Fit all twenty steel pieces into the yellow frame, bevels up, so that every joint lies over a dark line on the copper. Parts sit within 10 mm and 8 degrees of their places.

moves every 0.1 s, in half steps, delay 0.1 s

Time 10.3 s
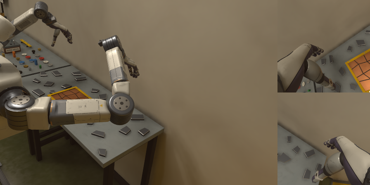C529 R498635529500600500571500571096t515488623i521606624m504606625r487607622l472604602e499623439 L399625602500600500429500429096t515512623i521394624m504394625r487393622l472396602e313624585

hold
Lm500502500
Li498500500m500519499r500511501l500502501
Li496500500m500544485r500542494l502524507
Li495500500m501554462r502563467l506554496
Lm502540457r503549448l507560468
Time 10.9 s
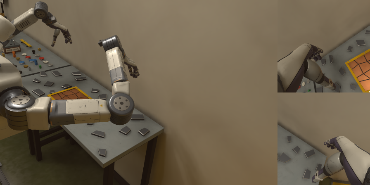C529 R498635529500600500571500571096t515488623i521606624m504606625r487607622l472604602e499623439 L399625602500600500429500429085t515512623i518395624m504429616r487425619l473412608e313624585

Li498500500m502516470l505537455
Lm501504488r501503481l501510466
Lm500501494l500500486
Lt500499500i500501500m500500496r500500495l500499494
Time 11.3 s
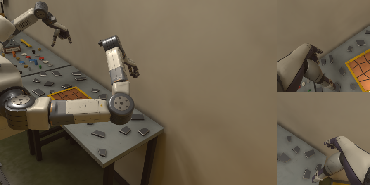C529 R498635529500600500571500571096t515488623i521606624m504606625r487607622l472604602e499623439 L399625602500600500429500429072t515512623i515395624m506457578r490460571l478462563e313624585

R503500486 L491512504500498500500t500488501i500511501m500500497
R507500464 L474530511500496500500t500485501i500513501
R512500436 L450556519500494500500t500486501i500515501
R517498411 L429576524500492500500t500487500i500514500
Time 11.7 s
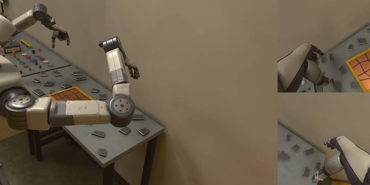C529 R500635523500600500571500570096t515488623i521606624m504606625r487607622l472604602e500624433 L394631605500600500431500428050t515498624i515409625m506456575r490460566l479461560e306626582

R520498394 L418590529500488500500t500486500i500513500
R521500389 L415594532500488500500t500495500i500503500
R520500392 L418594532500488500500t501486499i501513499m500500497r500499498l500500498
R521500393 L418594532500488500500t500497500i500503500m500500499r500499500l501500500
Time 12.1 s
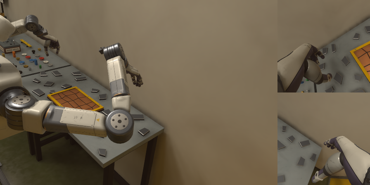C529 R504635500500600500571499570096t515488623i521606624m504606625r487607622l472604602e500626410 L377651611500600500437500422031t516485624i516421625m506456574r490460566l479461559e285626571

R521500393 L418594532500488500500t499498500
R521500393 L416594533500488500500m500500501r500500501l500500501
R521500393 L418592532500488500500m500500501
R521500393 L418594532500488500500e466478460
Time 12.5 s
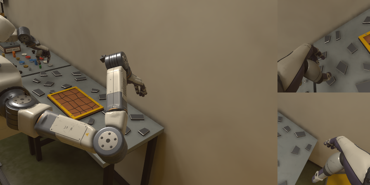C529 R508635478500600500571500571096t515488623i521606624m504606625r487607622l472604602e493626387 L360670618500600500444500417028t515483624i515423625m506457574r490459566l479461560e273619559

R520500392 L424588530502490499500
R520500394 L435572525502492499500
R520500392 L454570517500494500500
R523500392 L474576511500496500500
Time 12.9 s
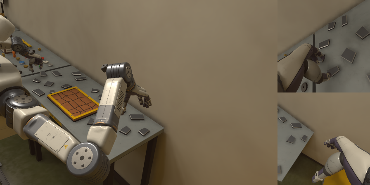C529 R512635455500600500571500571096t515488623i521606624m504606625r487607622l472604602e478622365 L346687623500600500449500414028t515483624i515423625m506457574r490459566l479461560e269617555

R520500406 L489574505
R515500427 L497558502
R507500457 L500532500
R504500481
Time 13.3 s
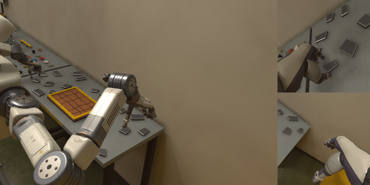C529 R515635440500600500571500571096t515488623i521606624m504606625r487607622l472604602e467619355 L345698624501600500450500414028t515483624i515423625m506457574r490459566l479461560e271618557

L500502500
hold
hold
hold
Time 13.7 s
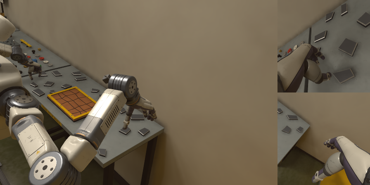C529 R515635439500600500571500571096t515488623i521606624m504606625r487607622l472604602e465619354 L345699624500600500450500414028t515483624i515423625m506457574r490459566l479461560e271618557

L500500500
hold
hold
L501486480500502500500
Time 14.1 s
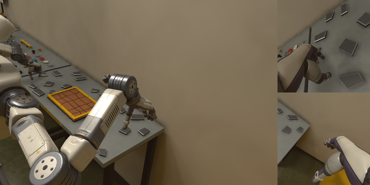C529 R515635439500600500571500571096t515488623i521606624m504606625r487607622l472604602e465619354 L345699624500600500450500414028t515483624i515423625m506457574r490459566l479461560e271618557

L504476456500506500500
L506480428501510502500
L509494411499514503500
L507514425498512501500
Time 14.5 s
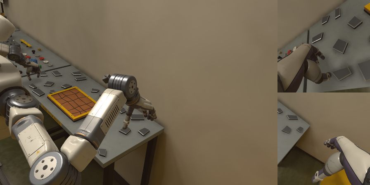C529 R515635439500600500571500571096t515488623i521606624m504606625r487607622l472604602e465619354 L346696611499600501444500417028t515483624i515423625m506457574r490459566l479461560e267614552

L504526453499508498500
L503522479
hold
hold
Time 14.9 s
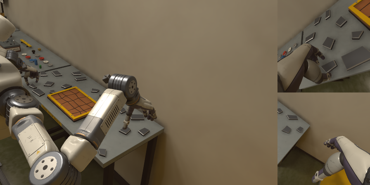C529 R515635439500600500571500571096t515488623i521606624m504606625r487607622l472604602e465619354 L347699604500600500441500419028t515483624i515423625m506457574r490459566l479461560e267613550

hold
L501502502
L499508503
L498512501
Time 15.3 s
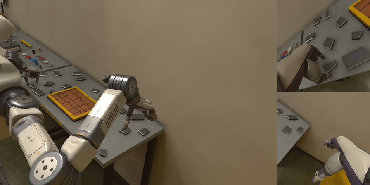C529 R515635439500600500571500570096t515488623i521606624m504606625r487607622l472604602e465619354 L347700604500600500441500419028t515483624i515423625m506457574r490459566l479461560e267613551

L500512500498502501500
L502512499
L502512499
L500512500
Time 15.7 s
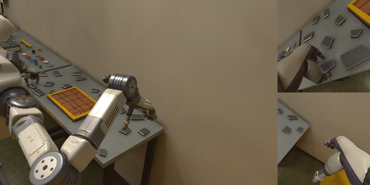C529 R515635439500600500571500570096t515488623i521606624m504606625r487607622l472604602e465619354 L347702604499600499441499420028t515483624i515423625m506457574r490459566l479461560e268614552

L498512501
L498512501
L500512500
L500512500
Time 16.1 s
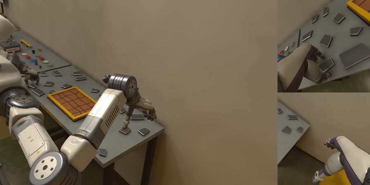C529 R515635439500600500571500571096t515488623i521606624m504606625r487607622l472604602e465619354 L347705604499600499441499420028t515483624i515423625m506457574r490459566l479461560e268615553

L500512500
L500500500
hold
L500500500
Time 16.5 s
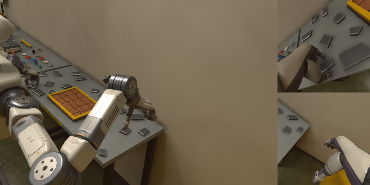C529 R515635439500600500571500570096t515488623i521606624m504606625r487607622l472604602e465619354 L347705605500600500441499420028t515483624i515423625m506457574r490459566l479461560e268615553

hold
hold
hold
Lt500493500i499507500
Lt501488500i500511500
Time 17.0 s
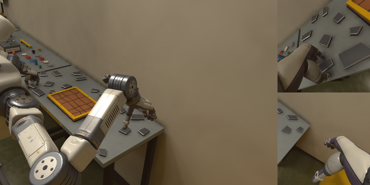C529 R515635439500600500571500570096t515488623i521606624m504606625r487607622l472604602e465619354 L347705604499600499441499420028t515483624i515423625m506457574r490459566l479461560e268615553

Lt500488500i500512500
Lt500495500i500507500
Lt500497499i500504499m500500499r500500499l500500499
Lt501491497i502510497m500500497r500500497l501500497
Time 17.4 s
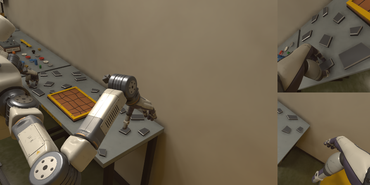C529 R515635439500600500571500571096t515488623i521606624m504606625r487607622l472604602e465619354 L347705604499600499441499420013t515473624i515433625m506457574r490459566l478461559e268615553

Lt501486496i502514496
Lm500500497r500500497l501499497
Lt501485496i502515496m500500497r500500497l501500497
Lm500500497l500500498
Lm500500497r500500497l500500498
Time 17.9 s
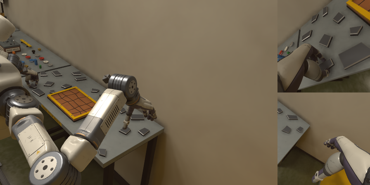C529 R515635439500600500571500571096t515488623i521606624m504606625r487607622l472604602e465619354 L347705604499600499441499420012t515472624i516434625m506456569r491460561l479461555e268615553

Lm500500497l500500498
Lm500500497r499500497l500499498
L500494500
L500472500m500500497r500499498l500499498
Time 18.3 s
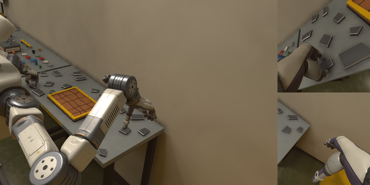C529 R515635439500600500571500571096t515488623i521606624m504606625r487607622l472604602e465619354 L347705604499600499441499420012t515472624i516434625m506456566r490460558l479460553e268615553

L502450499502504499500
L511442495500522500500
L524450489500540500500t502485496m500499499r499499499l500499499
L533470487500554500500
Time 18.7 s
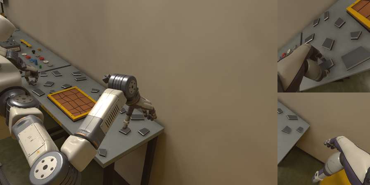C529 R515635439500600500571500571096t515488623i521606624m504606625r487607622l472604602e465619354 L348697604500600500436499423012t515472624i516434625m506456563r490459557l479459551e267611550

L536486485500562500500
L537496487500566500500r500498499
L540498485500572500500
L545498481499576498500
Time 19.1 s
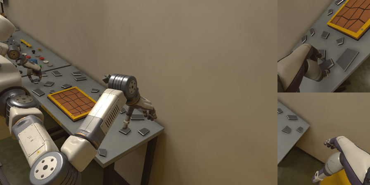C529 R515635439500600500571500571096t515488623i521606624m504606625r487607622l472604602e465619354 L354693601499600500410499456013t515472624i516434625m506455563r490458556l478458551e269611553

L549498479499584498500
L552500477500592500500
L554500475500598500500
L556500476500598500500
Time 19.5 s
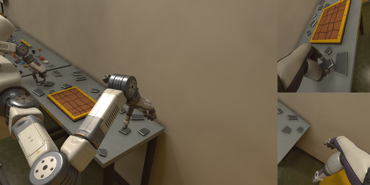C529 R515635439500600500571500571096t515488623i521606624m504606625r487607622l472604602e465619354 L366693596499600500403499523013t515472624i516434625m506455563r490457556l478458550e278625565

L556498476500598500500
L555500477500598500500
L555500477500598500500
L556500476499598503500e616548549
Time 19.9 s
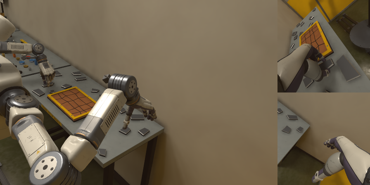C529 R515635439500600500571500571096t515488623i521606624m504606625r487607622l472604602e465619354 L376693592500600501434500575013t515472624i516434625m506455563r490457556l478458550e292636574

L555500477501598502500e619528542
L555500477501598502500
L556500476501598502500
L558500475501598502500e620486522
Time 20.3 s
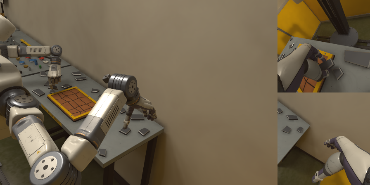C529 R515635439500600500571500570096t515488623i521606624m504606625r487607622l472604602e465619354 L389693586500600500507500600013t515472624i516434625m506455563r490457556l478458550e322644584

L552502477501590502500e605458518
L544506482503578501500e588448512
L531514486500560500500e567460505
L519522492500538500500e547472502
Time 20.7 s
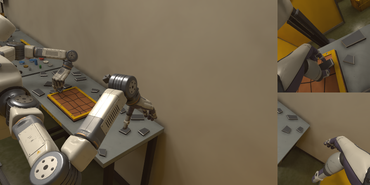C529 R516635439500600500571500570096t515488623i521606624m504606625r487607622l472604602e465619354 L398694582500600501559499581013t515472624i516434625m506455563r490457556l478458550e338638587

L509520496500518500500e522486500
hold
hold
hold
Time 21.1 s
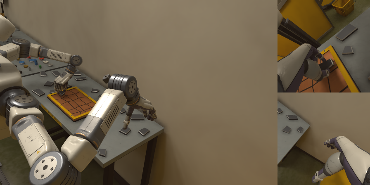C529 R515635439500600500571500571096t515488623i521606624m504606625r487607622l472604602e465619354 L401697581500600500573500569013t515472624i516434625m506455563r490457556l478458550e344634587

hold
L501500502
L501500504499502498500
L501502504498502497500
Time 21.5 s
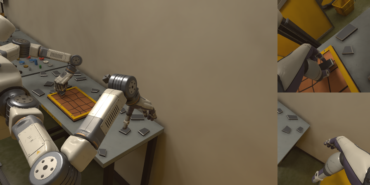C529 R515635439500600500571500571096t515488623i521606624m504606625r487607622l472604602e465619354 L401697581501600500573499569013t515472624i516434625m506455563r490457556l478458550e344634587

L501506504
L501510502
L500510500
L500510500
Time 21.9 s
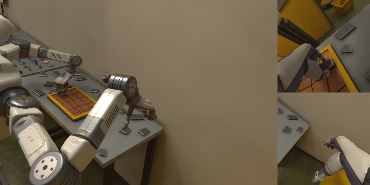C529 R515635439500600500571500571096t515488623i521606624m504606625r487607622l472604602e465619354 L401699582502600499573499568013t515472624i516434625m506455563r490457556l478458550e344635587

L500510500
L499510498
hold
hold
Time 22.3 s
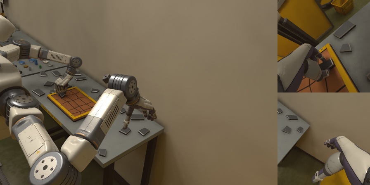C529 R515635439500600500571500571096t515488623i521606624m504606625r487607622l472604602e465619354 L401701582502600499573499568013t515472624i516434625m506455563r490457556l478458550e344636587

hold
L500500500t502491498i501509498
Lt500498500i500501500
Lt500502500i500498500
Lt499503500i500497500
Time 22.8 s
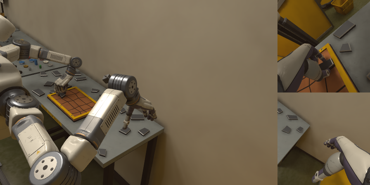C529 R515635439500600500571500571096t515488623i521606624m504606625r487607622l472604602e465619354 L401701582502600499573499568014t516473624i516433626m506455563r490457556l478458550e344636587

hold
hold
Lt500501500m500501505r500501502l500500503
Lt500501500i500499500m500501506r500502506l500501503
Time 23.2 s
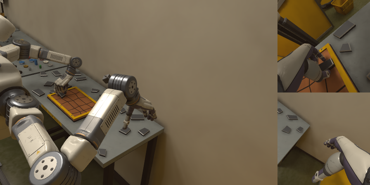C529 R515635439500600500571500571096t515488623i521606624m504606625r487607622l472604602e465619354 L401701582502600499573499568018t515476624i516430625m506455563r490457556l478458551e344636587

Lm500500506r500502504l501502506
Lm500500506r500502506l500501503
Lm500500505r500501505l501502503
L498492501t500510500i500491500m500500502l501501503
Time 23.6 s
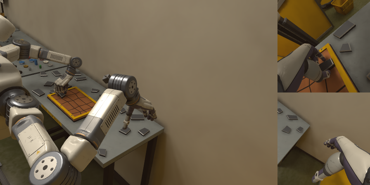C529 R515635439500600500571500571096t515488623i521606624m504606625r487607622l472604602e465619354 L401701582502600499573499568018t515477624i516429625m506456571r490460563l478460556e344636587

L492474503t500511500i500490500m500500502r500500502
L469462504500496500500i499492500r500500501
L425466510500492500500r500500501l500500501
L384478519501490502500e385476499
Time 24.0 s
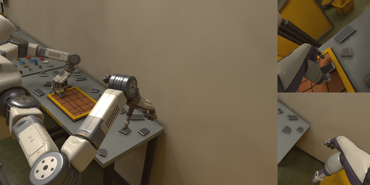C529 R516635439500600500571500571096t515488623i521606624m504606625r487607622l472604602e465619354 L394695583502600500571499570034t515487624i515419626m506457574r490460566l479461559e335633587

L368490520501488502500
L376500517499488503500
L396506515499490503500
L425516510499492503500
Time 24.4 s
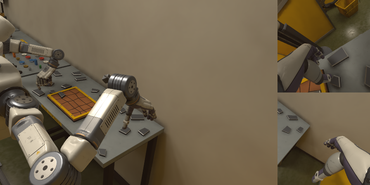C529 R515635439500600500571500571096t515488623i521606624m504606625r487607622l472604602e465619354 L368694587501600500565499576034t515487624i515419626m506457574r490460566l479461559e312631584

L457534505
L481542504
L494528502
hold
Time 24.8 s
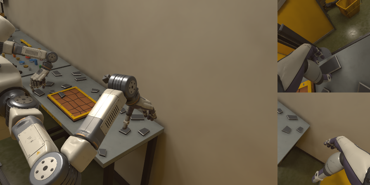C529 R515635439500600500571500570096t515488623i521606624m504606625r487607622l472604602e465619354 L362700588500600500564500577034t515487624i515419626m506457574r490460566l479461559e308632582

L500500500
hold
L500502500
L500506500
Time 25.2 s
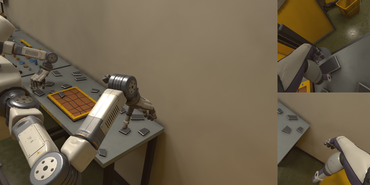C529 R515635439500600500571500571096t515488623i521606624m504606625r487607622l472604602e465619354 L362701588500600500564500577034t515487624i515419626m506457574r490460566l479461559e308632582

L500510500
L500512500
L500514500
L500512500
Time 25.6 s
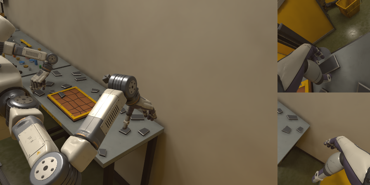C529 R515635439500600500571500571096t515488623i521606624m504606625r487607622l472604602e465619354 L362703588500600500564500577034t515487624i515419626m506457574r490460566l479461559e308633583

L500512500
L500510500502500499500
L500508500
hold
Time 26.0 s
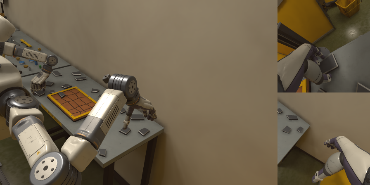C529 R515635439500600500571500571096t515488623i521606624m504606625r487607622l472604602e465619354 L362705588500600501564499577034t515487624i515419625m506457574r490460566l479461559e308634583

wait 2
Lt500488500i500511500
Lt500487500i500512500
Lt500497500i501503500
Lt501494499i502507499m500500499r500500498l500499499
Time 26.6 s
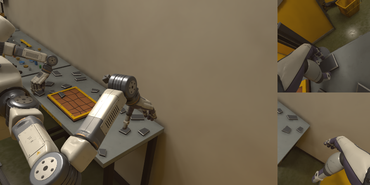C529 R515635439500600500571500571096t515488623i521606624m504606625r487607622l472604602e465619354 L362705588500600501564499577025t515480625i514424626m506457574r490460566l479461559e308634583

Lt501485496i502516496m500500497r500500497l501499498
Lt501480495i502522495r500500497l501499497
Lm500500497r500500497
Lt502479495i503523495m500500497r500500497l500500498
Lm500500497r500500497l500500498
Lm500500497r500500497l500500498
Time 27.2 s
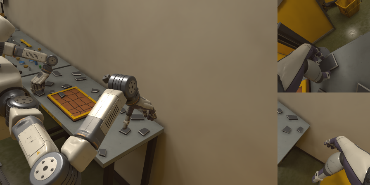C529 R515635439500600500571500570096t515488623i521606624m504606625r487607622l472604602e465619354 L362705588500600501564499577023t515479624i514426625m506456569r490460561l479460555e308634583

Lt502478495m500500497l500499498
L503488501500498500500m500500497r500499497l500499498
L506456498500492500500
L521436495500474500500m500499497r500499498l500499498e498476501
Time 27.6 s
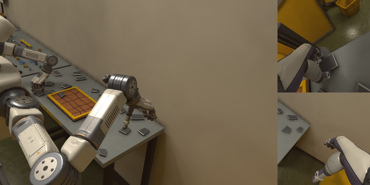C529 R515635439500600500571500570096t515488623i521606624m504606625r487607622l472604602e465620354 L363704588500600500563500578023t515479624i515426625m507456565r490459558l478459553e308633582

L546438486502442499500
L567460478502416499500
L576482477500406500500m500499499r499499499
L577496478498406501500
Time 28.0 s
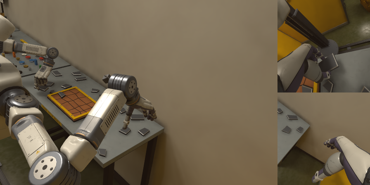C529 R515635439500600500571500570096t515488623i521606624m504606625r487607622l472604602e465619354 L373693584500600502523499597023t515479624i515426626m507455563r490459557l478458551e308631583

L576500477499406498500e488496496
L575498475501404497500
L573496476501404497500
L573496476501406497500
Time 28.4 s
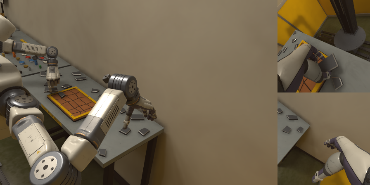C529 R515635439500600500571500571096t515488623i521606624m504606625r487607622l472604602e465619354 L389693580498600501457499590024t515479624i515426626m506455562r490458556l478458551e305631582

L575498478501406497500
L572498477502410499500
L564498480502420499500
L560498481501428497500e515490507
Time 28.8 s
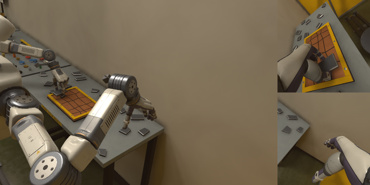C529 R515635439500600500571500571096t515488623i521606624m504606625r487607622l472604602e465619354 L402694576498600500415498552024t515479624i515426626m506455562r490458556l478458551e304630581

L555498482501432497500
L554496480501434497500e534508511
L554498480502434499500e544534511
L558500482502428499500e563558510
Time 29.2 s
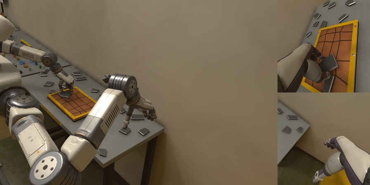C529 R515635439500600500571500571096t515488623i521606624m504606625r487607622l472604602e465619354 L413693572498600499400498505024t515479624i515426626m506455562r490458556l478458551e309630583

L567498481502418499500e588560512
L567498481503418498500e606550510
L559498484503428498500e605534505
L543510488502448499500e584528498
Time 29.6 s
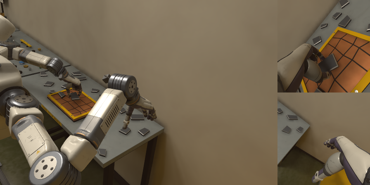C529 R515635439500600500571500570096t515488623i521606624m504606625r487607622l472604602e465619354 L427694568499600499415499447024t515479624i515426625m506455562r490458556l478458551e331642586

L524524493502470499500e553522495
L509528496501488502500
L502516499501496502500
hold
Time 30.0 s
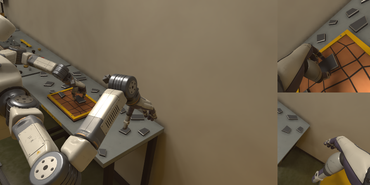C529 R515635439500600500571500571096t515488623i521606624m504606625r487607622l472604602e465619354 L432698567499600499427499431024t516479624i515426626m506455562r490458556l478458551e338646585

L499498498
hold
L500500500
L498504501500502500500
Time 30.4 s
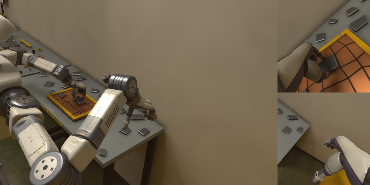C529 R515635439500600500571500571096t515488623i521606624m504606625r487607622l472604602e465619354 L432698567499600499428499431024t516479624i515426625m506455562r490458556l478458551e338646585

L498506501
L498508501
L500506500
L500506500
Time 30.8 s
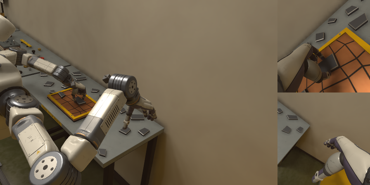C529 R515635439500600500571500571096t515488623i521606624m504606625r487607622l472604602e465619354 L432700567499600499427499432024t516479624i515426625m506455562r490458556l478458551e337647585

hold
L500500500
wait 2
L500500500t501489498i502511498
Lt500499500i500501500
Lt500502500i500498500
Lt500504500i500496500
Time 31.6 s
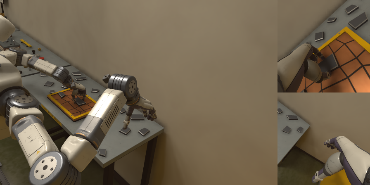C529 R515635439500600500571500571096t515488623i521606624m504606625r487607622l472604602e465619354 L432701567499600499427499432026t516481625i515425626m506455562r490458556l478458551e337647585

Lt500504500i500496500
hold
Li500499500m500501505r500500503l501502502
Li500501500m500502507r500501504l501503503
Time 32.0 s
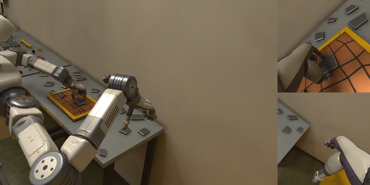C529 R515635439500600500571500571096t515488623i521606624m504606625r487607622l472604602e465619354 L432701567499600499427499432032t515485625i515421626m506455564r490458557l478459552e337647585

Lm500502507r500502507l500502505
Lm500500506
Lm500500505r500500504l501500502
Lr500500502l501500502
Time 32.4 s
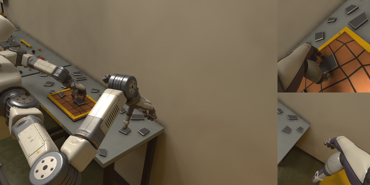C529 R515635439500600500571500570096t515488623i521606624m504606625r487607622l472604602e465619354 L432701567499600499427499432031t515485625i515422626m506457572r490460563l478461556e337647585

Lr500500502
L499490503t499511500i500489500l500500502
L498470508t499520500i500480500
L494462541504504502500t500518500l500500501
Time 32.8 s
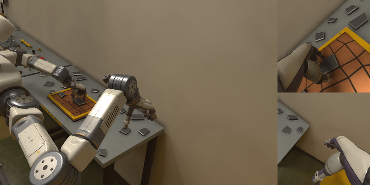C529 R515635439500600500571500570096t515488623i521606624m504606625r487607622l472604602e465619354 L432700567499600499427499432040t515491625i515415626m506457574r490460565l478461558e337647585

L487468587505508504500
L479482621506510505500
L476490635508512504500e451470502
L476498631508512504500e464476500
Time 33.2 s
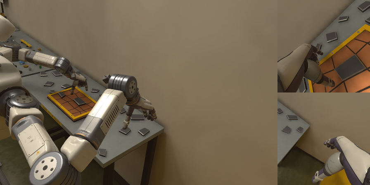C529 R515635439500600500571500571096t515488623i521606624m504606625r487607622l472604602e465619354 L428694590496600504422499437061t515505625i515402626m506457574r490460566l478461559e328640586

L478500631508512504500e476484500
L477500630508510504500e486488500
L477500632509510506500
L477500632511512505500
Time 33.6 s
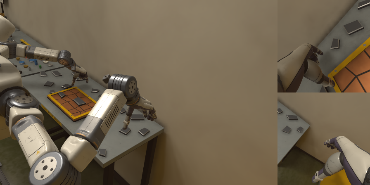C529 R515635439500600500571500571096t515488623i521606624m504606625r487607622l472604602e465619354 L423694617492599510418499443061t515505625i515402626m506457574r490460566l478461559e325637586

L478500631509512503500
L479502621509510503500
L483506599507508503500
L489520568506506501500
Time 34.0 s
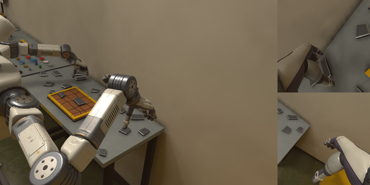C529 R515635439500600500571500571096t515488623i521606624m504606625r487607622l472604602e465619354 L419694640491598515414500449061t515505625i515402626m506457574r490460566l478461559e327637586

L493540539504504502500
L497542514503502501500
L499522503
L500506500
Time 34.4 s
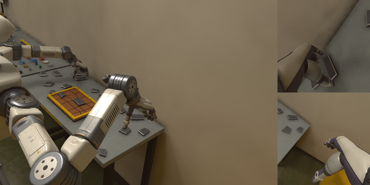C529 R515635439500600500571500571096t515488623i521606624m504606625r487607622l472604602e465619354 L417701648490598517413500451061t515505625i515402626m506457574r490460566l478461559e331640586

hold
hold
L502502499
L500506500e504494502
L500510500
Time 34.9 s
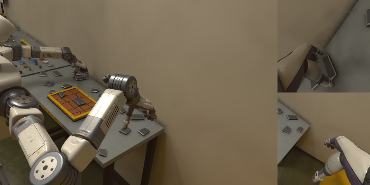C529 R515635439500600500571500571096t515488623i521606624m504606625r487607622l472604602e465619354 L418701648491598517413500451061t515505625i515402626m506457574r490460566l478461559e331641586

L500512500
L502514499
L502512499
L500510500501500502500
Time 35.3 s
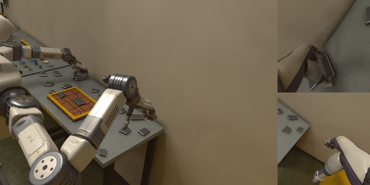C529 R515635439500600500571500570096t515488623i521606624m504606625r487607622l472604602e465619354 L418704648491598517413500451061t515505625i515402626m506457574r490460566l478461559e332641586

L500508500
L500508500
hold
hold
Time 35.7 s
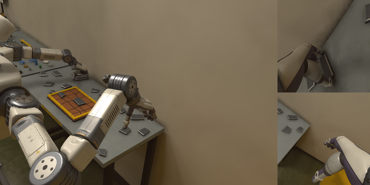C529 R515635439500600500571500570096t515488623i521606624m504606625r487607622l472604602e465619354 L418705648490598518413500451061t515505625i515402626m506457574r490460566l478461559e332641586

Lt500497501i500503501
Lt500491502i500509502m500500498r500500498l501499499
Lt500484502i500516502m500500497r500500497l501499497
Lt500482501i501518501m500500497
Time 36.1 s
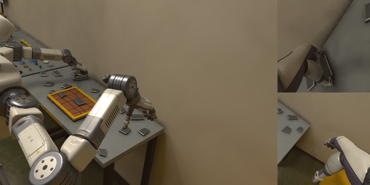C529 R515635439500600500571500571096t515488623i521606624m504606625r487607622l472604602e465619354 L418705648490598518413500451057t515503626i515405627m506457573r490460565l478461559e332641586

Lm500500497r500500497l501500498
Lm500500497r500500497l501500498
Lt501485501i501515501m500500497l500500498
Lm500500497r500499497l500500498
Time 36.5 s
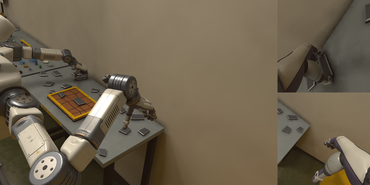C529 R515635439500600500571500571096t515488623i521606624m504606625r487607622l472604602e465619354 L418705648490598518413500451050t515498626i515409627m506457569r490460561l479460555e332641586

Lm500500497l500500498
hold
L499482496498498501500m500500497r500499498l500499498
L500450490498494501500
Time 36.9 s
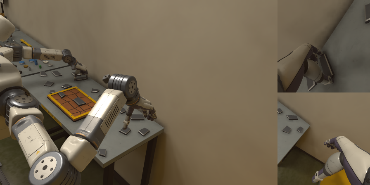C529 R515635439500600500571500571096t515488623i521606624m504606625r487607622l472604602e465619354 L418705648490598518413500451050t515498626i515409627m507457566r490459559l479460553e332641586

L507436464500478500500
L510448426500458500500m500499499r500499498l500499499
L512466400500442500500
L513480384500430500500
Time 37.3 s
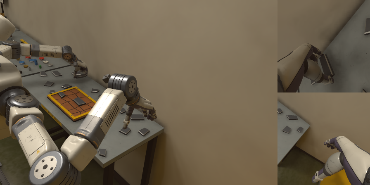C529 R515635439500600500571500571096t515488623i521606624m504606625r487607622l472604602e465619354 L418695637486598515425499434050t515498626i515409627m507456563r490458556l478459551e329637587

L515492373501422502500
L515498363501418502500
L516498361501416502500
L515498359499416503500e605524486
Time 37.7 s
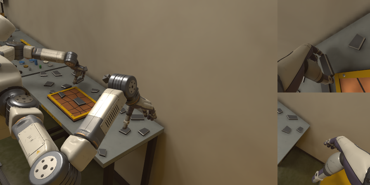C529 R515635439500600500571500571096t515488623i521606624m504606625r487607622l472604602e465619354 L421693614481598507464500407051t516498626i515409627m507456563r490458556l478458551e337639586

L514500362498418504500e614502482
L514500362498420504500e618456482
L513498367498420504500e618418477
L510498380498426504500e604420472
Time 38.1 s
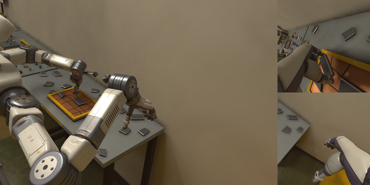C529 R515635439500600500571500571096t515488623i521606624m504606625r487607622l472604602e465619354 L423694585481598495521500402051t516498626i515409627m507456563r490458556l478458551e358639584

Re500500500 L506504396498436504500e579450470
L505514422498452504500e555478474
Re496494498 L503520452498470501500e535486481
L500518476498486501500e522492490
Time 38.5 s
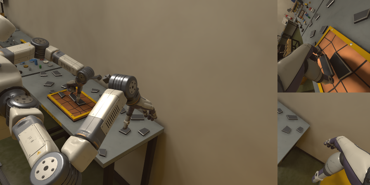C529 R516634439500600500571500570096t515488623i521606624m504606625r487607622l472604602e465618354 L425695564483598487562500421051t516498626i515409627m507456563r490458556l478458551e375627578

Re504510502 L500506490498494501500
hold
hold
hold
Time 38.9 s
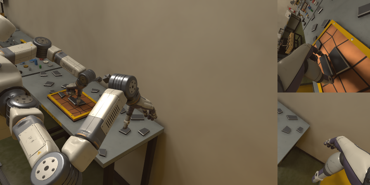C529 R516634439500600500571500571096t515488623i521606624m504606625r487607622l472604602e465619354 L426697561484598486567500426051t516498626i515409627m507456563r490458556l478458551e378626577

hold
L500500500498500501500
L498504501497502502500
L497508499496502505500e506496498
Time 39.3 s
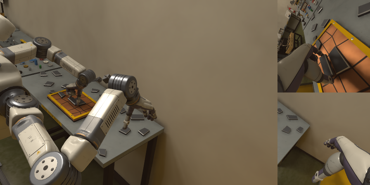C529 R515635439500600500571500570096t515488623i521606624m504606625r487607622l472604602e465619354 L425697561484598485567500426051t516498626i515409627m507456563r490458556l478458551e378626577

Re499500498 L498512501e506494498
L502510499e508492497
L500510500e505494497
L499508498e505492497
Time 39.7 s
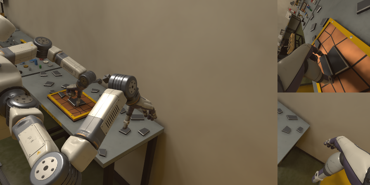C529 R515635439500600500571500571096t515488623i521606624m504606625r487607622l472604602e465619354 L425700561481597484566500425051t516498626i515409627m507456563r490458556l478458551e379625576

L500506500e505490497
Le503490498
hold
hold
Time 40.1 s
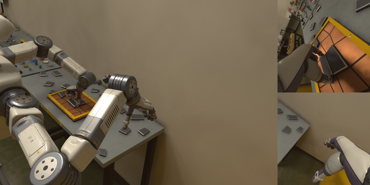C529 R515635439500600500571500571096t515488623i521606624m504606625r487607622l472604602e465619354 L425701561481597484566500425051t516498626i515409627m507456563r490458556l478458551e380624576

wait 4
Lt500487500i500513500m500499500r500499500
Lt500489500i500511500
Lt500490501i500510501
Lt499492501i500507501
Lt499496500i500504500
hold
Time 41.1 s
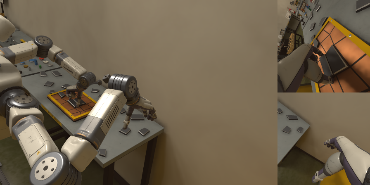C529 R515635439500600500571500571096t515488623i521606624m504606625r487607622l472604602e465619354 L425701561481597484566500425052t515499626i515408627m506455563r490457556l478458551e380624576

hold
L500500500t500497501i500503501
Lt500499500i500501500
Lt500501500i500499500
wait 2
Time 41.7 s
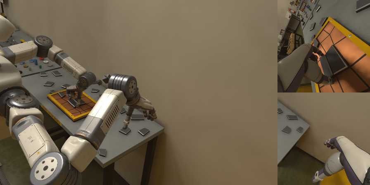C529 R515635439500600500571500571096t515488623i521606624m504606625r487607622l472604602e465619354 L425701561481597484566500425055t515501625i515407626m506455563r490457556l478458551e380624576

hold
L500484500t500503499i500496499m500501509r500502507l501502506e503482498
L498470504e501456497
L487464523e488434501
L471470546501502497500m500500504e469446511
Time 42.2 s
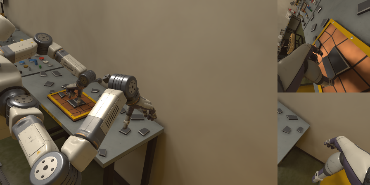C529 R515635439500600500571500570096t515488623i521606624m504606625r487607622l472604602e465619354 L424696562481597484566500425058t515503624i515403625m507456571r490459562l479461556e379616575

L455480579504504495500m500501503r500500502l500500502e439466527
L440492604505504494500e417478535
L434498616505504494500r500500502l500500502e407484534
L435498615505506494500e405498531
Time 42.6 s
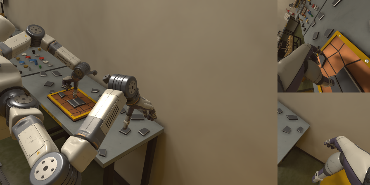C529 R515635439500600500571500571096t515488623i521606624m504606625r487607622l472604602e465619354 L413694582485598487564500423058t515504624i515403625m507457574r490459565l478461559e364610582

L434498613505506494500r500501501
L434500613505504494500r500501501
L435500615507504493500
L434500616507506493500
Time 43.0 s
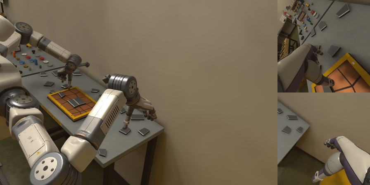C529 R515635439500600500571500571096t515488623i521606624m504606625r487607622l472604602e465619354 L401694603489599490562499421058t515504624i515403625m507457574r490460566l478461559e349611585

L434500616507506493500
L434500616505504494500
L435500615505504494500
L434500616507504493500
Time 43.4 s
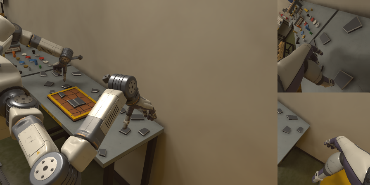C529 R515635439500600500571500571096t515488623i521606624m504606625r487607622l472604602e465619354 L387694627493600494559499419058t515504624i515403625m507457574r490460566l478461559e333613587

L435500615507506493500
L436500612507506493500
L446504598505504494500
L458512577504502495500
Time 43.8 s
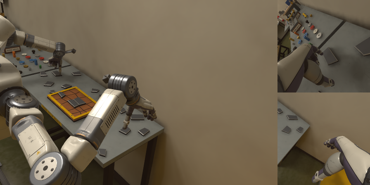C529 R515635439500600500571500571096t515488623i521606624m504606625r487607622l472604602e465619354 L373694653498600498555499417058t515504624i515403625m507457574r490460566l478461559e323618586

L476530546502502496500
L489544522
L498534508
hold
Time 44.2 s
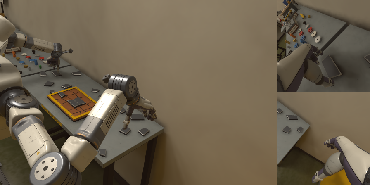C529 R515635439500600500571500570096t515488623i521606624m504606625r487607622l472604602e465619354 L369700659500600499554499416058t515504624i515403625m507457574r490460566l478461559e324621587

L502500499502500499500
hold
hold
hold
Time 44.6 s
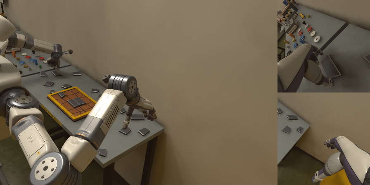C529 R515635439500600500571500571096t515488623i521606624m504606625r487607622l472604602e465619354 L369701659500600499554499416058t515504624i515403625m507457574r490460566l478461559e324622587

L502506499
L502510499
L500512500503500501500
L500512500
L500512500
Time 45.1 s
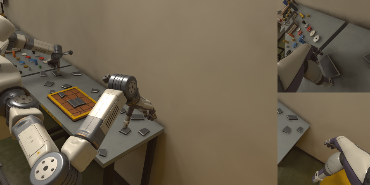C529 R515635439500600500571500571096t515488623i521606624m504606625r487607622l472604602e465619354 L369703659500600500554500416058t515504624i515403625m507457574r490460566l478461559e325623587

L501512502
L500510500
L502508499
L500506500
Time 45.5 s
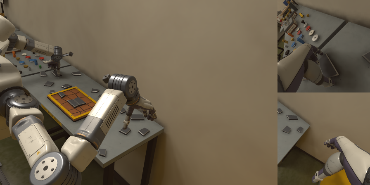C529 R515635439500600500571500571096t515488623i521606624m504606625r487607622l472604602e465619354 L369705659500600501554500416058t515504624i515403625m507457574r490460566l478461559e325624587

hold
hold
Lt500498500i500501500
Lt500488500i500512500
Lt500488500
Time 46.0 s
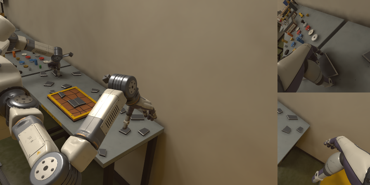C529 R515635439500600500571500571096t515488623i521606624m504606625r487607622l472604602e465619354 L370705659500600501554500416056t515502624i515404625m507457574r490460566l478461559e326624587

Lt500491501i500508501m500500499r500500499
Lt500485501i501514501m500500497r500500497l500500498
Lt501478500i502521500l501500497
Lm500500497r500500497
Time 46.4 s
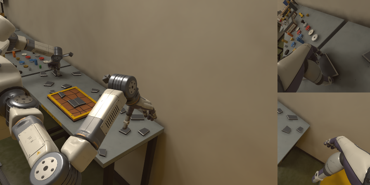C529 R515635439500600500571500571096t515488623i521606624m504606625r487607622l472604602e465619354 L370705659500600501554500416048t515497625i515410626m507457572r490460564l478461558e326624587

Lt501478499i502522499m500500497r500500497l501499498
Lm500500497r500500497l500500498
Lm500500497r500500497l500500498
Li501521499m500500497r500500497l500500498
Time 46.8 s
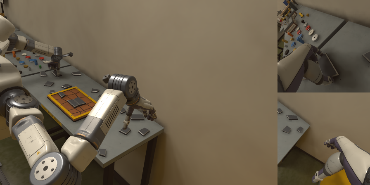C529 R515635439500600500571500571096t515488623i521606624m504606625r487607622l472604602e465619354 L369705659500600501555500416048t515496625i515411626m507457569r490460560l479460555e325624587

hold
L503480498500502500500m500500497r500499498l500499498
L507448493500506500500
L526432470500532500500e461462493
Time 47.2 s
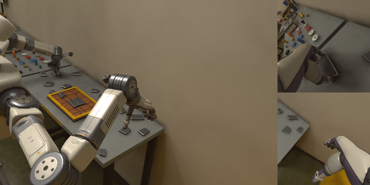C529 R515635440500600500571500571096t515488623i521606624m504606625r487607622l472604602e465620354 L370701659500600500553500415047t515496625i515411626m507457565r491459557l479459552e324623587

L552440435500566500500m500499498r499499499l500499499
L570464411500588500500
L578482405499596498500
L579496407499596498500t501478499m500499500r500498499e457496486
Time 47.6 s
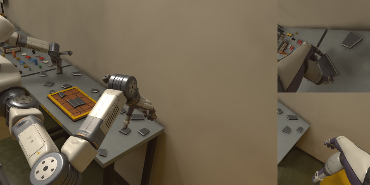C529 R515635439500600500571500571096t515488623i521606624m504606625r487607622l472604602e465620354 L381693646500600501509501400048t515496625i515411626m507456563r490459557l478458551e314618584

L578500408499596498500e472496490
L579498407499598498500e484496494
L579496407499596498500e494510499
L579498407499596498500
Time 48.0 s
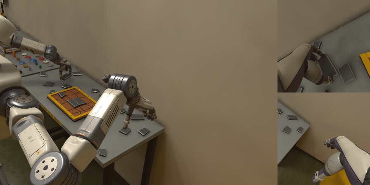C529 R515635439500600500571500570096t515488623i521606624m504606625r487607622l472604602e465619354 L399693624500600500437500423048t515496625i515411626m507455563r490457556l478458551e308618582

L579500407499596498500
L577498411499594498500
L577498411499592498500
L577498411499592498500e560528517
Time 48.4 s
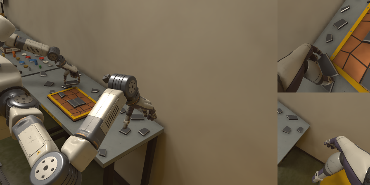C529 R515635439500600500571500571096t515488623i521606624m504606625r487607622l472604602e465620354 L413693607499600500404499472048t515496625i515411626m507455563r490457556l478458551e312619584

L579498410499594498500e575538517
L579498407497596499500e591534516
L581498406497598499500e611532509
L574498413497588499500e610528502
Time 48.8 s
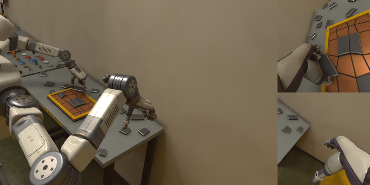C529 R515635439500600500571500571096t515488623i521606624m504606625r487607622l472604602e465619354 L431693586499600500411499546048t515496625i515411626m507455563r490457556l478458551e333626588

L560502428497574499500e599524495
L541508450499552498500e578518493
L521518474499528498500
L509520489500512500500
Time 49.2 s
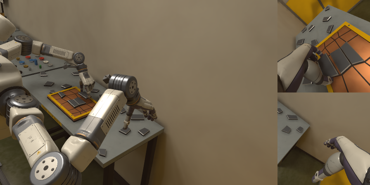C529 R516635439500600500571500570096t515488623i521606624m504606625r487607622l472604602e465619354 L440695575500600499436500576048t515496625i515411626m507455563r490457556l478458551e347629587

hold
hold
hold
hold
L498500501
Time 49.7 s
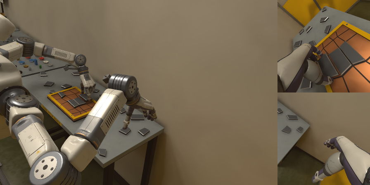C529 R515635439500600500571500570096t515488623i521606624m504606625r487607622l472604602e465619354 L441697574499600499438500578048t515496625i515411626m507455563r490457556l478458551e350631586

L498506501501500497500
L498510501
L500510500
L500508500
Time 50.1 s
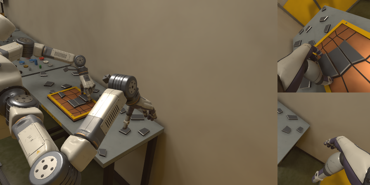C529 R515635439500600500571500571096t515488623i521606624m504606625r487607622l472604602e465619354 L440699575500600499438501578048t515496625i515411626m507455563r490457556l478458551e350632586

L500508500
L500508500
hold
hold
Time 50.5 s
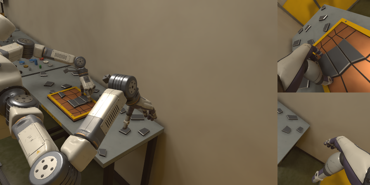C529 R515635439500600500571500570096t515488623i521606624m504606625r487607622l472604602e465619354 L441701575500600500438501578048t515496625i515411626m507455563r490457556l478458551e350633586

L500498500
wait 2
L499500498t501487500i501513500
Lt500498500i500502500
Lt500502500i500498500
hold
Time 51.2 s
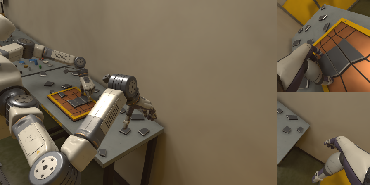C529 R515635439500600500571500571096t515488623i521606624m504606625r487607622l472604602e465619354 L440701575500600500438501578050t515497625i515409626m507455563r490457556l478458551e350634586

hold
hold
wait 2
L500486500t500492500i500508500m500502511r500503510l501503508
L506470501500498500500t500490500i500510500
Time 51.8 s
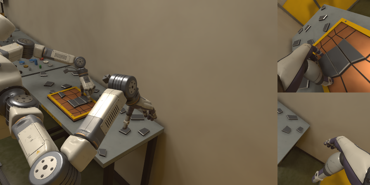C529 R515635439500600500571500571096t515488623i521606624m504606625r487607622l472604602e465619354 L440701575500600500438501578052t515499625i515408626m507455563r490457556l478458551e350633586

L528466505500488500500t500499500i500501500
L559472508501476502500t500493500i501506500m500499501r500500501l500500501e537480494
Re500502500 L597482514501462502500t500491499i501508499m500500497r500500498l500499498e570482486
L626492518501450502500t500492499i500509499m500500501r500500501l500500501e591488474
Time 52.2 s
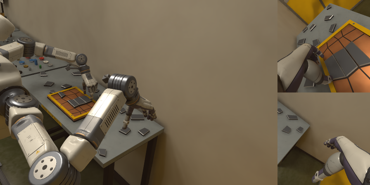C529 R515635439500600500571500571096t515488623i521606624m504606625r487607622l472604602e465620354 L449695576500600500429500570038t515490625i515417626m507456573r490460565l479461559e358630585

L639496519500444500500t500491500i500505500e610492463
Re500500500 L639500519502444499500t500498500i500504500e613494452
L623508517502448499500t500498500i500504500
L605518515502456499500t500499500i500502500
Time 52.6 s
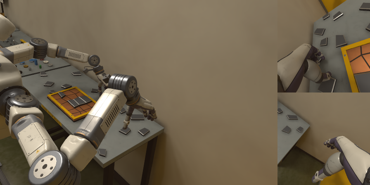C529 R515635439500600500571500571096t515488623i521606624m504606625r487607622l472604602e465619354 L476694580499600499408499538025t515481624i516425625m507457574r490460566l479461560e380629575

L573532511502470499500t501490498i501510498m500500498r500500498l500499498
L542540508502482499500t500498500i500501500m499500500r500500499l500499500
L517532503t500494499i500506499m500500499l500500499
L506512501t499503501i499496501m500500501r500500501l500500501
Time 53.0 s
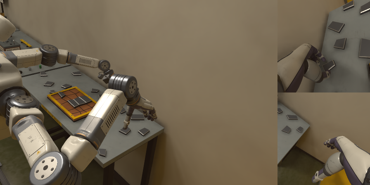C529 R515635439500600500571500571096t515488623i521606624m504606625r487607622l472604602e465619354 L490700582499600499402499520018t516476624i516431625m506457574r490460565l478460559e391634567

hold
hold
Lt500503500i500497500
hold
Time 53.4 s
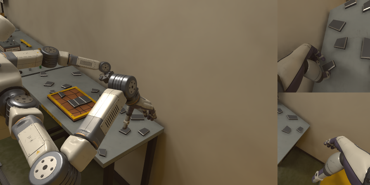C529 R515635439500600500571500571096t515488623i521606624m504606625r487607622l472604602e465619354 L490701582499600500402500520022t515479624i515427625m506457574r490460566l478461560e391635567

Lt500502500
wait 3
Lt500497500i500502500
Lt501491499i501507499m500500498r500500499l501500499
Lt500497500i500502500m500499500r499500500l501500500
Lt500501500m500500501r500500501
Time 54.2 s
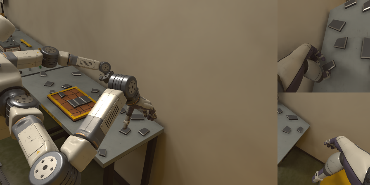C529 R515635439500600500571500570096t515488623i521606624m504606625r487607622l472604602e465619354 L490701582499600500402500520017t515475624i516430625m506457573r490460566l479461559e391634567

Lr500500501
hold
Lt500501500
L500502500
L500508500502498499500
L500512500
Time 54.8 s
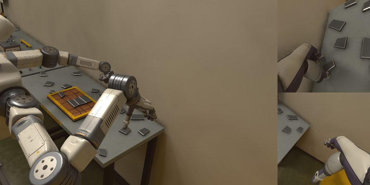C529 R515635439500600500571500571096t515488623i521606624m504606625r487607622l472604602e465619354 L490701582500600500402500519020t515478624i516428625m506457574r490460566l479461560e391635567

L498512501
L500512500
L500512500
L500512500
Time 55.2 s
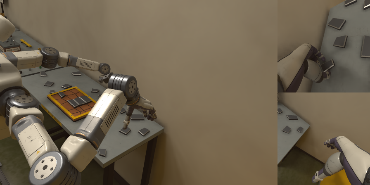C529 R515635439500600500571500571096t515488623i521606624m504606625r487607622l472604602e465619354 L490703582500600500402500519020t515478624i516428625m506457574r490460566l479461560e391636567

L500510500
hold
L500502500
Li499499500
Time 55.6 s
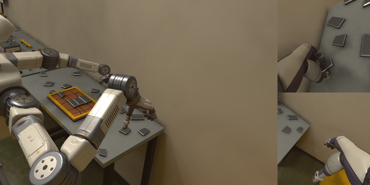C529 R515635439500600500571500571096t515488623i521606624m504606625r487607622l472604602e465619354 L490705582500600500402500519020t515478624i515429625m506457574r490460566l479461560e391637567

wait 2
Lt500490500i500509500
Lt500488500i500511500
Lt500492500i501509500
Lt500496499i501504499m500500499r500500499l500500499
Lt501490497i502510497m500500497r500500497l500500497
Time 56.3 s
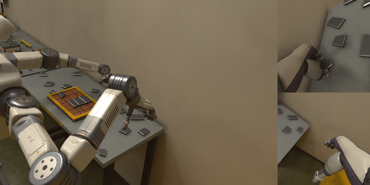C529 R515635439500600500571500571096t515488623i521606624m504606625r487607622l472604602e465619354 L490705582500600500402500519012t515472625i515433626m506457574r490460566l479461559e391637567

Lt501486495i502514495
Lm500500497r500500497l501500497
Lt501484495i502516495m500500497r500500497
Lm500500497r500500497l501499498
Lm500500497r500500497l500500498
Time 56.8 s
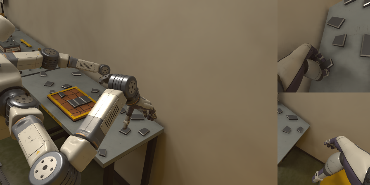C529 R515635439500600500571500570096t515488623i521606624m504606625r487607622l472604602e465619354 L490705582500600500402500519010t515471624i515434625m507457569r490460561l479460555e391637567

hold
L493486497500496500500m500500497r500499497l500500498
L479454488500488500500e462438536
L463436477502478499500m500500497r500499498l500499498
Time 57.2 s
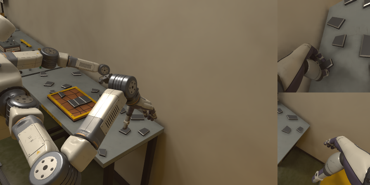C529 R516635439500600500571500571096t515488623i521606624m504606625r487607622l472604602e465619354 L489704581500600500401500517010t515471624i515434625m507457566r490460558l479460553e390636568

L445448465502470499500
L436470459500466500500m500499498r500499499
L435480458498464501500e475380495
L436488459497466502500m500499499r499499499l500499499e488390482
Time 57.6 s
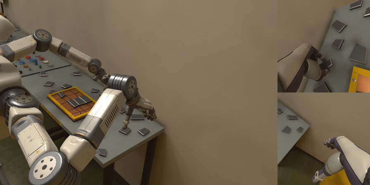C529 R515635439500600500571500570096t515488623i521606624m504606625r487607622l472604602e465619354 L476694574501600502400501492011t515471624i515434625m507456563r490458557l478459552e378608575

L438494460497468502500e485424486
L440500461498468501500e472468505
L442502465498468501500e460504523
L434500460498462501500e449528535
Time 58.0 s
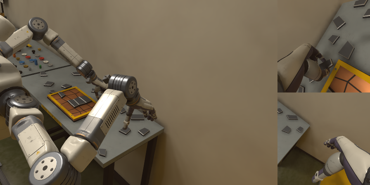C529 R515635439500600500571500570096t515488623i521606624m504606625r487607622l472604602e465619354 L465693566500600501404500473011t515471624i515434625m507455563r490458556l478458551e375599573

L410500443500450500500e442546540
L393500433500440500500
L398502436500444500500
L419510449500454500500
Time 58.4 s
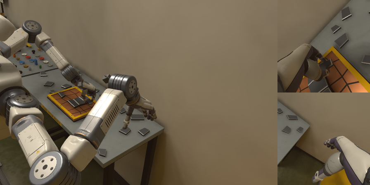C529 R515635439500600500571500571096t515488623i521606624m504606625r487607622l472604602e465619354 L446693555500600500420500440011t515471624i515434625m507455563r490458556l478458551e364606580

L446520467500470500500
L470522482499484503500
L487514492499492503500e512502497
L496504498
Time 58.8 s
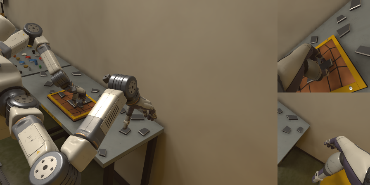C529 R515635439500600500571500571096t515488623i521606624m504606625r487607622l472604602e465619354 L436697549501600500433501426011t515471624i515434625m507455563r490458556l478458551e365609581

L500500500
hold
L500502500
L502506499
L501510497498502501500
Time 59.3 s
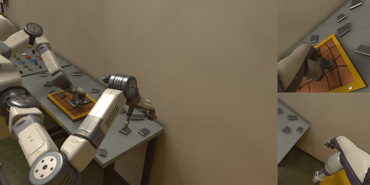C529 R515635439500600500571500571096t515488623i521606624m504606625r487607622l472604602e465619354 L436697549500600500433500426011t515471624i515434625m507455563r490458556l478458551e366609581

L501510497
L500512500
L500512500t502484496r500499499
L500510500
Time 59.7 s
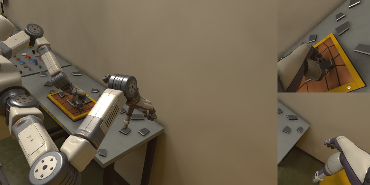C529 R515635439500600500571500570096t515488623i521606624m504606625r487607622l472604602e465619354 L436699548500600500432500426011t515471624i515434625m507455563r490458556l478458551e366611581

L500508500
L500506500
hold
hold
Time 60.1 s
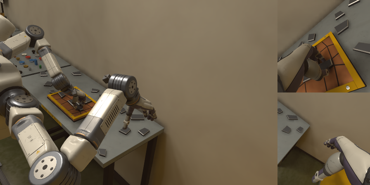C529 R515635439500600500571500570096t515488623i521606624m504606625r487607622l472604602e465619354 L436701548500600500432500426011t515471624i515434625m507455563r490457556l478458551e367612581

Lt502489497i502511497
Lt500497499i500503499
Lt500501500i500499500
Lt500503500i500497500
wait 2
Lt500501500i500499500
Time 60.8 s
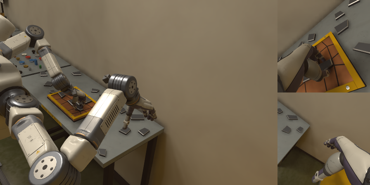C529 R515635439500600500571500571096t515488623i521606624m504606625r487607622l472604602e465619354 L436701548500600500432500426016t515474624i515431625m507455563r490457556l478458551e367612581

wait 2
L500498500t500501500i500499500
L500486500t500511500i500489500m500501505r500501502l500501501
L498470504500502500500i500490500m500500506r500502506l501502505
L485464525502516499500m500500506r500501504l500501504e452466508
L470468552500532500500m499500506r500501507l501502504
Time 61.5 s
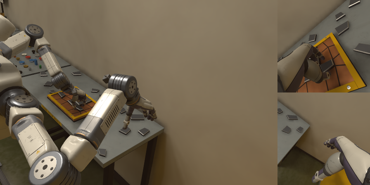C529 R516635439500600500571500570096t515488623i521606624m504606625r487607622l472604602e465619354 L436697549500600500431500427030t515484624i515421625m507456568r490459559l478460554e362608582

L452482586500552500500l501501504
L441492608498564501500m500501503r500501504l501501504e342478516
L446498595500556500500m500500502r500500502l500500502e376476503
L461498568499542498500l500500501e425476493
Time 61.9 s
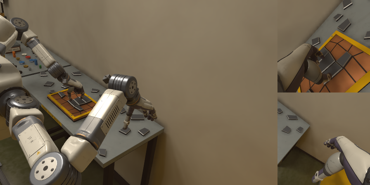C529 R515634439500600500571500571096t515488623i521606624m504606625r487607622l472604602e465619354 L425694567499600500409499458032t515485624i515421625m506457573r490460565l479461559e335603585

L472500551500534500500
L475500549500530500500e472474490
L475500551500530500500e469490494
L473500550500528500500e463510499
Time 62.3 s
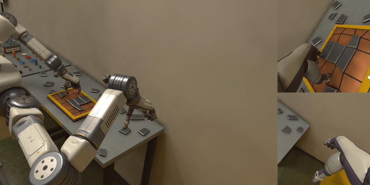C529 R516635439500600500571500570096t515488623i521606624m504606625r487607622l472604602e465619354 L420694577500600500402500478032t515486624i515421625m506456574r490460566l479461559e329599583

L474500547502528499500e460524501
L476500543502528499500e456540503
L476500543500528500500e455556504
L476500543500528500500e456564503
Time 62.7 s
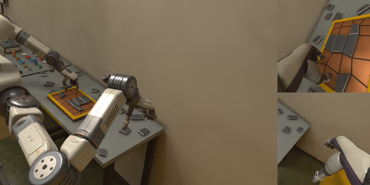C529 R515635439500600500571500571096t515488623i521606624m504606625r487607622l472604602e465619354 L415694587500600501400500498032t515486624i515421625m506456574r490460566l479461559e320604583

L471500554500534500500e465566502
L461502570501544502500e475572503
L454500582500552500500e493564505
L453504583500552500500
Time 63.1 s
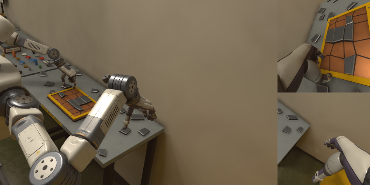C529 R515635439500600500571500571096t515488623i521606624m504606625r487607622l472604602e465619354 L407694601500600500404500527032t515486624i515421625m506456574r490460566l479461559e312621584

L458506580500550500500
L469520560500538500500
L482540534500522500500
L492542513500510500500
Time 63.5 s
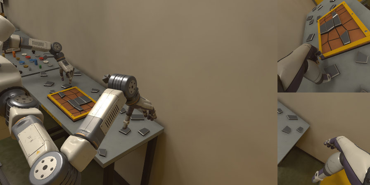C529 R515635439500600500571500570096t515488623i521606624m504606625r487607622l472604602e465619354 L400696614500600500415501553032t515486624i515421625m506456574r490460566l479461559e317625586

hold
hold
hold
hold
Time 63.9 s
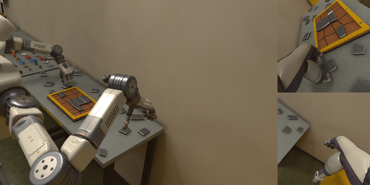C529 R515635439500600500571500571096t515488623i521606624m504606625r487607622l472604602e465619354 L399701616501600499418501557032t515486624i515421625m506456574r490460566l479461559e320628586

L501504502
L501508502501500502500
L500512500
L500512500503498501500
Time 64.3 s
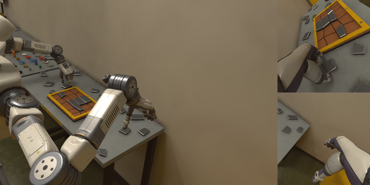C529 R515635439500600500571500571096t515488623i521606624m504606625r487607622l472604602e465619354 L399702616500600500418500557032t515486624i515421625m506456574r490460566l479461559e320628586

L500512500
L500512500
L500512500
L500508500
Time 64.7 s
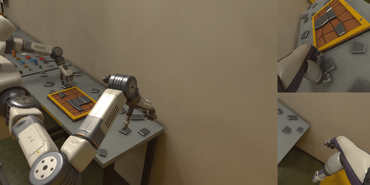C529 R515635439500600500571500571096t515488623i521606624m504606625r487607622l472604602e465619354 L399704616500600501417499556032t515486624i515421625m506456574r490460566l479461559e320629586

L500506500
hold
hold
Li500500501
hold
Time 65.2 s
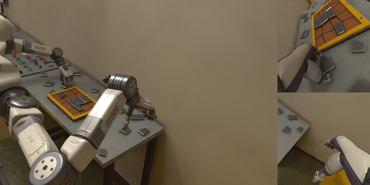C529 R515635439500600500571500571096t515488623i521606624m504606625r487607622l472604602e465619354 L399705616500600501417500556032t515486624i515421625m506456574r490460566l479461559e320629586

Lt500490500i500509500
Lt500488500i500512500
Lt500498500i500504500
Lt500496499i501507499m500500498r500500499l500499499
Lt501489497i502513497m500500497r500500497l501500497
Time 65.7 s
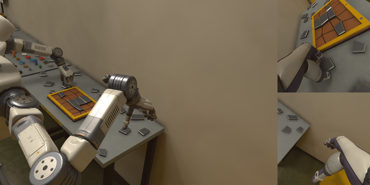C529 R515635439500600500571500570096t515488623i521606624m504606625r487607622l472604602e465619354 L399705616500600501417500556024t515480625i515426626m506456574r490460566l479461559e320629586

Lt501484497i502516496m500500497l501499497
Lt501486497m500500497r500500497
Lt501483497i502518496m500500497r500500497l501499498
Lm500500497l500500498
Li502517496m500500497r500500497l500500498
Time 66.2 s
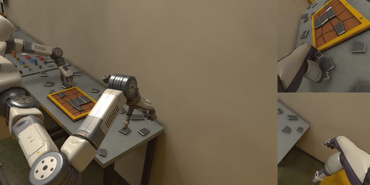C529 R515635439500600500571500570096t515488623i521606624m504606625r487607622l472604602e465619354 L399705616500600501417500556021t515478624i515428625m506456570r490460562l479460556e320630586

Lm500500497l500500498
L498494501t501484496m500500497r500499497l500499498
L500470500e496482501
L506446491500502500500m500499497r500499498l500499498e490468500
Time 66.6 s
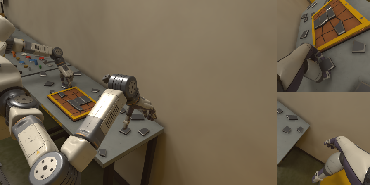C529 R515635439500600500571500571096t515488623i521606624m504606625r487607622l472604602e465619354 L399705616500600501417499556021t515478624i515427625m506456566r490460559l479460553e320629586

L515438465500504500500
L527452433501508502500
L542472399500512500500r500499499
L552488377498514501500e502484499
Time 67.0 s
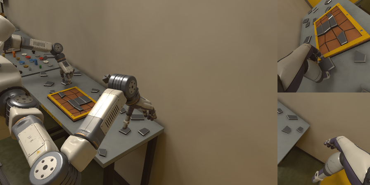C529 R515635439500600500571500571096t515488623i521606624m504606625r487607622l472604602e465619354 L401695609499600501419499559022t515478624i515428625m506455563r490459557l478459551e318624586

L553496369498514501500e517486503
L553496369500516500500e528488505
L552498367499516498500e541488506
L553498369499514498500
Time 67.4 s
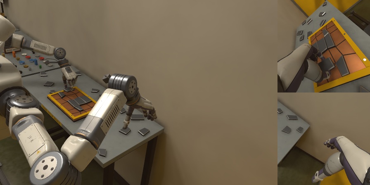C529 R515635439500600500571500570096t515488623i521606624m504606625r487607622l472604602e465619354 L414693579499600501427498568022t515478624i515428625m506455563r490458556l478459551e323620587

L553498369500514500500
L552498375500514500500e571488505
L544504387499514498500e573486501
L532512413497510499500
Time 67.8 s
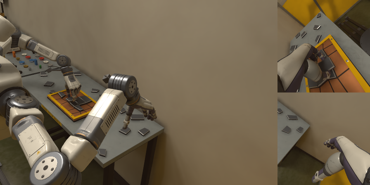C529 R515635439500600500571500570096t515488623i521606624m504606625r487607622l472604602e465619354 L425693553499600502434498575022t515478624i515427625m506455563r490458556l478459551e338618587

L522518444499506498500
L513518469499504498500
L505510489
L501502497500500500500
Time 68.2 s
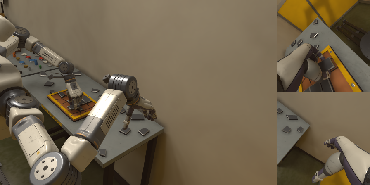C529 R515635439500600500571500571096t515488623i521606624m504606625r487607622l472604602e465619354 L429697542500600501438499578022t515478624i515428625m506455563r490458556l478459551e344619587

hold
hold
L500500500
L500506500
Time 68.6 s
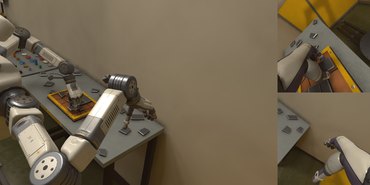C529 R515635439500600500571500571096t515488623i521606624m504606625r487607622l472604602e465619354 L429697542499600501437499578022t515478624i515428625m506455563r490458556l478459551e345619587

L500510500
L500510500
L500510500
L500510500
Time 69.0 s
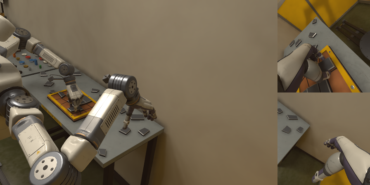C529 R515635439500600500571500571096t515488623i521606624m504606625r487607622l472604602e465619354 L429699542499600501437499578022t515478624i515428625m506455563r490458556l478459551e345620587

L500510500
L500506500
L500504500
hold
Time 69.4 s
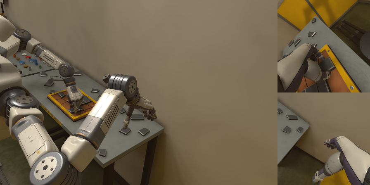C529 R515635439500600500571500571096t515488623i521606624m504606625r487607622l472604602e465619354 L429701542499600501437499578022t515478624i515428625m506455563r490458556l478459551e345621587

hold
Lt501487497i501513497r500499500
Lt500496499i500504499
Lt500501500i500499500r500501500
Lt500503500i500497500r500501500
Lt500503500i500497500
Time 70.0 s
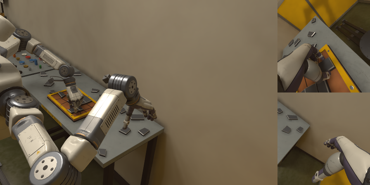C529 R515635439500600500571500571096t515488623i521606624m504606625r487607622l472604602e465619354 L429701542500600501437499578023t515479624i515427625m506455563r490458556l478459551e345621587

hold
Lt500502500m500501503r500501502l500501501
Lm500501507r500502503l500502505
Lm500502507r500501506l500501504
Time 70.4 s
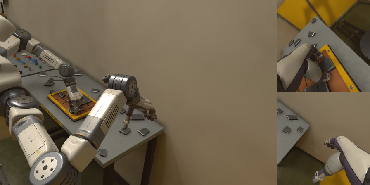C529 R515635439500600500571500571096t515488623i521606624m504606625r487607622l472604602e465619354 L429701542500600501437499578028t515483624i514424625m506456566r491460558l478460553e345621587

Lm500500506r500500504
Lm500500505r500500503l501500502
L500498500t500499500i500501500r499500504l501501504
L500484500r499500502l500500502
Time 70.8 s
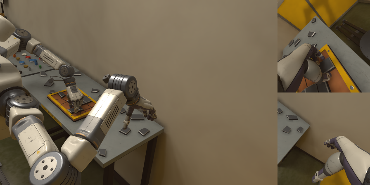C529 R515635439500600500571500571096t515488623i521606624m504606625r487607622l472604602e465619354 L429701542500600501437499578027t515483624i515424625m506457573r490460563l479461557e345621587

L503470498498502501500r500500502l500500502e502482499
L521466481500512500500r500500502l500500502
L542470459500526500500
L570484433500542500500r500500501
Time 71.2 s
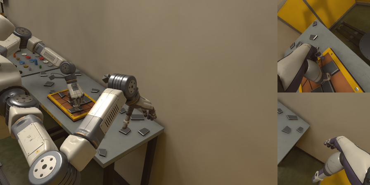C529 R515634439500600500571500570096t515488623i521606624m504606625r487607622l472604602e465618354 L431695539500600501442499581027t515482624i515424625m506457574r490460566l478461559e347618587

L590492416498554501500e635526463
L600498405498560501500e653528444
L601498404500562500500e652528428
L600500405499560498500e647534407
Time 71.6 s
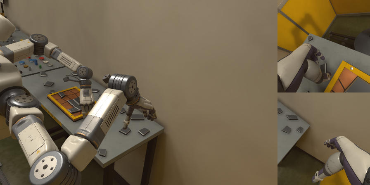C529 R516635439500600500571500570096t515488623i521606624m504606625r487607622l472604602e465619354 L453694520499600501483499599026t515482624i515424625m506457574r490460566l478461560e380624575

L598500409499558498500e634532391
Re500500500 L584504421500550500500e613534389
L565512436500540500500e585542398
L539530461500524500500e545554431
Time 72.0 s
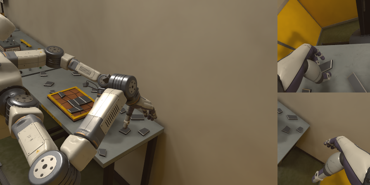C529 R515635439500600500571500571096t515488623i521606624m504606625r487607622l472604602e465619354 L470695503499600500519500598026t515482624i515424625m506457574r490460566l478461560e404632553

L519542482501512497500e525550459
L506534498502504499500e505532482
hold
hold
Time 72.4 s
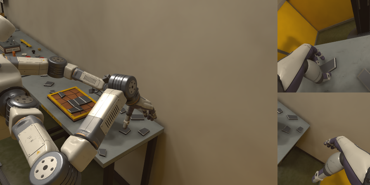C529 R515635439500600500571500571096t515488623i521606624m504606625r487607622l472604602e465619354 L472701501499600500525500597026t515482624i515424625m506457574r490460566l478461560e407639547

hold
L500502500
L500506500
L500510500499500498500
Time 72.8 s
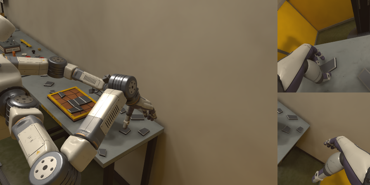C529 R515635439500600500571500571096t515488623i521606624m504606625r487607622l472604602e465619354 L472701501499600500525500597026t515482624i515424625m506457574r490460566l478461560e407640547

L500512500
L500512500e499514498
L499512498502502499500e498518497
L499512498e498516497
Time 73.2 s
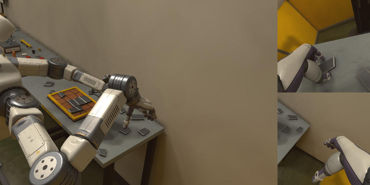C529 R515635439500600500571500570096t515488623i521606624m504606625r487607622l472604602e465619354 L472704500500600500525500597026t515482624i515424625m506457574r490460566l478461560e407642547

L500510500e498512497
L500510500
hold
L500504500
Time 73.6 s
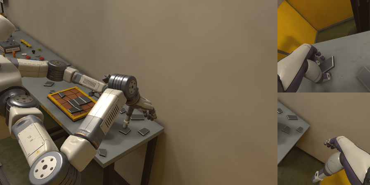C529 R515635439500600500571500571096t515488623i521606624m504606625r487607622l472604602e465619354 L472705500500600500526500597026t515482624i515425625m506457574r490460566l478461560e407644546

Li500499500
hold
L500500500i501499501
hold
hold
Li500499500
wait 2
Lt500489500i500512500
Lt500488500
L501502502t500499500i500504499
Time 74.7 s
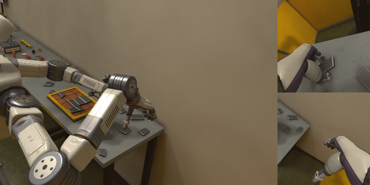C529 R515635439500600500571500570096t515488623i521606624m504606625r487607622l472604602e465619354 L472705500500600500526500597023t515480624i515426626m506457574r490460566l478461560e407644547

Lt501497499i501505498m500500499r500500499l501500499
Lt501490497i502511496m500500497r500500497l501500497
Lt501484496i502516496
Lm500500497r500500497l501500497
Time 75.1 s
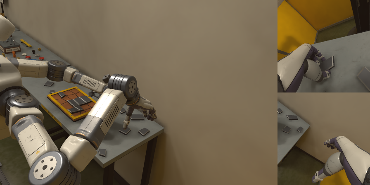C529 R515635439500600500571500571096t515488623i521606624m504606625r487607622l472604602e465619354 L472705500500600500526500597017t515476624i516430625m506457573r490460565l479461559e407644546

Lt501484496i502516496m500500497r500500497l501500497
Lm500500497r500500497
Lm500500497r500500497l500500498
Lm500500497r500500497l500500498
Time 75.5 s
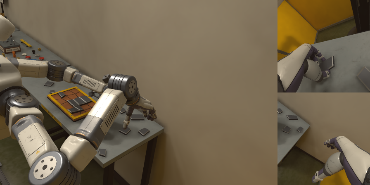C529 R515635439500600500571500571096t515488623i521606624m504606625r487607622l472604602e465619354 L472705500500600500526500597016t515475624i516431625m506457569r490460561l480461555e407644546

L498482501500496500500
L495450506500492500500m500500497r500499498l500499498
L481436525500472500500
L455446555500442500500e421470608
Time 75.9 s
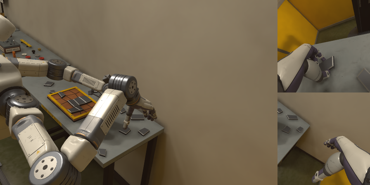C529 R516635439500600500571500571096t515488623i521606624m504606625r487607622l472604602e465619354 L472701501500600500523500597016t515475624i516431625m506456565r490460558l479460553e406642549

L435464578500418500500m500499499r499499499l500499499e381470630
L425482588500408500500e362468621
L425494588497404499500e358464600
L425498585497402499500t502484496r500499499l500499499e356458579
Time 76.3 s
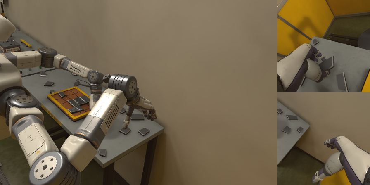C529 R515635440500600500571500571096t515488623i521606624m504606625r487607622l472604602e465619354 L459693518500600502464498593016t515475624i516431625m506456563r490459557l478459551e376634577

L426498582498404501500
L427498581498406501500e373470541
L431500579498410501500e384498526
L428500583498406501500e389512515
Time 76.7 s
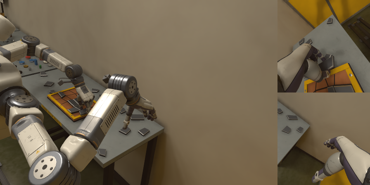C529 R515635439500600500571500570096t515488623i521606624m504606625r487607622l472604602e465618354 L445693533500600501417499556016t515475624i516431625m506456563r490458556l478458551e356628585

L428500586501404502500
L427498589501400502500
L426498590501400502500
L427498591501400502500
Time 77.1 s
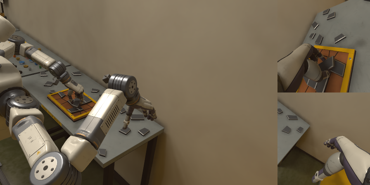C529 R515635439500600500571500571096t515488623i521606624m504606625r487607622l472604602e465619354 L428693553499600499402499482016t515475624i516431625m506456563r490458556l478458551e329632587

L431500586501406502500
L440504575501418502500e469504494
L453508559501436502500e483498497
L470516535501460502500e496504498
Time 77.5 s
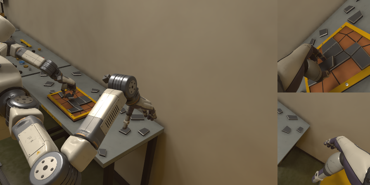C529 R515635439500600500571500570096t515488623i521606624m504606625r487607622l472604602e465618354 L415693569500600499430500428016t515475624i516431625m506456563r490458556l478458551e321633586

L485524517501480502500
hold
L499506503501498502500
hold
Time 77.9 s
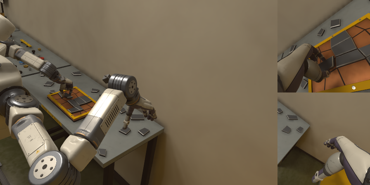C529 R515635439500600500571500570096t515488623i521606624m504606625r487607622l472604602e465618354 L412697572500600499440499420017t515475624i516431625m506456563r490458556l478458551e320634586

hold
L500500500
L500504500501500502500
L500510500
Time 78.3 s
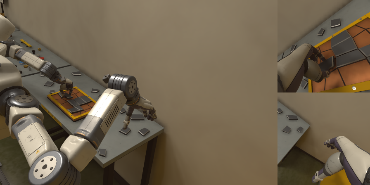C529 R515635439500600500571500570096t515488623i521606624m504606625r487607622l472604602e465618354 L412697573499600500441500419017t515475624i516431625m506456563r490458556l478458551e321635586

L500512500
L500510500
L499510498
L499510498
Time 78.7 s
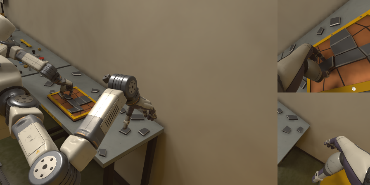C529 R515635439500600500571500571096t515488623i521606624m504606625r487607622l472604602e465618354 L411700573499600500441500419017t515475624i516431625m506456563r490458556l478458551e321636586

L500510500
L500506500
hold
Lt502484496i501515497r500499500
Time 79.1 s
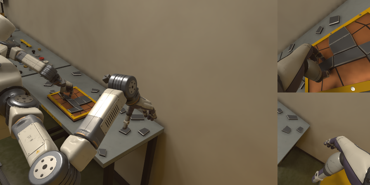C529 R515635439500600500571500571096t515488623i521606624m504606625r487607622l472604602e465618354 L411701573499600500441500419017t515475624i516431625m506456563r490458556l478458551e321636586

hold
hold
L500502500t501491498i501508498
Lt500499500i501501500
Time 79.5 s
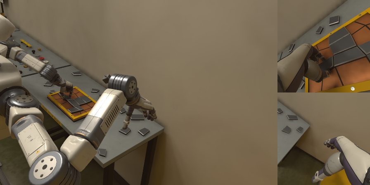C529 R515635439500600500571500571096t515488623i521606624m504606625r487607622l472604602e465618354 L411701573499600500441500420017t516475624i515431625m506456563r490457556l478458551e321637586

Lt500502500i501498500
Lt500503500i501497500
Li500498500
hold
Li500498500
Li500498500
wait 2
L501484502t500505500i500493500m500500501r500501501l500500501
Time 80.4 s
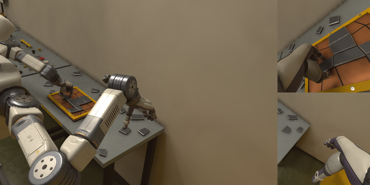C529 R515635439500600500571500570096t515488623i521606624m504606625r487607622l472604602e465618354 L411701572499600500441500419021t515479624i516429625m506456563r490457556l478458551e322637586

L502470506t500517500i500478500m500501505r500502503l500502504
L499464530501504502500t500517500i500481500m500500506r500502506l501503504
L496470558502508503500i500490500m500500506l500501504
L495480598503514505500m500500506l500500502
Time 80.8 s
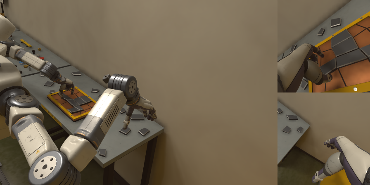C529 R515635439500600500571500570096t515488623i521606624m504606625r487607622l472604602e465618354 L412697575499600500440500420044t515492624i516410625m506456567r490459560l478460554e320634586

L494492625503518505500r500500502l500500502e461478493
L492498641506520505500m500500503r500500502e469478494
L491498642506520505500r500500502l501500502
L491500642506522505500r500500502
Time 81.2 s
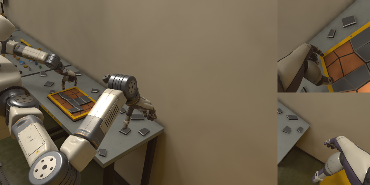C529 R515635439500600500571500571096t515488623i521606624m504606625r487607622l472604602e465619354 L410694602494600504429499429049t515497624i516409626m506456574r490460564l478461557e313629584

L491500639508522504500r500500502l500500502
L491500639508520504500
L492500641508520504500
L492502641508520504500l501500501
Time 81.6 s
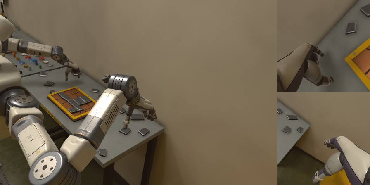C529 R515635439500600500571500570096t515488623i521606624m504606625r487607622l472604602e465619354 L408694628492599509421499439049t515497624i516409626m506456574r490460566l478461559e315629585

L491504639507520503500
L493510624507518503500
L496518604507516503500
L499532569506512501500
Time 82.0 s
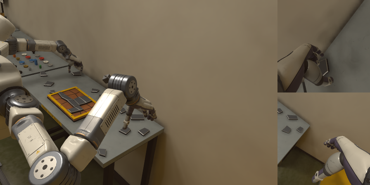C529 R515635439500600500571500570096t515488623i521606624m504606625r487607622l472604602e465619354 L406695659491598515412499452049t515497624i516409626m506456574r490460566l479461560e332634587

L498542540506506501500
L500532517
hold
L502502499500500500500
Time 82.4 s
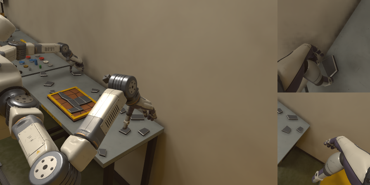C529 R515635439500600500571500571096t515488623i521606624m504606625r487607622l472604602e465619354 L406701667491598518411500455049t515497624i516409626m506456574r490460566l479461560e338638587

hold
hold
L500502500
L499506498
L499510498
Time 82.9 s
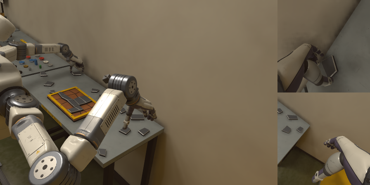C529 R515635439500600500571500571096t515488623i521606624m504606625r487607622l472604602e465619354 L406701667491598518411500455049t515497624i516409626m506456574r490460566l479461560e339638587

L499512498
L500512500500502500500
L500512500
L500512500e504498499
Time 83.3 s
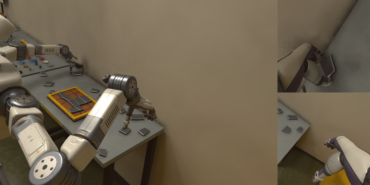C529 R515635439500600500571500570096t515488623i521606624m504606625r487607622l472604602e465619354 L406703667491598518410500456049t515497624i516409626m506456574r490460566l479461560e339640586

L499510498
L500508500
L500506500
hold
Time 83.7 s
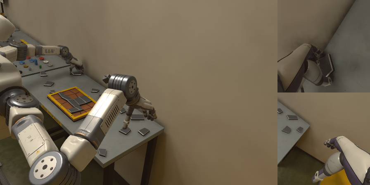C529 R515635439500600500571500571096t515488623i521606624m504606625r487607622l472604602e465619354 L405705667491598518410500456049t515497624i516409626m506456574r490460566l479461560e339639586

hold
Lt500488500i500510500
Li500512500
Li500512500
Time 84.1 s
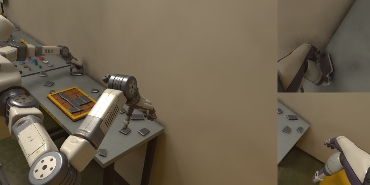C529 R515635439500600500571500571096t515488623i521606624m504606625r487607622l472604602e465619354 L406705667491598518410500456039t515490624i515415625m506456574r490460566l479461560e339639586

Lt500495500i500504500l500500499
Lt501487499i501512499m500500497r500500497l500500497
Lt501479498i502519498
Li502519498m500500497r500500497l501500497
Lt501477497i502522497m500500497r500500497l501500498
Lm500500497r500500497l500500498
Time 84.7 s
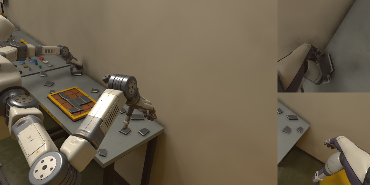C529 R515635439500600500571500570096t515488623i521606624m504606625r487607622l472604602e465619354 L406705667491598518410500456037t515488624i515416625m506456571r490460563l479461557e339639586

Lm500500497r500500497l500500498
hold
L499488498500498500500m500500497r500499497l500499498
L502452492500494500500
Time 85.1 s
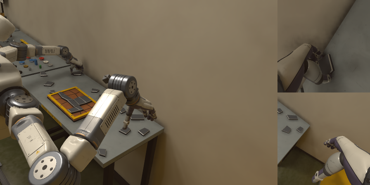C529 R515635439500600500571500570096t515488623i521606624m504606625r487607622l472604602e465619354 L406705667491598518410500456037t515488624i515417625m506456567r490460559l479460554e339639586

L506430477498484501500m500500497l500499498
L510440452498470504500m500499497r499499498
L512466433498460504500
L514476428498456504500
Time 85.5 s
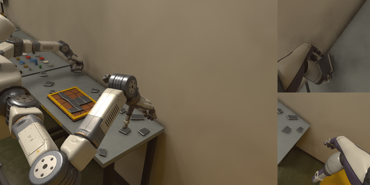C529 R515635439500600500571500571096t515488623i521606624m504606625r487607622l472604602e465619354 L406696662488598516416498446037t515488624i515417625m506456564r490459557l478459552e333632587

L515482422498450504500t502478496r500498499l500499499
L519490407496438505500
L521494389495426506500
L523496375493418505500
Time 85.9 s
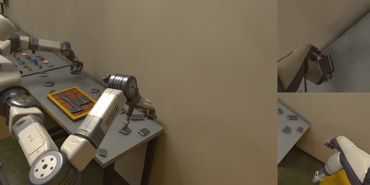C529 R515635439500600500571500570096t515488623i521606624m504606625r487607622l472604602e465619354 L409692642480598507446494416037t515488624i515416625m506455563r490457556l478458551e331626588

L525496367492412506500
L524498362491408504500e581504498
L523500360488408503500e583508494
L520500360487410502500e576508491
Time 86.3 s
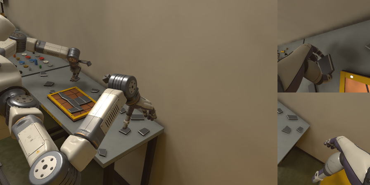C529 R515635439500600500571500571096t515488623i521606624m504606625r487607622l472604602e465618354 L414692614480597488506489401037t516488624i515416625m506455563r490457556l478458551e345627587

L520500363488414501500e573498489
L518500378490424500500e561484490
Re500500500 L513502406491440501500e548476489
L508512441493460500500e533482492
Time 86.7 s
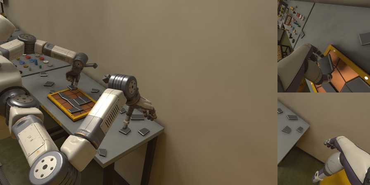C529 R516635439500600500571500571096t515488623i521606624m504606625r487607622l472604602e465619354 L418692588492596474558483420037t516488624i515416625m506455563r490457556l478458551e357624585

L505522468493478500500e524484493
L501518487
hold
L502498499
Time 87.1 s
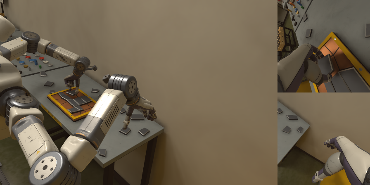C529 R515635439500600500571500571096t515488623i521606624m504606625r487607622l472604602e465619354 L419696581496595471568481430037t516488624i515416625m506455563r490457556l478458551e359622584

L502498499500500500500
hold
hold
L502502499498502501500
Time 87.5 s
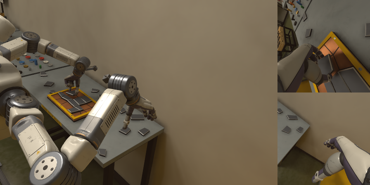C529 R515635439500600500571500571096t515488623i521606624m504606625r487607622l472604602e465619354 L419696581496595470568481430037t516488624i515416625m506455563r490457556l478458551e359623584

L503506498498502504500
L503510498499502503500
L502510499
L500510500
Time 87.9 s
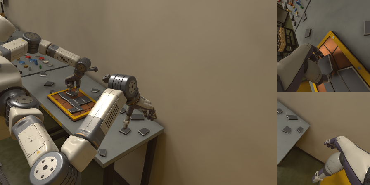C529 R515635439500600500571500570096t515488623i521606624m504606625r487607622l472604602e465619354 L420698581494595470568482429037t516488624i515416625m506455563r490457556l478458551e361624584

L500510500
L500508500
hold
hold
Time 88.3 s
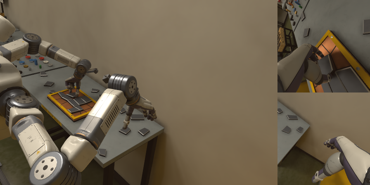C529 R515635439500600500571500571096t515488623i521606624m504606625r487607622l472604602e465619354 L420699581494595470568482429037t516488624i515416625m506455563r490457556l478458551e361625584

L499502498t500488499i501512499
Lt500499500i500501500
Lt500502500i500498500
Lt500503500i500496500
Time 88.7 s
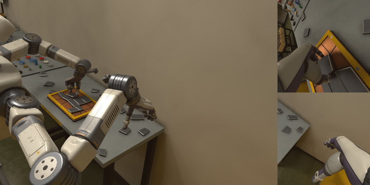C529 R515635439500600500571500571096t515488623i521606624m504606625r487607622l472604602e465619354 L420699581494595470568482429038t516488624i515416625m506455563r490457556l478458551e361625584

Lt500505500i500495500
L498502501i500495500
Li500495500
Li500495500
Li500494500
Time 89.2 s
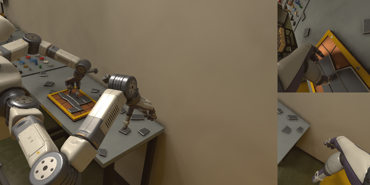C529 R515635439500600500571500570096t515488623i521606624m504606625r487607622l472604602e465619354 L420699581494595470568482429044t516493624i515413625m506455563r490457556l478458551e361625584

hold
Li500494500
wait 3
L498492501t499499500i501500499m500501512r500503510l501503509
L504480502i500502499
L527474508503506498500i500504500r500502508
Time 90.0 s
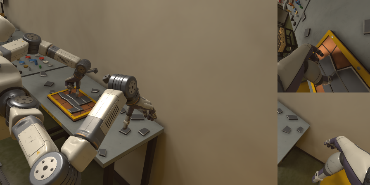C529 R515635439500600500571500571096t515488623i521606624m504606625r487607622l472604602e465619354 L420697581494595470568482429044t515493624i515410625m506457572r490460563l479461558e361624584

L558476514511512498500t500496500i500504501m500500502
L595484522518520495500t500500501i500502500e581488469
L621492528524524493500t500501500i500501500e596492456
L634498532525528490500e602504447
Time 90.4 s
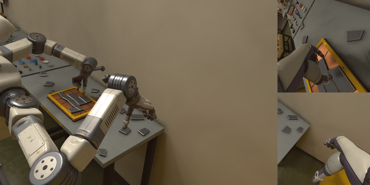C529 R515635439500600500571500570096t515488623i521606624m504606625r487607622l472604602e465619354 L434694585494598479559487421042t515492625i515414625m506456574r490460566l479461560e370622581

L631502532525528490500e593510441
L613504527522524490500e578514444
L588512519518520490500e558516453
L555532513512512492500
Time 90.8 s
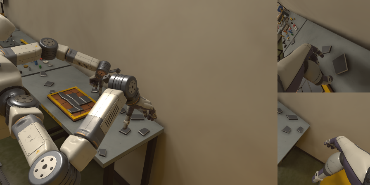C529 R515635439500600500571500570096t515488623i521606624m504606625r487607622l472604602e465618354 L459694591497600495544497410043t515493624i515414625m506457574r490460566l479461560e390623569

L527544508507506495500
L508534504
hold
hold
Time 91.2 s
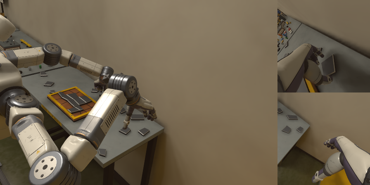C529 R515635439500600500571500571096t515488623i521606624m504606625r487607622l472604602e465619354 L465701593500600499540499408043t515493624i515414625m506457574r490460566l479461560e395629564

hold
L500504500
L500508500502500499500
L500512500
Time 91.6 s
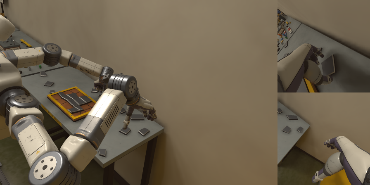C529 R515635439500600500571500571096t515488623i521606624m504606625r487607622l472604602e465619354 L465702593500600500540500408043t515493624i515414625m506457574r490460566l479461560e395629564

L500512500
L500512500
L502512499
L502512499
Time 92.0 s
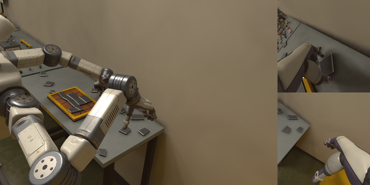C529 R515635439500600500571500571096t515488623i521606624m504606625r487607622l472604602e465619354 L465704593500600500540500408043t515493624i515414625m506457574r490460566l479461560e395630563

L500510500
hold
hold
Lt500489500i500510500
Lt500488500i500512500
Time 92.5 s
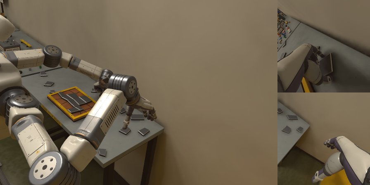C529 R515635439500600500571500570096t515488623i521606624m504606625r487607622l472604602e465619354 L465705593500600500540500408043t515493624i515414625m506457574r490460566l479461560e396631563

Lt500499500i500504500
Lt501496500i501504500m500500499r500500499l500500499
Lt501488499i502512499m500500497r500500497l500500497
Lt501481497i502518497l501500497
L502504499m500500497r500500497
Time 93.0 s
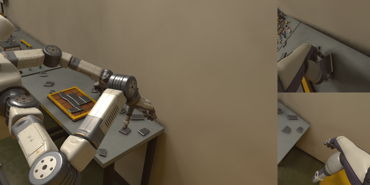C529 R515635439500600500571500571096t515488623i521606624m504606625r487607622l472604602e465619354 L465705593500600500540500408033t515486625i515420626m506456573r490460564l479461558e396631563

Lt501479496i502521496m500500497r500500497l501499497
Li502521496m500500497
Lm500500497r500500497l500500498
Lm500500497r500499497l500500498
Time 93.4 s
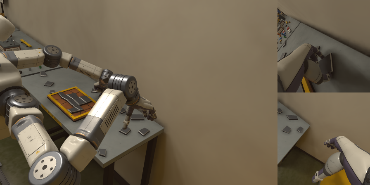C529 R515635439500600500571500570096t515488623i521606624m504606625r487607622l472604602e465619354 L465705593500600500540500408031t515485624i515421625m506456568r490460560l479460554e396632563

L497486499499502498500
L492452498499506498500m500500497r500499498l500499498
Re500502500 L472430502497514499500e453440544
L442438501493532497500
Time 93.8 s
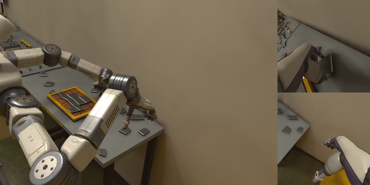C529 R516635439500600500571500570096t515488623i521606624m504606625r487607622l472604602e465619354 L464702593501600500538500408031t515485624i515421625m506456565r490459558l479460552e394629565

L415460500491544497500m500499498r499499499l500499499
L398474500487554499500
L382486498484564499500
L368494496483574500500r500498499e318476552
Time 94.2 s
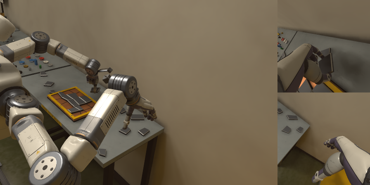C529 R515635439500600500571500571096t515488623i521606624m504606625r487607622l472604602e465619354 L449692593501600494511494401032t515485624i515421625m506455563r490458557l478459551e372618580

L362498493482578502500e316484532
L370498494483574504500
L393502496486562505500
L420508497491546504500
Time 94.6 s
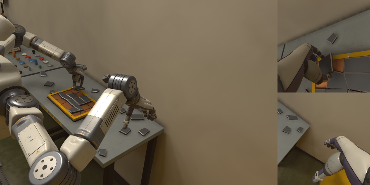C529 R515634439500600500571500571096t515488623i521606624m504606625r487607622l472604602e465619354 L418692591493598483454481413032t515485624i515421625m506455562r490457556l478459551e328616587

L454518497495526503500
L480520499497512502500
L496514501
hold
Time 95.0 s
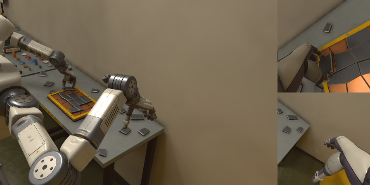C529 R515635439500600500571500570096t515488623i521606624m504606625r487607622l472604602e465619354 L410695590488597481440478423032t515485624i515421625m506455562r490457556l478459551e321617586

hold
hold
hold
L498504501
L498508501502502499500
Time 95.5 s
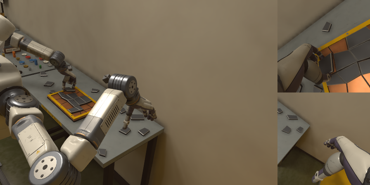C529 R515635439500600500571500571096t515488623i521606624m504606625r487607622l472604602e465619354 L409696591488597481440477423032t515485624i515421625m506455562r490457556l478459551e321618586

L497510499
L497510499
L500510500
L500508500
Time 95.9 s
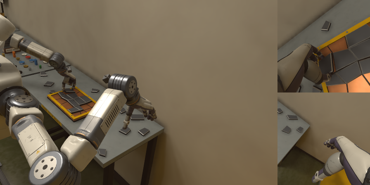C529 R515635439500600500571500571096t515488623i521606624m504606625r487607622l472604602e465619354 L409699591488598481440478423032t515485624i515421625m506455562r490457556l478459551e321619586

L500506500
L500502500
hold
hold
L500502500t502482497i502518497
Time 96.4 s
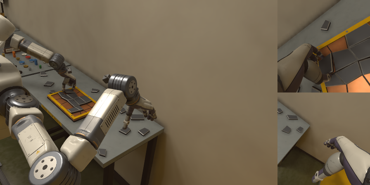C529 R515635439500600500571500571096t515488623i521606624m504606625r487607622l472604602e465619354 L409699591488598482440478423032t515485624i515421625m506455562r490457556l478459551e321619586

Lt501492499i501507499
Lt500501500i500499500
Lt500502500i500497500
L500500500t500503500i500495500
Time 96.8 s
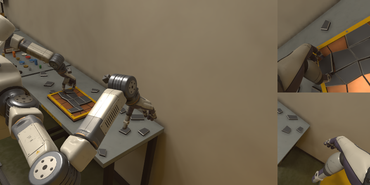C529 R515635439500600500571500571096t515488623i521606624m504606625r487607622l472604602e465619354 L409699591488598482440478423034t515487624i515420625m506455562r490457556l478459551e321619586

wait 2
Li500497500
hold
Li500497500
hold
Li500496501
hold
L501502502i500499500m500501508r500503507l501502506
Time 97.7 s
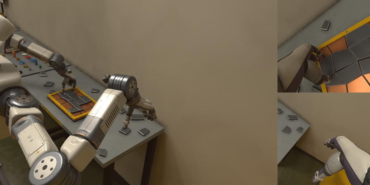C529 R515635439500600500571500570096t515488623i521606624m504606625r487607622l472604602e465619354 L409699591488598482440478423039t515490624i515417625m506455562r490457556l478459551e321619586

L515490507502510499500t500495500i500505500m500501511r500503509l501502508
L532476515502524496500t500490499i500510499m500500507r500501506l501501505e513484501
L564472529505546494500t499500500i500501500m500500505r500500504l500500504e537484504
L590478543509568489500t500503500i500496500l500500502e558494506
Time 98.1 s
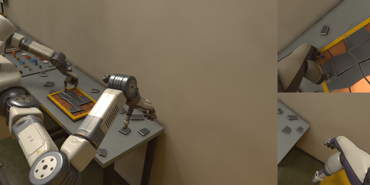C529 R515635439500600500571500571096t515488623i521606624m504606625r487607622l472604602e465619354 L413696593488598484431480431029t515484624i515423625m506456572r490459564l479461558e322618586

L602486546510576486500
L595494547507572485500t500502500
L585498543505566487500
Re500498500 L582502541504564485500e563562500
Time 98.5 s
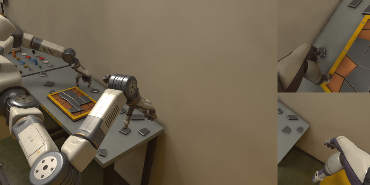C529 R515635439500600500571500570096t515488623i521606624m504606625r487607622l472604602e465619354 L436694604492600497403491479036t515488624i515418625m506457574r490460566l479461560e338621588

L578506539503560486500e570574493
L560524531501548487500e571566490
L537540518502530492500
L515542507502514496500
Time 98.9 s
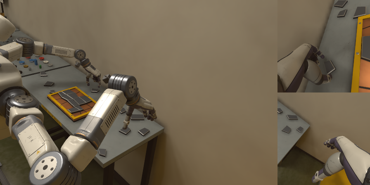C529 R516635439500600500571500571096t515488623i521606624m504606625r487607622l472604602e465619354 L448697610499600499401499511036t515488624i515418625m506457574r490460566l479461560e349632586

hold
hold
L500500500
hold
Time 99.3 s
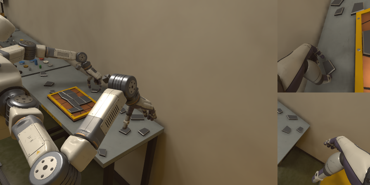C529 R515635439500600500571500571096t515488623i521606624m504606625r487607622l472604602e465619354 L449701610500600500401500515036t515488624i515418625m506457574r490460566l479461560e353636585

L500504500
L498506501
L498510501
L500512500502502499500
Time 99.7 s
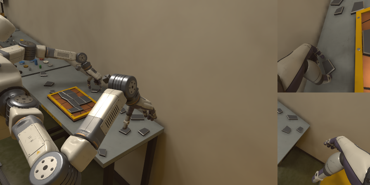C529 R515635439500600500571500571096t515488623i521606624m504606625r487607622l472604602e465619354 L449702611499600500401500515036t515488624i515418625m506457574r490460566l479461560e353636585

L500512500
L500512500
L500510500
L500510500
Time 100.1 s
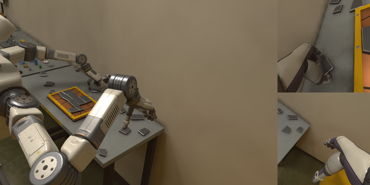C529 R515635439500600500571500570096t515488623i521606624m504606625r487607622l472604602e465619354 L449704611500600500401500516036t515488624i515418625m506457574r490460566l479461560e353638585

hold
hold
L500502500
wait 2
Lt500489500i500511500
Lt500488500i500512500
Lt500497500i500505500
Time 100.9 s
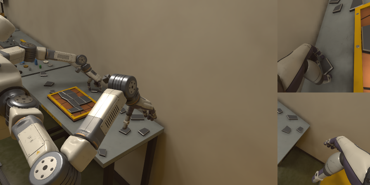C529 R515635439500600500571500570096t515488623i521606624m504606625r487607622l472604602e465619354 L449705611500600500401500516033t515486624i515419625m506457574r490460566l479461560e353638585

Lt501497499i501503499m500500499l500500499
Lt501490498i502509498m500500497r500500497l500500497
Lt501485497i502514497l501500497
L500502500m500500497r500500497
Lt500485498i501516498m500500497r500500497l501499498
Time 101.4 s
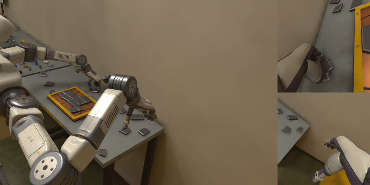C529 R515635439500600500571500570096t515488623i521606624m504606625r487607622l472604602e465619354 L449705611500600500401500516025t515481624i516424625m506457572r490460563l479461557e353638585

Lm500500497l500500498
Lt501485498m500500497r500500497l500500498
Lm500500497r500500497l500500498
L498486494500496500500
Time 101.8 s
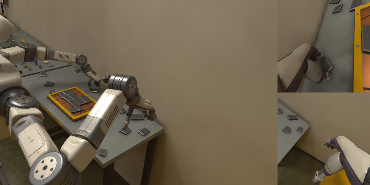C529 R515635439500600500571500571096t515488623i521606624m504606625r487607622l472604602e465619354 L449705610500600500401500516025t515481624i515425625m506457568r490460560l479460554e353638585

L496454476501492502500m500500497r500499498l500499498
L493430447501484502500e464438515
Re499498498 L487436410501476504500e456422513
L480458385500468507500m500499498r500499499l500499499
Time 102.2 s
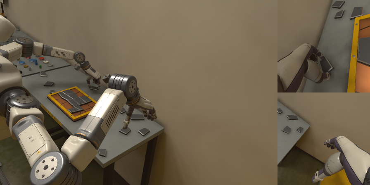C529 R515635439500600500571500571096t515488623i521606624m504606625r487607622l472604602e465619354 L448696603499600501400499507025t515481624i515425626m507457564r490459558l478459552e348632587

L480480375500464507500e479448502
L480496371499462506500e488482501
L479500367499462506500r499499499e509498499
L479498367497460507500
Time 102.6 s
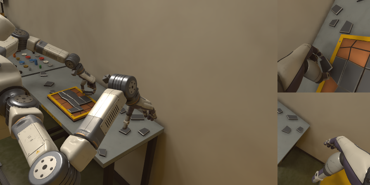C529 R515635439500600500571500570096t515488623i521606624m504606625r487607622l472604602e465619354 L443693577494600501402495482026t515481624i515425626m507456563r490458557l478458551e343621587

L480496361497460507500
L478500362498460508500
L480504375497464507500
L485508396499468506500e580510482
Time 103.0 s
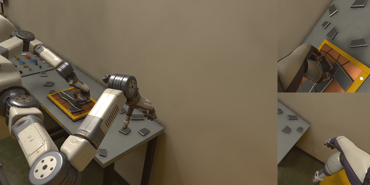C529 R515635439500600500571500570096t515488623i521606624m504606625r487607622l472604602e465619354 L438693549490599497411490456026t515481624i515425626m507456563r490458556l478458551e352622586

Re500500500 L489516427498478504500e564508480
L493520454498488504500
L496516481499494503500
hold
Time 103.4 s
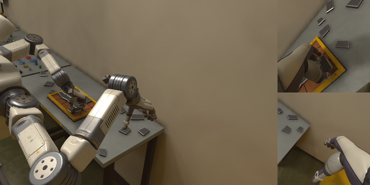C529 R515635439500600500571500570096t515488623i521606624m504606625r487607622l472604602e465619354 L436696535488599495418487444026t515481624i515425626m507456563r490458556l478458551e364625583

hold
hold
hold
L500504500
L499508498499502498500
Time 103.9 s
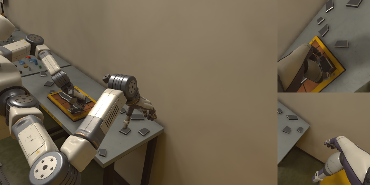C529 R515635439500600500571500571096t515488623i521606624m504606625r487607622l472604602e465619354 L436696535488599495418487444026t515481624i515425626m507456563r490458556l478458551e365625582

L499512498501502497500
L499512498
L500512500
L500510500
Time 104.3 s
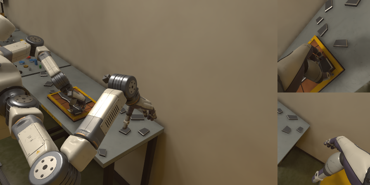C529 R515635439500600500571500571096t515488623i521606624m504606625r487607622l472604602e465619354 L436699535489599495418488444026t515481624i515425626m507456563r490458556l478458551e365627583

L500508500
L500504500
L500502500
hold
hold
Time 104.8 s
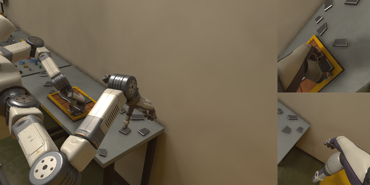C529 R515635439500600500571500571096t515488623i521606624m504606625r487607622l472604602e465619354 L436700535489599496418489444026t515481624i515425626m507456563r490458556l478458551e365628582

Lt500492499i501508499
Lt500499500i500500501
Lt500502500i500498500
Lt500504500i500495500
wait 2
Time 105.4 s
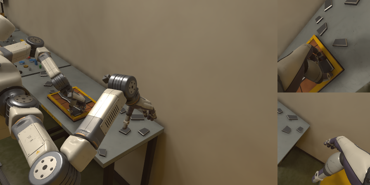C529 R515635439500600500571500571096t515488623i521606624m504606625r487607622l472604602e465619354 L436700535489599496418489444031t515485625i515423626m507456563r490458556l478458551e365628582

Li500496500
Li500496500
Li500496500
Li500496500
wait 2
Li500497500
L500488500
L500462500
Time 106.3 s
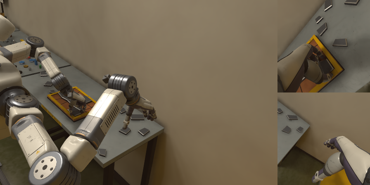C529 R515635439500600500571500570096t515488623i521606624m504606625r487607622l472604602e465619354 L436700535489599496418489444033t515486625i515419625m507456563r490458556l478458551e365628582

L501434502i500501500m500501503r500501502l500501501
L500414500i500503500m500501506r501503503l501503503e493444500
Re500500500 L500420500m500500507r500501506l501502505e491446501
L500444500i500502500m500500506r500501504
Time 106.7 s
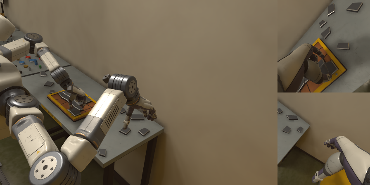C529 R515635439500600500571500571096t515488623i521606624m504606625r487607622l472604602e465619354 L436688535489599495418489444033t515486625i515418626m507457566r490459558l478460553e364621583

L500474500m500500505r500500503
L500492500m500500504r500500502l500500502
Lr500500502
Lr500500502l500500502
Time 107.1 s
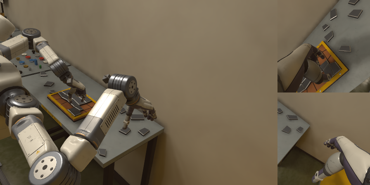C529 R515635439500600500571500571096t515488623i521606624m504606625r487607622l472604602e465619354 L436681535489599495418489444033t515486625i515420626m507457573r490460563l479461557e363616583

Lr500500502
Lr500500502l501500502 B500498495
B500491481
B500482463
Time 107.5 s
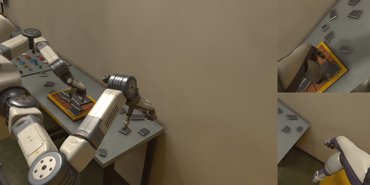C529 R515634436500600500572500569096t515488623i521606624m504606625r487607622l472604602e464619351 L438681533489599495417489446033t515486625i515420626m506456574r490460566l479461560e367616582

B501475449
B502473445
B502476450
B502484465
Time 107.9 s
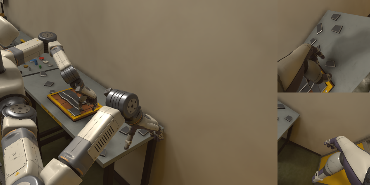C529 R520635404500600500582500557096t515488623i521606624m504606625r487607622l472604602e455619329 L458681512488599498410488459033t515486625i515420626m506456574r490460566l479461560e394616573

B501493483
hold
hold
hold
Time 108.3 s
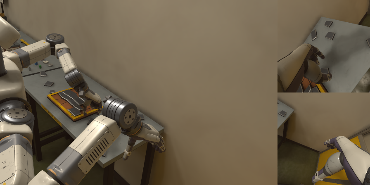C529 R520635399500600500584500555096t515488623i521606624m504606625r487607622l472604602e453619325 L461681509488599498408488462033t515486625i515420626m506456574r490460566l479461560e400616570

hold
hold
hold
hold
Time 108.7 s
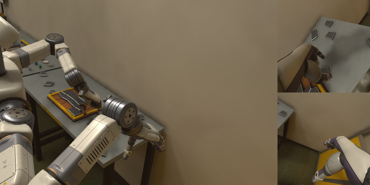C529 R520635399500600500584500555096t515488623i521606624m504606625r487607622l472604602e453619326 L461681509489599498408489462033t515486625i515420626m506456574r490460566l479461560e399616571

E502500
E518500
E545500
E571500
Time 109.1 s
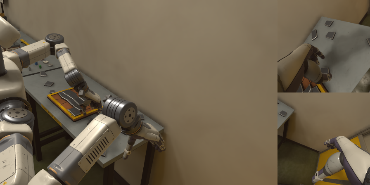C529 R520635400500600500584500555096t515488623i521606624m504606625r487607622l472604602e453619326 L461681509489599498408488462033t515486625i515420626m506456574r490460566l479461560e399616571

E580500
E565500
hold
hold
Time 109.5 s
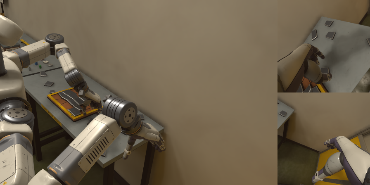C529 R520635400500600500584500555096t515488623i521606624m504606625r487607622l472604602e453619326 L461681509489599498408488462033t515486625i515420626m506456574r490460566l479461560e399616571

hold
hold
hold
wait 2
L512502474501504497500t500498500i500502500
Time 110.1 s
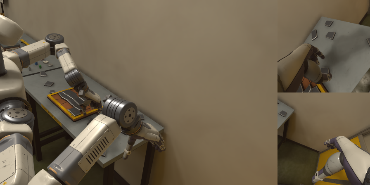C529 R520635400500600500584500555096t515488623i521606624m504606625r487607622l472604602e453619326 L461681509489599498408489462033t515486625i515420626m506456574r490460566l479461560e399616571

L526506446500508496500t500493499i500507499m500500499r500500499l500500499
L541512413501512493500t500498500i500502500m499500500r500500499
L553514390500514491500t501492499i501508499m500500499r500500499l500500499e592510427
L560514376500516491500t500500501i500500501m500500501r500500501l500500501e595510414
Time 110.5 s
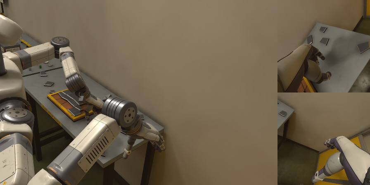C529 R520635400500600500584500555096t515488623i521606624m504606625r487607622l472604602e453619326 L467682496492600499406492467027t515482624i515424625m506456574r490460565l479461559e408618565

L559514378502516490500t500501500i500499500r500500501l500500501e585514412
L550512393500516491500e568516418
L540516415500512491500e548516436
Re497500497 L526546446499508494500e534532454
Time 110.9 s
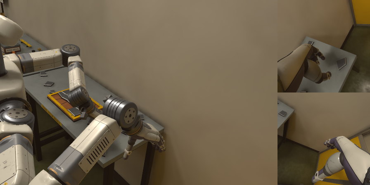C529 R520635399500600500584500555096t515488623i521606624m504606625r487607622l472604602e454619326 L480686471499600500402499479026t515482624i515424625m506456575r490460566l479461560e428621543

L513576472e518546472
Re497492499 L507574490499502498500
L499556498
L498528501
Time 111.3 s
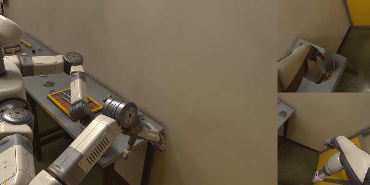C529 R520635400500600500584500555096t515488623i521606624m504606625r487607622l472604602e454619326 L482698467500600500402500481027t515482624i515424625m506456575r490460566l479461560e431628539

L498512501
hold
hold
hold
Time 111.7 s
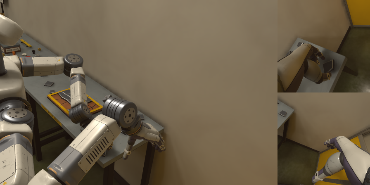C529 R520635400500600500584500555096t515488623i521606624m504606625r487607622l472604602e453619326 L481701467500600500402500481027t515482624i515424625m506456575r490460566l479461560e431630539

hold
L500502500
L500508500
L500512500
L500512500
L500512500
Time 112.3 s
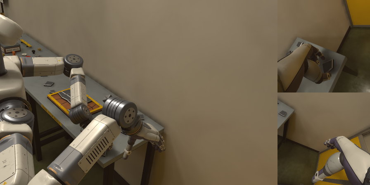C529 R520635400500600500584500555096t515488623i521606624m504606625r487607622l472604602e453619326 L481702467500600500402500481027t515482624i515424625m506456575r490460566l479461560e431631539

L500512500
L500512500
L500510500
L500508500
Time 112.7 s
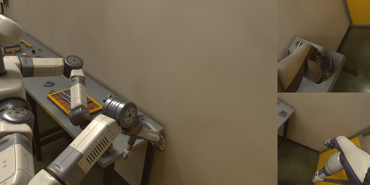C529 R520635400500600500584500555096t515488623i521606624m504606625r487607622l472604602e453619326 L481705467500600500402500481027t515482624i515424625m506456575r490460566l479461560e431633538

hold
hold
Lt500493500i500506500
Lt500488500i500511500
Li500511500
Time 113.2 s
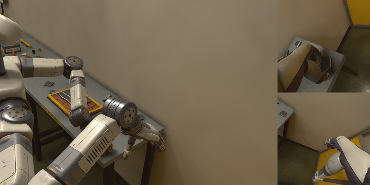C529 R520635400500600500584500555096t515488623i521606624m504606625r487607622l472604602e453619326 L481705467500600500402500481025t515481624i515425625m506456575r490460566l479461560e431633538

Lt500498499i500502499m500500499l500500499
Lt501493498i501507498m500500497r500500498l500500498
Lt501487496i502513496r500500497l501500497
Lt501488497i501512497m500500497r500500497
Lt501487497i502513497m500500497r500500497l501499497
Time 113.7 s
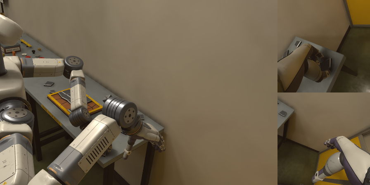C529 R520635400500600500584500555096t515488623i521606624m504606625r487607622l472604602e453619326 L481705467500600500402500481016t515475624i515431625m506456572r490460564l479461558e431633538

Lt501493498i501508498m500500497r500500497
Lt500497499i500504499m500500497r500500497l500500498
Lt500495499i500506499m500500497r500500497l500500498
Lt500496500i500504500m500500497l500500498
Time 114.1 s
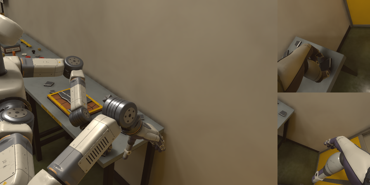C529 R520635400500600500584500555096t515488623i521606624m504606625r487607622l472604602e453619326 L481705467500600500402500481016t515475624i516431625m506456568r490460561l479460555e431633538

Lt501494499i501506499m500500497r500499498l500499498
Lt501492499i501507499r500499498
Lt501490498i501509498m500499498l500499499
Lt501489498i501511498m500499498r500499499l500499499
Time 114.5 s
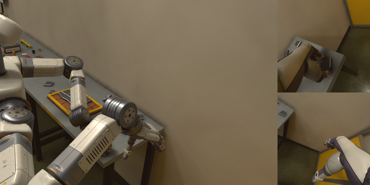C529 R520635400500600500584500555096t515488623i521606624m504606625r487607622l472604602e453619326 L481705467500600500402500481016t515475624i515431625m506455564r490459557l478459552e431633538

Lt501488497i502512497l500499499
Lt501486497i502514497r499499499
Lr499499499
Lt501485496i502515496
L498494505r500499499
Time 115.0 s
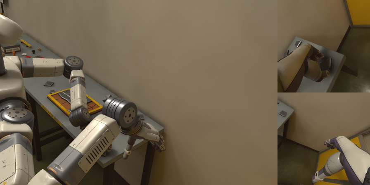C529 R520635400500600500584500555096t515488623i521606624m504606625r487607622l472604602e453619326 L481705467500600500402500481016t515474624i516431625m506455563r490458556l478458551e431633538

L494464520500504500500
L490434544501510497500t501488497i501513497
L478432587502522495500t501489498i501511498e438442595
L466452621501532493500t501491498i501510498e399448621
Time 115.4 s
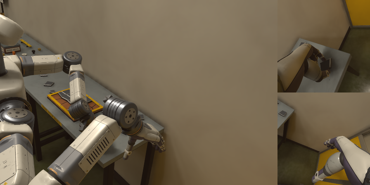C529 R520635399500600500584500555096t515488623i521606624m504606625r487607622l472604602e453619326 L479695476502600501401502489016t515474624i516431625m506455563r490457556l478458551e424626549

L461476639501536493500t501489498i501511497e374462624
L460492642501536493500t501487497i501513497e359470614
L462500638499536494500t501485496i501514496e352474595
L462500637499536494500t501484496i502515496e354470571
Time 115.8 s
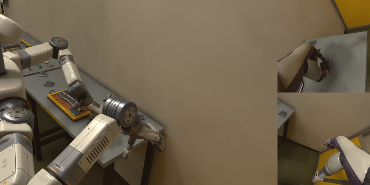C529 R520635400500600500584500555096t515488623i521606624m504606625r487607622l472604602e453619326 L472692502507600501401507511016t515475624i515432625m506455563r490457556l478458551e404620568

L461500641499536494500e364458549
L464500631499534494500e393440525
L475498595499524494500e437442507
L486496561500516496500e475442494
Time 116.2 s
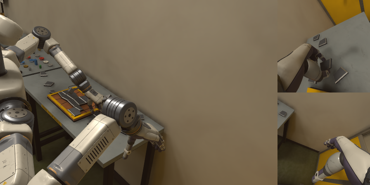C529 R520635400500600500584500555096t515488623i521606624m504606625r487607622l472604602e453619326 L464693529511599498407511535016t515474624i515432625m506455563r490457556l478458551e377612579

L490500540499514498500e497446488
L492500541499510498500e498460490
L491498544501510497500e476498505
L489500543501510497500e456546518
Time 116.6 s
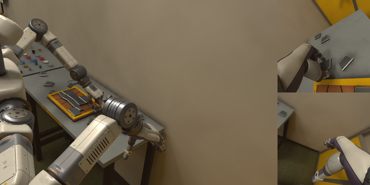C529 R520635399500600500584500555096t515488623i521606624m504606625r487607622l472604602e453619326 L463692539514599496410514542016t515474624i515432625m506455563r490457556l478458551e373602578

L484504551499514498500e435582526
L479506574498520496500e426594521
L477510579498520496500
L483518559498516496500
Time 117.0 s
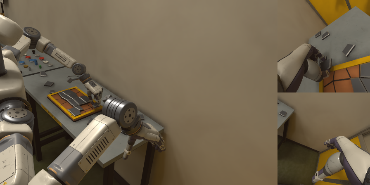C529 R520635400500600500584500555096t515488623i521606624m504606625r487607622l472604602e453619326 L459693552515599494416516552016t515474624i515432625m506455563r490457556l478458551e361615582

L492518530499510498500
hold
hold
L500498500
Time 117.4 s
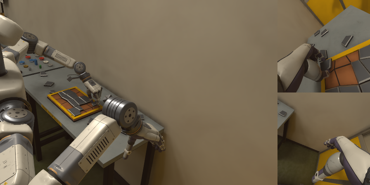C529 R520635400500600500584500555096t515488623i521606624m504606625r487607622l472604602e453619326 L457696557516598492419517557016t515474624i515432625m506455563r490457556l478458551e356623582

hold
L500502500
L502506499503500501500
L502510499504500500500
L502510499
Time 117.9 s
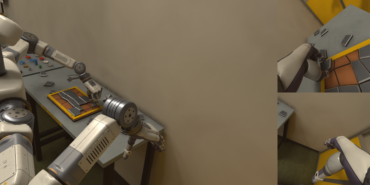C529 R520635400500600500584500555096t515488623i521606624m504606625r487607622l472604602e453619326 L458697557515599494419516557016t515474624i515432625m506455563r490457556l478458551e357623582

L500512500
L500512500
L500510500
L499508498
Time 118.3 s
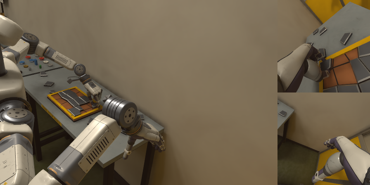C529 R520635400500600500584500555096t515488623i521606624m504606625r487607622l472604602e453619326 L458700557516599495419516557016t515474624i515432625m506455563r490457556l478458551e357624582

hold
hold
hold
Lt502488497i501512497
L500502500t501495499i501505499
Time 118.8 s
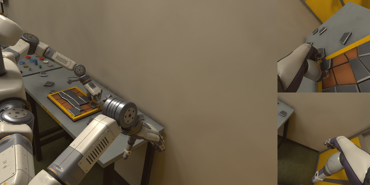C529 R520635400500600500584500555096t515488623i521606624m504606625r487607622l472604602e453619326 L458700557516599495419516557016t514474624i515432625m506455563r490457556l478458551e358625582

Lt500501500i500499500
Lt500503500i500497500
Lt500504500i500497500
Li500498500
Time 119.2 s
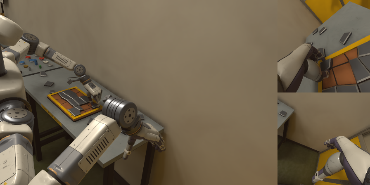C529 R520635399500600500584500555096t515488623i521606624m504606625r487607622l472604602e453619326 L458700557516599495419516557018t514475624i515429625m506455563r490457556l478458551e358625582

hold
Lt500504501
Lt500504501
Lt500505501
hold
Lt500506500
hold
L501502502t500510500i500496500m500500501r500500501l500500501
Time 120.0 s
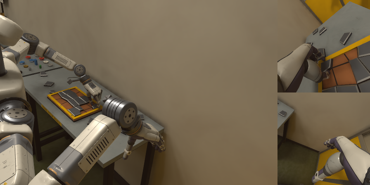C529 R520635399500600500584500555096t515488623i521606624m504606625r487607622l472604602e453619326 L458700557516599495419516557021t514478624i515427625m506455563r490457556l478458551e358625582

L501490502t501523500i500484500m500501505r500500503l501502503
L503476501501498502500t502534498i500474500m500502507r500501503l500501503
L526470495501490502500t502527498m500501507r500502506l500502505
L556472488502480504500t500509499i500489499m500500506r500501504l500501503e559458495
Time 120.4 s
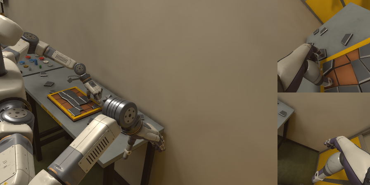C529 R520635400500600500584500555096t515488623i521606624m504606625r487607622l472604602e453619326 L458697557515599495418515556059t515506624i515406626m506457569r490458559l478460554e357623582

L597482482502466508500t499497501r500500504l500500503e609432483
L628492476502456510500r500500502l501500502e653406458
L644498473502450510500m500500501r500500502l501501502e683396425
L643498476502450510500r500500502l501500501e676420404
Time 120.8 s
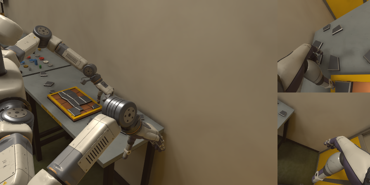C529 R520635400500600500584500555096t515488623i521606624m504606625r487607622l472604602e454619326 L483695553509600499405509529064t515507624i515400625m506457573r490459564l479461558e388606574

L643496476500450509500l500500501e654464400
L643498476500450509500r500501501l500500501e631514411
L630506477499454507500e603550428
L612516481498460505500e583576442
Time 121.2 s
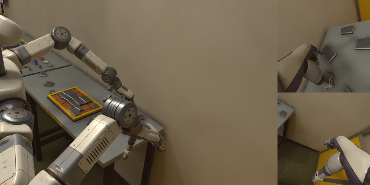C529 R520635399500600500584500555096t515488623i521606624m504606625r487607622l472604602e453619326 L511694548502600500400502495064t515507624i515400625m506457574r490460566l479461560e415607557

L576532487500472504500e557576456
L545542493501482502500e537568470
L521532497
hold
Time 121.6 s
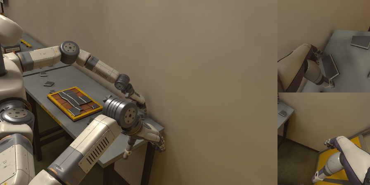C529 R520635400500600500584500555096t515488623i521606624m504606625r487607622l472604602e453619326 L523701545499600500402499481063t515507624i515400625m506457574r490460566l479461560e423620550

hold
L500500500500500500500
hold
L500502500
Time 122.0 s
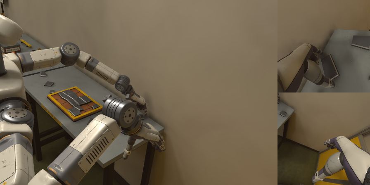C529 R520635400500600500584500555096t515488623i521606624m504606625r487607622l472604602e453619326 L523701546500600500402500481063t515507624i515400625m506457574r490460566l479461560e423620550

hold
hold
hold
L499500503
hold
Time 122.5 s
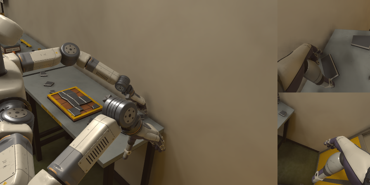C529 R520635400500600500584500555096t515488623i521606624m504606625r487607622l472604602e453619326 L523701546500600500402500481063t515507624i515400625m506457574r490460566l479461560e423620550

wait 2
L499502498
L499506498
L501510497
L501512497e502512499
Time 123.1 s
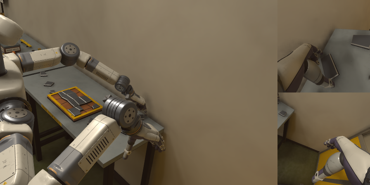C529 R520635400500600500584500555096t515488623i521606624m504606625r487607622l472604602e453619326 L522702546500600500402500481063t515507624i515400625m506457574r490460566l479461560e423621550

L499512498e499514503
L500514500e499518503
L500512500e497516503
L500508500e499518503
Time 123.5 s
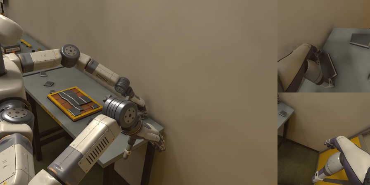C529 R520635400500600500584500555096t515488623i521606624m504606625r487607622l472604602e453619326 L523704545500600500402499481063t515507624i515400625m506457574r490460566l479461560e423623550

L501506502e496508502
Le498506501
L500500500
hold
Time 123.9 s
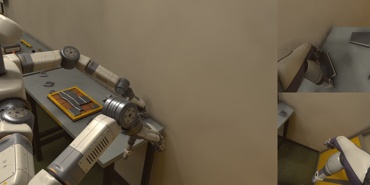C529 R520635400500600500584500555096t515488623i521606624m504606625r487607622l472604602e453619326 L523705546500600500402500481063t515507624i515400625m506457574r490460566l479461560e423626551

hold
Lt500488500i500512500
Lt500493501i500506501
Lt500486502i500512502m500500498r500500498l500499498
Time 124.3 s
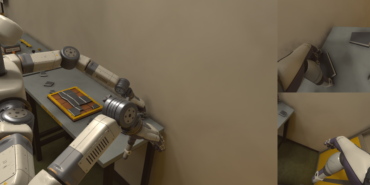C529 R520635400500600500584500555096t515488623i521606624m504606625r487607622l472604602e453619326 L523705546500600500402500481054t515500624i515406626m506457574r490460566l479461560e423626551

Lt501480501i501520501m500500497r500500497l501500497
Lt501477500i501523500m500500497r500500497l501499497
Lm500500497r500500497l501499497
Lm500500497r500500497
Lm500500497r500500497l500500498
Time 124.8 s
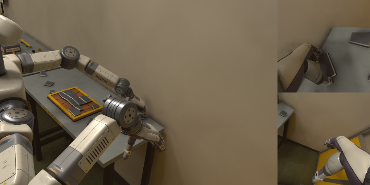C529 R520635400500600500584500555096t515488623i521606624m504606625r487607622l472604602e453619326 L523705545500600500402500481052t515499625i515407626m506457570r490460562l479460556e423626551

Lm500500497r500500497l500500498
L491486500500502500500e489492514
L472450502502506499500m500500497r500499497l500499498e466476540
L443424506501514497500e437452564
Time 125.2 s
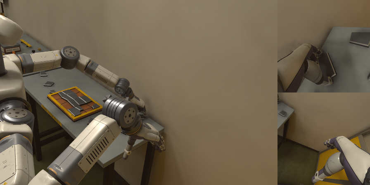C529 R520635399500600500584500555096t515488623i521606624m504606625r487607622l472604602e453619326 L522705545499600500402499481051t515499625i515407626m506457567r490460559l479460553e422625552

L400426508500526496500e404442584
L367454508499534494500i501522500m500499498r500499499l500499499e378450589
L357476509499536494500e366468582
L355492510498536496500e366490568
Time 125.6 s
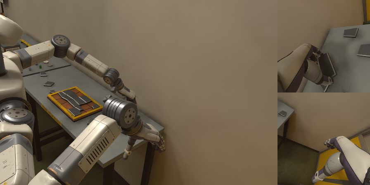C529 R520635399500600500584500555096t515488623i521606624m504606625r487607622l472604602e453619326 L504692547503600501400503497052t515499625i515407626m506456564r490459557l478459552e404615568

L355498510498536496500r499498499e365500556
L357496509497538495500e357502544
L357498509497538495500e358514530
L357498511497536495500e350526518
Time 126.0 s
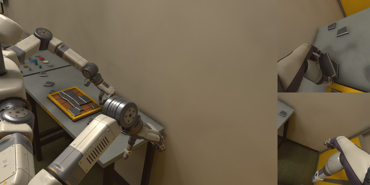C529 R520635400500600500584500555096t515488623i521606624m504606625r487607622l472604602e453619326 L474692549507600500403507523052t515499625i515407626m506456563r490457556l478458551e375614580

L359498510497536497500e349534506
L357498509497538497500e351538492
L358498508496538495500
L364500510496536495500
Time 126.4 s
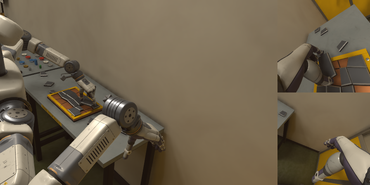C529 R520635400500600500584500555096t515488623i521606624m504606625r487607622l472604602e453619326 L445692551510599496412511547052t515499625i515407626m506456563r490457556l478458551e344620581

L381504509497530497500
L408510507497524497500
L440518503497518499500
L468518502498510501500
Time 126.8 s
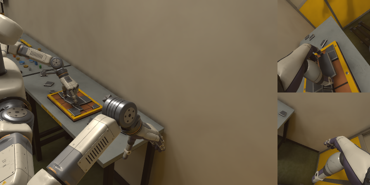C529 R520635400500600500584500555096t515488623i521606624m504606625r487607622l472604602e453618326 L420693553512599492425515564052t515499625i515408626m506456563r490457556l478458551e320625574

L487510501
hold
hold
hold
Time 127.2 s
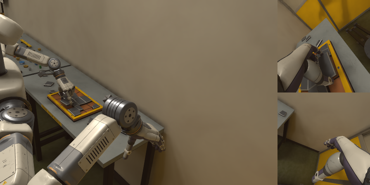C529 R520635400500600500584500555096t515488623i521606624m504606625r487607622l472604602e453618326 L416695553512599491428515567052t515499625i515408626m506456563r490457556l478458551e318626573

hold
hold
Lt499478500m500499500
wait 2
L502500499
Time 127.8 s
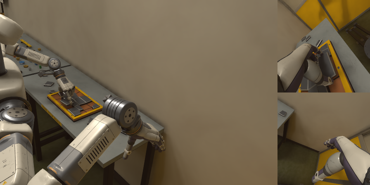C529 R520635400500600500584500555096t515488623i521606624m504606625r487607622l472604602e453619326 L416695553512599491428515567053t514499625i515407626m506455563r490457556l478458551e318626573

L501504497501502497500
L499508498500502496500
L500510500
L500510500
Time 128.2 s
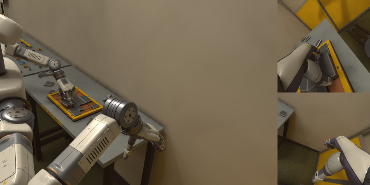C529 R520635400500600500584500555096t515488623i521606624m504606625r487607622l472604602e453619326 L417697553514599491428516568053t514499625i515407626m506455563r490457556l478458551e319626573

L500508500
L500506500
L500504500
Lt501478500
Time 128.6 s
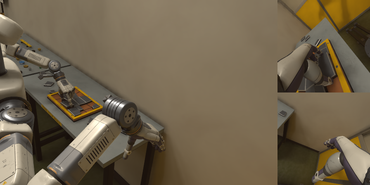C529 R520635400500600500584500555096t515488623i521606624m504606625r487607622l472604602e453618326 L417699553513599491428516568053t514499625i515407626m506455563r490457556l478458551e319626574

hold
L500498500
hold
L500500500t501488501i501512501
Lt500499500i500501500
Lt500501500i500498500
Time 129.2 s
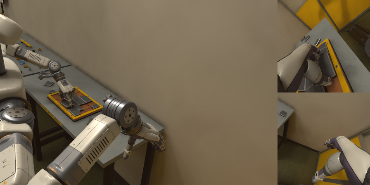C529 R520635400500600500584500555096t515488623i521606624m504606625r487607622l472604602e453618326 L417699553514599491428516568053t514499625i515407626m506455563r490457556l478458551e319626574

Lt500501500
hold
Lm500500501
Lt501502500i500499500m500501505r500501502l500500503
L500496500t501492499i500508499m500502511r500503510l501503508
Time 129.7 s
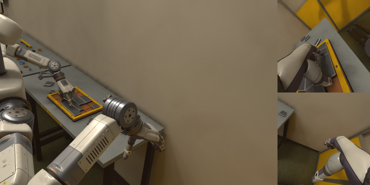C529 R520635400500600500584500555096t515488623i521606624m504606625r487607622l472604602e453618326 L417699553514599491428516568056t514501625i515405626m506455563r490457556l478458551e319626574

L500484500t501490499i500509499l501503508
L510476493500494500500t500494500i500509500
L533474476502484504500t500506500i500512500
L555482462503476507500t500509500i500512500
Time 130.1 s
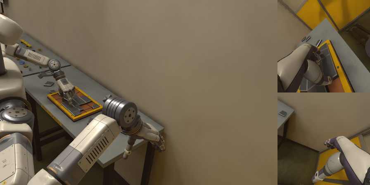C529 R520635400500600500584500555096t515488623i521606624m504606625r487607622l472604602e453618326 L418696552514599491426516566042t515494624i515415626m506457574r490460565l479461560e320626574

L567490454503472507500t500500499i500503500
Re501500502 L570496452503470507500t500488500i500501500m500500499l500500499e574482527
L570498450503468507500t500495500i500503500m500500501l501500500
L571498450503466507500t500487500m500500501e595492525
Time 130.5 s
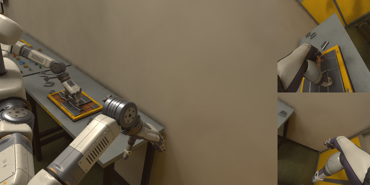C529 R520635400500600500584500555096t515488623i521606624m504606625r487607622l472604602e453619326 L430694544510599496415510552040t515495624i515423626m506457574r490460566l479461560e330624578

L573498449503466507500t500488500e600514520
Re500500500 L578500449502464508500e605534513
L580508448501462506500i500508499m500500499l500500499e614546503
Re500500500 L580518448501462506500t500498500i500501500m499500500l499500500e621544495
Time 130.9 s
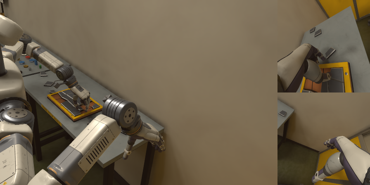C529 R520635400500600500584500555096t515488623i521606624m504606625r487607622l472604602e453618326 L447694532503600500404503528024t515481624i515427626m506457575r490460566l479461560e357628582

L558530462500472504500t500494499i500506499m500500499l500500499e594532490
L536538477500484504500t500499500i500496500m500500501l500500501e559530490
L516526491501492502500l501500500e528520494
Le508508498
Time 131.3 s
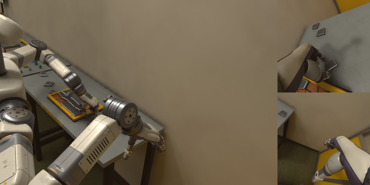C529 R520635399500600500584500555096t515488623i521606624m504606625r487607622l472604602e453619326 L457699525500600500401500512018t515477624i515431625m506457574r490460566l479461559e370633581

hold
Lm500500499
L500502500
L500506500
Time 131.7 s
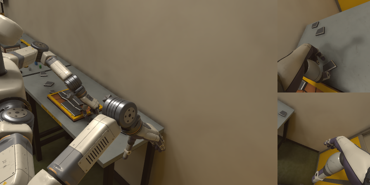C529 R520635400500600500584500555096t515488623i521606624m504606625r487607622l472604602e453619326 L458701525500600500401500510022t515479624i515427625m506457574r490460566l479461559e372634581

L498510501
L498512501499502498500
L498512501
L500512500
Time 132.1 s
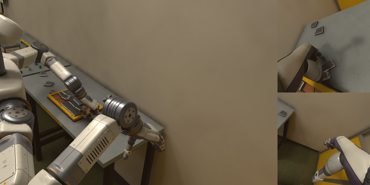C529 R520635400500600500584500555096t515488623i521606624m504606625r487607622l472604602e453619326 L457703525500600500401500511022t515479624i515427625m506457574r490460566l479461559e371636580

L500512500
L500512500
L500510500
L500506500
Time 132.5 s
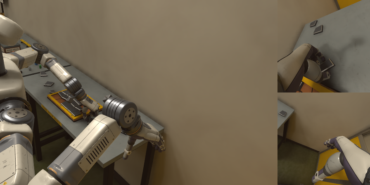C529 R520635400500600500584500555096t515488623i521606624m504606625r487607622l472604602e453619326 L457705525500600500401500511022t515479624i515427625m506457574r490460566l479461559e371637580

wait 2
Lt500489500i500510500
Lt500488500i500511500
Li500511500
Lt501496499i501503499
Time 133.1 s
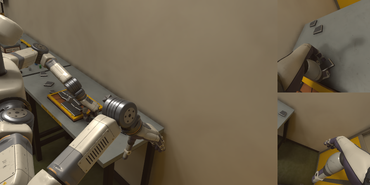C529 R520635399500600500584500555096t515488623i521606624m504606625r487607622l472604602e453619326 L457705525500600500401500511013t515473625i515433626m506457574r490460566l479461559e371637580

Lt501490497i501509497m500500497r500500497l500500498
Lt501485495i502513495
Lm500500497r500500497l501500497
Lt501482495i502514496m500500497r500500497
Lm500500497l501499497
Lm500500497r500500497
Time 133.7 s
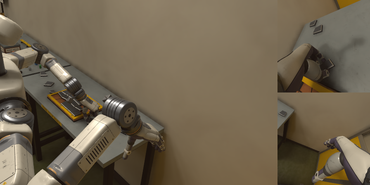C529 R520635399500600500584500555096t515488623i521606624m504606625r487607622l472604602e453619326 L457705525500600500401500511012t515473624i515435625m507457569r490460562l479461556e371637580

Li502515496m500500497l500500498
L500488504500502500500m500500497r500499497l500500498
L498454510499506498500
L495436518500516496500m500499497r500499498l500499498e473452508
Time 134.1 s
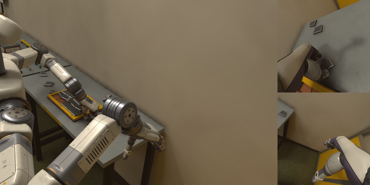C529 R520635399500600500584500555096t515488623i521606624m504606625r487607622l472604602e453619326 L457705525500600500401500512011t515472624i515434625m507457566r490460559l479460553e371636580

L486450533499528494500e458446508
L482474546496536491500e446454507
L483484554495540489500t502484496m500499499r500499499l500499499e441470505
L485484553495540489500
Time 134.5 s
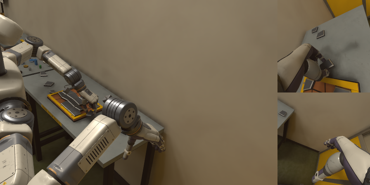C529 R520635399500600500584500555096t515488623i521606624m504606625r487607622l472604602e453619326 L455695533505600498406506533012t515472624i515434625m507456563r490459557l478459552e359626582

L484490551496540491500
L485500549494540492500r500498499e464524499
L485506549494540492500e474548496
L486512542494536492500
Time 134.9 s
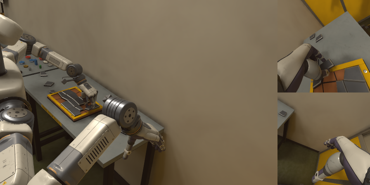C529 R520635399500600500584500555096t515488623i521606624m504606625r487607622l472604602e453619326 L452693543510599492419513557012t515472624i515434625m507455563r490457556l478458551e352629582

L490518531495528494500
L495516518496518495500
hold
hold
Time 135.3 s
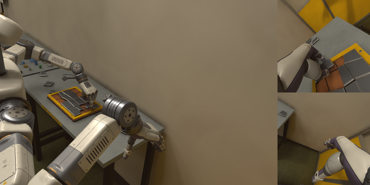C529 R520635400500600500584500555096t515488623i521606624m504606625r487607622l472604602e453619326 L450696549513598487431519570012t515472624i515434625m507455563r490457556l478458551e351634582

hold
hold
L500502500503500501500
L499508498503502503500
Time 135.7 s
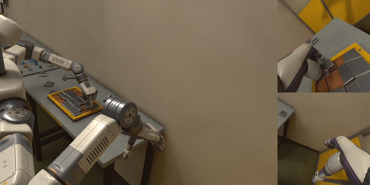C529 R520635400500600500584500555096t515488623i521606624m504606625r487607622l472604602e453619326 L450696549513598487431518570012t515472624i515434625m507455563r490457556l478458551e351634582

L499510498503502503500
L499512498
L498512501
L498512501
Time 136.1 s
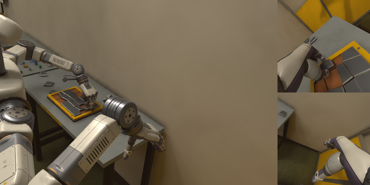C529 R520635400500600500584500555096t515488623i521606624m504606625r487607622l472604602e453619326 L450699549511599489431516571012t515472624i515434625m507455563r490457556l478458551e352634582

L500508500
L500504500
L500502500
hold
hold
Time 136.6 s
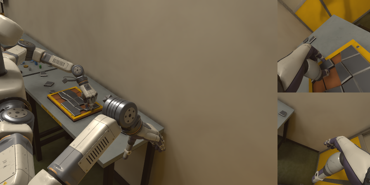C529 R520635400500600500584500555096t515488623i521606624m504606625r487607622l472604602e453619326 L450700549511599489431516571012t515472624i515434625m507455563r490457556l478458551e352635582

Lt501489497i502512497
Lt500497499i500503499
Lt500501500i500499500
Lt500504500i500497500
Lt500505500i500497500
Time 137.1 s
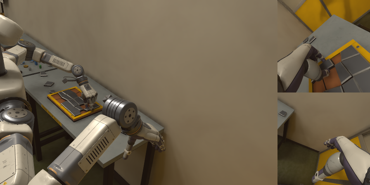C529 R520635399500600500584500555096t515488623i521606624m504606625r487607622l472604602e453619326 L450700549511599489431516571014t515472624i515432626m507455563r490457556l478458551e352635582

Lt500504500
Lt500503500
hold
Lt500503501
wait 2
Lt500503500
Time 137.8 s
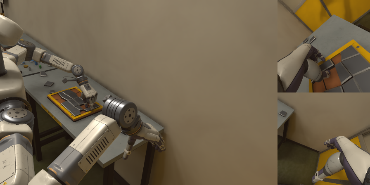C529 R520635399500600500584500555096t515488623i521606624m504606625r487607622l472604602e453619326 L450700549511599489431516571019t515476624i515429626m507455563r490457556l478458551e352635582

hold
L502498499t500510500i500494500m500501503r500501502l500501501
L505482497501496502500t501522500i501484500m500501506r500504504l501503503
L516470491501488502500t501523499r500501505l501502505
L530474480503474501500t500510500i500491500m500500506r500501503e517470503
L544484471503464503500t500499500m500500505r499499504l500500502e535460504
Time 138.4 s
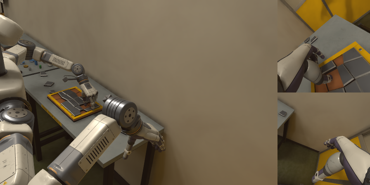C529 R520635400500600500584500555096t515488623i521606624m504606625r487607622l472604602e453619326 L452696548511599490427515567047t516497624i515415626m507456568r490459560l479461555e354632582

L552488465503458503500t500495500m500501505l500500502e547458502
L552490465502456504500t500496500r500499503e554464502
Re500500500 L553492462502456504500r500500502l500500502e557482496
Re500500500 L554496464502456504500e558512493
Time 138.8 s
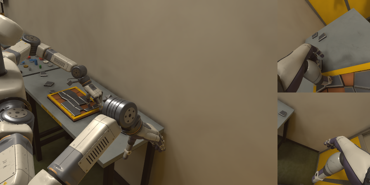C529 R520635400500600500584500555096t515488623i521606624m504606625r487607622l472604602e453619326 L462694541510599495410511542043t515493624i515413626m507457574r490458564l478461557e365625582

L554500464502454504500r500501501l501500502e558538491
L555500466502452504500r500501501e564548486
L568500457500442504500e589552474
L591500445501426506500r500501501
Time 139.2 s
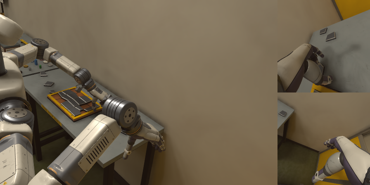C529 R520635400500600500584500555096t515488623i521606624m504606625r487607622l472604602e453619326 L472694534508600499402508516042t515493624i515413626m507457574r490459565l479461559e374631580

L609500435499412507500
L617500429499404507500
L610500432499410507500e663518376
L590504441499424507500e633508377
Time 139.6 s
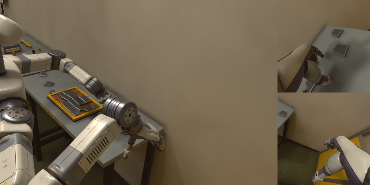C529 R520635400500600500584500555096t515488623i521606624m504606625r487607622l472604602e454619326 L496694520503600500413502452042t515493624i515413626m507457574r490460566l479461560e413640559

L562516458498444505500e585510403
L534538478499468503500e544522438
L516544491500484500500e518522467
L504526498
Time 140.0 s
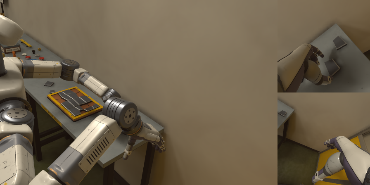C529 R520635399500600500584500555096t515488623i521606624m504606625r487607622l472604602e454619326 L507698513499600499433499426042t515493624i515413626m507457574r490460566l479461560e424642546

hold
hold
L500500500
L501504502
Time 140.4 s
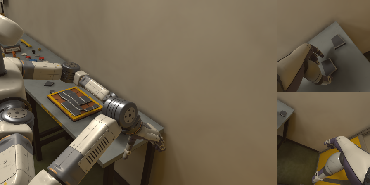C529 R520635399500600500584500555096t515488623i521606624m504606625r487607622l472604602e453619326 L507701512500600499435499424042t515493624i515413626m507457574r490460566l479461560e425644545

L500508500
L500512500
L500512500502502499500
L500512500
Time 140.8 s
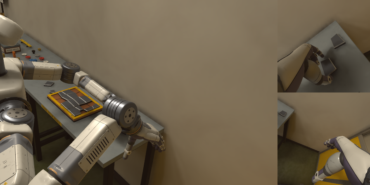C529 R520635400500600500584500555096t515488623i521606624m504606625r487607622l472604602e453619326 L507702512500600499435499424042t515493624i515413626m507457574r490460566l479461560e425645544

L498512501
L500510500
L500510500
hold
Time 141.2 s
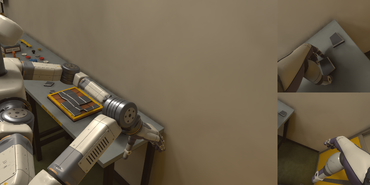C529 R520635400500600500584500555096t515488623i521606624m504606625r487607622l472604602e453619326 L507705513500600500434500425042t515493624i515413626m507457574r490460566l479461560e425646544

hold
L500502500
hold
Lt500491500i501507500
Lt500488500i501510500
Lt500489500i500510500
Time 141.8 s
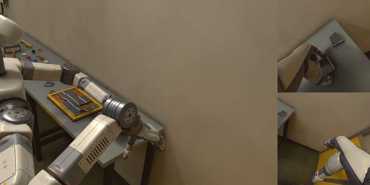C529 R520635400500600500584500555096t515488623i521606624m504606625r487607622l472604602e453619326 L507705512500600500434500425037t515489624i515416626m507457574r490460566l479461560e425646544

Lt500501500i500500499
Lt500495499i500506499m500500498r500499498l500500499
Lt501488498i502514498m500500497r500500497l500500497
Lt501484498i502516499m500500497r500500497l501500497
Lt501481497i502519497m500500497r500500497
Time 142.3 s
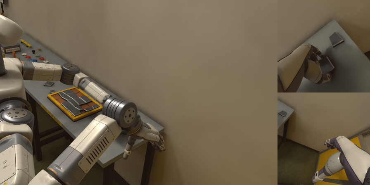C529 R520635400500600500584500555096t515488623i521606624m504606625r487607622l472604602e453619326 L507705512500600500434500425031t515485624i516420625m507457571r490460563l479461557e425646544

Lt501481497i501519497m500500497r500500497l501499497
Lt501481497m500500497r500500497
Lm500500497r500500497l500500498
L496490502m500500497r500499497l500500498
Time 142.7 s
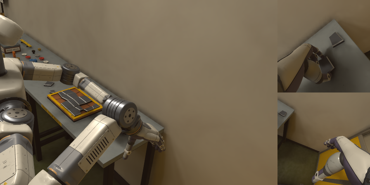C529 R520635399500600500584500555096t515488623i521606624m504606625r487607622l472604602e453619326 L507705512500600500434500425030t515484624i515420625m507457568r490460560l479460554e425646544

L491456504500502500500
L473430517500512500500i502519497m500500497r500499498l500499498
L430434539499534503500e434460590
L393458560499550503500e391468618
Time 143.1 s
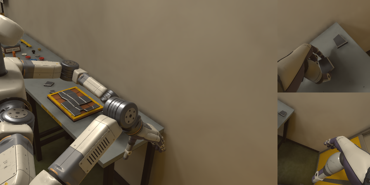C529 R520635399500600500584500555096t515488623i521606624m504606625r487607622l472604602e453619326 L500695516499600500427500432031t515484624i515421625m507457564r490459557l479460552e418641554

L377478572497556503500m500499499r499499499l500499499e362474621
L374494571497556503500e351482602
L377498568498556505500e342482583
L378500565500558504500m500499500r500498499e338480564
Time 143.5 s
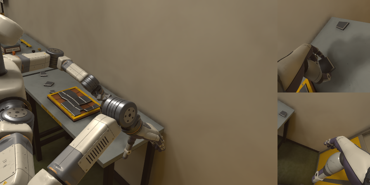C529 R520635400500600500583500555096t515488623i521606624m504606625r487607622l472604602e453619326 L475693531497600500406497466031t515484624i515421625m507456563r490458556l478459551e388637575

L377498568500558504500e330474547
L375498568499558503500e330472528
L376498570499558503500e331470512
L379500567500556504500e346472496
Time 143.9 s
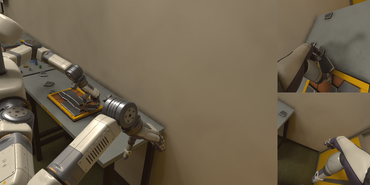C529 R520635400500600500584500555096t515488623i521606624m504606625r487607622l472604602e453619326 L449693545495600502400495507031t515484624i515421625m507455563r490457556l478459551e354631582

L381498566500556504500
L382498565500556504500
L380500569501556502500
L376500570502558504500
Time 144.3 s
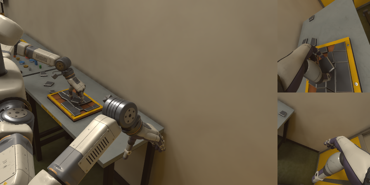C529 R520635400500600500584500555096t515488623i521606624m504606625r487607622l472604602e453619326 L424693558494600505411493545031t515484624i515421625m507455563r490457556l478459551e327628577

L378500569502558504500
L383498567502556504500
L402502554501546502500
L424508541499534503500
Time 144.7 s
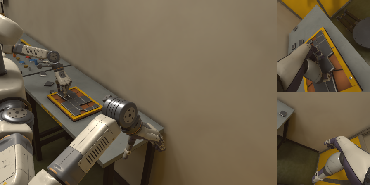C529 R520635400500600500584500555096t515488623i521606624m504606625r487607622l472604602e453619326 L401693571496600509434491574031t515484624i515421625m507455563r490457556l478459551e312625570

L453518526499522503500
L478522515501510502500
L494516505501504502500
hold
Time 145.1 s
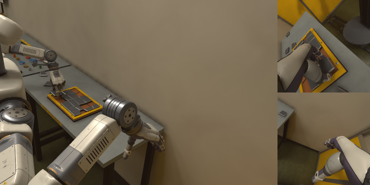C529 R520635400500600500584500555096t515488623i521606624m504606625r487607622l472604602e453619326 L394696575496599509442490581031t515484624i515421625m507455563r490457556l478459551e310625569

hold
hold
L500502500
L500506500
L500510500
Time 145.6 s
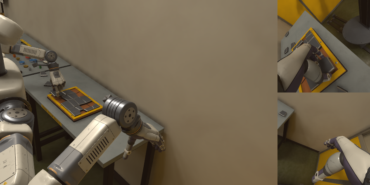C529 R520635400500600500584500555096t515488623i521606624m504606625r487607622l472604602e453619326 L394697575496599509442490581031t515484624i515421625m507455563r490457556l478459551e311625569

L500510500
L499510498
L499510498
L500508500
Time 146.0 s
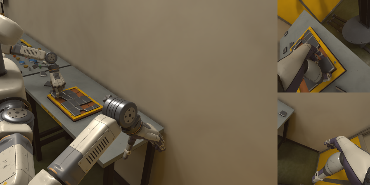C529 R520635400500600500584500555096t515488623i521606624m504606625r487607622l472604602e453619326 L394699575496599509442490581031t515484624i515421625m507455563r490457556l478459551e311626569

L500506500
hold
hold
L500500500t501485498i501514498
Lt500495500i500505500
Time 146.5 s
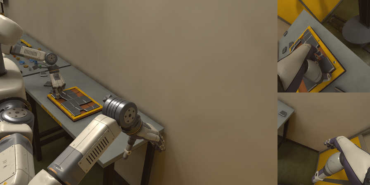C529 R520635400500600500584500555096t515488623i521606624m504606625r487607622l472604602e453619326 L394700575496599509442490581031t515484624i515421625m507455563r490457556l478459551e311626569

Lt500501500i500499500
Lt500503500i500497500
Lt500503500i500495500
Li500496500
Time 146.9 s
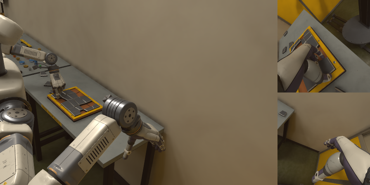C529 R520635400500600500584500555096t515488623i521606624m504606625r487607622l472604602e453619326 L394700575496599509442490581036t515487625i515418625m507455563r490457556l478459551e312626569

hold
Li500498500
hold
hold
Li500498500
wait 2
L500486500t500502500i500497500m500501505r500502504l500500503
L497474503500502500500m500500506r500501503l500501503
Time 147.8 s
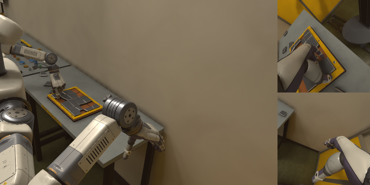C529 R520635400500600500584500555096t515488623i521606624m504606625r487607622l472604602e453619326 L394700575496599509442490581039t515489625i515415625m507455563r490457556l478459551e311626569

L485468525500512500500i500501500m500500506r500502506l501502506
L469474552497522499500m500500506r500501504l500501504
L452484586495534498500r500500504l500500503
L436494611493546499500m500501503r500500502l500500502
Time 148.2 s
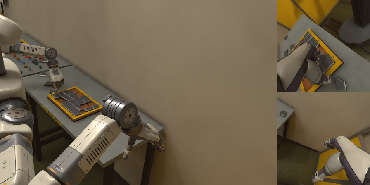C529 R520635399500600500584500555096t515488623i521606624m504606625r487607622l472604602e453619326 L390694582498600509451491587041t515491625i515415625m507456572r490459562l478460557e311625569

L431498622492552502500r500500502
L431502622492552502500r500500502
L437510608492546502500m500500501r500500502l501500501e569510534
L447518590495538503500r500501501e569508530
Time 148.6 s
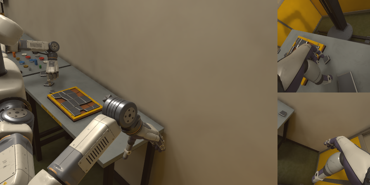C529 R520635400500600500584500555096t515488623i521606624m504606625r487607622l472604602e453619326 L376694606501600503485497599040t515491625i515415625m507457574r490459565l478460558e319627574

L463530563499528503500r500501501
L479538536499518503500l500501501
L492530517
hold
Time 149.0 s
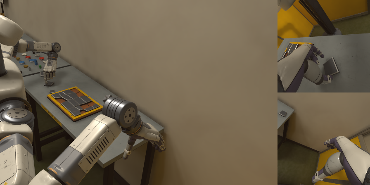C529 R520635400500600500584500555096t515488623i521606624m504606625r487607622l472604602e454619326 L369700618501600500502500600040t515491625i515415625m507456574r490460566l479461560e331629578

L498502501503500501500
hold
hold
hold
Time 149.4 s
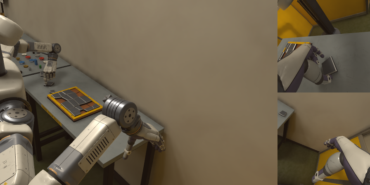C529 R520635400500600500584500555096t515488623i521606624m504606625r487607622l472604602e454619326 L369701618500600501503499600040t515491625i515415625m507456574r490460566l479461560e332630579

L500504500
L500510500
L502512499
L502512499
L500512500501498502500
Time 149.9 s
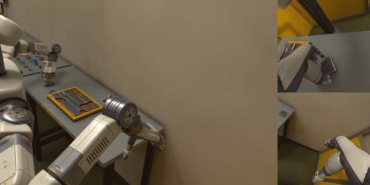C529 R520635400500600500584500555096t515488623i521606624m504606625r487607622l472604602e454619326 L369702618500600501502499600040t515491625i515415625m507456574r490460566l479461560e333630579

L500512500
L500510500500500500500
L500508500
L500506500
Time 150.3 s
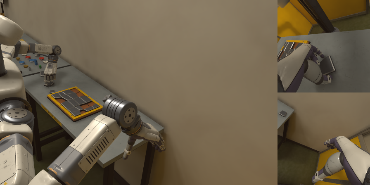C529 R520635400500600500584500555096t515488623i521606624m504606625r487607622l472604602e454619326 L369705618500600501502499600040t515491625i515415625m507456574r490460566l479461560e333631579

hold
hold
Lt500495500i500508500
Lt500490500i500512500
Lt500490500i500512500
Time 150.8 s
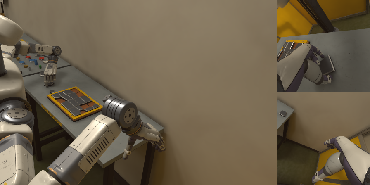C529 R520635399500600500584500555096t515488623i521606624m504606625r487607622l472604602e454619326 L369705618500600501502499600036t515489625i515418625m507456574r490460566l479461560e334631579

Lt500496500i500505500
Lt500498499i500505499m500500499l500500499
Lt501490498i502512498m500500497r500500497l501499498
Lt501483497i502519497l501500497
Lt501482497m500500497r500500497l501499497
Lt501481497i502521496m500500497r500500497
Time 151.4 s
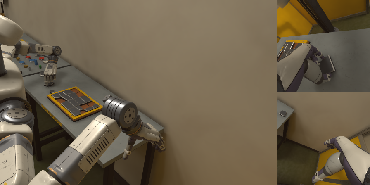C529 R520635399500600500584500555096t515488623i521606624m504606625r487607622l472604602e454619326 L369705618500600500502500600030t515485624i515424625m507456572r490460564l479461557e334631579

Lt501480497m500500497r500500497l501500498
Lm500500497r500500497l500500498
Lm500500497r500500497l500500498
hold
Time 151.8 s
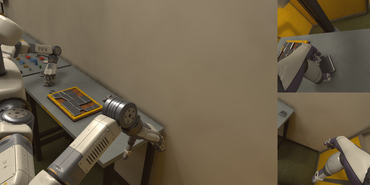C529 R520635399500600500584500555096t515488623i521606624m504606625r487607622l472604602e454619326 L369705618500600500502500600029t515484624i515424625m507456568r490460560l479460555e334631579

L503494501m500500497r500499497l500499498
L505462497500494500500
L517432485503482501500
L552430456507452501500m500499498r499499499l500499499
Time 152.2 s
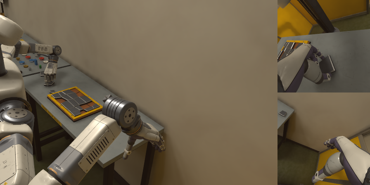C529 R520635400500600500584500555096t515488623i521606624m504606625r487607622l472604602e454619326 L370701618500600500499500600029t515485624i515424625m507456565r490459557l479459552e330629578

L586448428508422503500
L601472414506408504500
L606490414506404504500r500498499
L603498417506406504500
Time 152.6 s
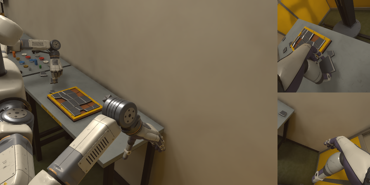C529 R520635399500600500584500555096t515488623i521606624m504606625r487607622l472604602e454619326 L384692606496600505455494589030t515485624i515424625m507455563r490458557l478458552e321627574

L597500420504412505500
L589498426504418505500
L585498432503424505500
L580498439503428505500
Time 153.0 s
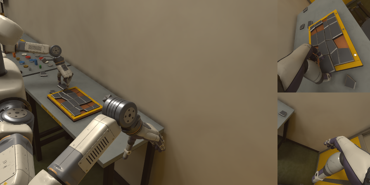C529 R520635400500600500584500555096t515488623i521606624m504606625r487607622l472604602e454619326 L406692588487599503409486539030t515485624i515424625m507455563r490457556l478458551e317626572

L578500440500430504500e538502520
L576500441500432504500e551502525
L577498438500430504500e571500529
L579498437498428505500
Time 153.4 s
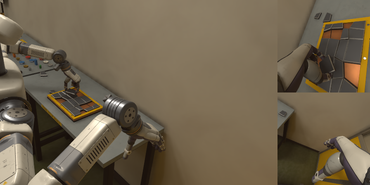C529 R520635400500600500584500555096t515488623i521606624m504606625r487607622l472604602e453619326 L420692577482598497402482497030t515485624i515424625m507455563r490457556l478458551e323627576

L582498438498426505500e601514528
L578502440496428506500e614526522
L574508442495430504500e621524515
L555514457497446503500
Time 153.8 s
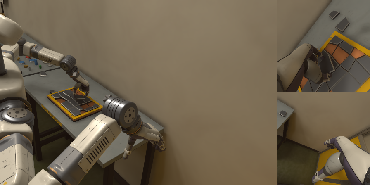C529 R520635400500600500584500555096t515488623i521606624m504606625r487607622l472604602e453619326 L438692562483597485420477445030t515485624i515424625m507455563r490457556l478458551e350631582

L536518473499466503500
L514514487498484501500
L504506494
hold
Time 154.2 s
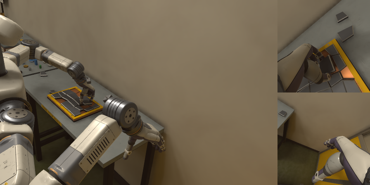C529 R520635400500600500584500555096t515488623i521606624m504606625r487607622l472604602e454619326 L445695557485597480434476429030t515485624i515424625m507455563r490457556l478458551e358633582

hold
hold
L498502501
L497508499501498497500
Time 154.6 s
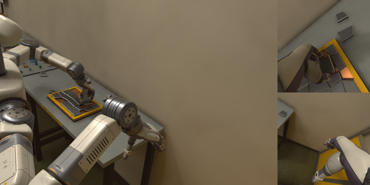C529 R520635400500600500584500555096t515488623i521606624m504606625r487607622l472604602e454619326 L445696556486597480434475429030t515485624i515424625m507455563r490457556l478458551e358633582

L497510499
L499510498
L500510500
L500510500
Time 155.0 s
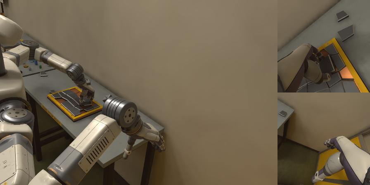C529 R520635400500600500584500555096t515488623i521606624m504606625r487607622l472604602e454619326 L444698556487597480434477428030t515485624i515424625m507455563r490457556l478458551e358634582

L500508500
L500504500
hold
L500500500
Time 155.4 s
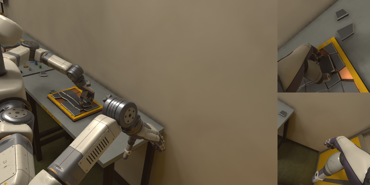C529 R520635400500600500584500555096t515488623i521606624m504606625r487607622l472604602e454619326 L444699556487597480434477429030t515485624i515424625m507455563r490457556l478458551e358635582

hold
Lt500481497i502519496l500500499
L500502500t500491499i501509499
Lt500501500i500499500l500500501
Lt500502500i500497500l500500501
Lt500503500i500495500
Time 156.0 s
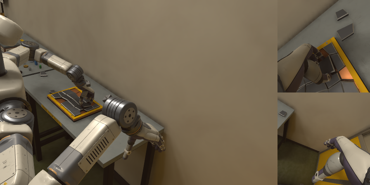C529 R520635399500600500584500555096t515488623i521606624m504606625r487607622l472604602e454619326 L444700556487597480434477429032t515487625i514424625m507455563r490457556l478458551e358635582

hold
Li500494500
Li500494500
Li500494500
hold
Lt501501500i500495501
Li500495501
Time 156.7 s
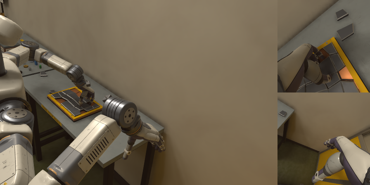C529 R520635399500600500584500555096t515488623i521606624m504606625r487607622l472604602e453619326 L444699556487597480434477429037t515490625i515420625m507455563r490457556l478458552e358635582

Li499494501
Li500494500
hold
Li500492499m500500501
L504494500t500504500i500488499m500501505r500500503l500500502
L509480496t500503500i500488499m500500506r500502506l501502505
L542472481502500499500i500495500m500500506r500504505l501501503
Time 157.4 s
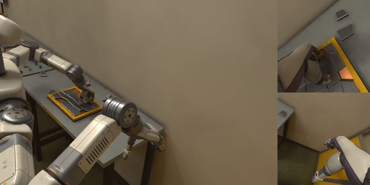C529 R520635400500600500584500555096t515488623i521606624m504606625r487607622l472604602e453619326 L445698556487597480434477428043t515492625i515411625m507456566r490457558l477459553e359634582

L584476457505500497500i500503501m500500506r500502505l501502505e599498490
L616486442507498497500i500506501r500501505e633502478
L627494437508498494500m499501503r500499503e640506464
L626500438508500494500r500500502l501500502e631508455
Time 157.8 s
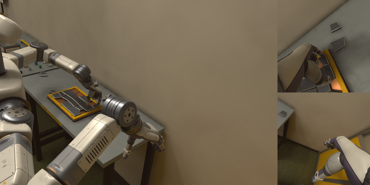C529 R520634400500600500584500555096t515488623i521606624m504606625r487607622l472604602e453619326 L459694549489598483434480428044t515493625i515411626m507456573r490460564l478461558e375634580

L621500438508500494500m500500501e626506444
L620500440508498494500e619506434
L624498439508498494500e616506422
L626500438510500493500e609506412
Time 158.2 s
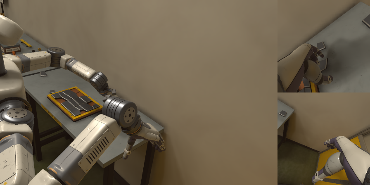C529 R520634400500600500584500555096t515488623i521606624m504606625r487607622l472604602e453619326 L489694535493599489434487426043t515493625i515414626m506456574r490460566l479461560e408636564

L624500439510500493500e600500406
L624500439508498494500e594498393
L625500440508498494500e587500378
L611502445507500492500
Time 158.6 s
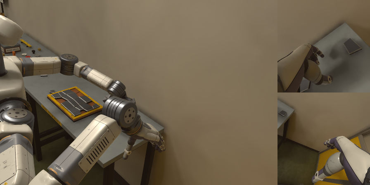C529 R520635400500600500584500555096t515488623i521606624m504606625r487607622l472604602e454619326 L514694522496600495434493425043t515493625i515414626m506456574r490460566l479461560e429636542

L592506456507500492500
L562522472
L535540484503500497500
L513540499
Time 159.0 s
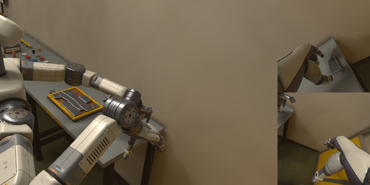C529 R520635399500600500584500555096t515488623i521606624m504606625r487607622l472604602e454620326 L531697514498600499434498425043t515493625i515414626m506456574r490460566l479461560e437639522

L503522503
L502506504
hold
hold
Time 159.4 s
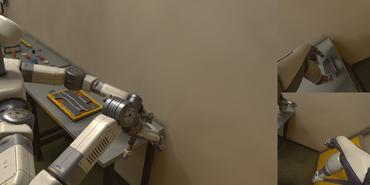C529 R520635400500600500583500555096t515488623i521606624m504606625r487607622l472604602e454619326 L532701514499600499434499425043t515493625i515414626m506456574r490460566l479461560e437640521

L500504500502500499500
L500508500
L499512498
L500512500
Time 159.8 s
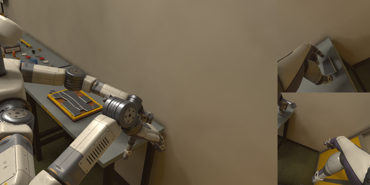C529 R520635400500600500584500555096t515488623i521606624m504606625r487607622l472604602e454619326 L533702514500600500434500425043t515493625i515414626m506456574r490460566l479461560e437641520

L500512500502500499500
L500510500
L500510500
L500508500
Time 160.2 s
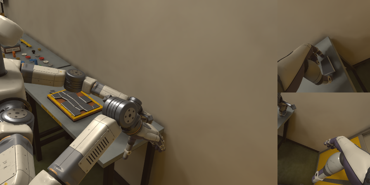C529 R520635400500600500584500555096t515488623i521606624m504606625r487607622l472604602e454619326 L532704514500600501434501425043t515493625i515414626m506456574r490460566l479461560e437642520

L500506500
hold
Lt500497500i501503500l500500499
Lt500492500i501508500m500500497r500500498l500500498
Lt500486499i501513499r500500497l500500497
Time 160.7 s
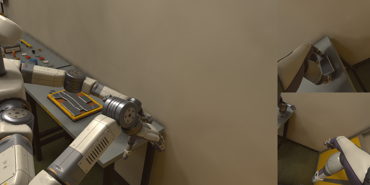C529 R520635400500600500584500555096t515488623i521606624m504606625r487607622l472604602e454619326 L532705514500600501434501425043t515493625i515414626m506456574r490460566l479461560e437643519

L500504500t501482498i501516498m500500497r500500497l501500497
Lt501483498i501516498m500500497r500500497
Lt501482497i501517497m500500497r500500497l501499497
Lt501481497i501518497m500500497r500500497
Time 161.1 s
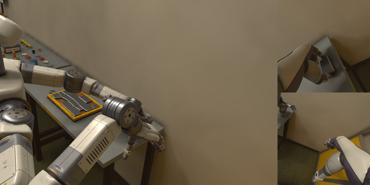C529 R520635399500600500584500555096t515488623i521606624m504606625r487607622l472604602e454619326 L532705514500600501434501425032t515486624i515421625m506456570r490460562l479461556e437643519

Lm500500497r500500497l500500498
Lm500500497r500499497l500500498
hold
L497484503m500500497r500499498l500499498
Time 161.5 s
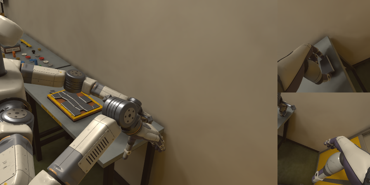C529 R520635399500600500584500555096t515488623i521606624m504606625r487607622l472604602e454619326 L532705514500600500434500425032t515485624i515421625m506456566r490460558l479460553e437643519

L493450508500502500500e497470532
L475432522500510500500e481458575
L445444543498522501500m500499499r499499499l500499499e454466620
L420464561498530501500e431478642
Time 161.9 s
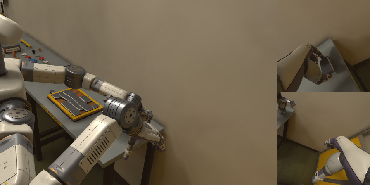C529 R520635399500600500584500555096t515488623i521606624m504606625r487607622l472604602e453619326 L531698515500600500432500427031t515485624i515421625m506456563r490459557l479459551e436638527

L405478572496534502500e414488639
L395490579497540503500r500498499e393488635
L390498581497544503500e381490623
L386498583497544503500
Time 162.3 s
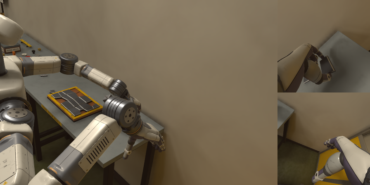C529 R520635400500600500583500555096t515488623i521606624m504606625r487607622l472604602e454620326 L509693531499600500414499448032t515485624i515421625m506455563r490457556l478459551e412634562

L386496583497544503500
L387498585498544505500
L387500585498544505500e362488559
L386498583497544503500e364484545
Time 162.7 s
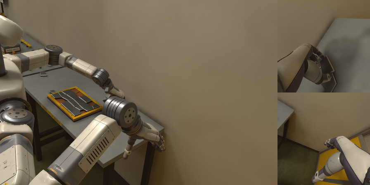C529 R520635400500600500583500555096t515488623i521606624m504606625r487607622l472604602e453619326 L486693548496600499403496477032t515485624i515421625m506455563r490457556l478459551e384633577

L385498584497544503500e367484532
L387500585498544505500e375490520
L391498583500544504500e388490510
L391498583499544503500
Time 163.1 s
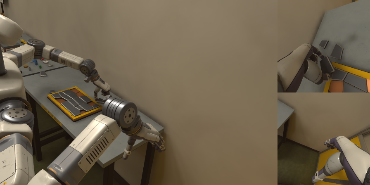C529 R520635400500600500584500555096t515488623i521606624m504606625r487607622l472604602e453619326 L465693563493600500400493504032t515485624i515421625m506455563r490457556l478459551e364631582

L389498584499544503500
L387498585500544504500
L388498582500544504500
L390498581500544504500t500482497
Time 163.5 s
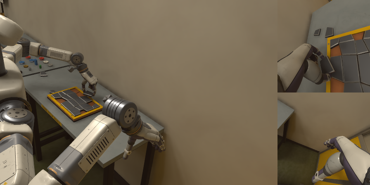C529 R520635400500600500584500555096t515488623i521606624m504606625r487607622l472604602e453619326 L439693583491600503408491539032t515485624i515421625m506455563r490457556l478459551e341630581

L402500574502538504500
L420504561501530502500
L448512539501520502500
L473522519499512503500
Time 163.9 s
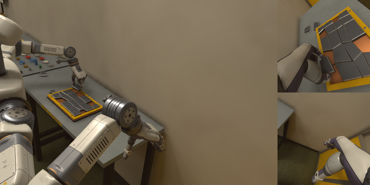C529 R520635400500600500584500555096t515488623i521606624m504606625r487607622l472604602e453619326 L420693597492599506421490560032t514485624i515421625m506455563r490457556l478459551e334630579

L490518507
L499508503
L500500500
hold
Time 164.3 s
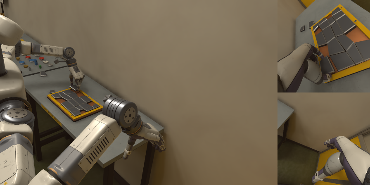C529 R520635400500600500584500555096t515488623i521606624m504606625r487607622l472604602e453619326 L418696598491599506423489563032t514485624i515421625m506455563r490457556l478459551e334631579

hold
L499502498501500502500e500492500
L499508498499498503500
L501510497499498503500
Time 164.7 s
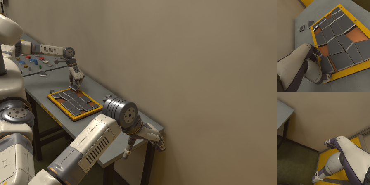C529 R520635400500600500584500555096t515488623i521606624m504606625r487607622l472604602e453618326 L418697598490599506423488562032t514485624i515421625m506455563r490457556l478459551e335630579

L499512498
L500510500
L500510500
L502508499
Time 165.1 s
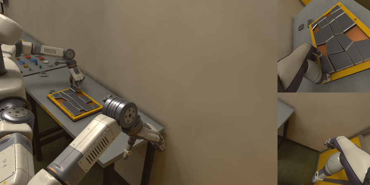C529 R520635400500600500584500555096t515488623i521606624m504606625r487607622l472604602e453618326 L418700598489599505423488562032t514485624i515421625m506455563r490457556l478459551e335631579

hold
L500502500
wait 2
Lt500491499i501509499
Lt500501500i500501500
Lt500502500i500498500
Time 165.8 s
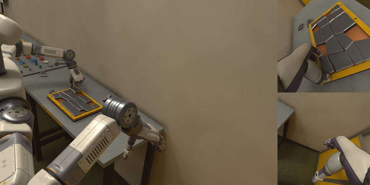C529 R520635400500600500584500555096t515488623i521606624m504606625r487607622l472604602e453618326 L418700598489599505422488562033t514487624i515421625m506455563r490457556l478459551e336631579

Lt500503500i500495500
Lt500503500
hold
hold
Li500496500
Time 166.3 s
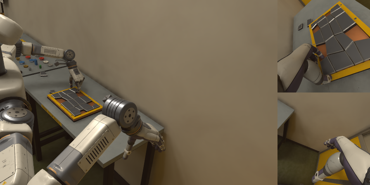C529 R520635399500600500584500555096t515488623i521606624m504606625r487607622l472604602e453618326 L418700598489599505422488562039t514490624i515417625m506455563r490457556l478459551e335631579

hold
Li500496500
Li500496500
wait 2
L500482500
L500462500
L500456500i500501500m500501503r500502502l500501502
L500466500t501500500i500502500m500501507r500501504l500501503
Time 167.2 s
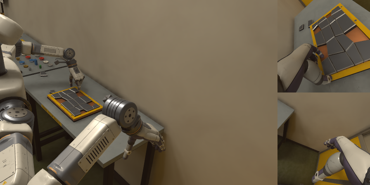C529 R520635400500600500584500555096t515488623i521606624m504606625r487607622l472604602e453618326 L418695598489599505422488562041t514491624i515414625m506455563r490457556l478459551e334630579

L500482500m500502507r500502507l501502506
Lm500500506l500500504
Lm500500505r500500504l500500502
Lr500500502l500500502
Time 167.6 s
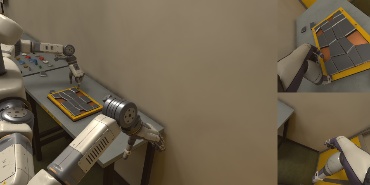C529 R520635400500600500584500555096t515488623i521606624m504606625r487607622l472604602e453618326 L418692598489599505422488562039t515491624i515416625m506457570r490459562l478460556e334629579

Lr500500502
Lt500502501i500497501
Lt500508501i500490501l501500501
Lt500516500i500484500
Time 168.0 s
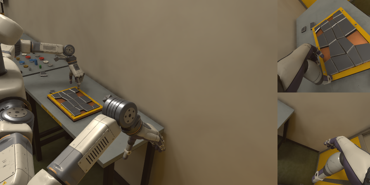C529 R520635400500600500584500555096t515488623i521606624m504606625r487607622l472604602e453618326 L418692598489599505422488562045t515494625i515411626m506457574r490459565l478460558e334629579

Lt500518498i500484498r500501501
Li501490498l500501501
hold
Ll500500501
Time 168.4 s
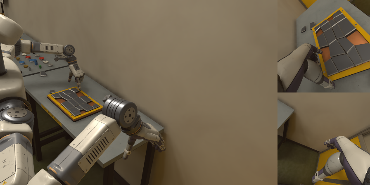C529 R520635400500600500584500555096t515488623i521606624m504606625r487607622l472604602e453618326 L418692598489599505422488562069t515511623i515395624m506457574r490460566l479461559e334629579

hold
Lt500490501i499505501
Lt500484500i499511501
L497502503500498500500t500485497i500513501
L479504516499490498500t500489492i500513494
L455504536499478498500t501488484i500513487
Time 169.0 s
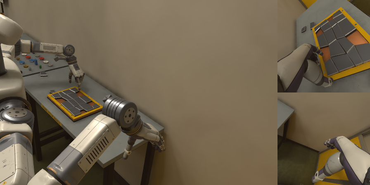C529 R520635400500600500584500555096t515488623i521606624m504606625r487607622l472604602e453618326 L417692598489599505422488561047t515495622i515408625m506457574r490460566l479461560e333629579

L425502557498464496500t501491488i501511486
L404500573497454495500t499497500i500504498r500500499l500500499
L390500581499448494500t500499498i501501495r500499500l501500500
L393500582500448496500t500498498i500501499
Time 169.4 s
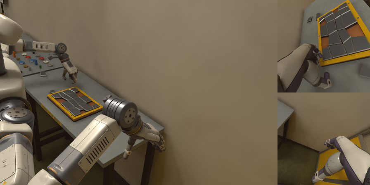C529 R520635400500600500584500555096t515488623i521606624m504606625r487607622l472604602e453618326 L404693609491600502410491542031t516485611i515421613m506457574r490460566l479461560e323628575

L393500582500448496500t500493495i501506497m500500498r500500498l500500498
L393500582500448496500t500500497i500501497m500500501r500501500l499500500
L391500583502448495500t500501500i500501498m500499500l500501500e460492476
L390500581502448495500t500503499i500497497m500500501l500500501e467496480
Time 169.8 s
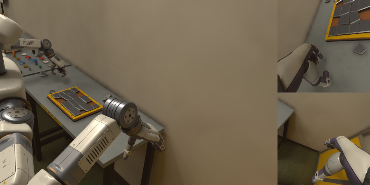C529 R520635400500600500584500555096t515488623i521606624m504606625r487607622l472604602e453619326 L379693628495600498400495501026t516482607i516424609m506457574r490460565l478461559e310624568

L392500581503448497500i500498499r500499501e473498484
L397500578503450497500
L412500567503456497500
L428504553504464498500
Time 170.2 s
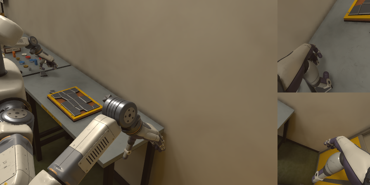C529 R520634400500600500583500555096t515488623i521606624m504606625r487607622l472604602e454619326 L359693643499600498405498469029t516484607i516422608m506457574r490460566l478461559e307624566

L454524534504478498500
L476546520502488499500
L491558509
L497556503
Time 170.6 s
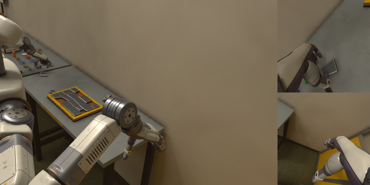C529 R520635399500600500584500555096t515488623i521606624m504606625r487607622l472604602e454619326 L348699651501600499413500451029t516484607i516422608m506457574r490459566l478461559e309625568

L500534500
hold
L499500498
hold
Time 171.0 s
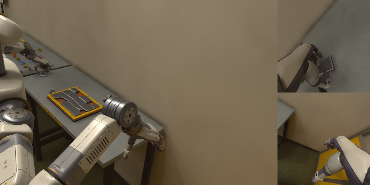C529 R520635400500600500584500555096t515488623i521606624m504606625r487607622l472604602e454619326 L348705651500600500413500451029t516484607i516422608m506457574r490459566l478461559e310626569

hold
L500506500
L500510500501500502500
L500512500
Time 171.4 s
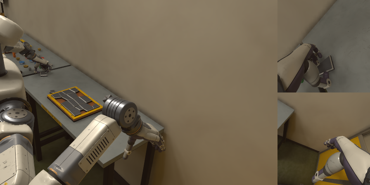C529 R520635400500600500584500555096t515488623i521606624m504606625r487607622l472604602e454619326 L348705651500600500413500451029t516484607i516422608m506457574r490459566l478461559e310626569

L500512500
L500510500
L502508499
L502506499
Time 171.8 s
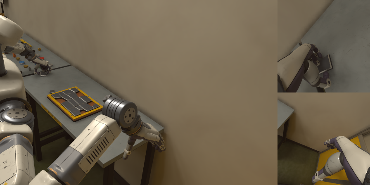C529 R520635400500600500584500555096t515488623i521606624m504606625r487607622l472604602e454619326 L348708651500600500413500451029t516484607i516422608m506457574r490459566l478461559e311627569

hold
hold
hold
Lt501491500i501509500
Lt500496499i500503499r500500499
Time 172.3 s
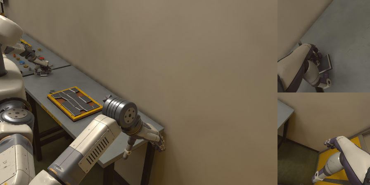C529 R520635400500600500584500555096t515488623i521606624m504606625r487607622l472604602e454619326 L348709651500600500413500451029t516484607i516422608m506457574r490459566l478461559e311627569

Lt500500499i500502500r500501500
Lt500499499i500504499
Li501505499m500500498r500500498l501500499
Lm500500497l501500498
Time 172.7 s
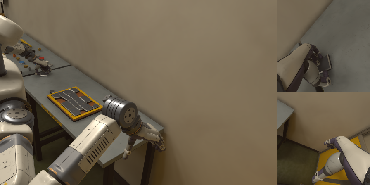C529 R520635400500600500584500555096t515488623i521606624m504606625r487607622l472604602e454619326 L348708651500600500413500451023t516480606i517428607m506457574r490460566l478461559e311627569

Lt500497499i500504499
Lr500499498l500500498
Lt501496499m500500499
Lt501496499i501505499
Lt501495499i501506499m500500499r500500499
Lm500500498l500499499
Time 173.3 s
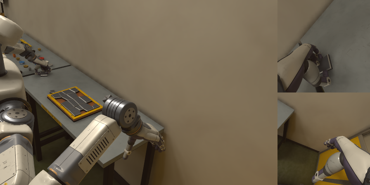C529 R520635399500600500584500555096t515488623i521606624m504606625r487607622l472604602e454619326 L348708651500600500413500451022t516479607i517428607m507457569r490459562l479460556e311627569

hold
Lt501493498i501508498r500500498
hold
Lt501491497i502509497m500499499l500500499
hold
Lt501490497i502511497m500500498r499499499l500500499
L500502500
L502490499t500489497i501512496r500499499l501500499
L506458495t500488496r500499499
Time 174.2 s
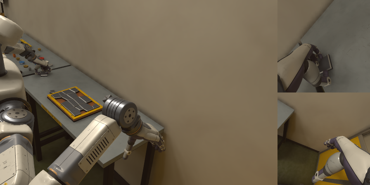C529 R520635400500600500584500555096t515488623i521606624m504606625r487607622l472604602e454619326 L348708651499600500413499451022t517479607i517428608m507456567r490458560l478460554e311627569

L526434479500498500500t501487496i502513495m500499499l500499499
L564434448499496503500t501486495i503514494r500500499l500499499
L598454422497494503500
L616476412497494503500t501484495i503515494m500500499r500500499l500500499e476486482
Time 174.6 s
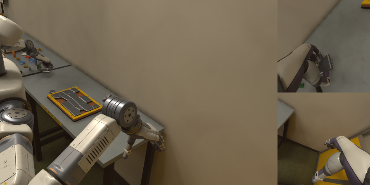C529 R520635399500600500584500555096t515488623i521606624m504606625r487607622l472604602e454619326 L360696642498600499414498449022t517479607i517428608m507455566r490458558l478459553e303622564

L616492412497492503500e490496492
L613498415496492502500t501483494i502516493m500500498r500499498l500500499e506498504
L610498414496494502500
L611500411496494502500t501482493i502518491
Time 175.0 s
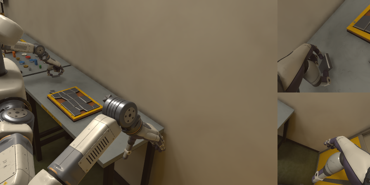C529 R520635400500600500584500555096t515488623i521606624m504606625r487607622l472604602e453619326 L383696623496600497416495445022t517479607i517428609m507455564r490457557l478459552e304621564

L612498413496492502500
L614500412495492504500
L614498412495494504500
L612498413497494503500
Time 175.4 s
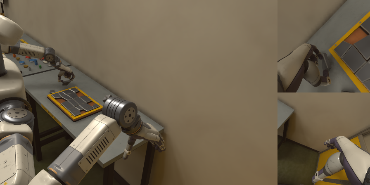C529 R520635400500600500584500555096t515488623i521606624m504606625r487607622l472604602e454619326 L404696607493600495419492442022t516479607i517428608m507455564r490457557l478459552e310624568

L605500417496492502500
L595504425496494502500e578528535
L574510442496496502500
L549516462
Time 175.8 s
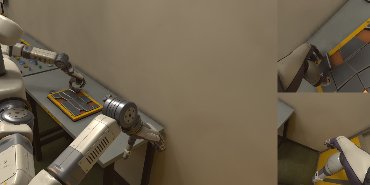C529 R520635400500600500584500555096t515488623i521606624m504606625r487607622l472604602e453619326 L426696589492599492422489438022t516479607i517428608m507455564r490457557l478459552e328632577

L525520478500498500500
L509512491m500499499l500499499
hold
hold
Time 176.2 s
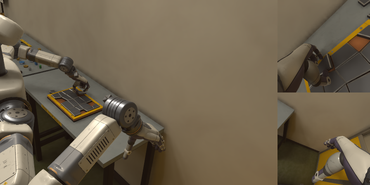C529 R520635400500600500584500555096t515488623i521606624m504606625r487607622l472604602e453619326 L430699587492599492423489438022t516479607i517428608m507455563r490457556l478458551e332634578

L499500498507502506500
L501502497524506518500
L502502495535510524500
L502502495533508520500
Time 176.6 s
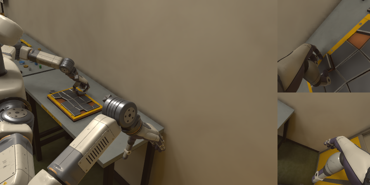C529 R520635400500600500584500555096t515488623i521606624m504606625r487607622l472604602e453619326 L429700587482598506421490439022t516479607i517428608m507454563r490457556l478458551e337635579

L501506497524506513500
L499512498t500507503i498490506m500502505r500502504l501502504
L500514500m500502512r500503510l501503509
hold
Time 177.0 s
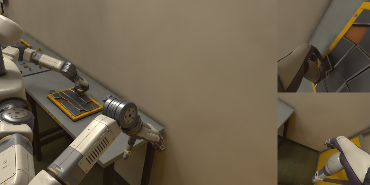C529 R520635400500600500583500555096t515488623i521606624m504606625r487607622l472604602e453619326 L429701587477596517420492440007t517469604i518438605m507457568r490459561l478460555e340637580

Lt500504502i499494504
L501500502500500500500i499494504
Li498493504
hold
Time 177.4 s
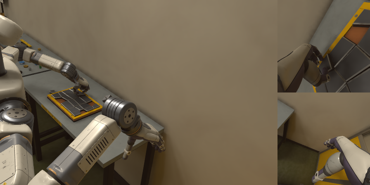C529 R520635399500600500584500555096t515488623i521606624m504606625r487607622l472604602e453619326 L429700587478596518420492440012t517473606i517434607m507457574r490460566l479461560e340637580

Li499495503
hold
hold
hold
hold
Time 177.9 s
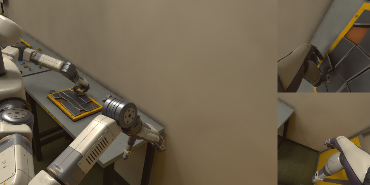C529 R520635399500600500584500555096t515488623i521606624m504606625r487607622l472604602e453619326 L429700587478596518420493440013t517473606i517432608m507457575r490460566l479461560e340637580

L500484500i499497502
L499458503
L491428515i500501500
L481414526i501503498
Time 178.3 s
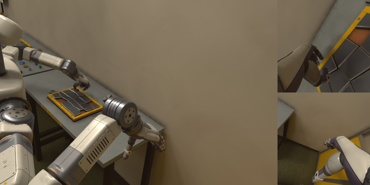C529 R520635400500600500584500555096t515488623i521606624m504606625r487607622l472604602e453619326 L429695587477596517420492440015t517473606i517430610m507457575r490460566l479461560e339636580

L474416534
L473430537
L477454532
L483474525i500501500
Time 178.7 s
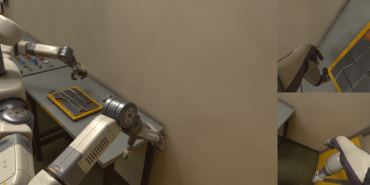C529 R520635400500600500584500555096t515488623i521606624m504606625r487607622l472604602e453619326 L424678595477596517420492440014t517473606i517433608m507457575r490460566l479461560e332630579

hold
L497498503
hold
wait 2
L475508498497508497500t499506501i499494500
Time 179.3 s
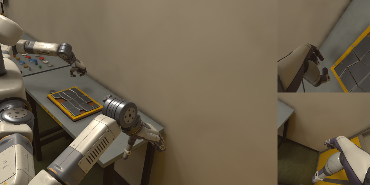C529 R520635400500600500584500555096t515488623i521606624m504606625r487607622l472604602e453619326 L423676597477596517420492440013t517473606i517433608m507457575r490460566l479461560e331629578

L447518496492516493500
L411528493488526488500t499505500
L388536490484532485500
L377540486481536482500e370454410
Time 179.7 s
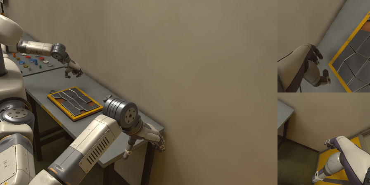C529 R520635400500600500583500555096t515488623i521606624m504606625r487607622l472604602e453619326 L410681595485598514412493452022t516479607i517428608m507457575r490460566l479461560e310624568

L380540487479536483500e393456411
L397534492483530486500e421470424
L417532496486524489500
L444556497490518493500
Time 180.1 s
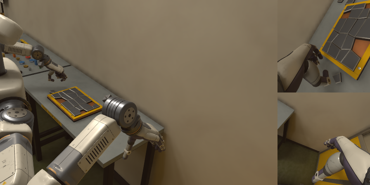C529 R520635399500600500584500555096t515488623i521606624m504606625r487607622l472604602e453619326 L390688593496600505404497473022t516479607i517427608m507457575r490460566l479461560e295618555

L469578499494510496500
L487578500
L496556500
L500528500
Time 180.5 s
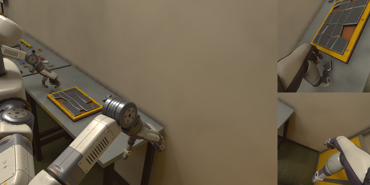C529 R520635400500600500584500555096t515488623i521606624m504606625r487607622l472604602e454619326 L382702592500600500402500481022t516479607i517427608m507457575r490460566l479461560e293618554

hold
hold
L500500500
hold
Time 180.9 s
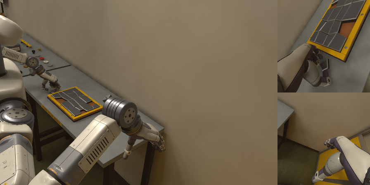C529 R520635400500600500584500555096t515488623i521606624m504606625r487607622l472604602e454619326 L382705592500600500402500481022t516479607i517427608m507457575r490460566l479461560e295618555

L500506500500502500500
L501510497
L502512499
L500512500
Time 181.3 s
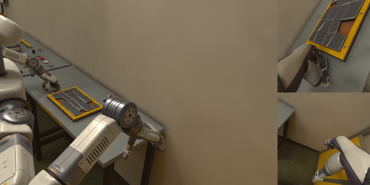C529 R520635400500600500584500555096t515488623i521606624m504606625r487607622l472604602e454619326 L382707592500600500402500482022t516479607i517427608m507457575r490460566l479461560e295619556

L500510500
L500508500
hold
hold
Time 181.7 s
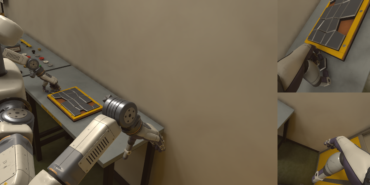C529 R520635400500600500584500555096t515488623i521606624m504606625r487607622l472604602e454619326 L382708592500600500402500482022t516479607i517427608m507457575r490460566l479461560e296619556

L500500500
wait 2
Lt501488500i501511500
Lt501496499i501504499m500500499r500500499l500500499
Lt501497500i501504500m499500500r500499500
Lt500501499i500504498m500500499
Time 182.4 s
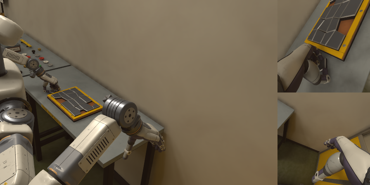C529 R520635400500600500584500555096t515488623i521606624m504606625r487607622l472604602e454619326 L382708592500600500402500482014t517474606i517432608m506457574r490460566l478461559e296619556

Lt500500499i501505498m500500498r500500499l501500499
Lt500499499i501505499m500500497r500500497l501500498
Lt501496499
Lt500495499i500505499m500500498l500499498
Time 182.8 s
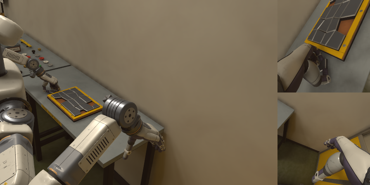C529 R520635400500600500584500555096t515488623i521606624m504606625r487607622l472604602e454619326 L382708592500600500402500482014t517475606i518435607m506457572r490460564l479461558e296619556

Lt500495498i500506498m500500498r500499498
Lt500494498i501507498
Lt500494497i501508497m500500498r500500498l500500499
hold
Lt501493496i502509496r500500498l500500499
hold
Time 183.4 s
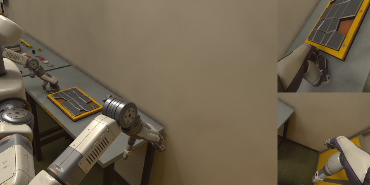C529 R520635399500600500584500555096t515488623i521606624m504606625r487607622l472604602e454619326 L382708592500600500402500482014t517474607i517434608m506456568r490459561l479460555e296619556

Lt500491496i502510495m500500499l500500499
hold
Lt500490496i502511495m500499498r499499499l500499499
hold
Lt500489495i502513494r500499499l500500499
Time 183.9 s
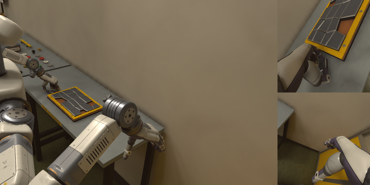C529 R520635399500600500584500555096t515488623i521606624m504606625r487607622l472604602e454619326 L382708592500600500402500481014t518474607i518434608m506456566r490458559l478459554e296619556

L500488500
L500462500t500488495m500500499r500500499l501500499
L511444491500506500500t500487494i502514493r500500499
L533442472500514500500
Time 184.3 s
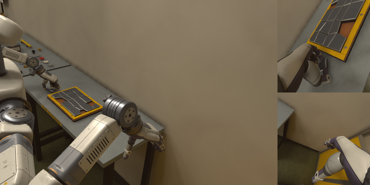C529 R520635400500600500584500555096t515488623i521606624m504606625r487607622l472604602e454619326 L382703592500600500402500482014t518474607i518434608m506455566r490458558l478459553e295618555

L562456447499528503500t500486493i502515492m500500499r500499499l500499499
L589476426501540506500t501485493i503516492m500500498r500499498
L605492412499548507500
L609498408499550507500t500484492l500500499
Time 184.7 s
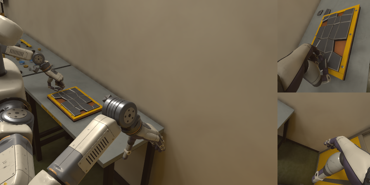C529 R520635400500600500584500555096t515488623i521606624m504606625r487607622l472604602e454619326 L396696580497600501400497504014t518474607i518435608m506455564r490457557l478458552e298619559

L609500406501550506500
L609500406503550505500
L607500407503550505500e627538560
L608498409503550505500
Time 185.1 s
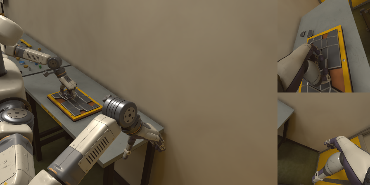C529 R520635400500600500584500555096t515488623i521606624m504606625r487607622l472604602e454619326 L418696561493600503408492539014t517474607i519434608m506456563r490457556l478458551e318628573

L603500413503546505500
L589506421502540504500
L567512440501530502500
L542520461503520501500
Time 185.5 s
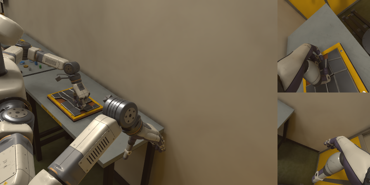C529 R520635400500600500584500555096t515488623i521606624m504606625r487607622l472604602e453619326 L440697542490599508427488567014t517474607i519434609m506456563r490457556l478458551e351636581

L520518482502510499500
L507510492500504500500e512500501
Le503496501
hold
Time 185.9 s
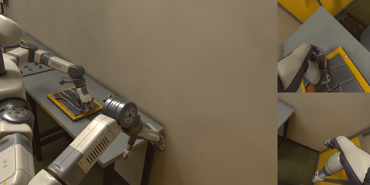C529 R520635400500600500584500555096t515488623i521606624m504606625r487607622l472604602e453619326 L442700540490599509430487571014t517474607i519434609m506456563r490457556l478458551e356637581

hold
L500502500500498500500
L500506500501492502500
L500508500502490504500
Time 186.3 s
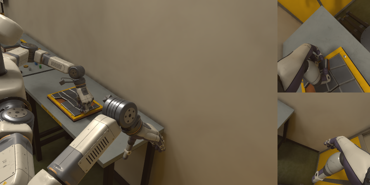C529 R520635400500600500584500555096t515488623i521606624m504606625r487607622l472604602e453619326 L442700540490599509429486569014t517474607i519434609m506456563r490457556l478458551e356637581

L500510500
L500510500
L500510500t502484493i502517491m500499499
L501506502
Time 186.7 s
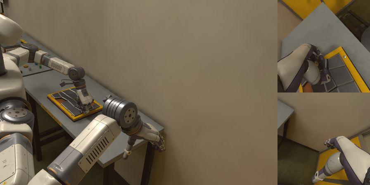C529 R520635400500600500584500555096t515488623i521606624m504606625r487607622l472604602e453619326 L442702540488599509427485567014t517474607i519434609m506455563r490457556l478458551e357638581

hold
L500500500
hold
hold
L500500500t501489496i502511495
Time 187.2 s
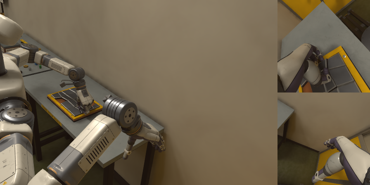C529 R520635400500600500584500555096t515488623i521606624m504606625r487607622l472604602e453619326 L442703540488599509427485567014t518474608i518435608m506455563r490457556l478458551e357638581

Lt500497499i500503499
Lt500502500i500498500
Lt499504501i499496500
Lt500505501i500495500
Lt499502499m500501505r500502504l500500502
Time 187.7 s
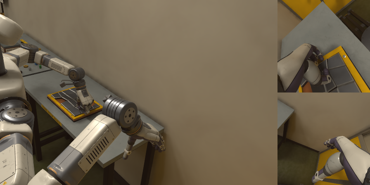C529 R520635400500600500584500555096t515488623i521606624m504606625r487607622l472604602e453619326 L442703540488599509427485567018t518477608i517432608m506455563r490457556l478458551e357638581

Lt499499498m500501506r500501504l500501503
Li499500499m500500506r500501503l501503504
Lm500500506r500501506l501502505
Lm500501505r500501505l500500503
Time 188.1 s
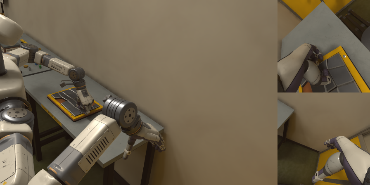C529 R520635400500600500584500555096t515488623i521606624m504606625r487607622l472604602e453619326 L442703540488599509427485567019t517477607i517430608m506455570r490459562l479461556e357638581

Lm500501504r500501504l500500503
hold
Lr500500501
L503496501t499507500i499492500l500500501
L508484503500496500500t498508501
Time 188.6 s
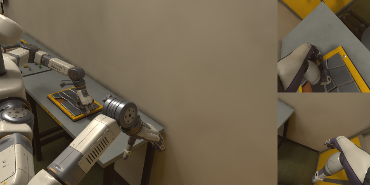C529 R520635400500600500584500555096t515488623i521606624m504606625r487607622l472604602e453619326 L442703540488599509427485567018t517476606i517430608m506456574r490460566l478461559e357638581

L528474509499482498500t499506501
L574476523497452495500t500503500
L616486537497426493500i500499500e565500497
L636494543496414491500e582504491
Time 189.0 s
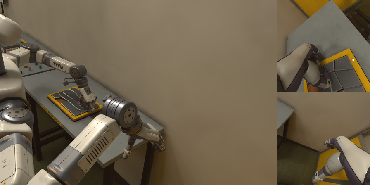C529 R519635399500600500584500555096t515488623i521606624m504606625r487607622l472604602e453619326 L453698543489599505414488549030t516484607i516422608m506456574r490460566l478461559e364638581

L639498544498412490500e592508484
L636500543501412488500
L632502543504414489500
L618508536504424489500
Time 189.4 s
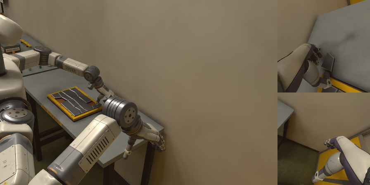C529 R520635400500600500584500555096t515488623i521606624m504606625r487607622l472604602e453619326 L481698552494600498401494489030t516485607i516422608m506456574r490460566l478461559e385640576

L597520528505436491500
L566536518504456494500
L536538512503476497500e539514475
L513524505504490498500e516508488
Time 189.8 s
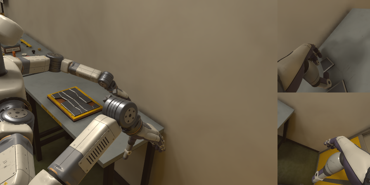C529 R520635399500600500584500555096t515488623i521606624m504606625r487607622l472604602e453619326 L498702557499600498412498453030t516485607i516422608m506456574r490460566l478461559e397644570

L503508503e505504496
Le502500499
hold
hold
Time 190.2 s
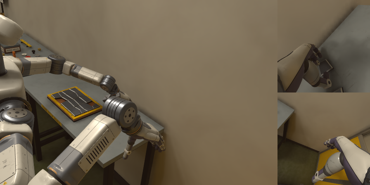C529 R520635400500600500584500555096t515488623i521606624m504606625r487607622l472604602e453619326 L500705558500600500414499449030t516485607i516422608m506456574r490460566l478461559e399645568

L500502500
L500506500
L500510500
L500512500499500498500
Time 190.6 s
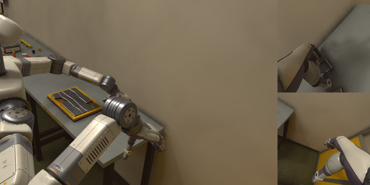C529 R520635400500600500584500555096t515488623i521606624m504606625r487607622l472604602e453619326 L500706558500600500414500449030t516485607i516422608m506456574r490460566l478461559e399646568

L500512500
L500512500
L500508500
L500506500
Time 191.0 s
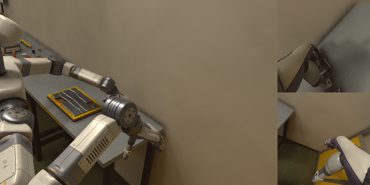C529 R520635400500600500584500555096t515488623i521606624m504606625r487607622l472604602e453619326 L500708558500600499414500449030t516485607i516422608m506456574r490460566l478461559e399647568

L500502500
hold
hold
Lt501491499i501509500
Lt500496500i500503500
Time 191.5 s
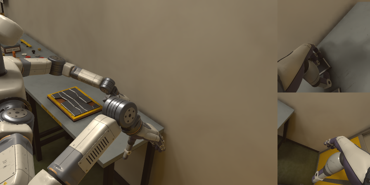C529 R520635400500600500584500555096t515488623i521606624m504606625r487607622l472604602e453619326 L500709558500600499414500449030t516484607i516422608m506456574r490460566l478461559e399647568

Lt500500499i500502500
Lt499502500i500502500
Lt500497499i501506498m500500499r500500499l501500499
Lt500495499i501506498m500500497r500500497l501500498
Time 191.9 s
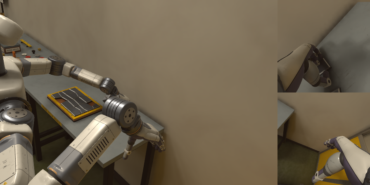C529 R520635400500600500584500555096t515488623i521606624m504606625r487607622l472604602e453619326 L500709558500600500414500449024t516481606i517427608m506456574r490460566l478461559e399647568

Li501505499l501500497
Lt501495499m500500497r500500497
Li501505499m500500498r500499498l500499498
Lt501493498i501507498m500500498
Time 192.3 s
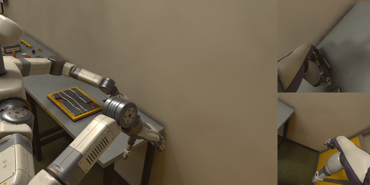C529 R520635400500600500584500555096t515488623i521606624m504606625r487607622l472604602e453619326 L500708558500600500414500449022t517480607i517429608m506456570r490460562l479461556e399647568

Lt500493498i501508498r499499499
hold
Lt500492498i501509497m500500499r500500499l500500499
Lt500491497i501510496m500500498r500500498
hold
Lt501489497i502511496r500499499l500500499
hold
Lt500488496i502512495m500499499r500499499
hold
Lt500487496i502514495m500500499r500500499l501499499
hold
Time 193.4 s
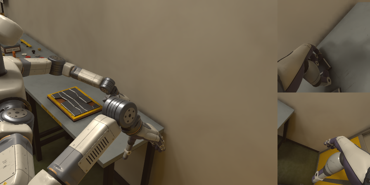C529 R520635399500600500584500555096t515488623i521606624m504606625r487607622l472604602e453619326 L500708558500600500414500449022t516480607i517429608m506456566r490458559l479459553e399647568

Lt501486495i503515494m500500499r500500499l500499499
hold
L492488502501498502500t501484494i503516493m500499498r500499498l500500499
L475456503499494503500
L448432506497490503500
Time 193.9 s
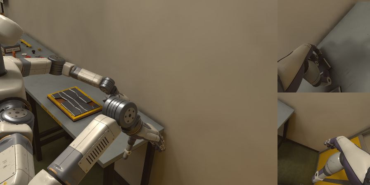C529 R520635400500600500584500555096t515488623i521606624m504606625r487607622l472604602e453619326 L498705558499600500415499448022t517480607i518429608m506455564r490457557l478459552e397645569

L406436510496482506500t501483494i502517492m500500499l500500499
L373456516495476509500e406474545
L359478519493472510500e398478541
L365496518493474510500e398486532
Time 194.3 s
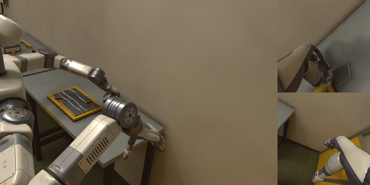C529 R520635400500600500584500555096t515488623i521606624m504606625r487607622l472604602e453619326 L478696560496600497422495437022t517480607i518429608m506455563r490457557l478459551e385641576

L381506515493476510500e411492521
L407512512494482507500e431494512
L439518506495488504500
L464520503497494503500
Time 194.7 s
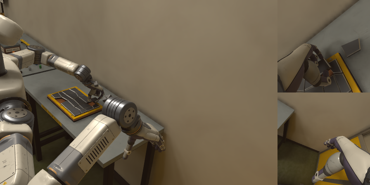C529 R520635400500600500584500555096t515488623i521606624m504606625r487607622l472604602e453619326 L454698563492599491434488426022t517480607i518429608m506455563r490457557l478459551e364639581

hold
hold
hold
L500500500
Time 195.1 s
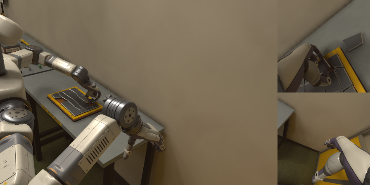C529 R520635400500600500584500555096t515488623i521606624m504606625r487607622l472604602e453619326 L453699563491599491435487425022t517480607i518429608m506455563r490457557l478459551e363640581

L501506502501498502500
L501510502
L500512500
L500510500
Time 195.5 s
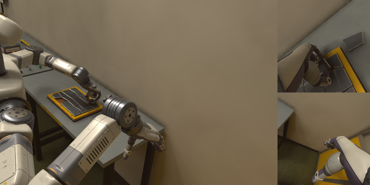C529 R520635400500600500584500555096t515488623i521606624m504606625r487607622l472604602e453619326 L453701564491599491435487425022t517480607i518429608m506455563r490457557l478459551e364640581

L500510500
L500508500
hold
hold
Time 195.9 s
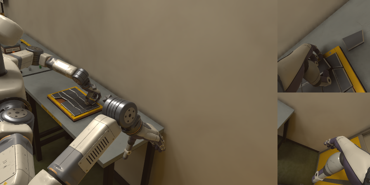C529 R520635400500600500584500555096t515488623i521606624m504606625r487607622l472604602e453619326 L453703564491599491435487425022t517480607i518429608m506455563r490457557l478459551e364641581

hold
L500500500t500488496i501512495
Lt500497499i500503499
Lt500502500i500499500
Lt499504500i500496500
Li500494500m500500501
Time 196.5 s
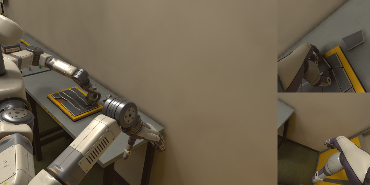C529 R520635400500600500584500555096t515488623i521606624m504606625r487607622l472604602e453619326 L453703564491599491435487425023t517480607i517429608m506455563r490457557l478459551e364641581

Lt500502500m500501505r500502504l501502502
Lt500500499i499498499m500500506r500501504l501502505
Lm500500506r500503505
Lm500500505r500502504
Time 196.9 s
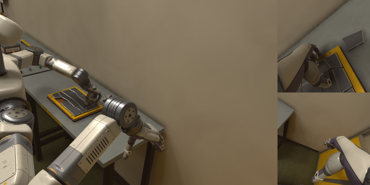C529 R520635400500600500584500555096t515488623i521606624m504606625r487607622l472604602e453619326 L453703564491599491435487425028t516483607i517423607m506455568r490459560l479461555e364641581

Lm500501505l500500502
Lr500500502
Lr500500502l500500502
hold
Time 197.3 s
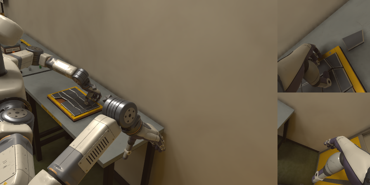C529 R520635400500600500584500555096t515488623i521606624m504606625r487607622l472604602e453619326 L453703564491599491435487425028t516483606i516423607m506456574r490461564l479461557e364641581

L501496497t500502501i500498501r500499501l500500502
L506482495r500499501
L526472484501504497500
L568474457506512493500
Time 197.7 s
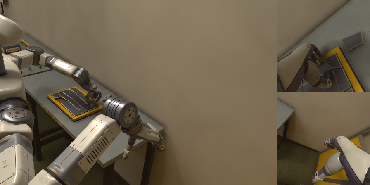C529 R520635400500600500584500555096t515488623i521606624m504606625r487607622l472604602e453619326 L455700562491599491435488425030t516485607i516422608m506456574r490460566l478461559e366641580

L603486437510518489500e596510480
L610502432510518489500e602514473
L588518446508514490500e580518472
L557534465506510493500
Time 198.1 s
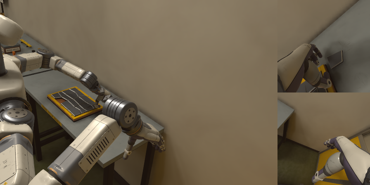C529 R520635399500600500584500555096t515488623i521606624m504606625r487607622l472604602e453619326 L473699551497600498426496432031t516485607i516421608m506456574r490460566l478461559e381642577

L529536482502506495500
L512526492
hold
hold
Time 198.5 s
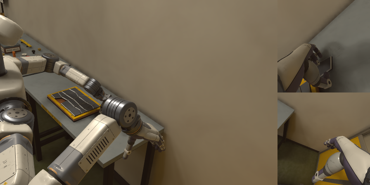C529 R520635400500600500583500555096t515488623i521606624m504606625r487607622l472604602e454619326 L480705548500600499424499435031t516485607i516421608m506456574r490460566l478461559e388646573

hold
hold
L500506500502500499500
L500510500
L500512500
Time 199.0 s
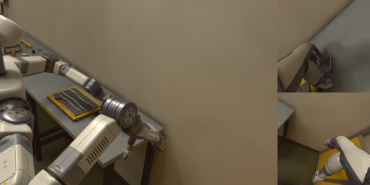C529 R520635400500600500584500555096t515488623i521606624m504606625r487607622l472604602e453619326 L479705548500600500424500435031t516485607i516421608m506456574r490460566l478461559e388647573

L501512502
L500512500
L500508500
L500504500
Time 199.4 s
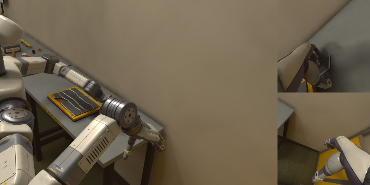C529 R520635400500600500584500555096t515488623i521606624m504606625r487607622l472604602e453619326 L480708548500600500424500435031t516485607i516421608m506456574r490460566l478461559e388648573

hold
hold
Lt500498499i500503499
Lt500492500i500506500
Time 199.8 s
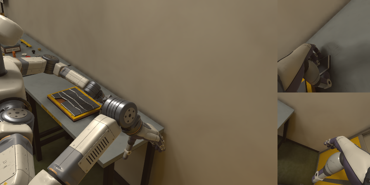C529 R520635400500600500584500555096t515488623i521606624m504606625r487607622l472604602e453619326 L480708548500600500424500435030t516485607i516422608m506456574r490460566l478461559e388648573

Lt500495500i501505499m500500499r500500499l501500499
Lt501496499i501505500m500500501r499500500l501500500
Lt500503499i501505500
L500502500t500500499i500503499m500500501
Lt499497499i500503498m500500498r500500499l500500499
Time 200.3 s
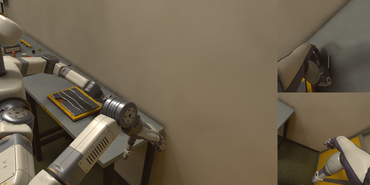C529 R520635400500600500584500555096t515488623i521606624m504606625r487607622l472604602e453619326 L480708548500600500424500435023t517481607i517429608m506456575r490460566l479461559e388648573

Lt500493499i500504499m500500497r500500497l500500498
Li501505499m500500497l500500497
Lt500494498i501507498m500500497r500500497
Lt500493498m500500497r500499498l500499498
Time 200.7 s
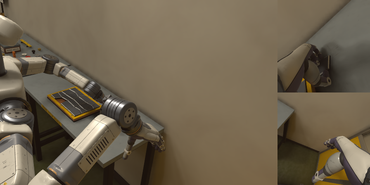C529 R520635399500600500584500555096t515488623i521606624m504606625r487607622l472604602e453619326 L479708548500600500424500435023t516480607i517428608m506456572r490460563l479461557e388648573

Lt500492498i501508497m500500497r500499498
Ll500499499
Lt501491498i502509497m500500498r500499498l501500499
hold
Lt501490497i502510496l501500499
hold
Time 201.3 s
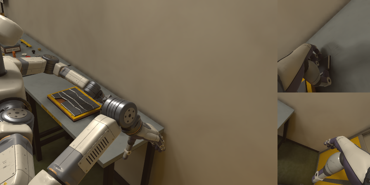C529 R520635400500600500584500555096t515488623i521606624m504606625r487607622l472604602e453619326 L479708548500600500424500435023t517480607i517428607m506456567r490459560l479460554e388648573

Lt500488497i501511496m500499499r500499499l500499499
hold
Lt500487496i501513495m500500498r500499499l500500499
hold
L500500500t501486495i502514494r500500499l500500499
L500480500
L498452501t501484495i503515493m500499499r500500498l500499499
L486436504500516500500e478460519
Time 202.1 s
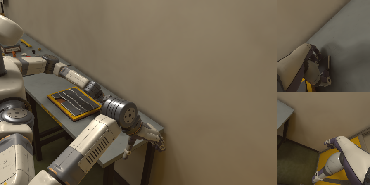C529 R520635400500600500584500555096t515488623i521606624m504606625r487607622l472604602e453619326 L479707548500600500424500435023t517480607i517428608m506456565r490458558l478459553e388648573

L468440508501536502500t501483494i503516493m500499498l500500499
L443460515499562503500
L425480519497582503500
L420492522499588503500e388462525
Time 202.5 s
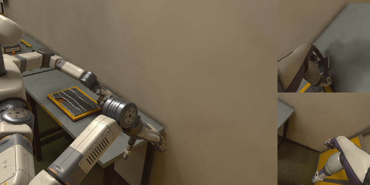C529 R520635399500600500584500555096t515488623i521606624m504606625r487607622l472604602e453619326 L473696549499600500410499456023t517480607i517428608m506455563r490458557l478459551e378640578

L424496517499584503500e404460516
L431498517499580503500e426466507
L432498516499578503500
L433500518500576504500
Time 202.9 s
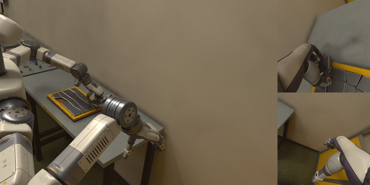C529 R520635400500600500584500555096t515488623i521606624m504606625r487607622l472604602e453619326 L457695553497600502401496514023t517480607i517428608m506455563r490458556l478459551e358633582

L429498517502580504500
L422500518502586504500
L420500517502590504500
L416500519502596504500
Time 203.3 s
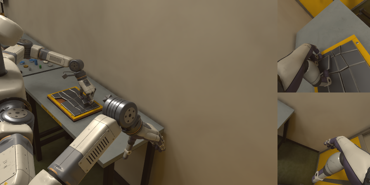C529 R520635400500600500583500555096t515488623i521606624m504606625r487607622l472604602e454619326 L442695557496600505425494565023t517480607i517428608m506455563r490458556l478459551e348632582

L413500520502598504500
L411498521503598503500e493496499
L410500519503600503500e487488500
L410498519503598501500
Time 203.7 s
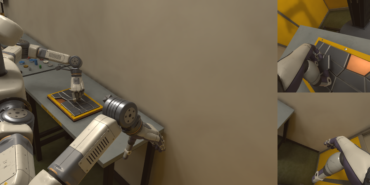C529 R520635400500600500584500555096t515488623i521606624m504606625r487607622l472604602e453619326 L425696561500600509483491598023t517480607i517428608m506455563r490458556l478459551e345633581

L416502519503592501500
L427506518504580500500e481490498
L442514513503562501500
L462518509501540502500
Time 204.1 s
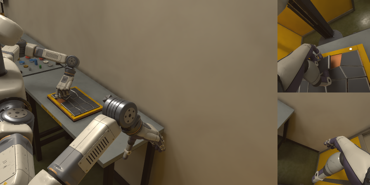C529 R520635400500600500584500555096t515488623i521606624m504606625r487607622l472604602e454619326 L407696565509599509551487585023t517480607i517428608m506455563r490458556l478459551e340630580

L480518505502522504500
hold
hold
L500498500500500500500
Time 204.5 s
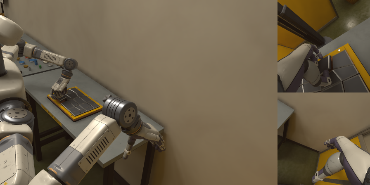C529 R520635400500600500584500555096t515488623i521606624m504606625r487607622l472604602e454619326 L403699566509599509562488577023t517480607i517428608m506455563r490458556l478459551e340631580

hold
hold
L500502500
L499506498499502498500
L501510497
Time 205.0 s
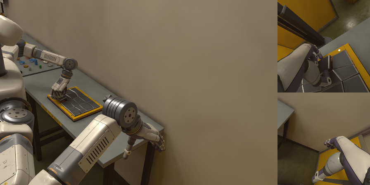C529 R520635400500600500584500555096t515488623i521606624m504606625r487607622l472604602e454619326 L403700566509599509562487577023t517480607i517428608m506455563r490458556l478459551e339631580

L499510498501502497500
L500510500
L500508500
L500508500
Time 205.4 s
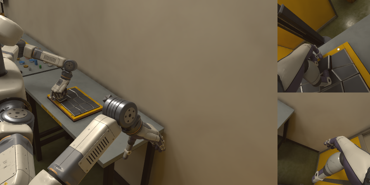C529 R520635400500600500584500555096t515488623i521606624m504606625r487607622l472604602e454619326 L403702566511599509563486576023t517480607i517428608m506455563r490458556l478459551e339632580

hold
hold
hold
L499500498t500490497i502510496
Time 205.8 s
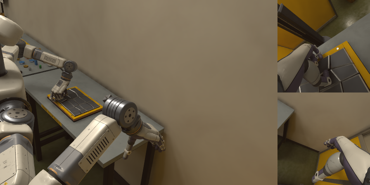C529 R520635400500600500584500555096t515488623i521606624m504606625r487607622l472604602e454619326 L403703566511599509563486576023t517480607i517428608m506455563r490458556l478459551e339632580

Lt500498500i500502500
Lt500502500i500498500
L500498500t498504500i499496500
Lt499504500i499495500m500501502r500501501l500501501
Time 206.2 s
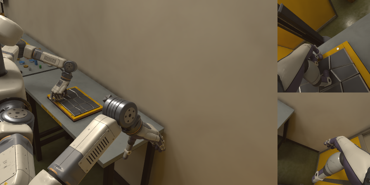C529 R520635400500600500584500555096t515488623i521606624m504606625r487607622l472604602e454619326 L403703566511599509563486576026t517482607i517426608m506455563r490458556l478459551e339632580

Lm500501505r500501504l501501504
Lm500502507l501501503
Lt500500499m500501507r500501507l501502503
Lm500500506l501502503
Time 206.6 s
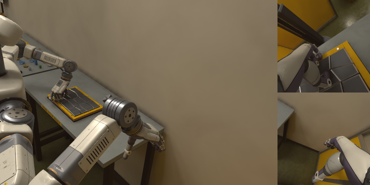C529 R520635400500600500584500555096t515488623i521606624m504606625r487607622l472604602e454619326 L403703566511599509563486576028t516484607i516424608m506457570r490459561l479460555e339632580

Lr500501504
Lr500500502
Lm500500501l500500501
Ll500500501
L500492500t499505507i499492510
L500474500t499510514i499487517l500499501
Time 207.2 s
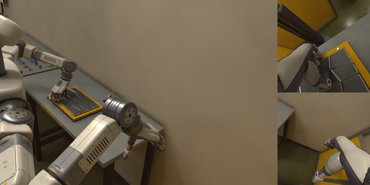C529 R520635400500600500584500555096t515488623i521606624m504606625r487607622l472604602e454619326 L403703566511599509563486576028t516483607i516424608m506457574r490460566l479462558e339632580

L497460503500494500500t496513516i499489515
L492462510498476501500t498509510i500491508l500499501
L484458523498454501500t503505504i500496502
L475446536496430502500t503501501i500498500
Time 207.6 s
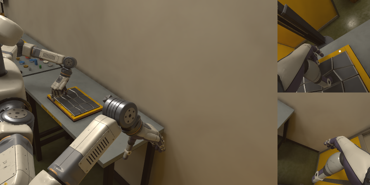C529 R520635399500600500584500555096t515488623i521606624m504606625r487607622l472604602e454619326 L402695567509599509554487583049t514497624i515410626m506457574r490460566l479461559e334629579

L469438543495414503500t501501500
L466438546495408503500
L466442546496408502500
L466448546496408500500t499500500
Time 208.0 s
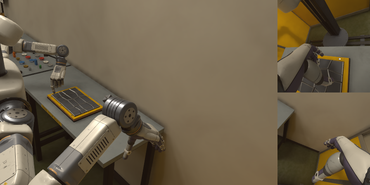C529 R520635400500600500584500555096t515488623i521606624m504606625r487607622l472604602e454619326 L396684575503599510505490599051t516498624i515408625m506457574r490460566l479461559e323627575

L467452548496406500500
L465456549496408500500
L466462546497410497500
Re499500498 L466468546497408497500e435500450
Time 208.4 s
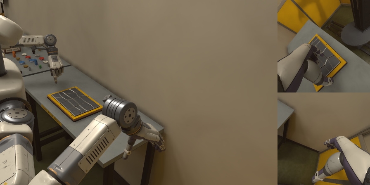C529 R520635400500600500584500555096t515488623i521606624m504606625r487607622l472604602e454619326 L389674585497600506442493581051t515498624i515408625m506457574r490460566l479461559e308624567

L464472547497408497500
L464476547498408496500
L464482545498408496500
L466484546500408496500
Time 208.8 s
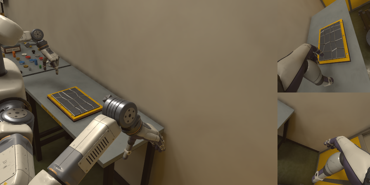C529 R520635400500600500584500555096t515488623i521606624m504606625r487607622l472604602e453619326 L381668596497600501402496521051t515498624i515408625m506457574r490460566l479461559e293623554

L469490543500414496500e461492454
L476494533500432496500e473494466
L484498523501454497500e484496479
L492500512502478499500e493494490
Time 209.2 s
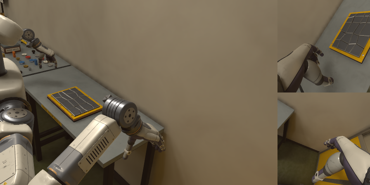C529 R520635399500600500584500555096t515488623i521606624m504606625r487607622l472604602e453619326 L375666603500600499406500466051t515498624i515408625m506457574r490460566l479461559e288622547

Le496500495
L499500498500500500500
hold
hold
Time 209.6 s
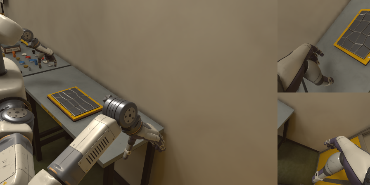C529 R520635400500600500584500555096t515488623i521606624m504606625r487607622l472604602e453619326 L374665604500600500408500460051t515498624i515408625m506457574r490460566l479461559e287621546

hold
hold
hold
hold
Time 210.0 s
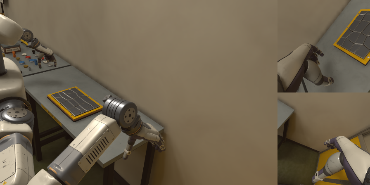C529 R520635400500600500584500555096t515488623i521606624m504606625r487607622l472604602e453619326 L374665604500600500408500460051t515498624i515408625m506457574r490460566l479461559e287621546

hold
hold
hold
hold
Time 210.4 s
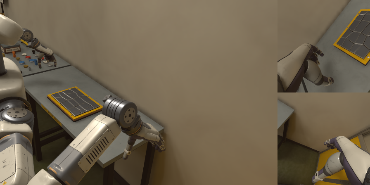C529 R520635400500600500584500555096t515488623i521606624m504606625r487607622l472604602e453619326 L374665604500600500408500460051t515498624i515408625m506457574r490460566l479461559e287621546

done
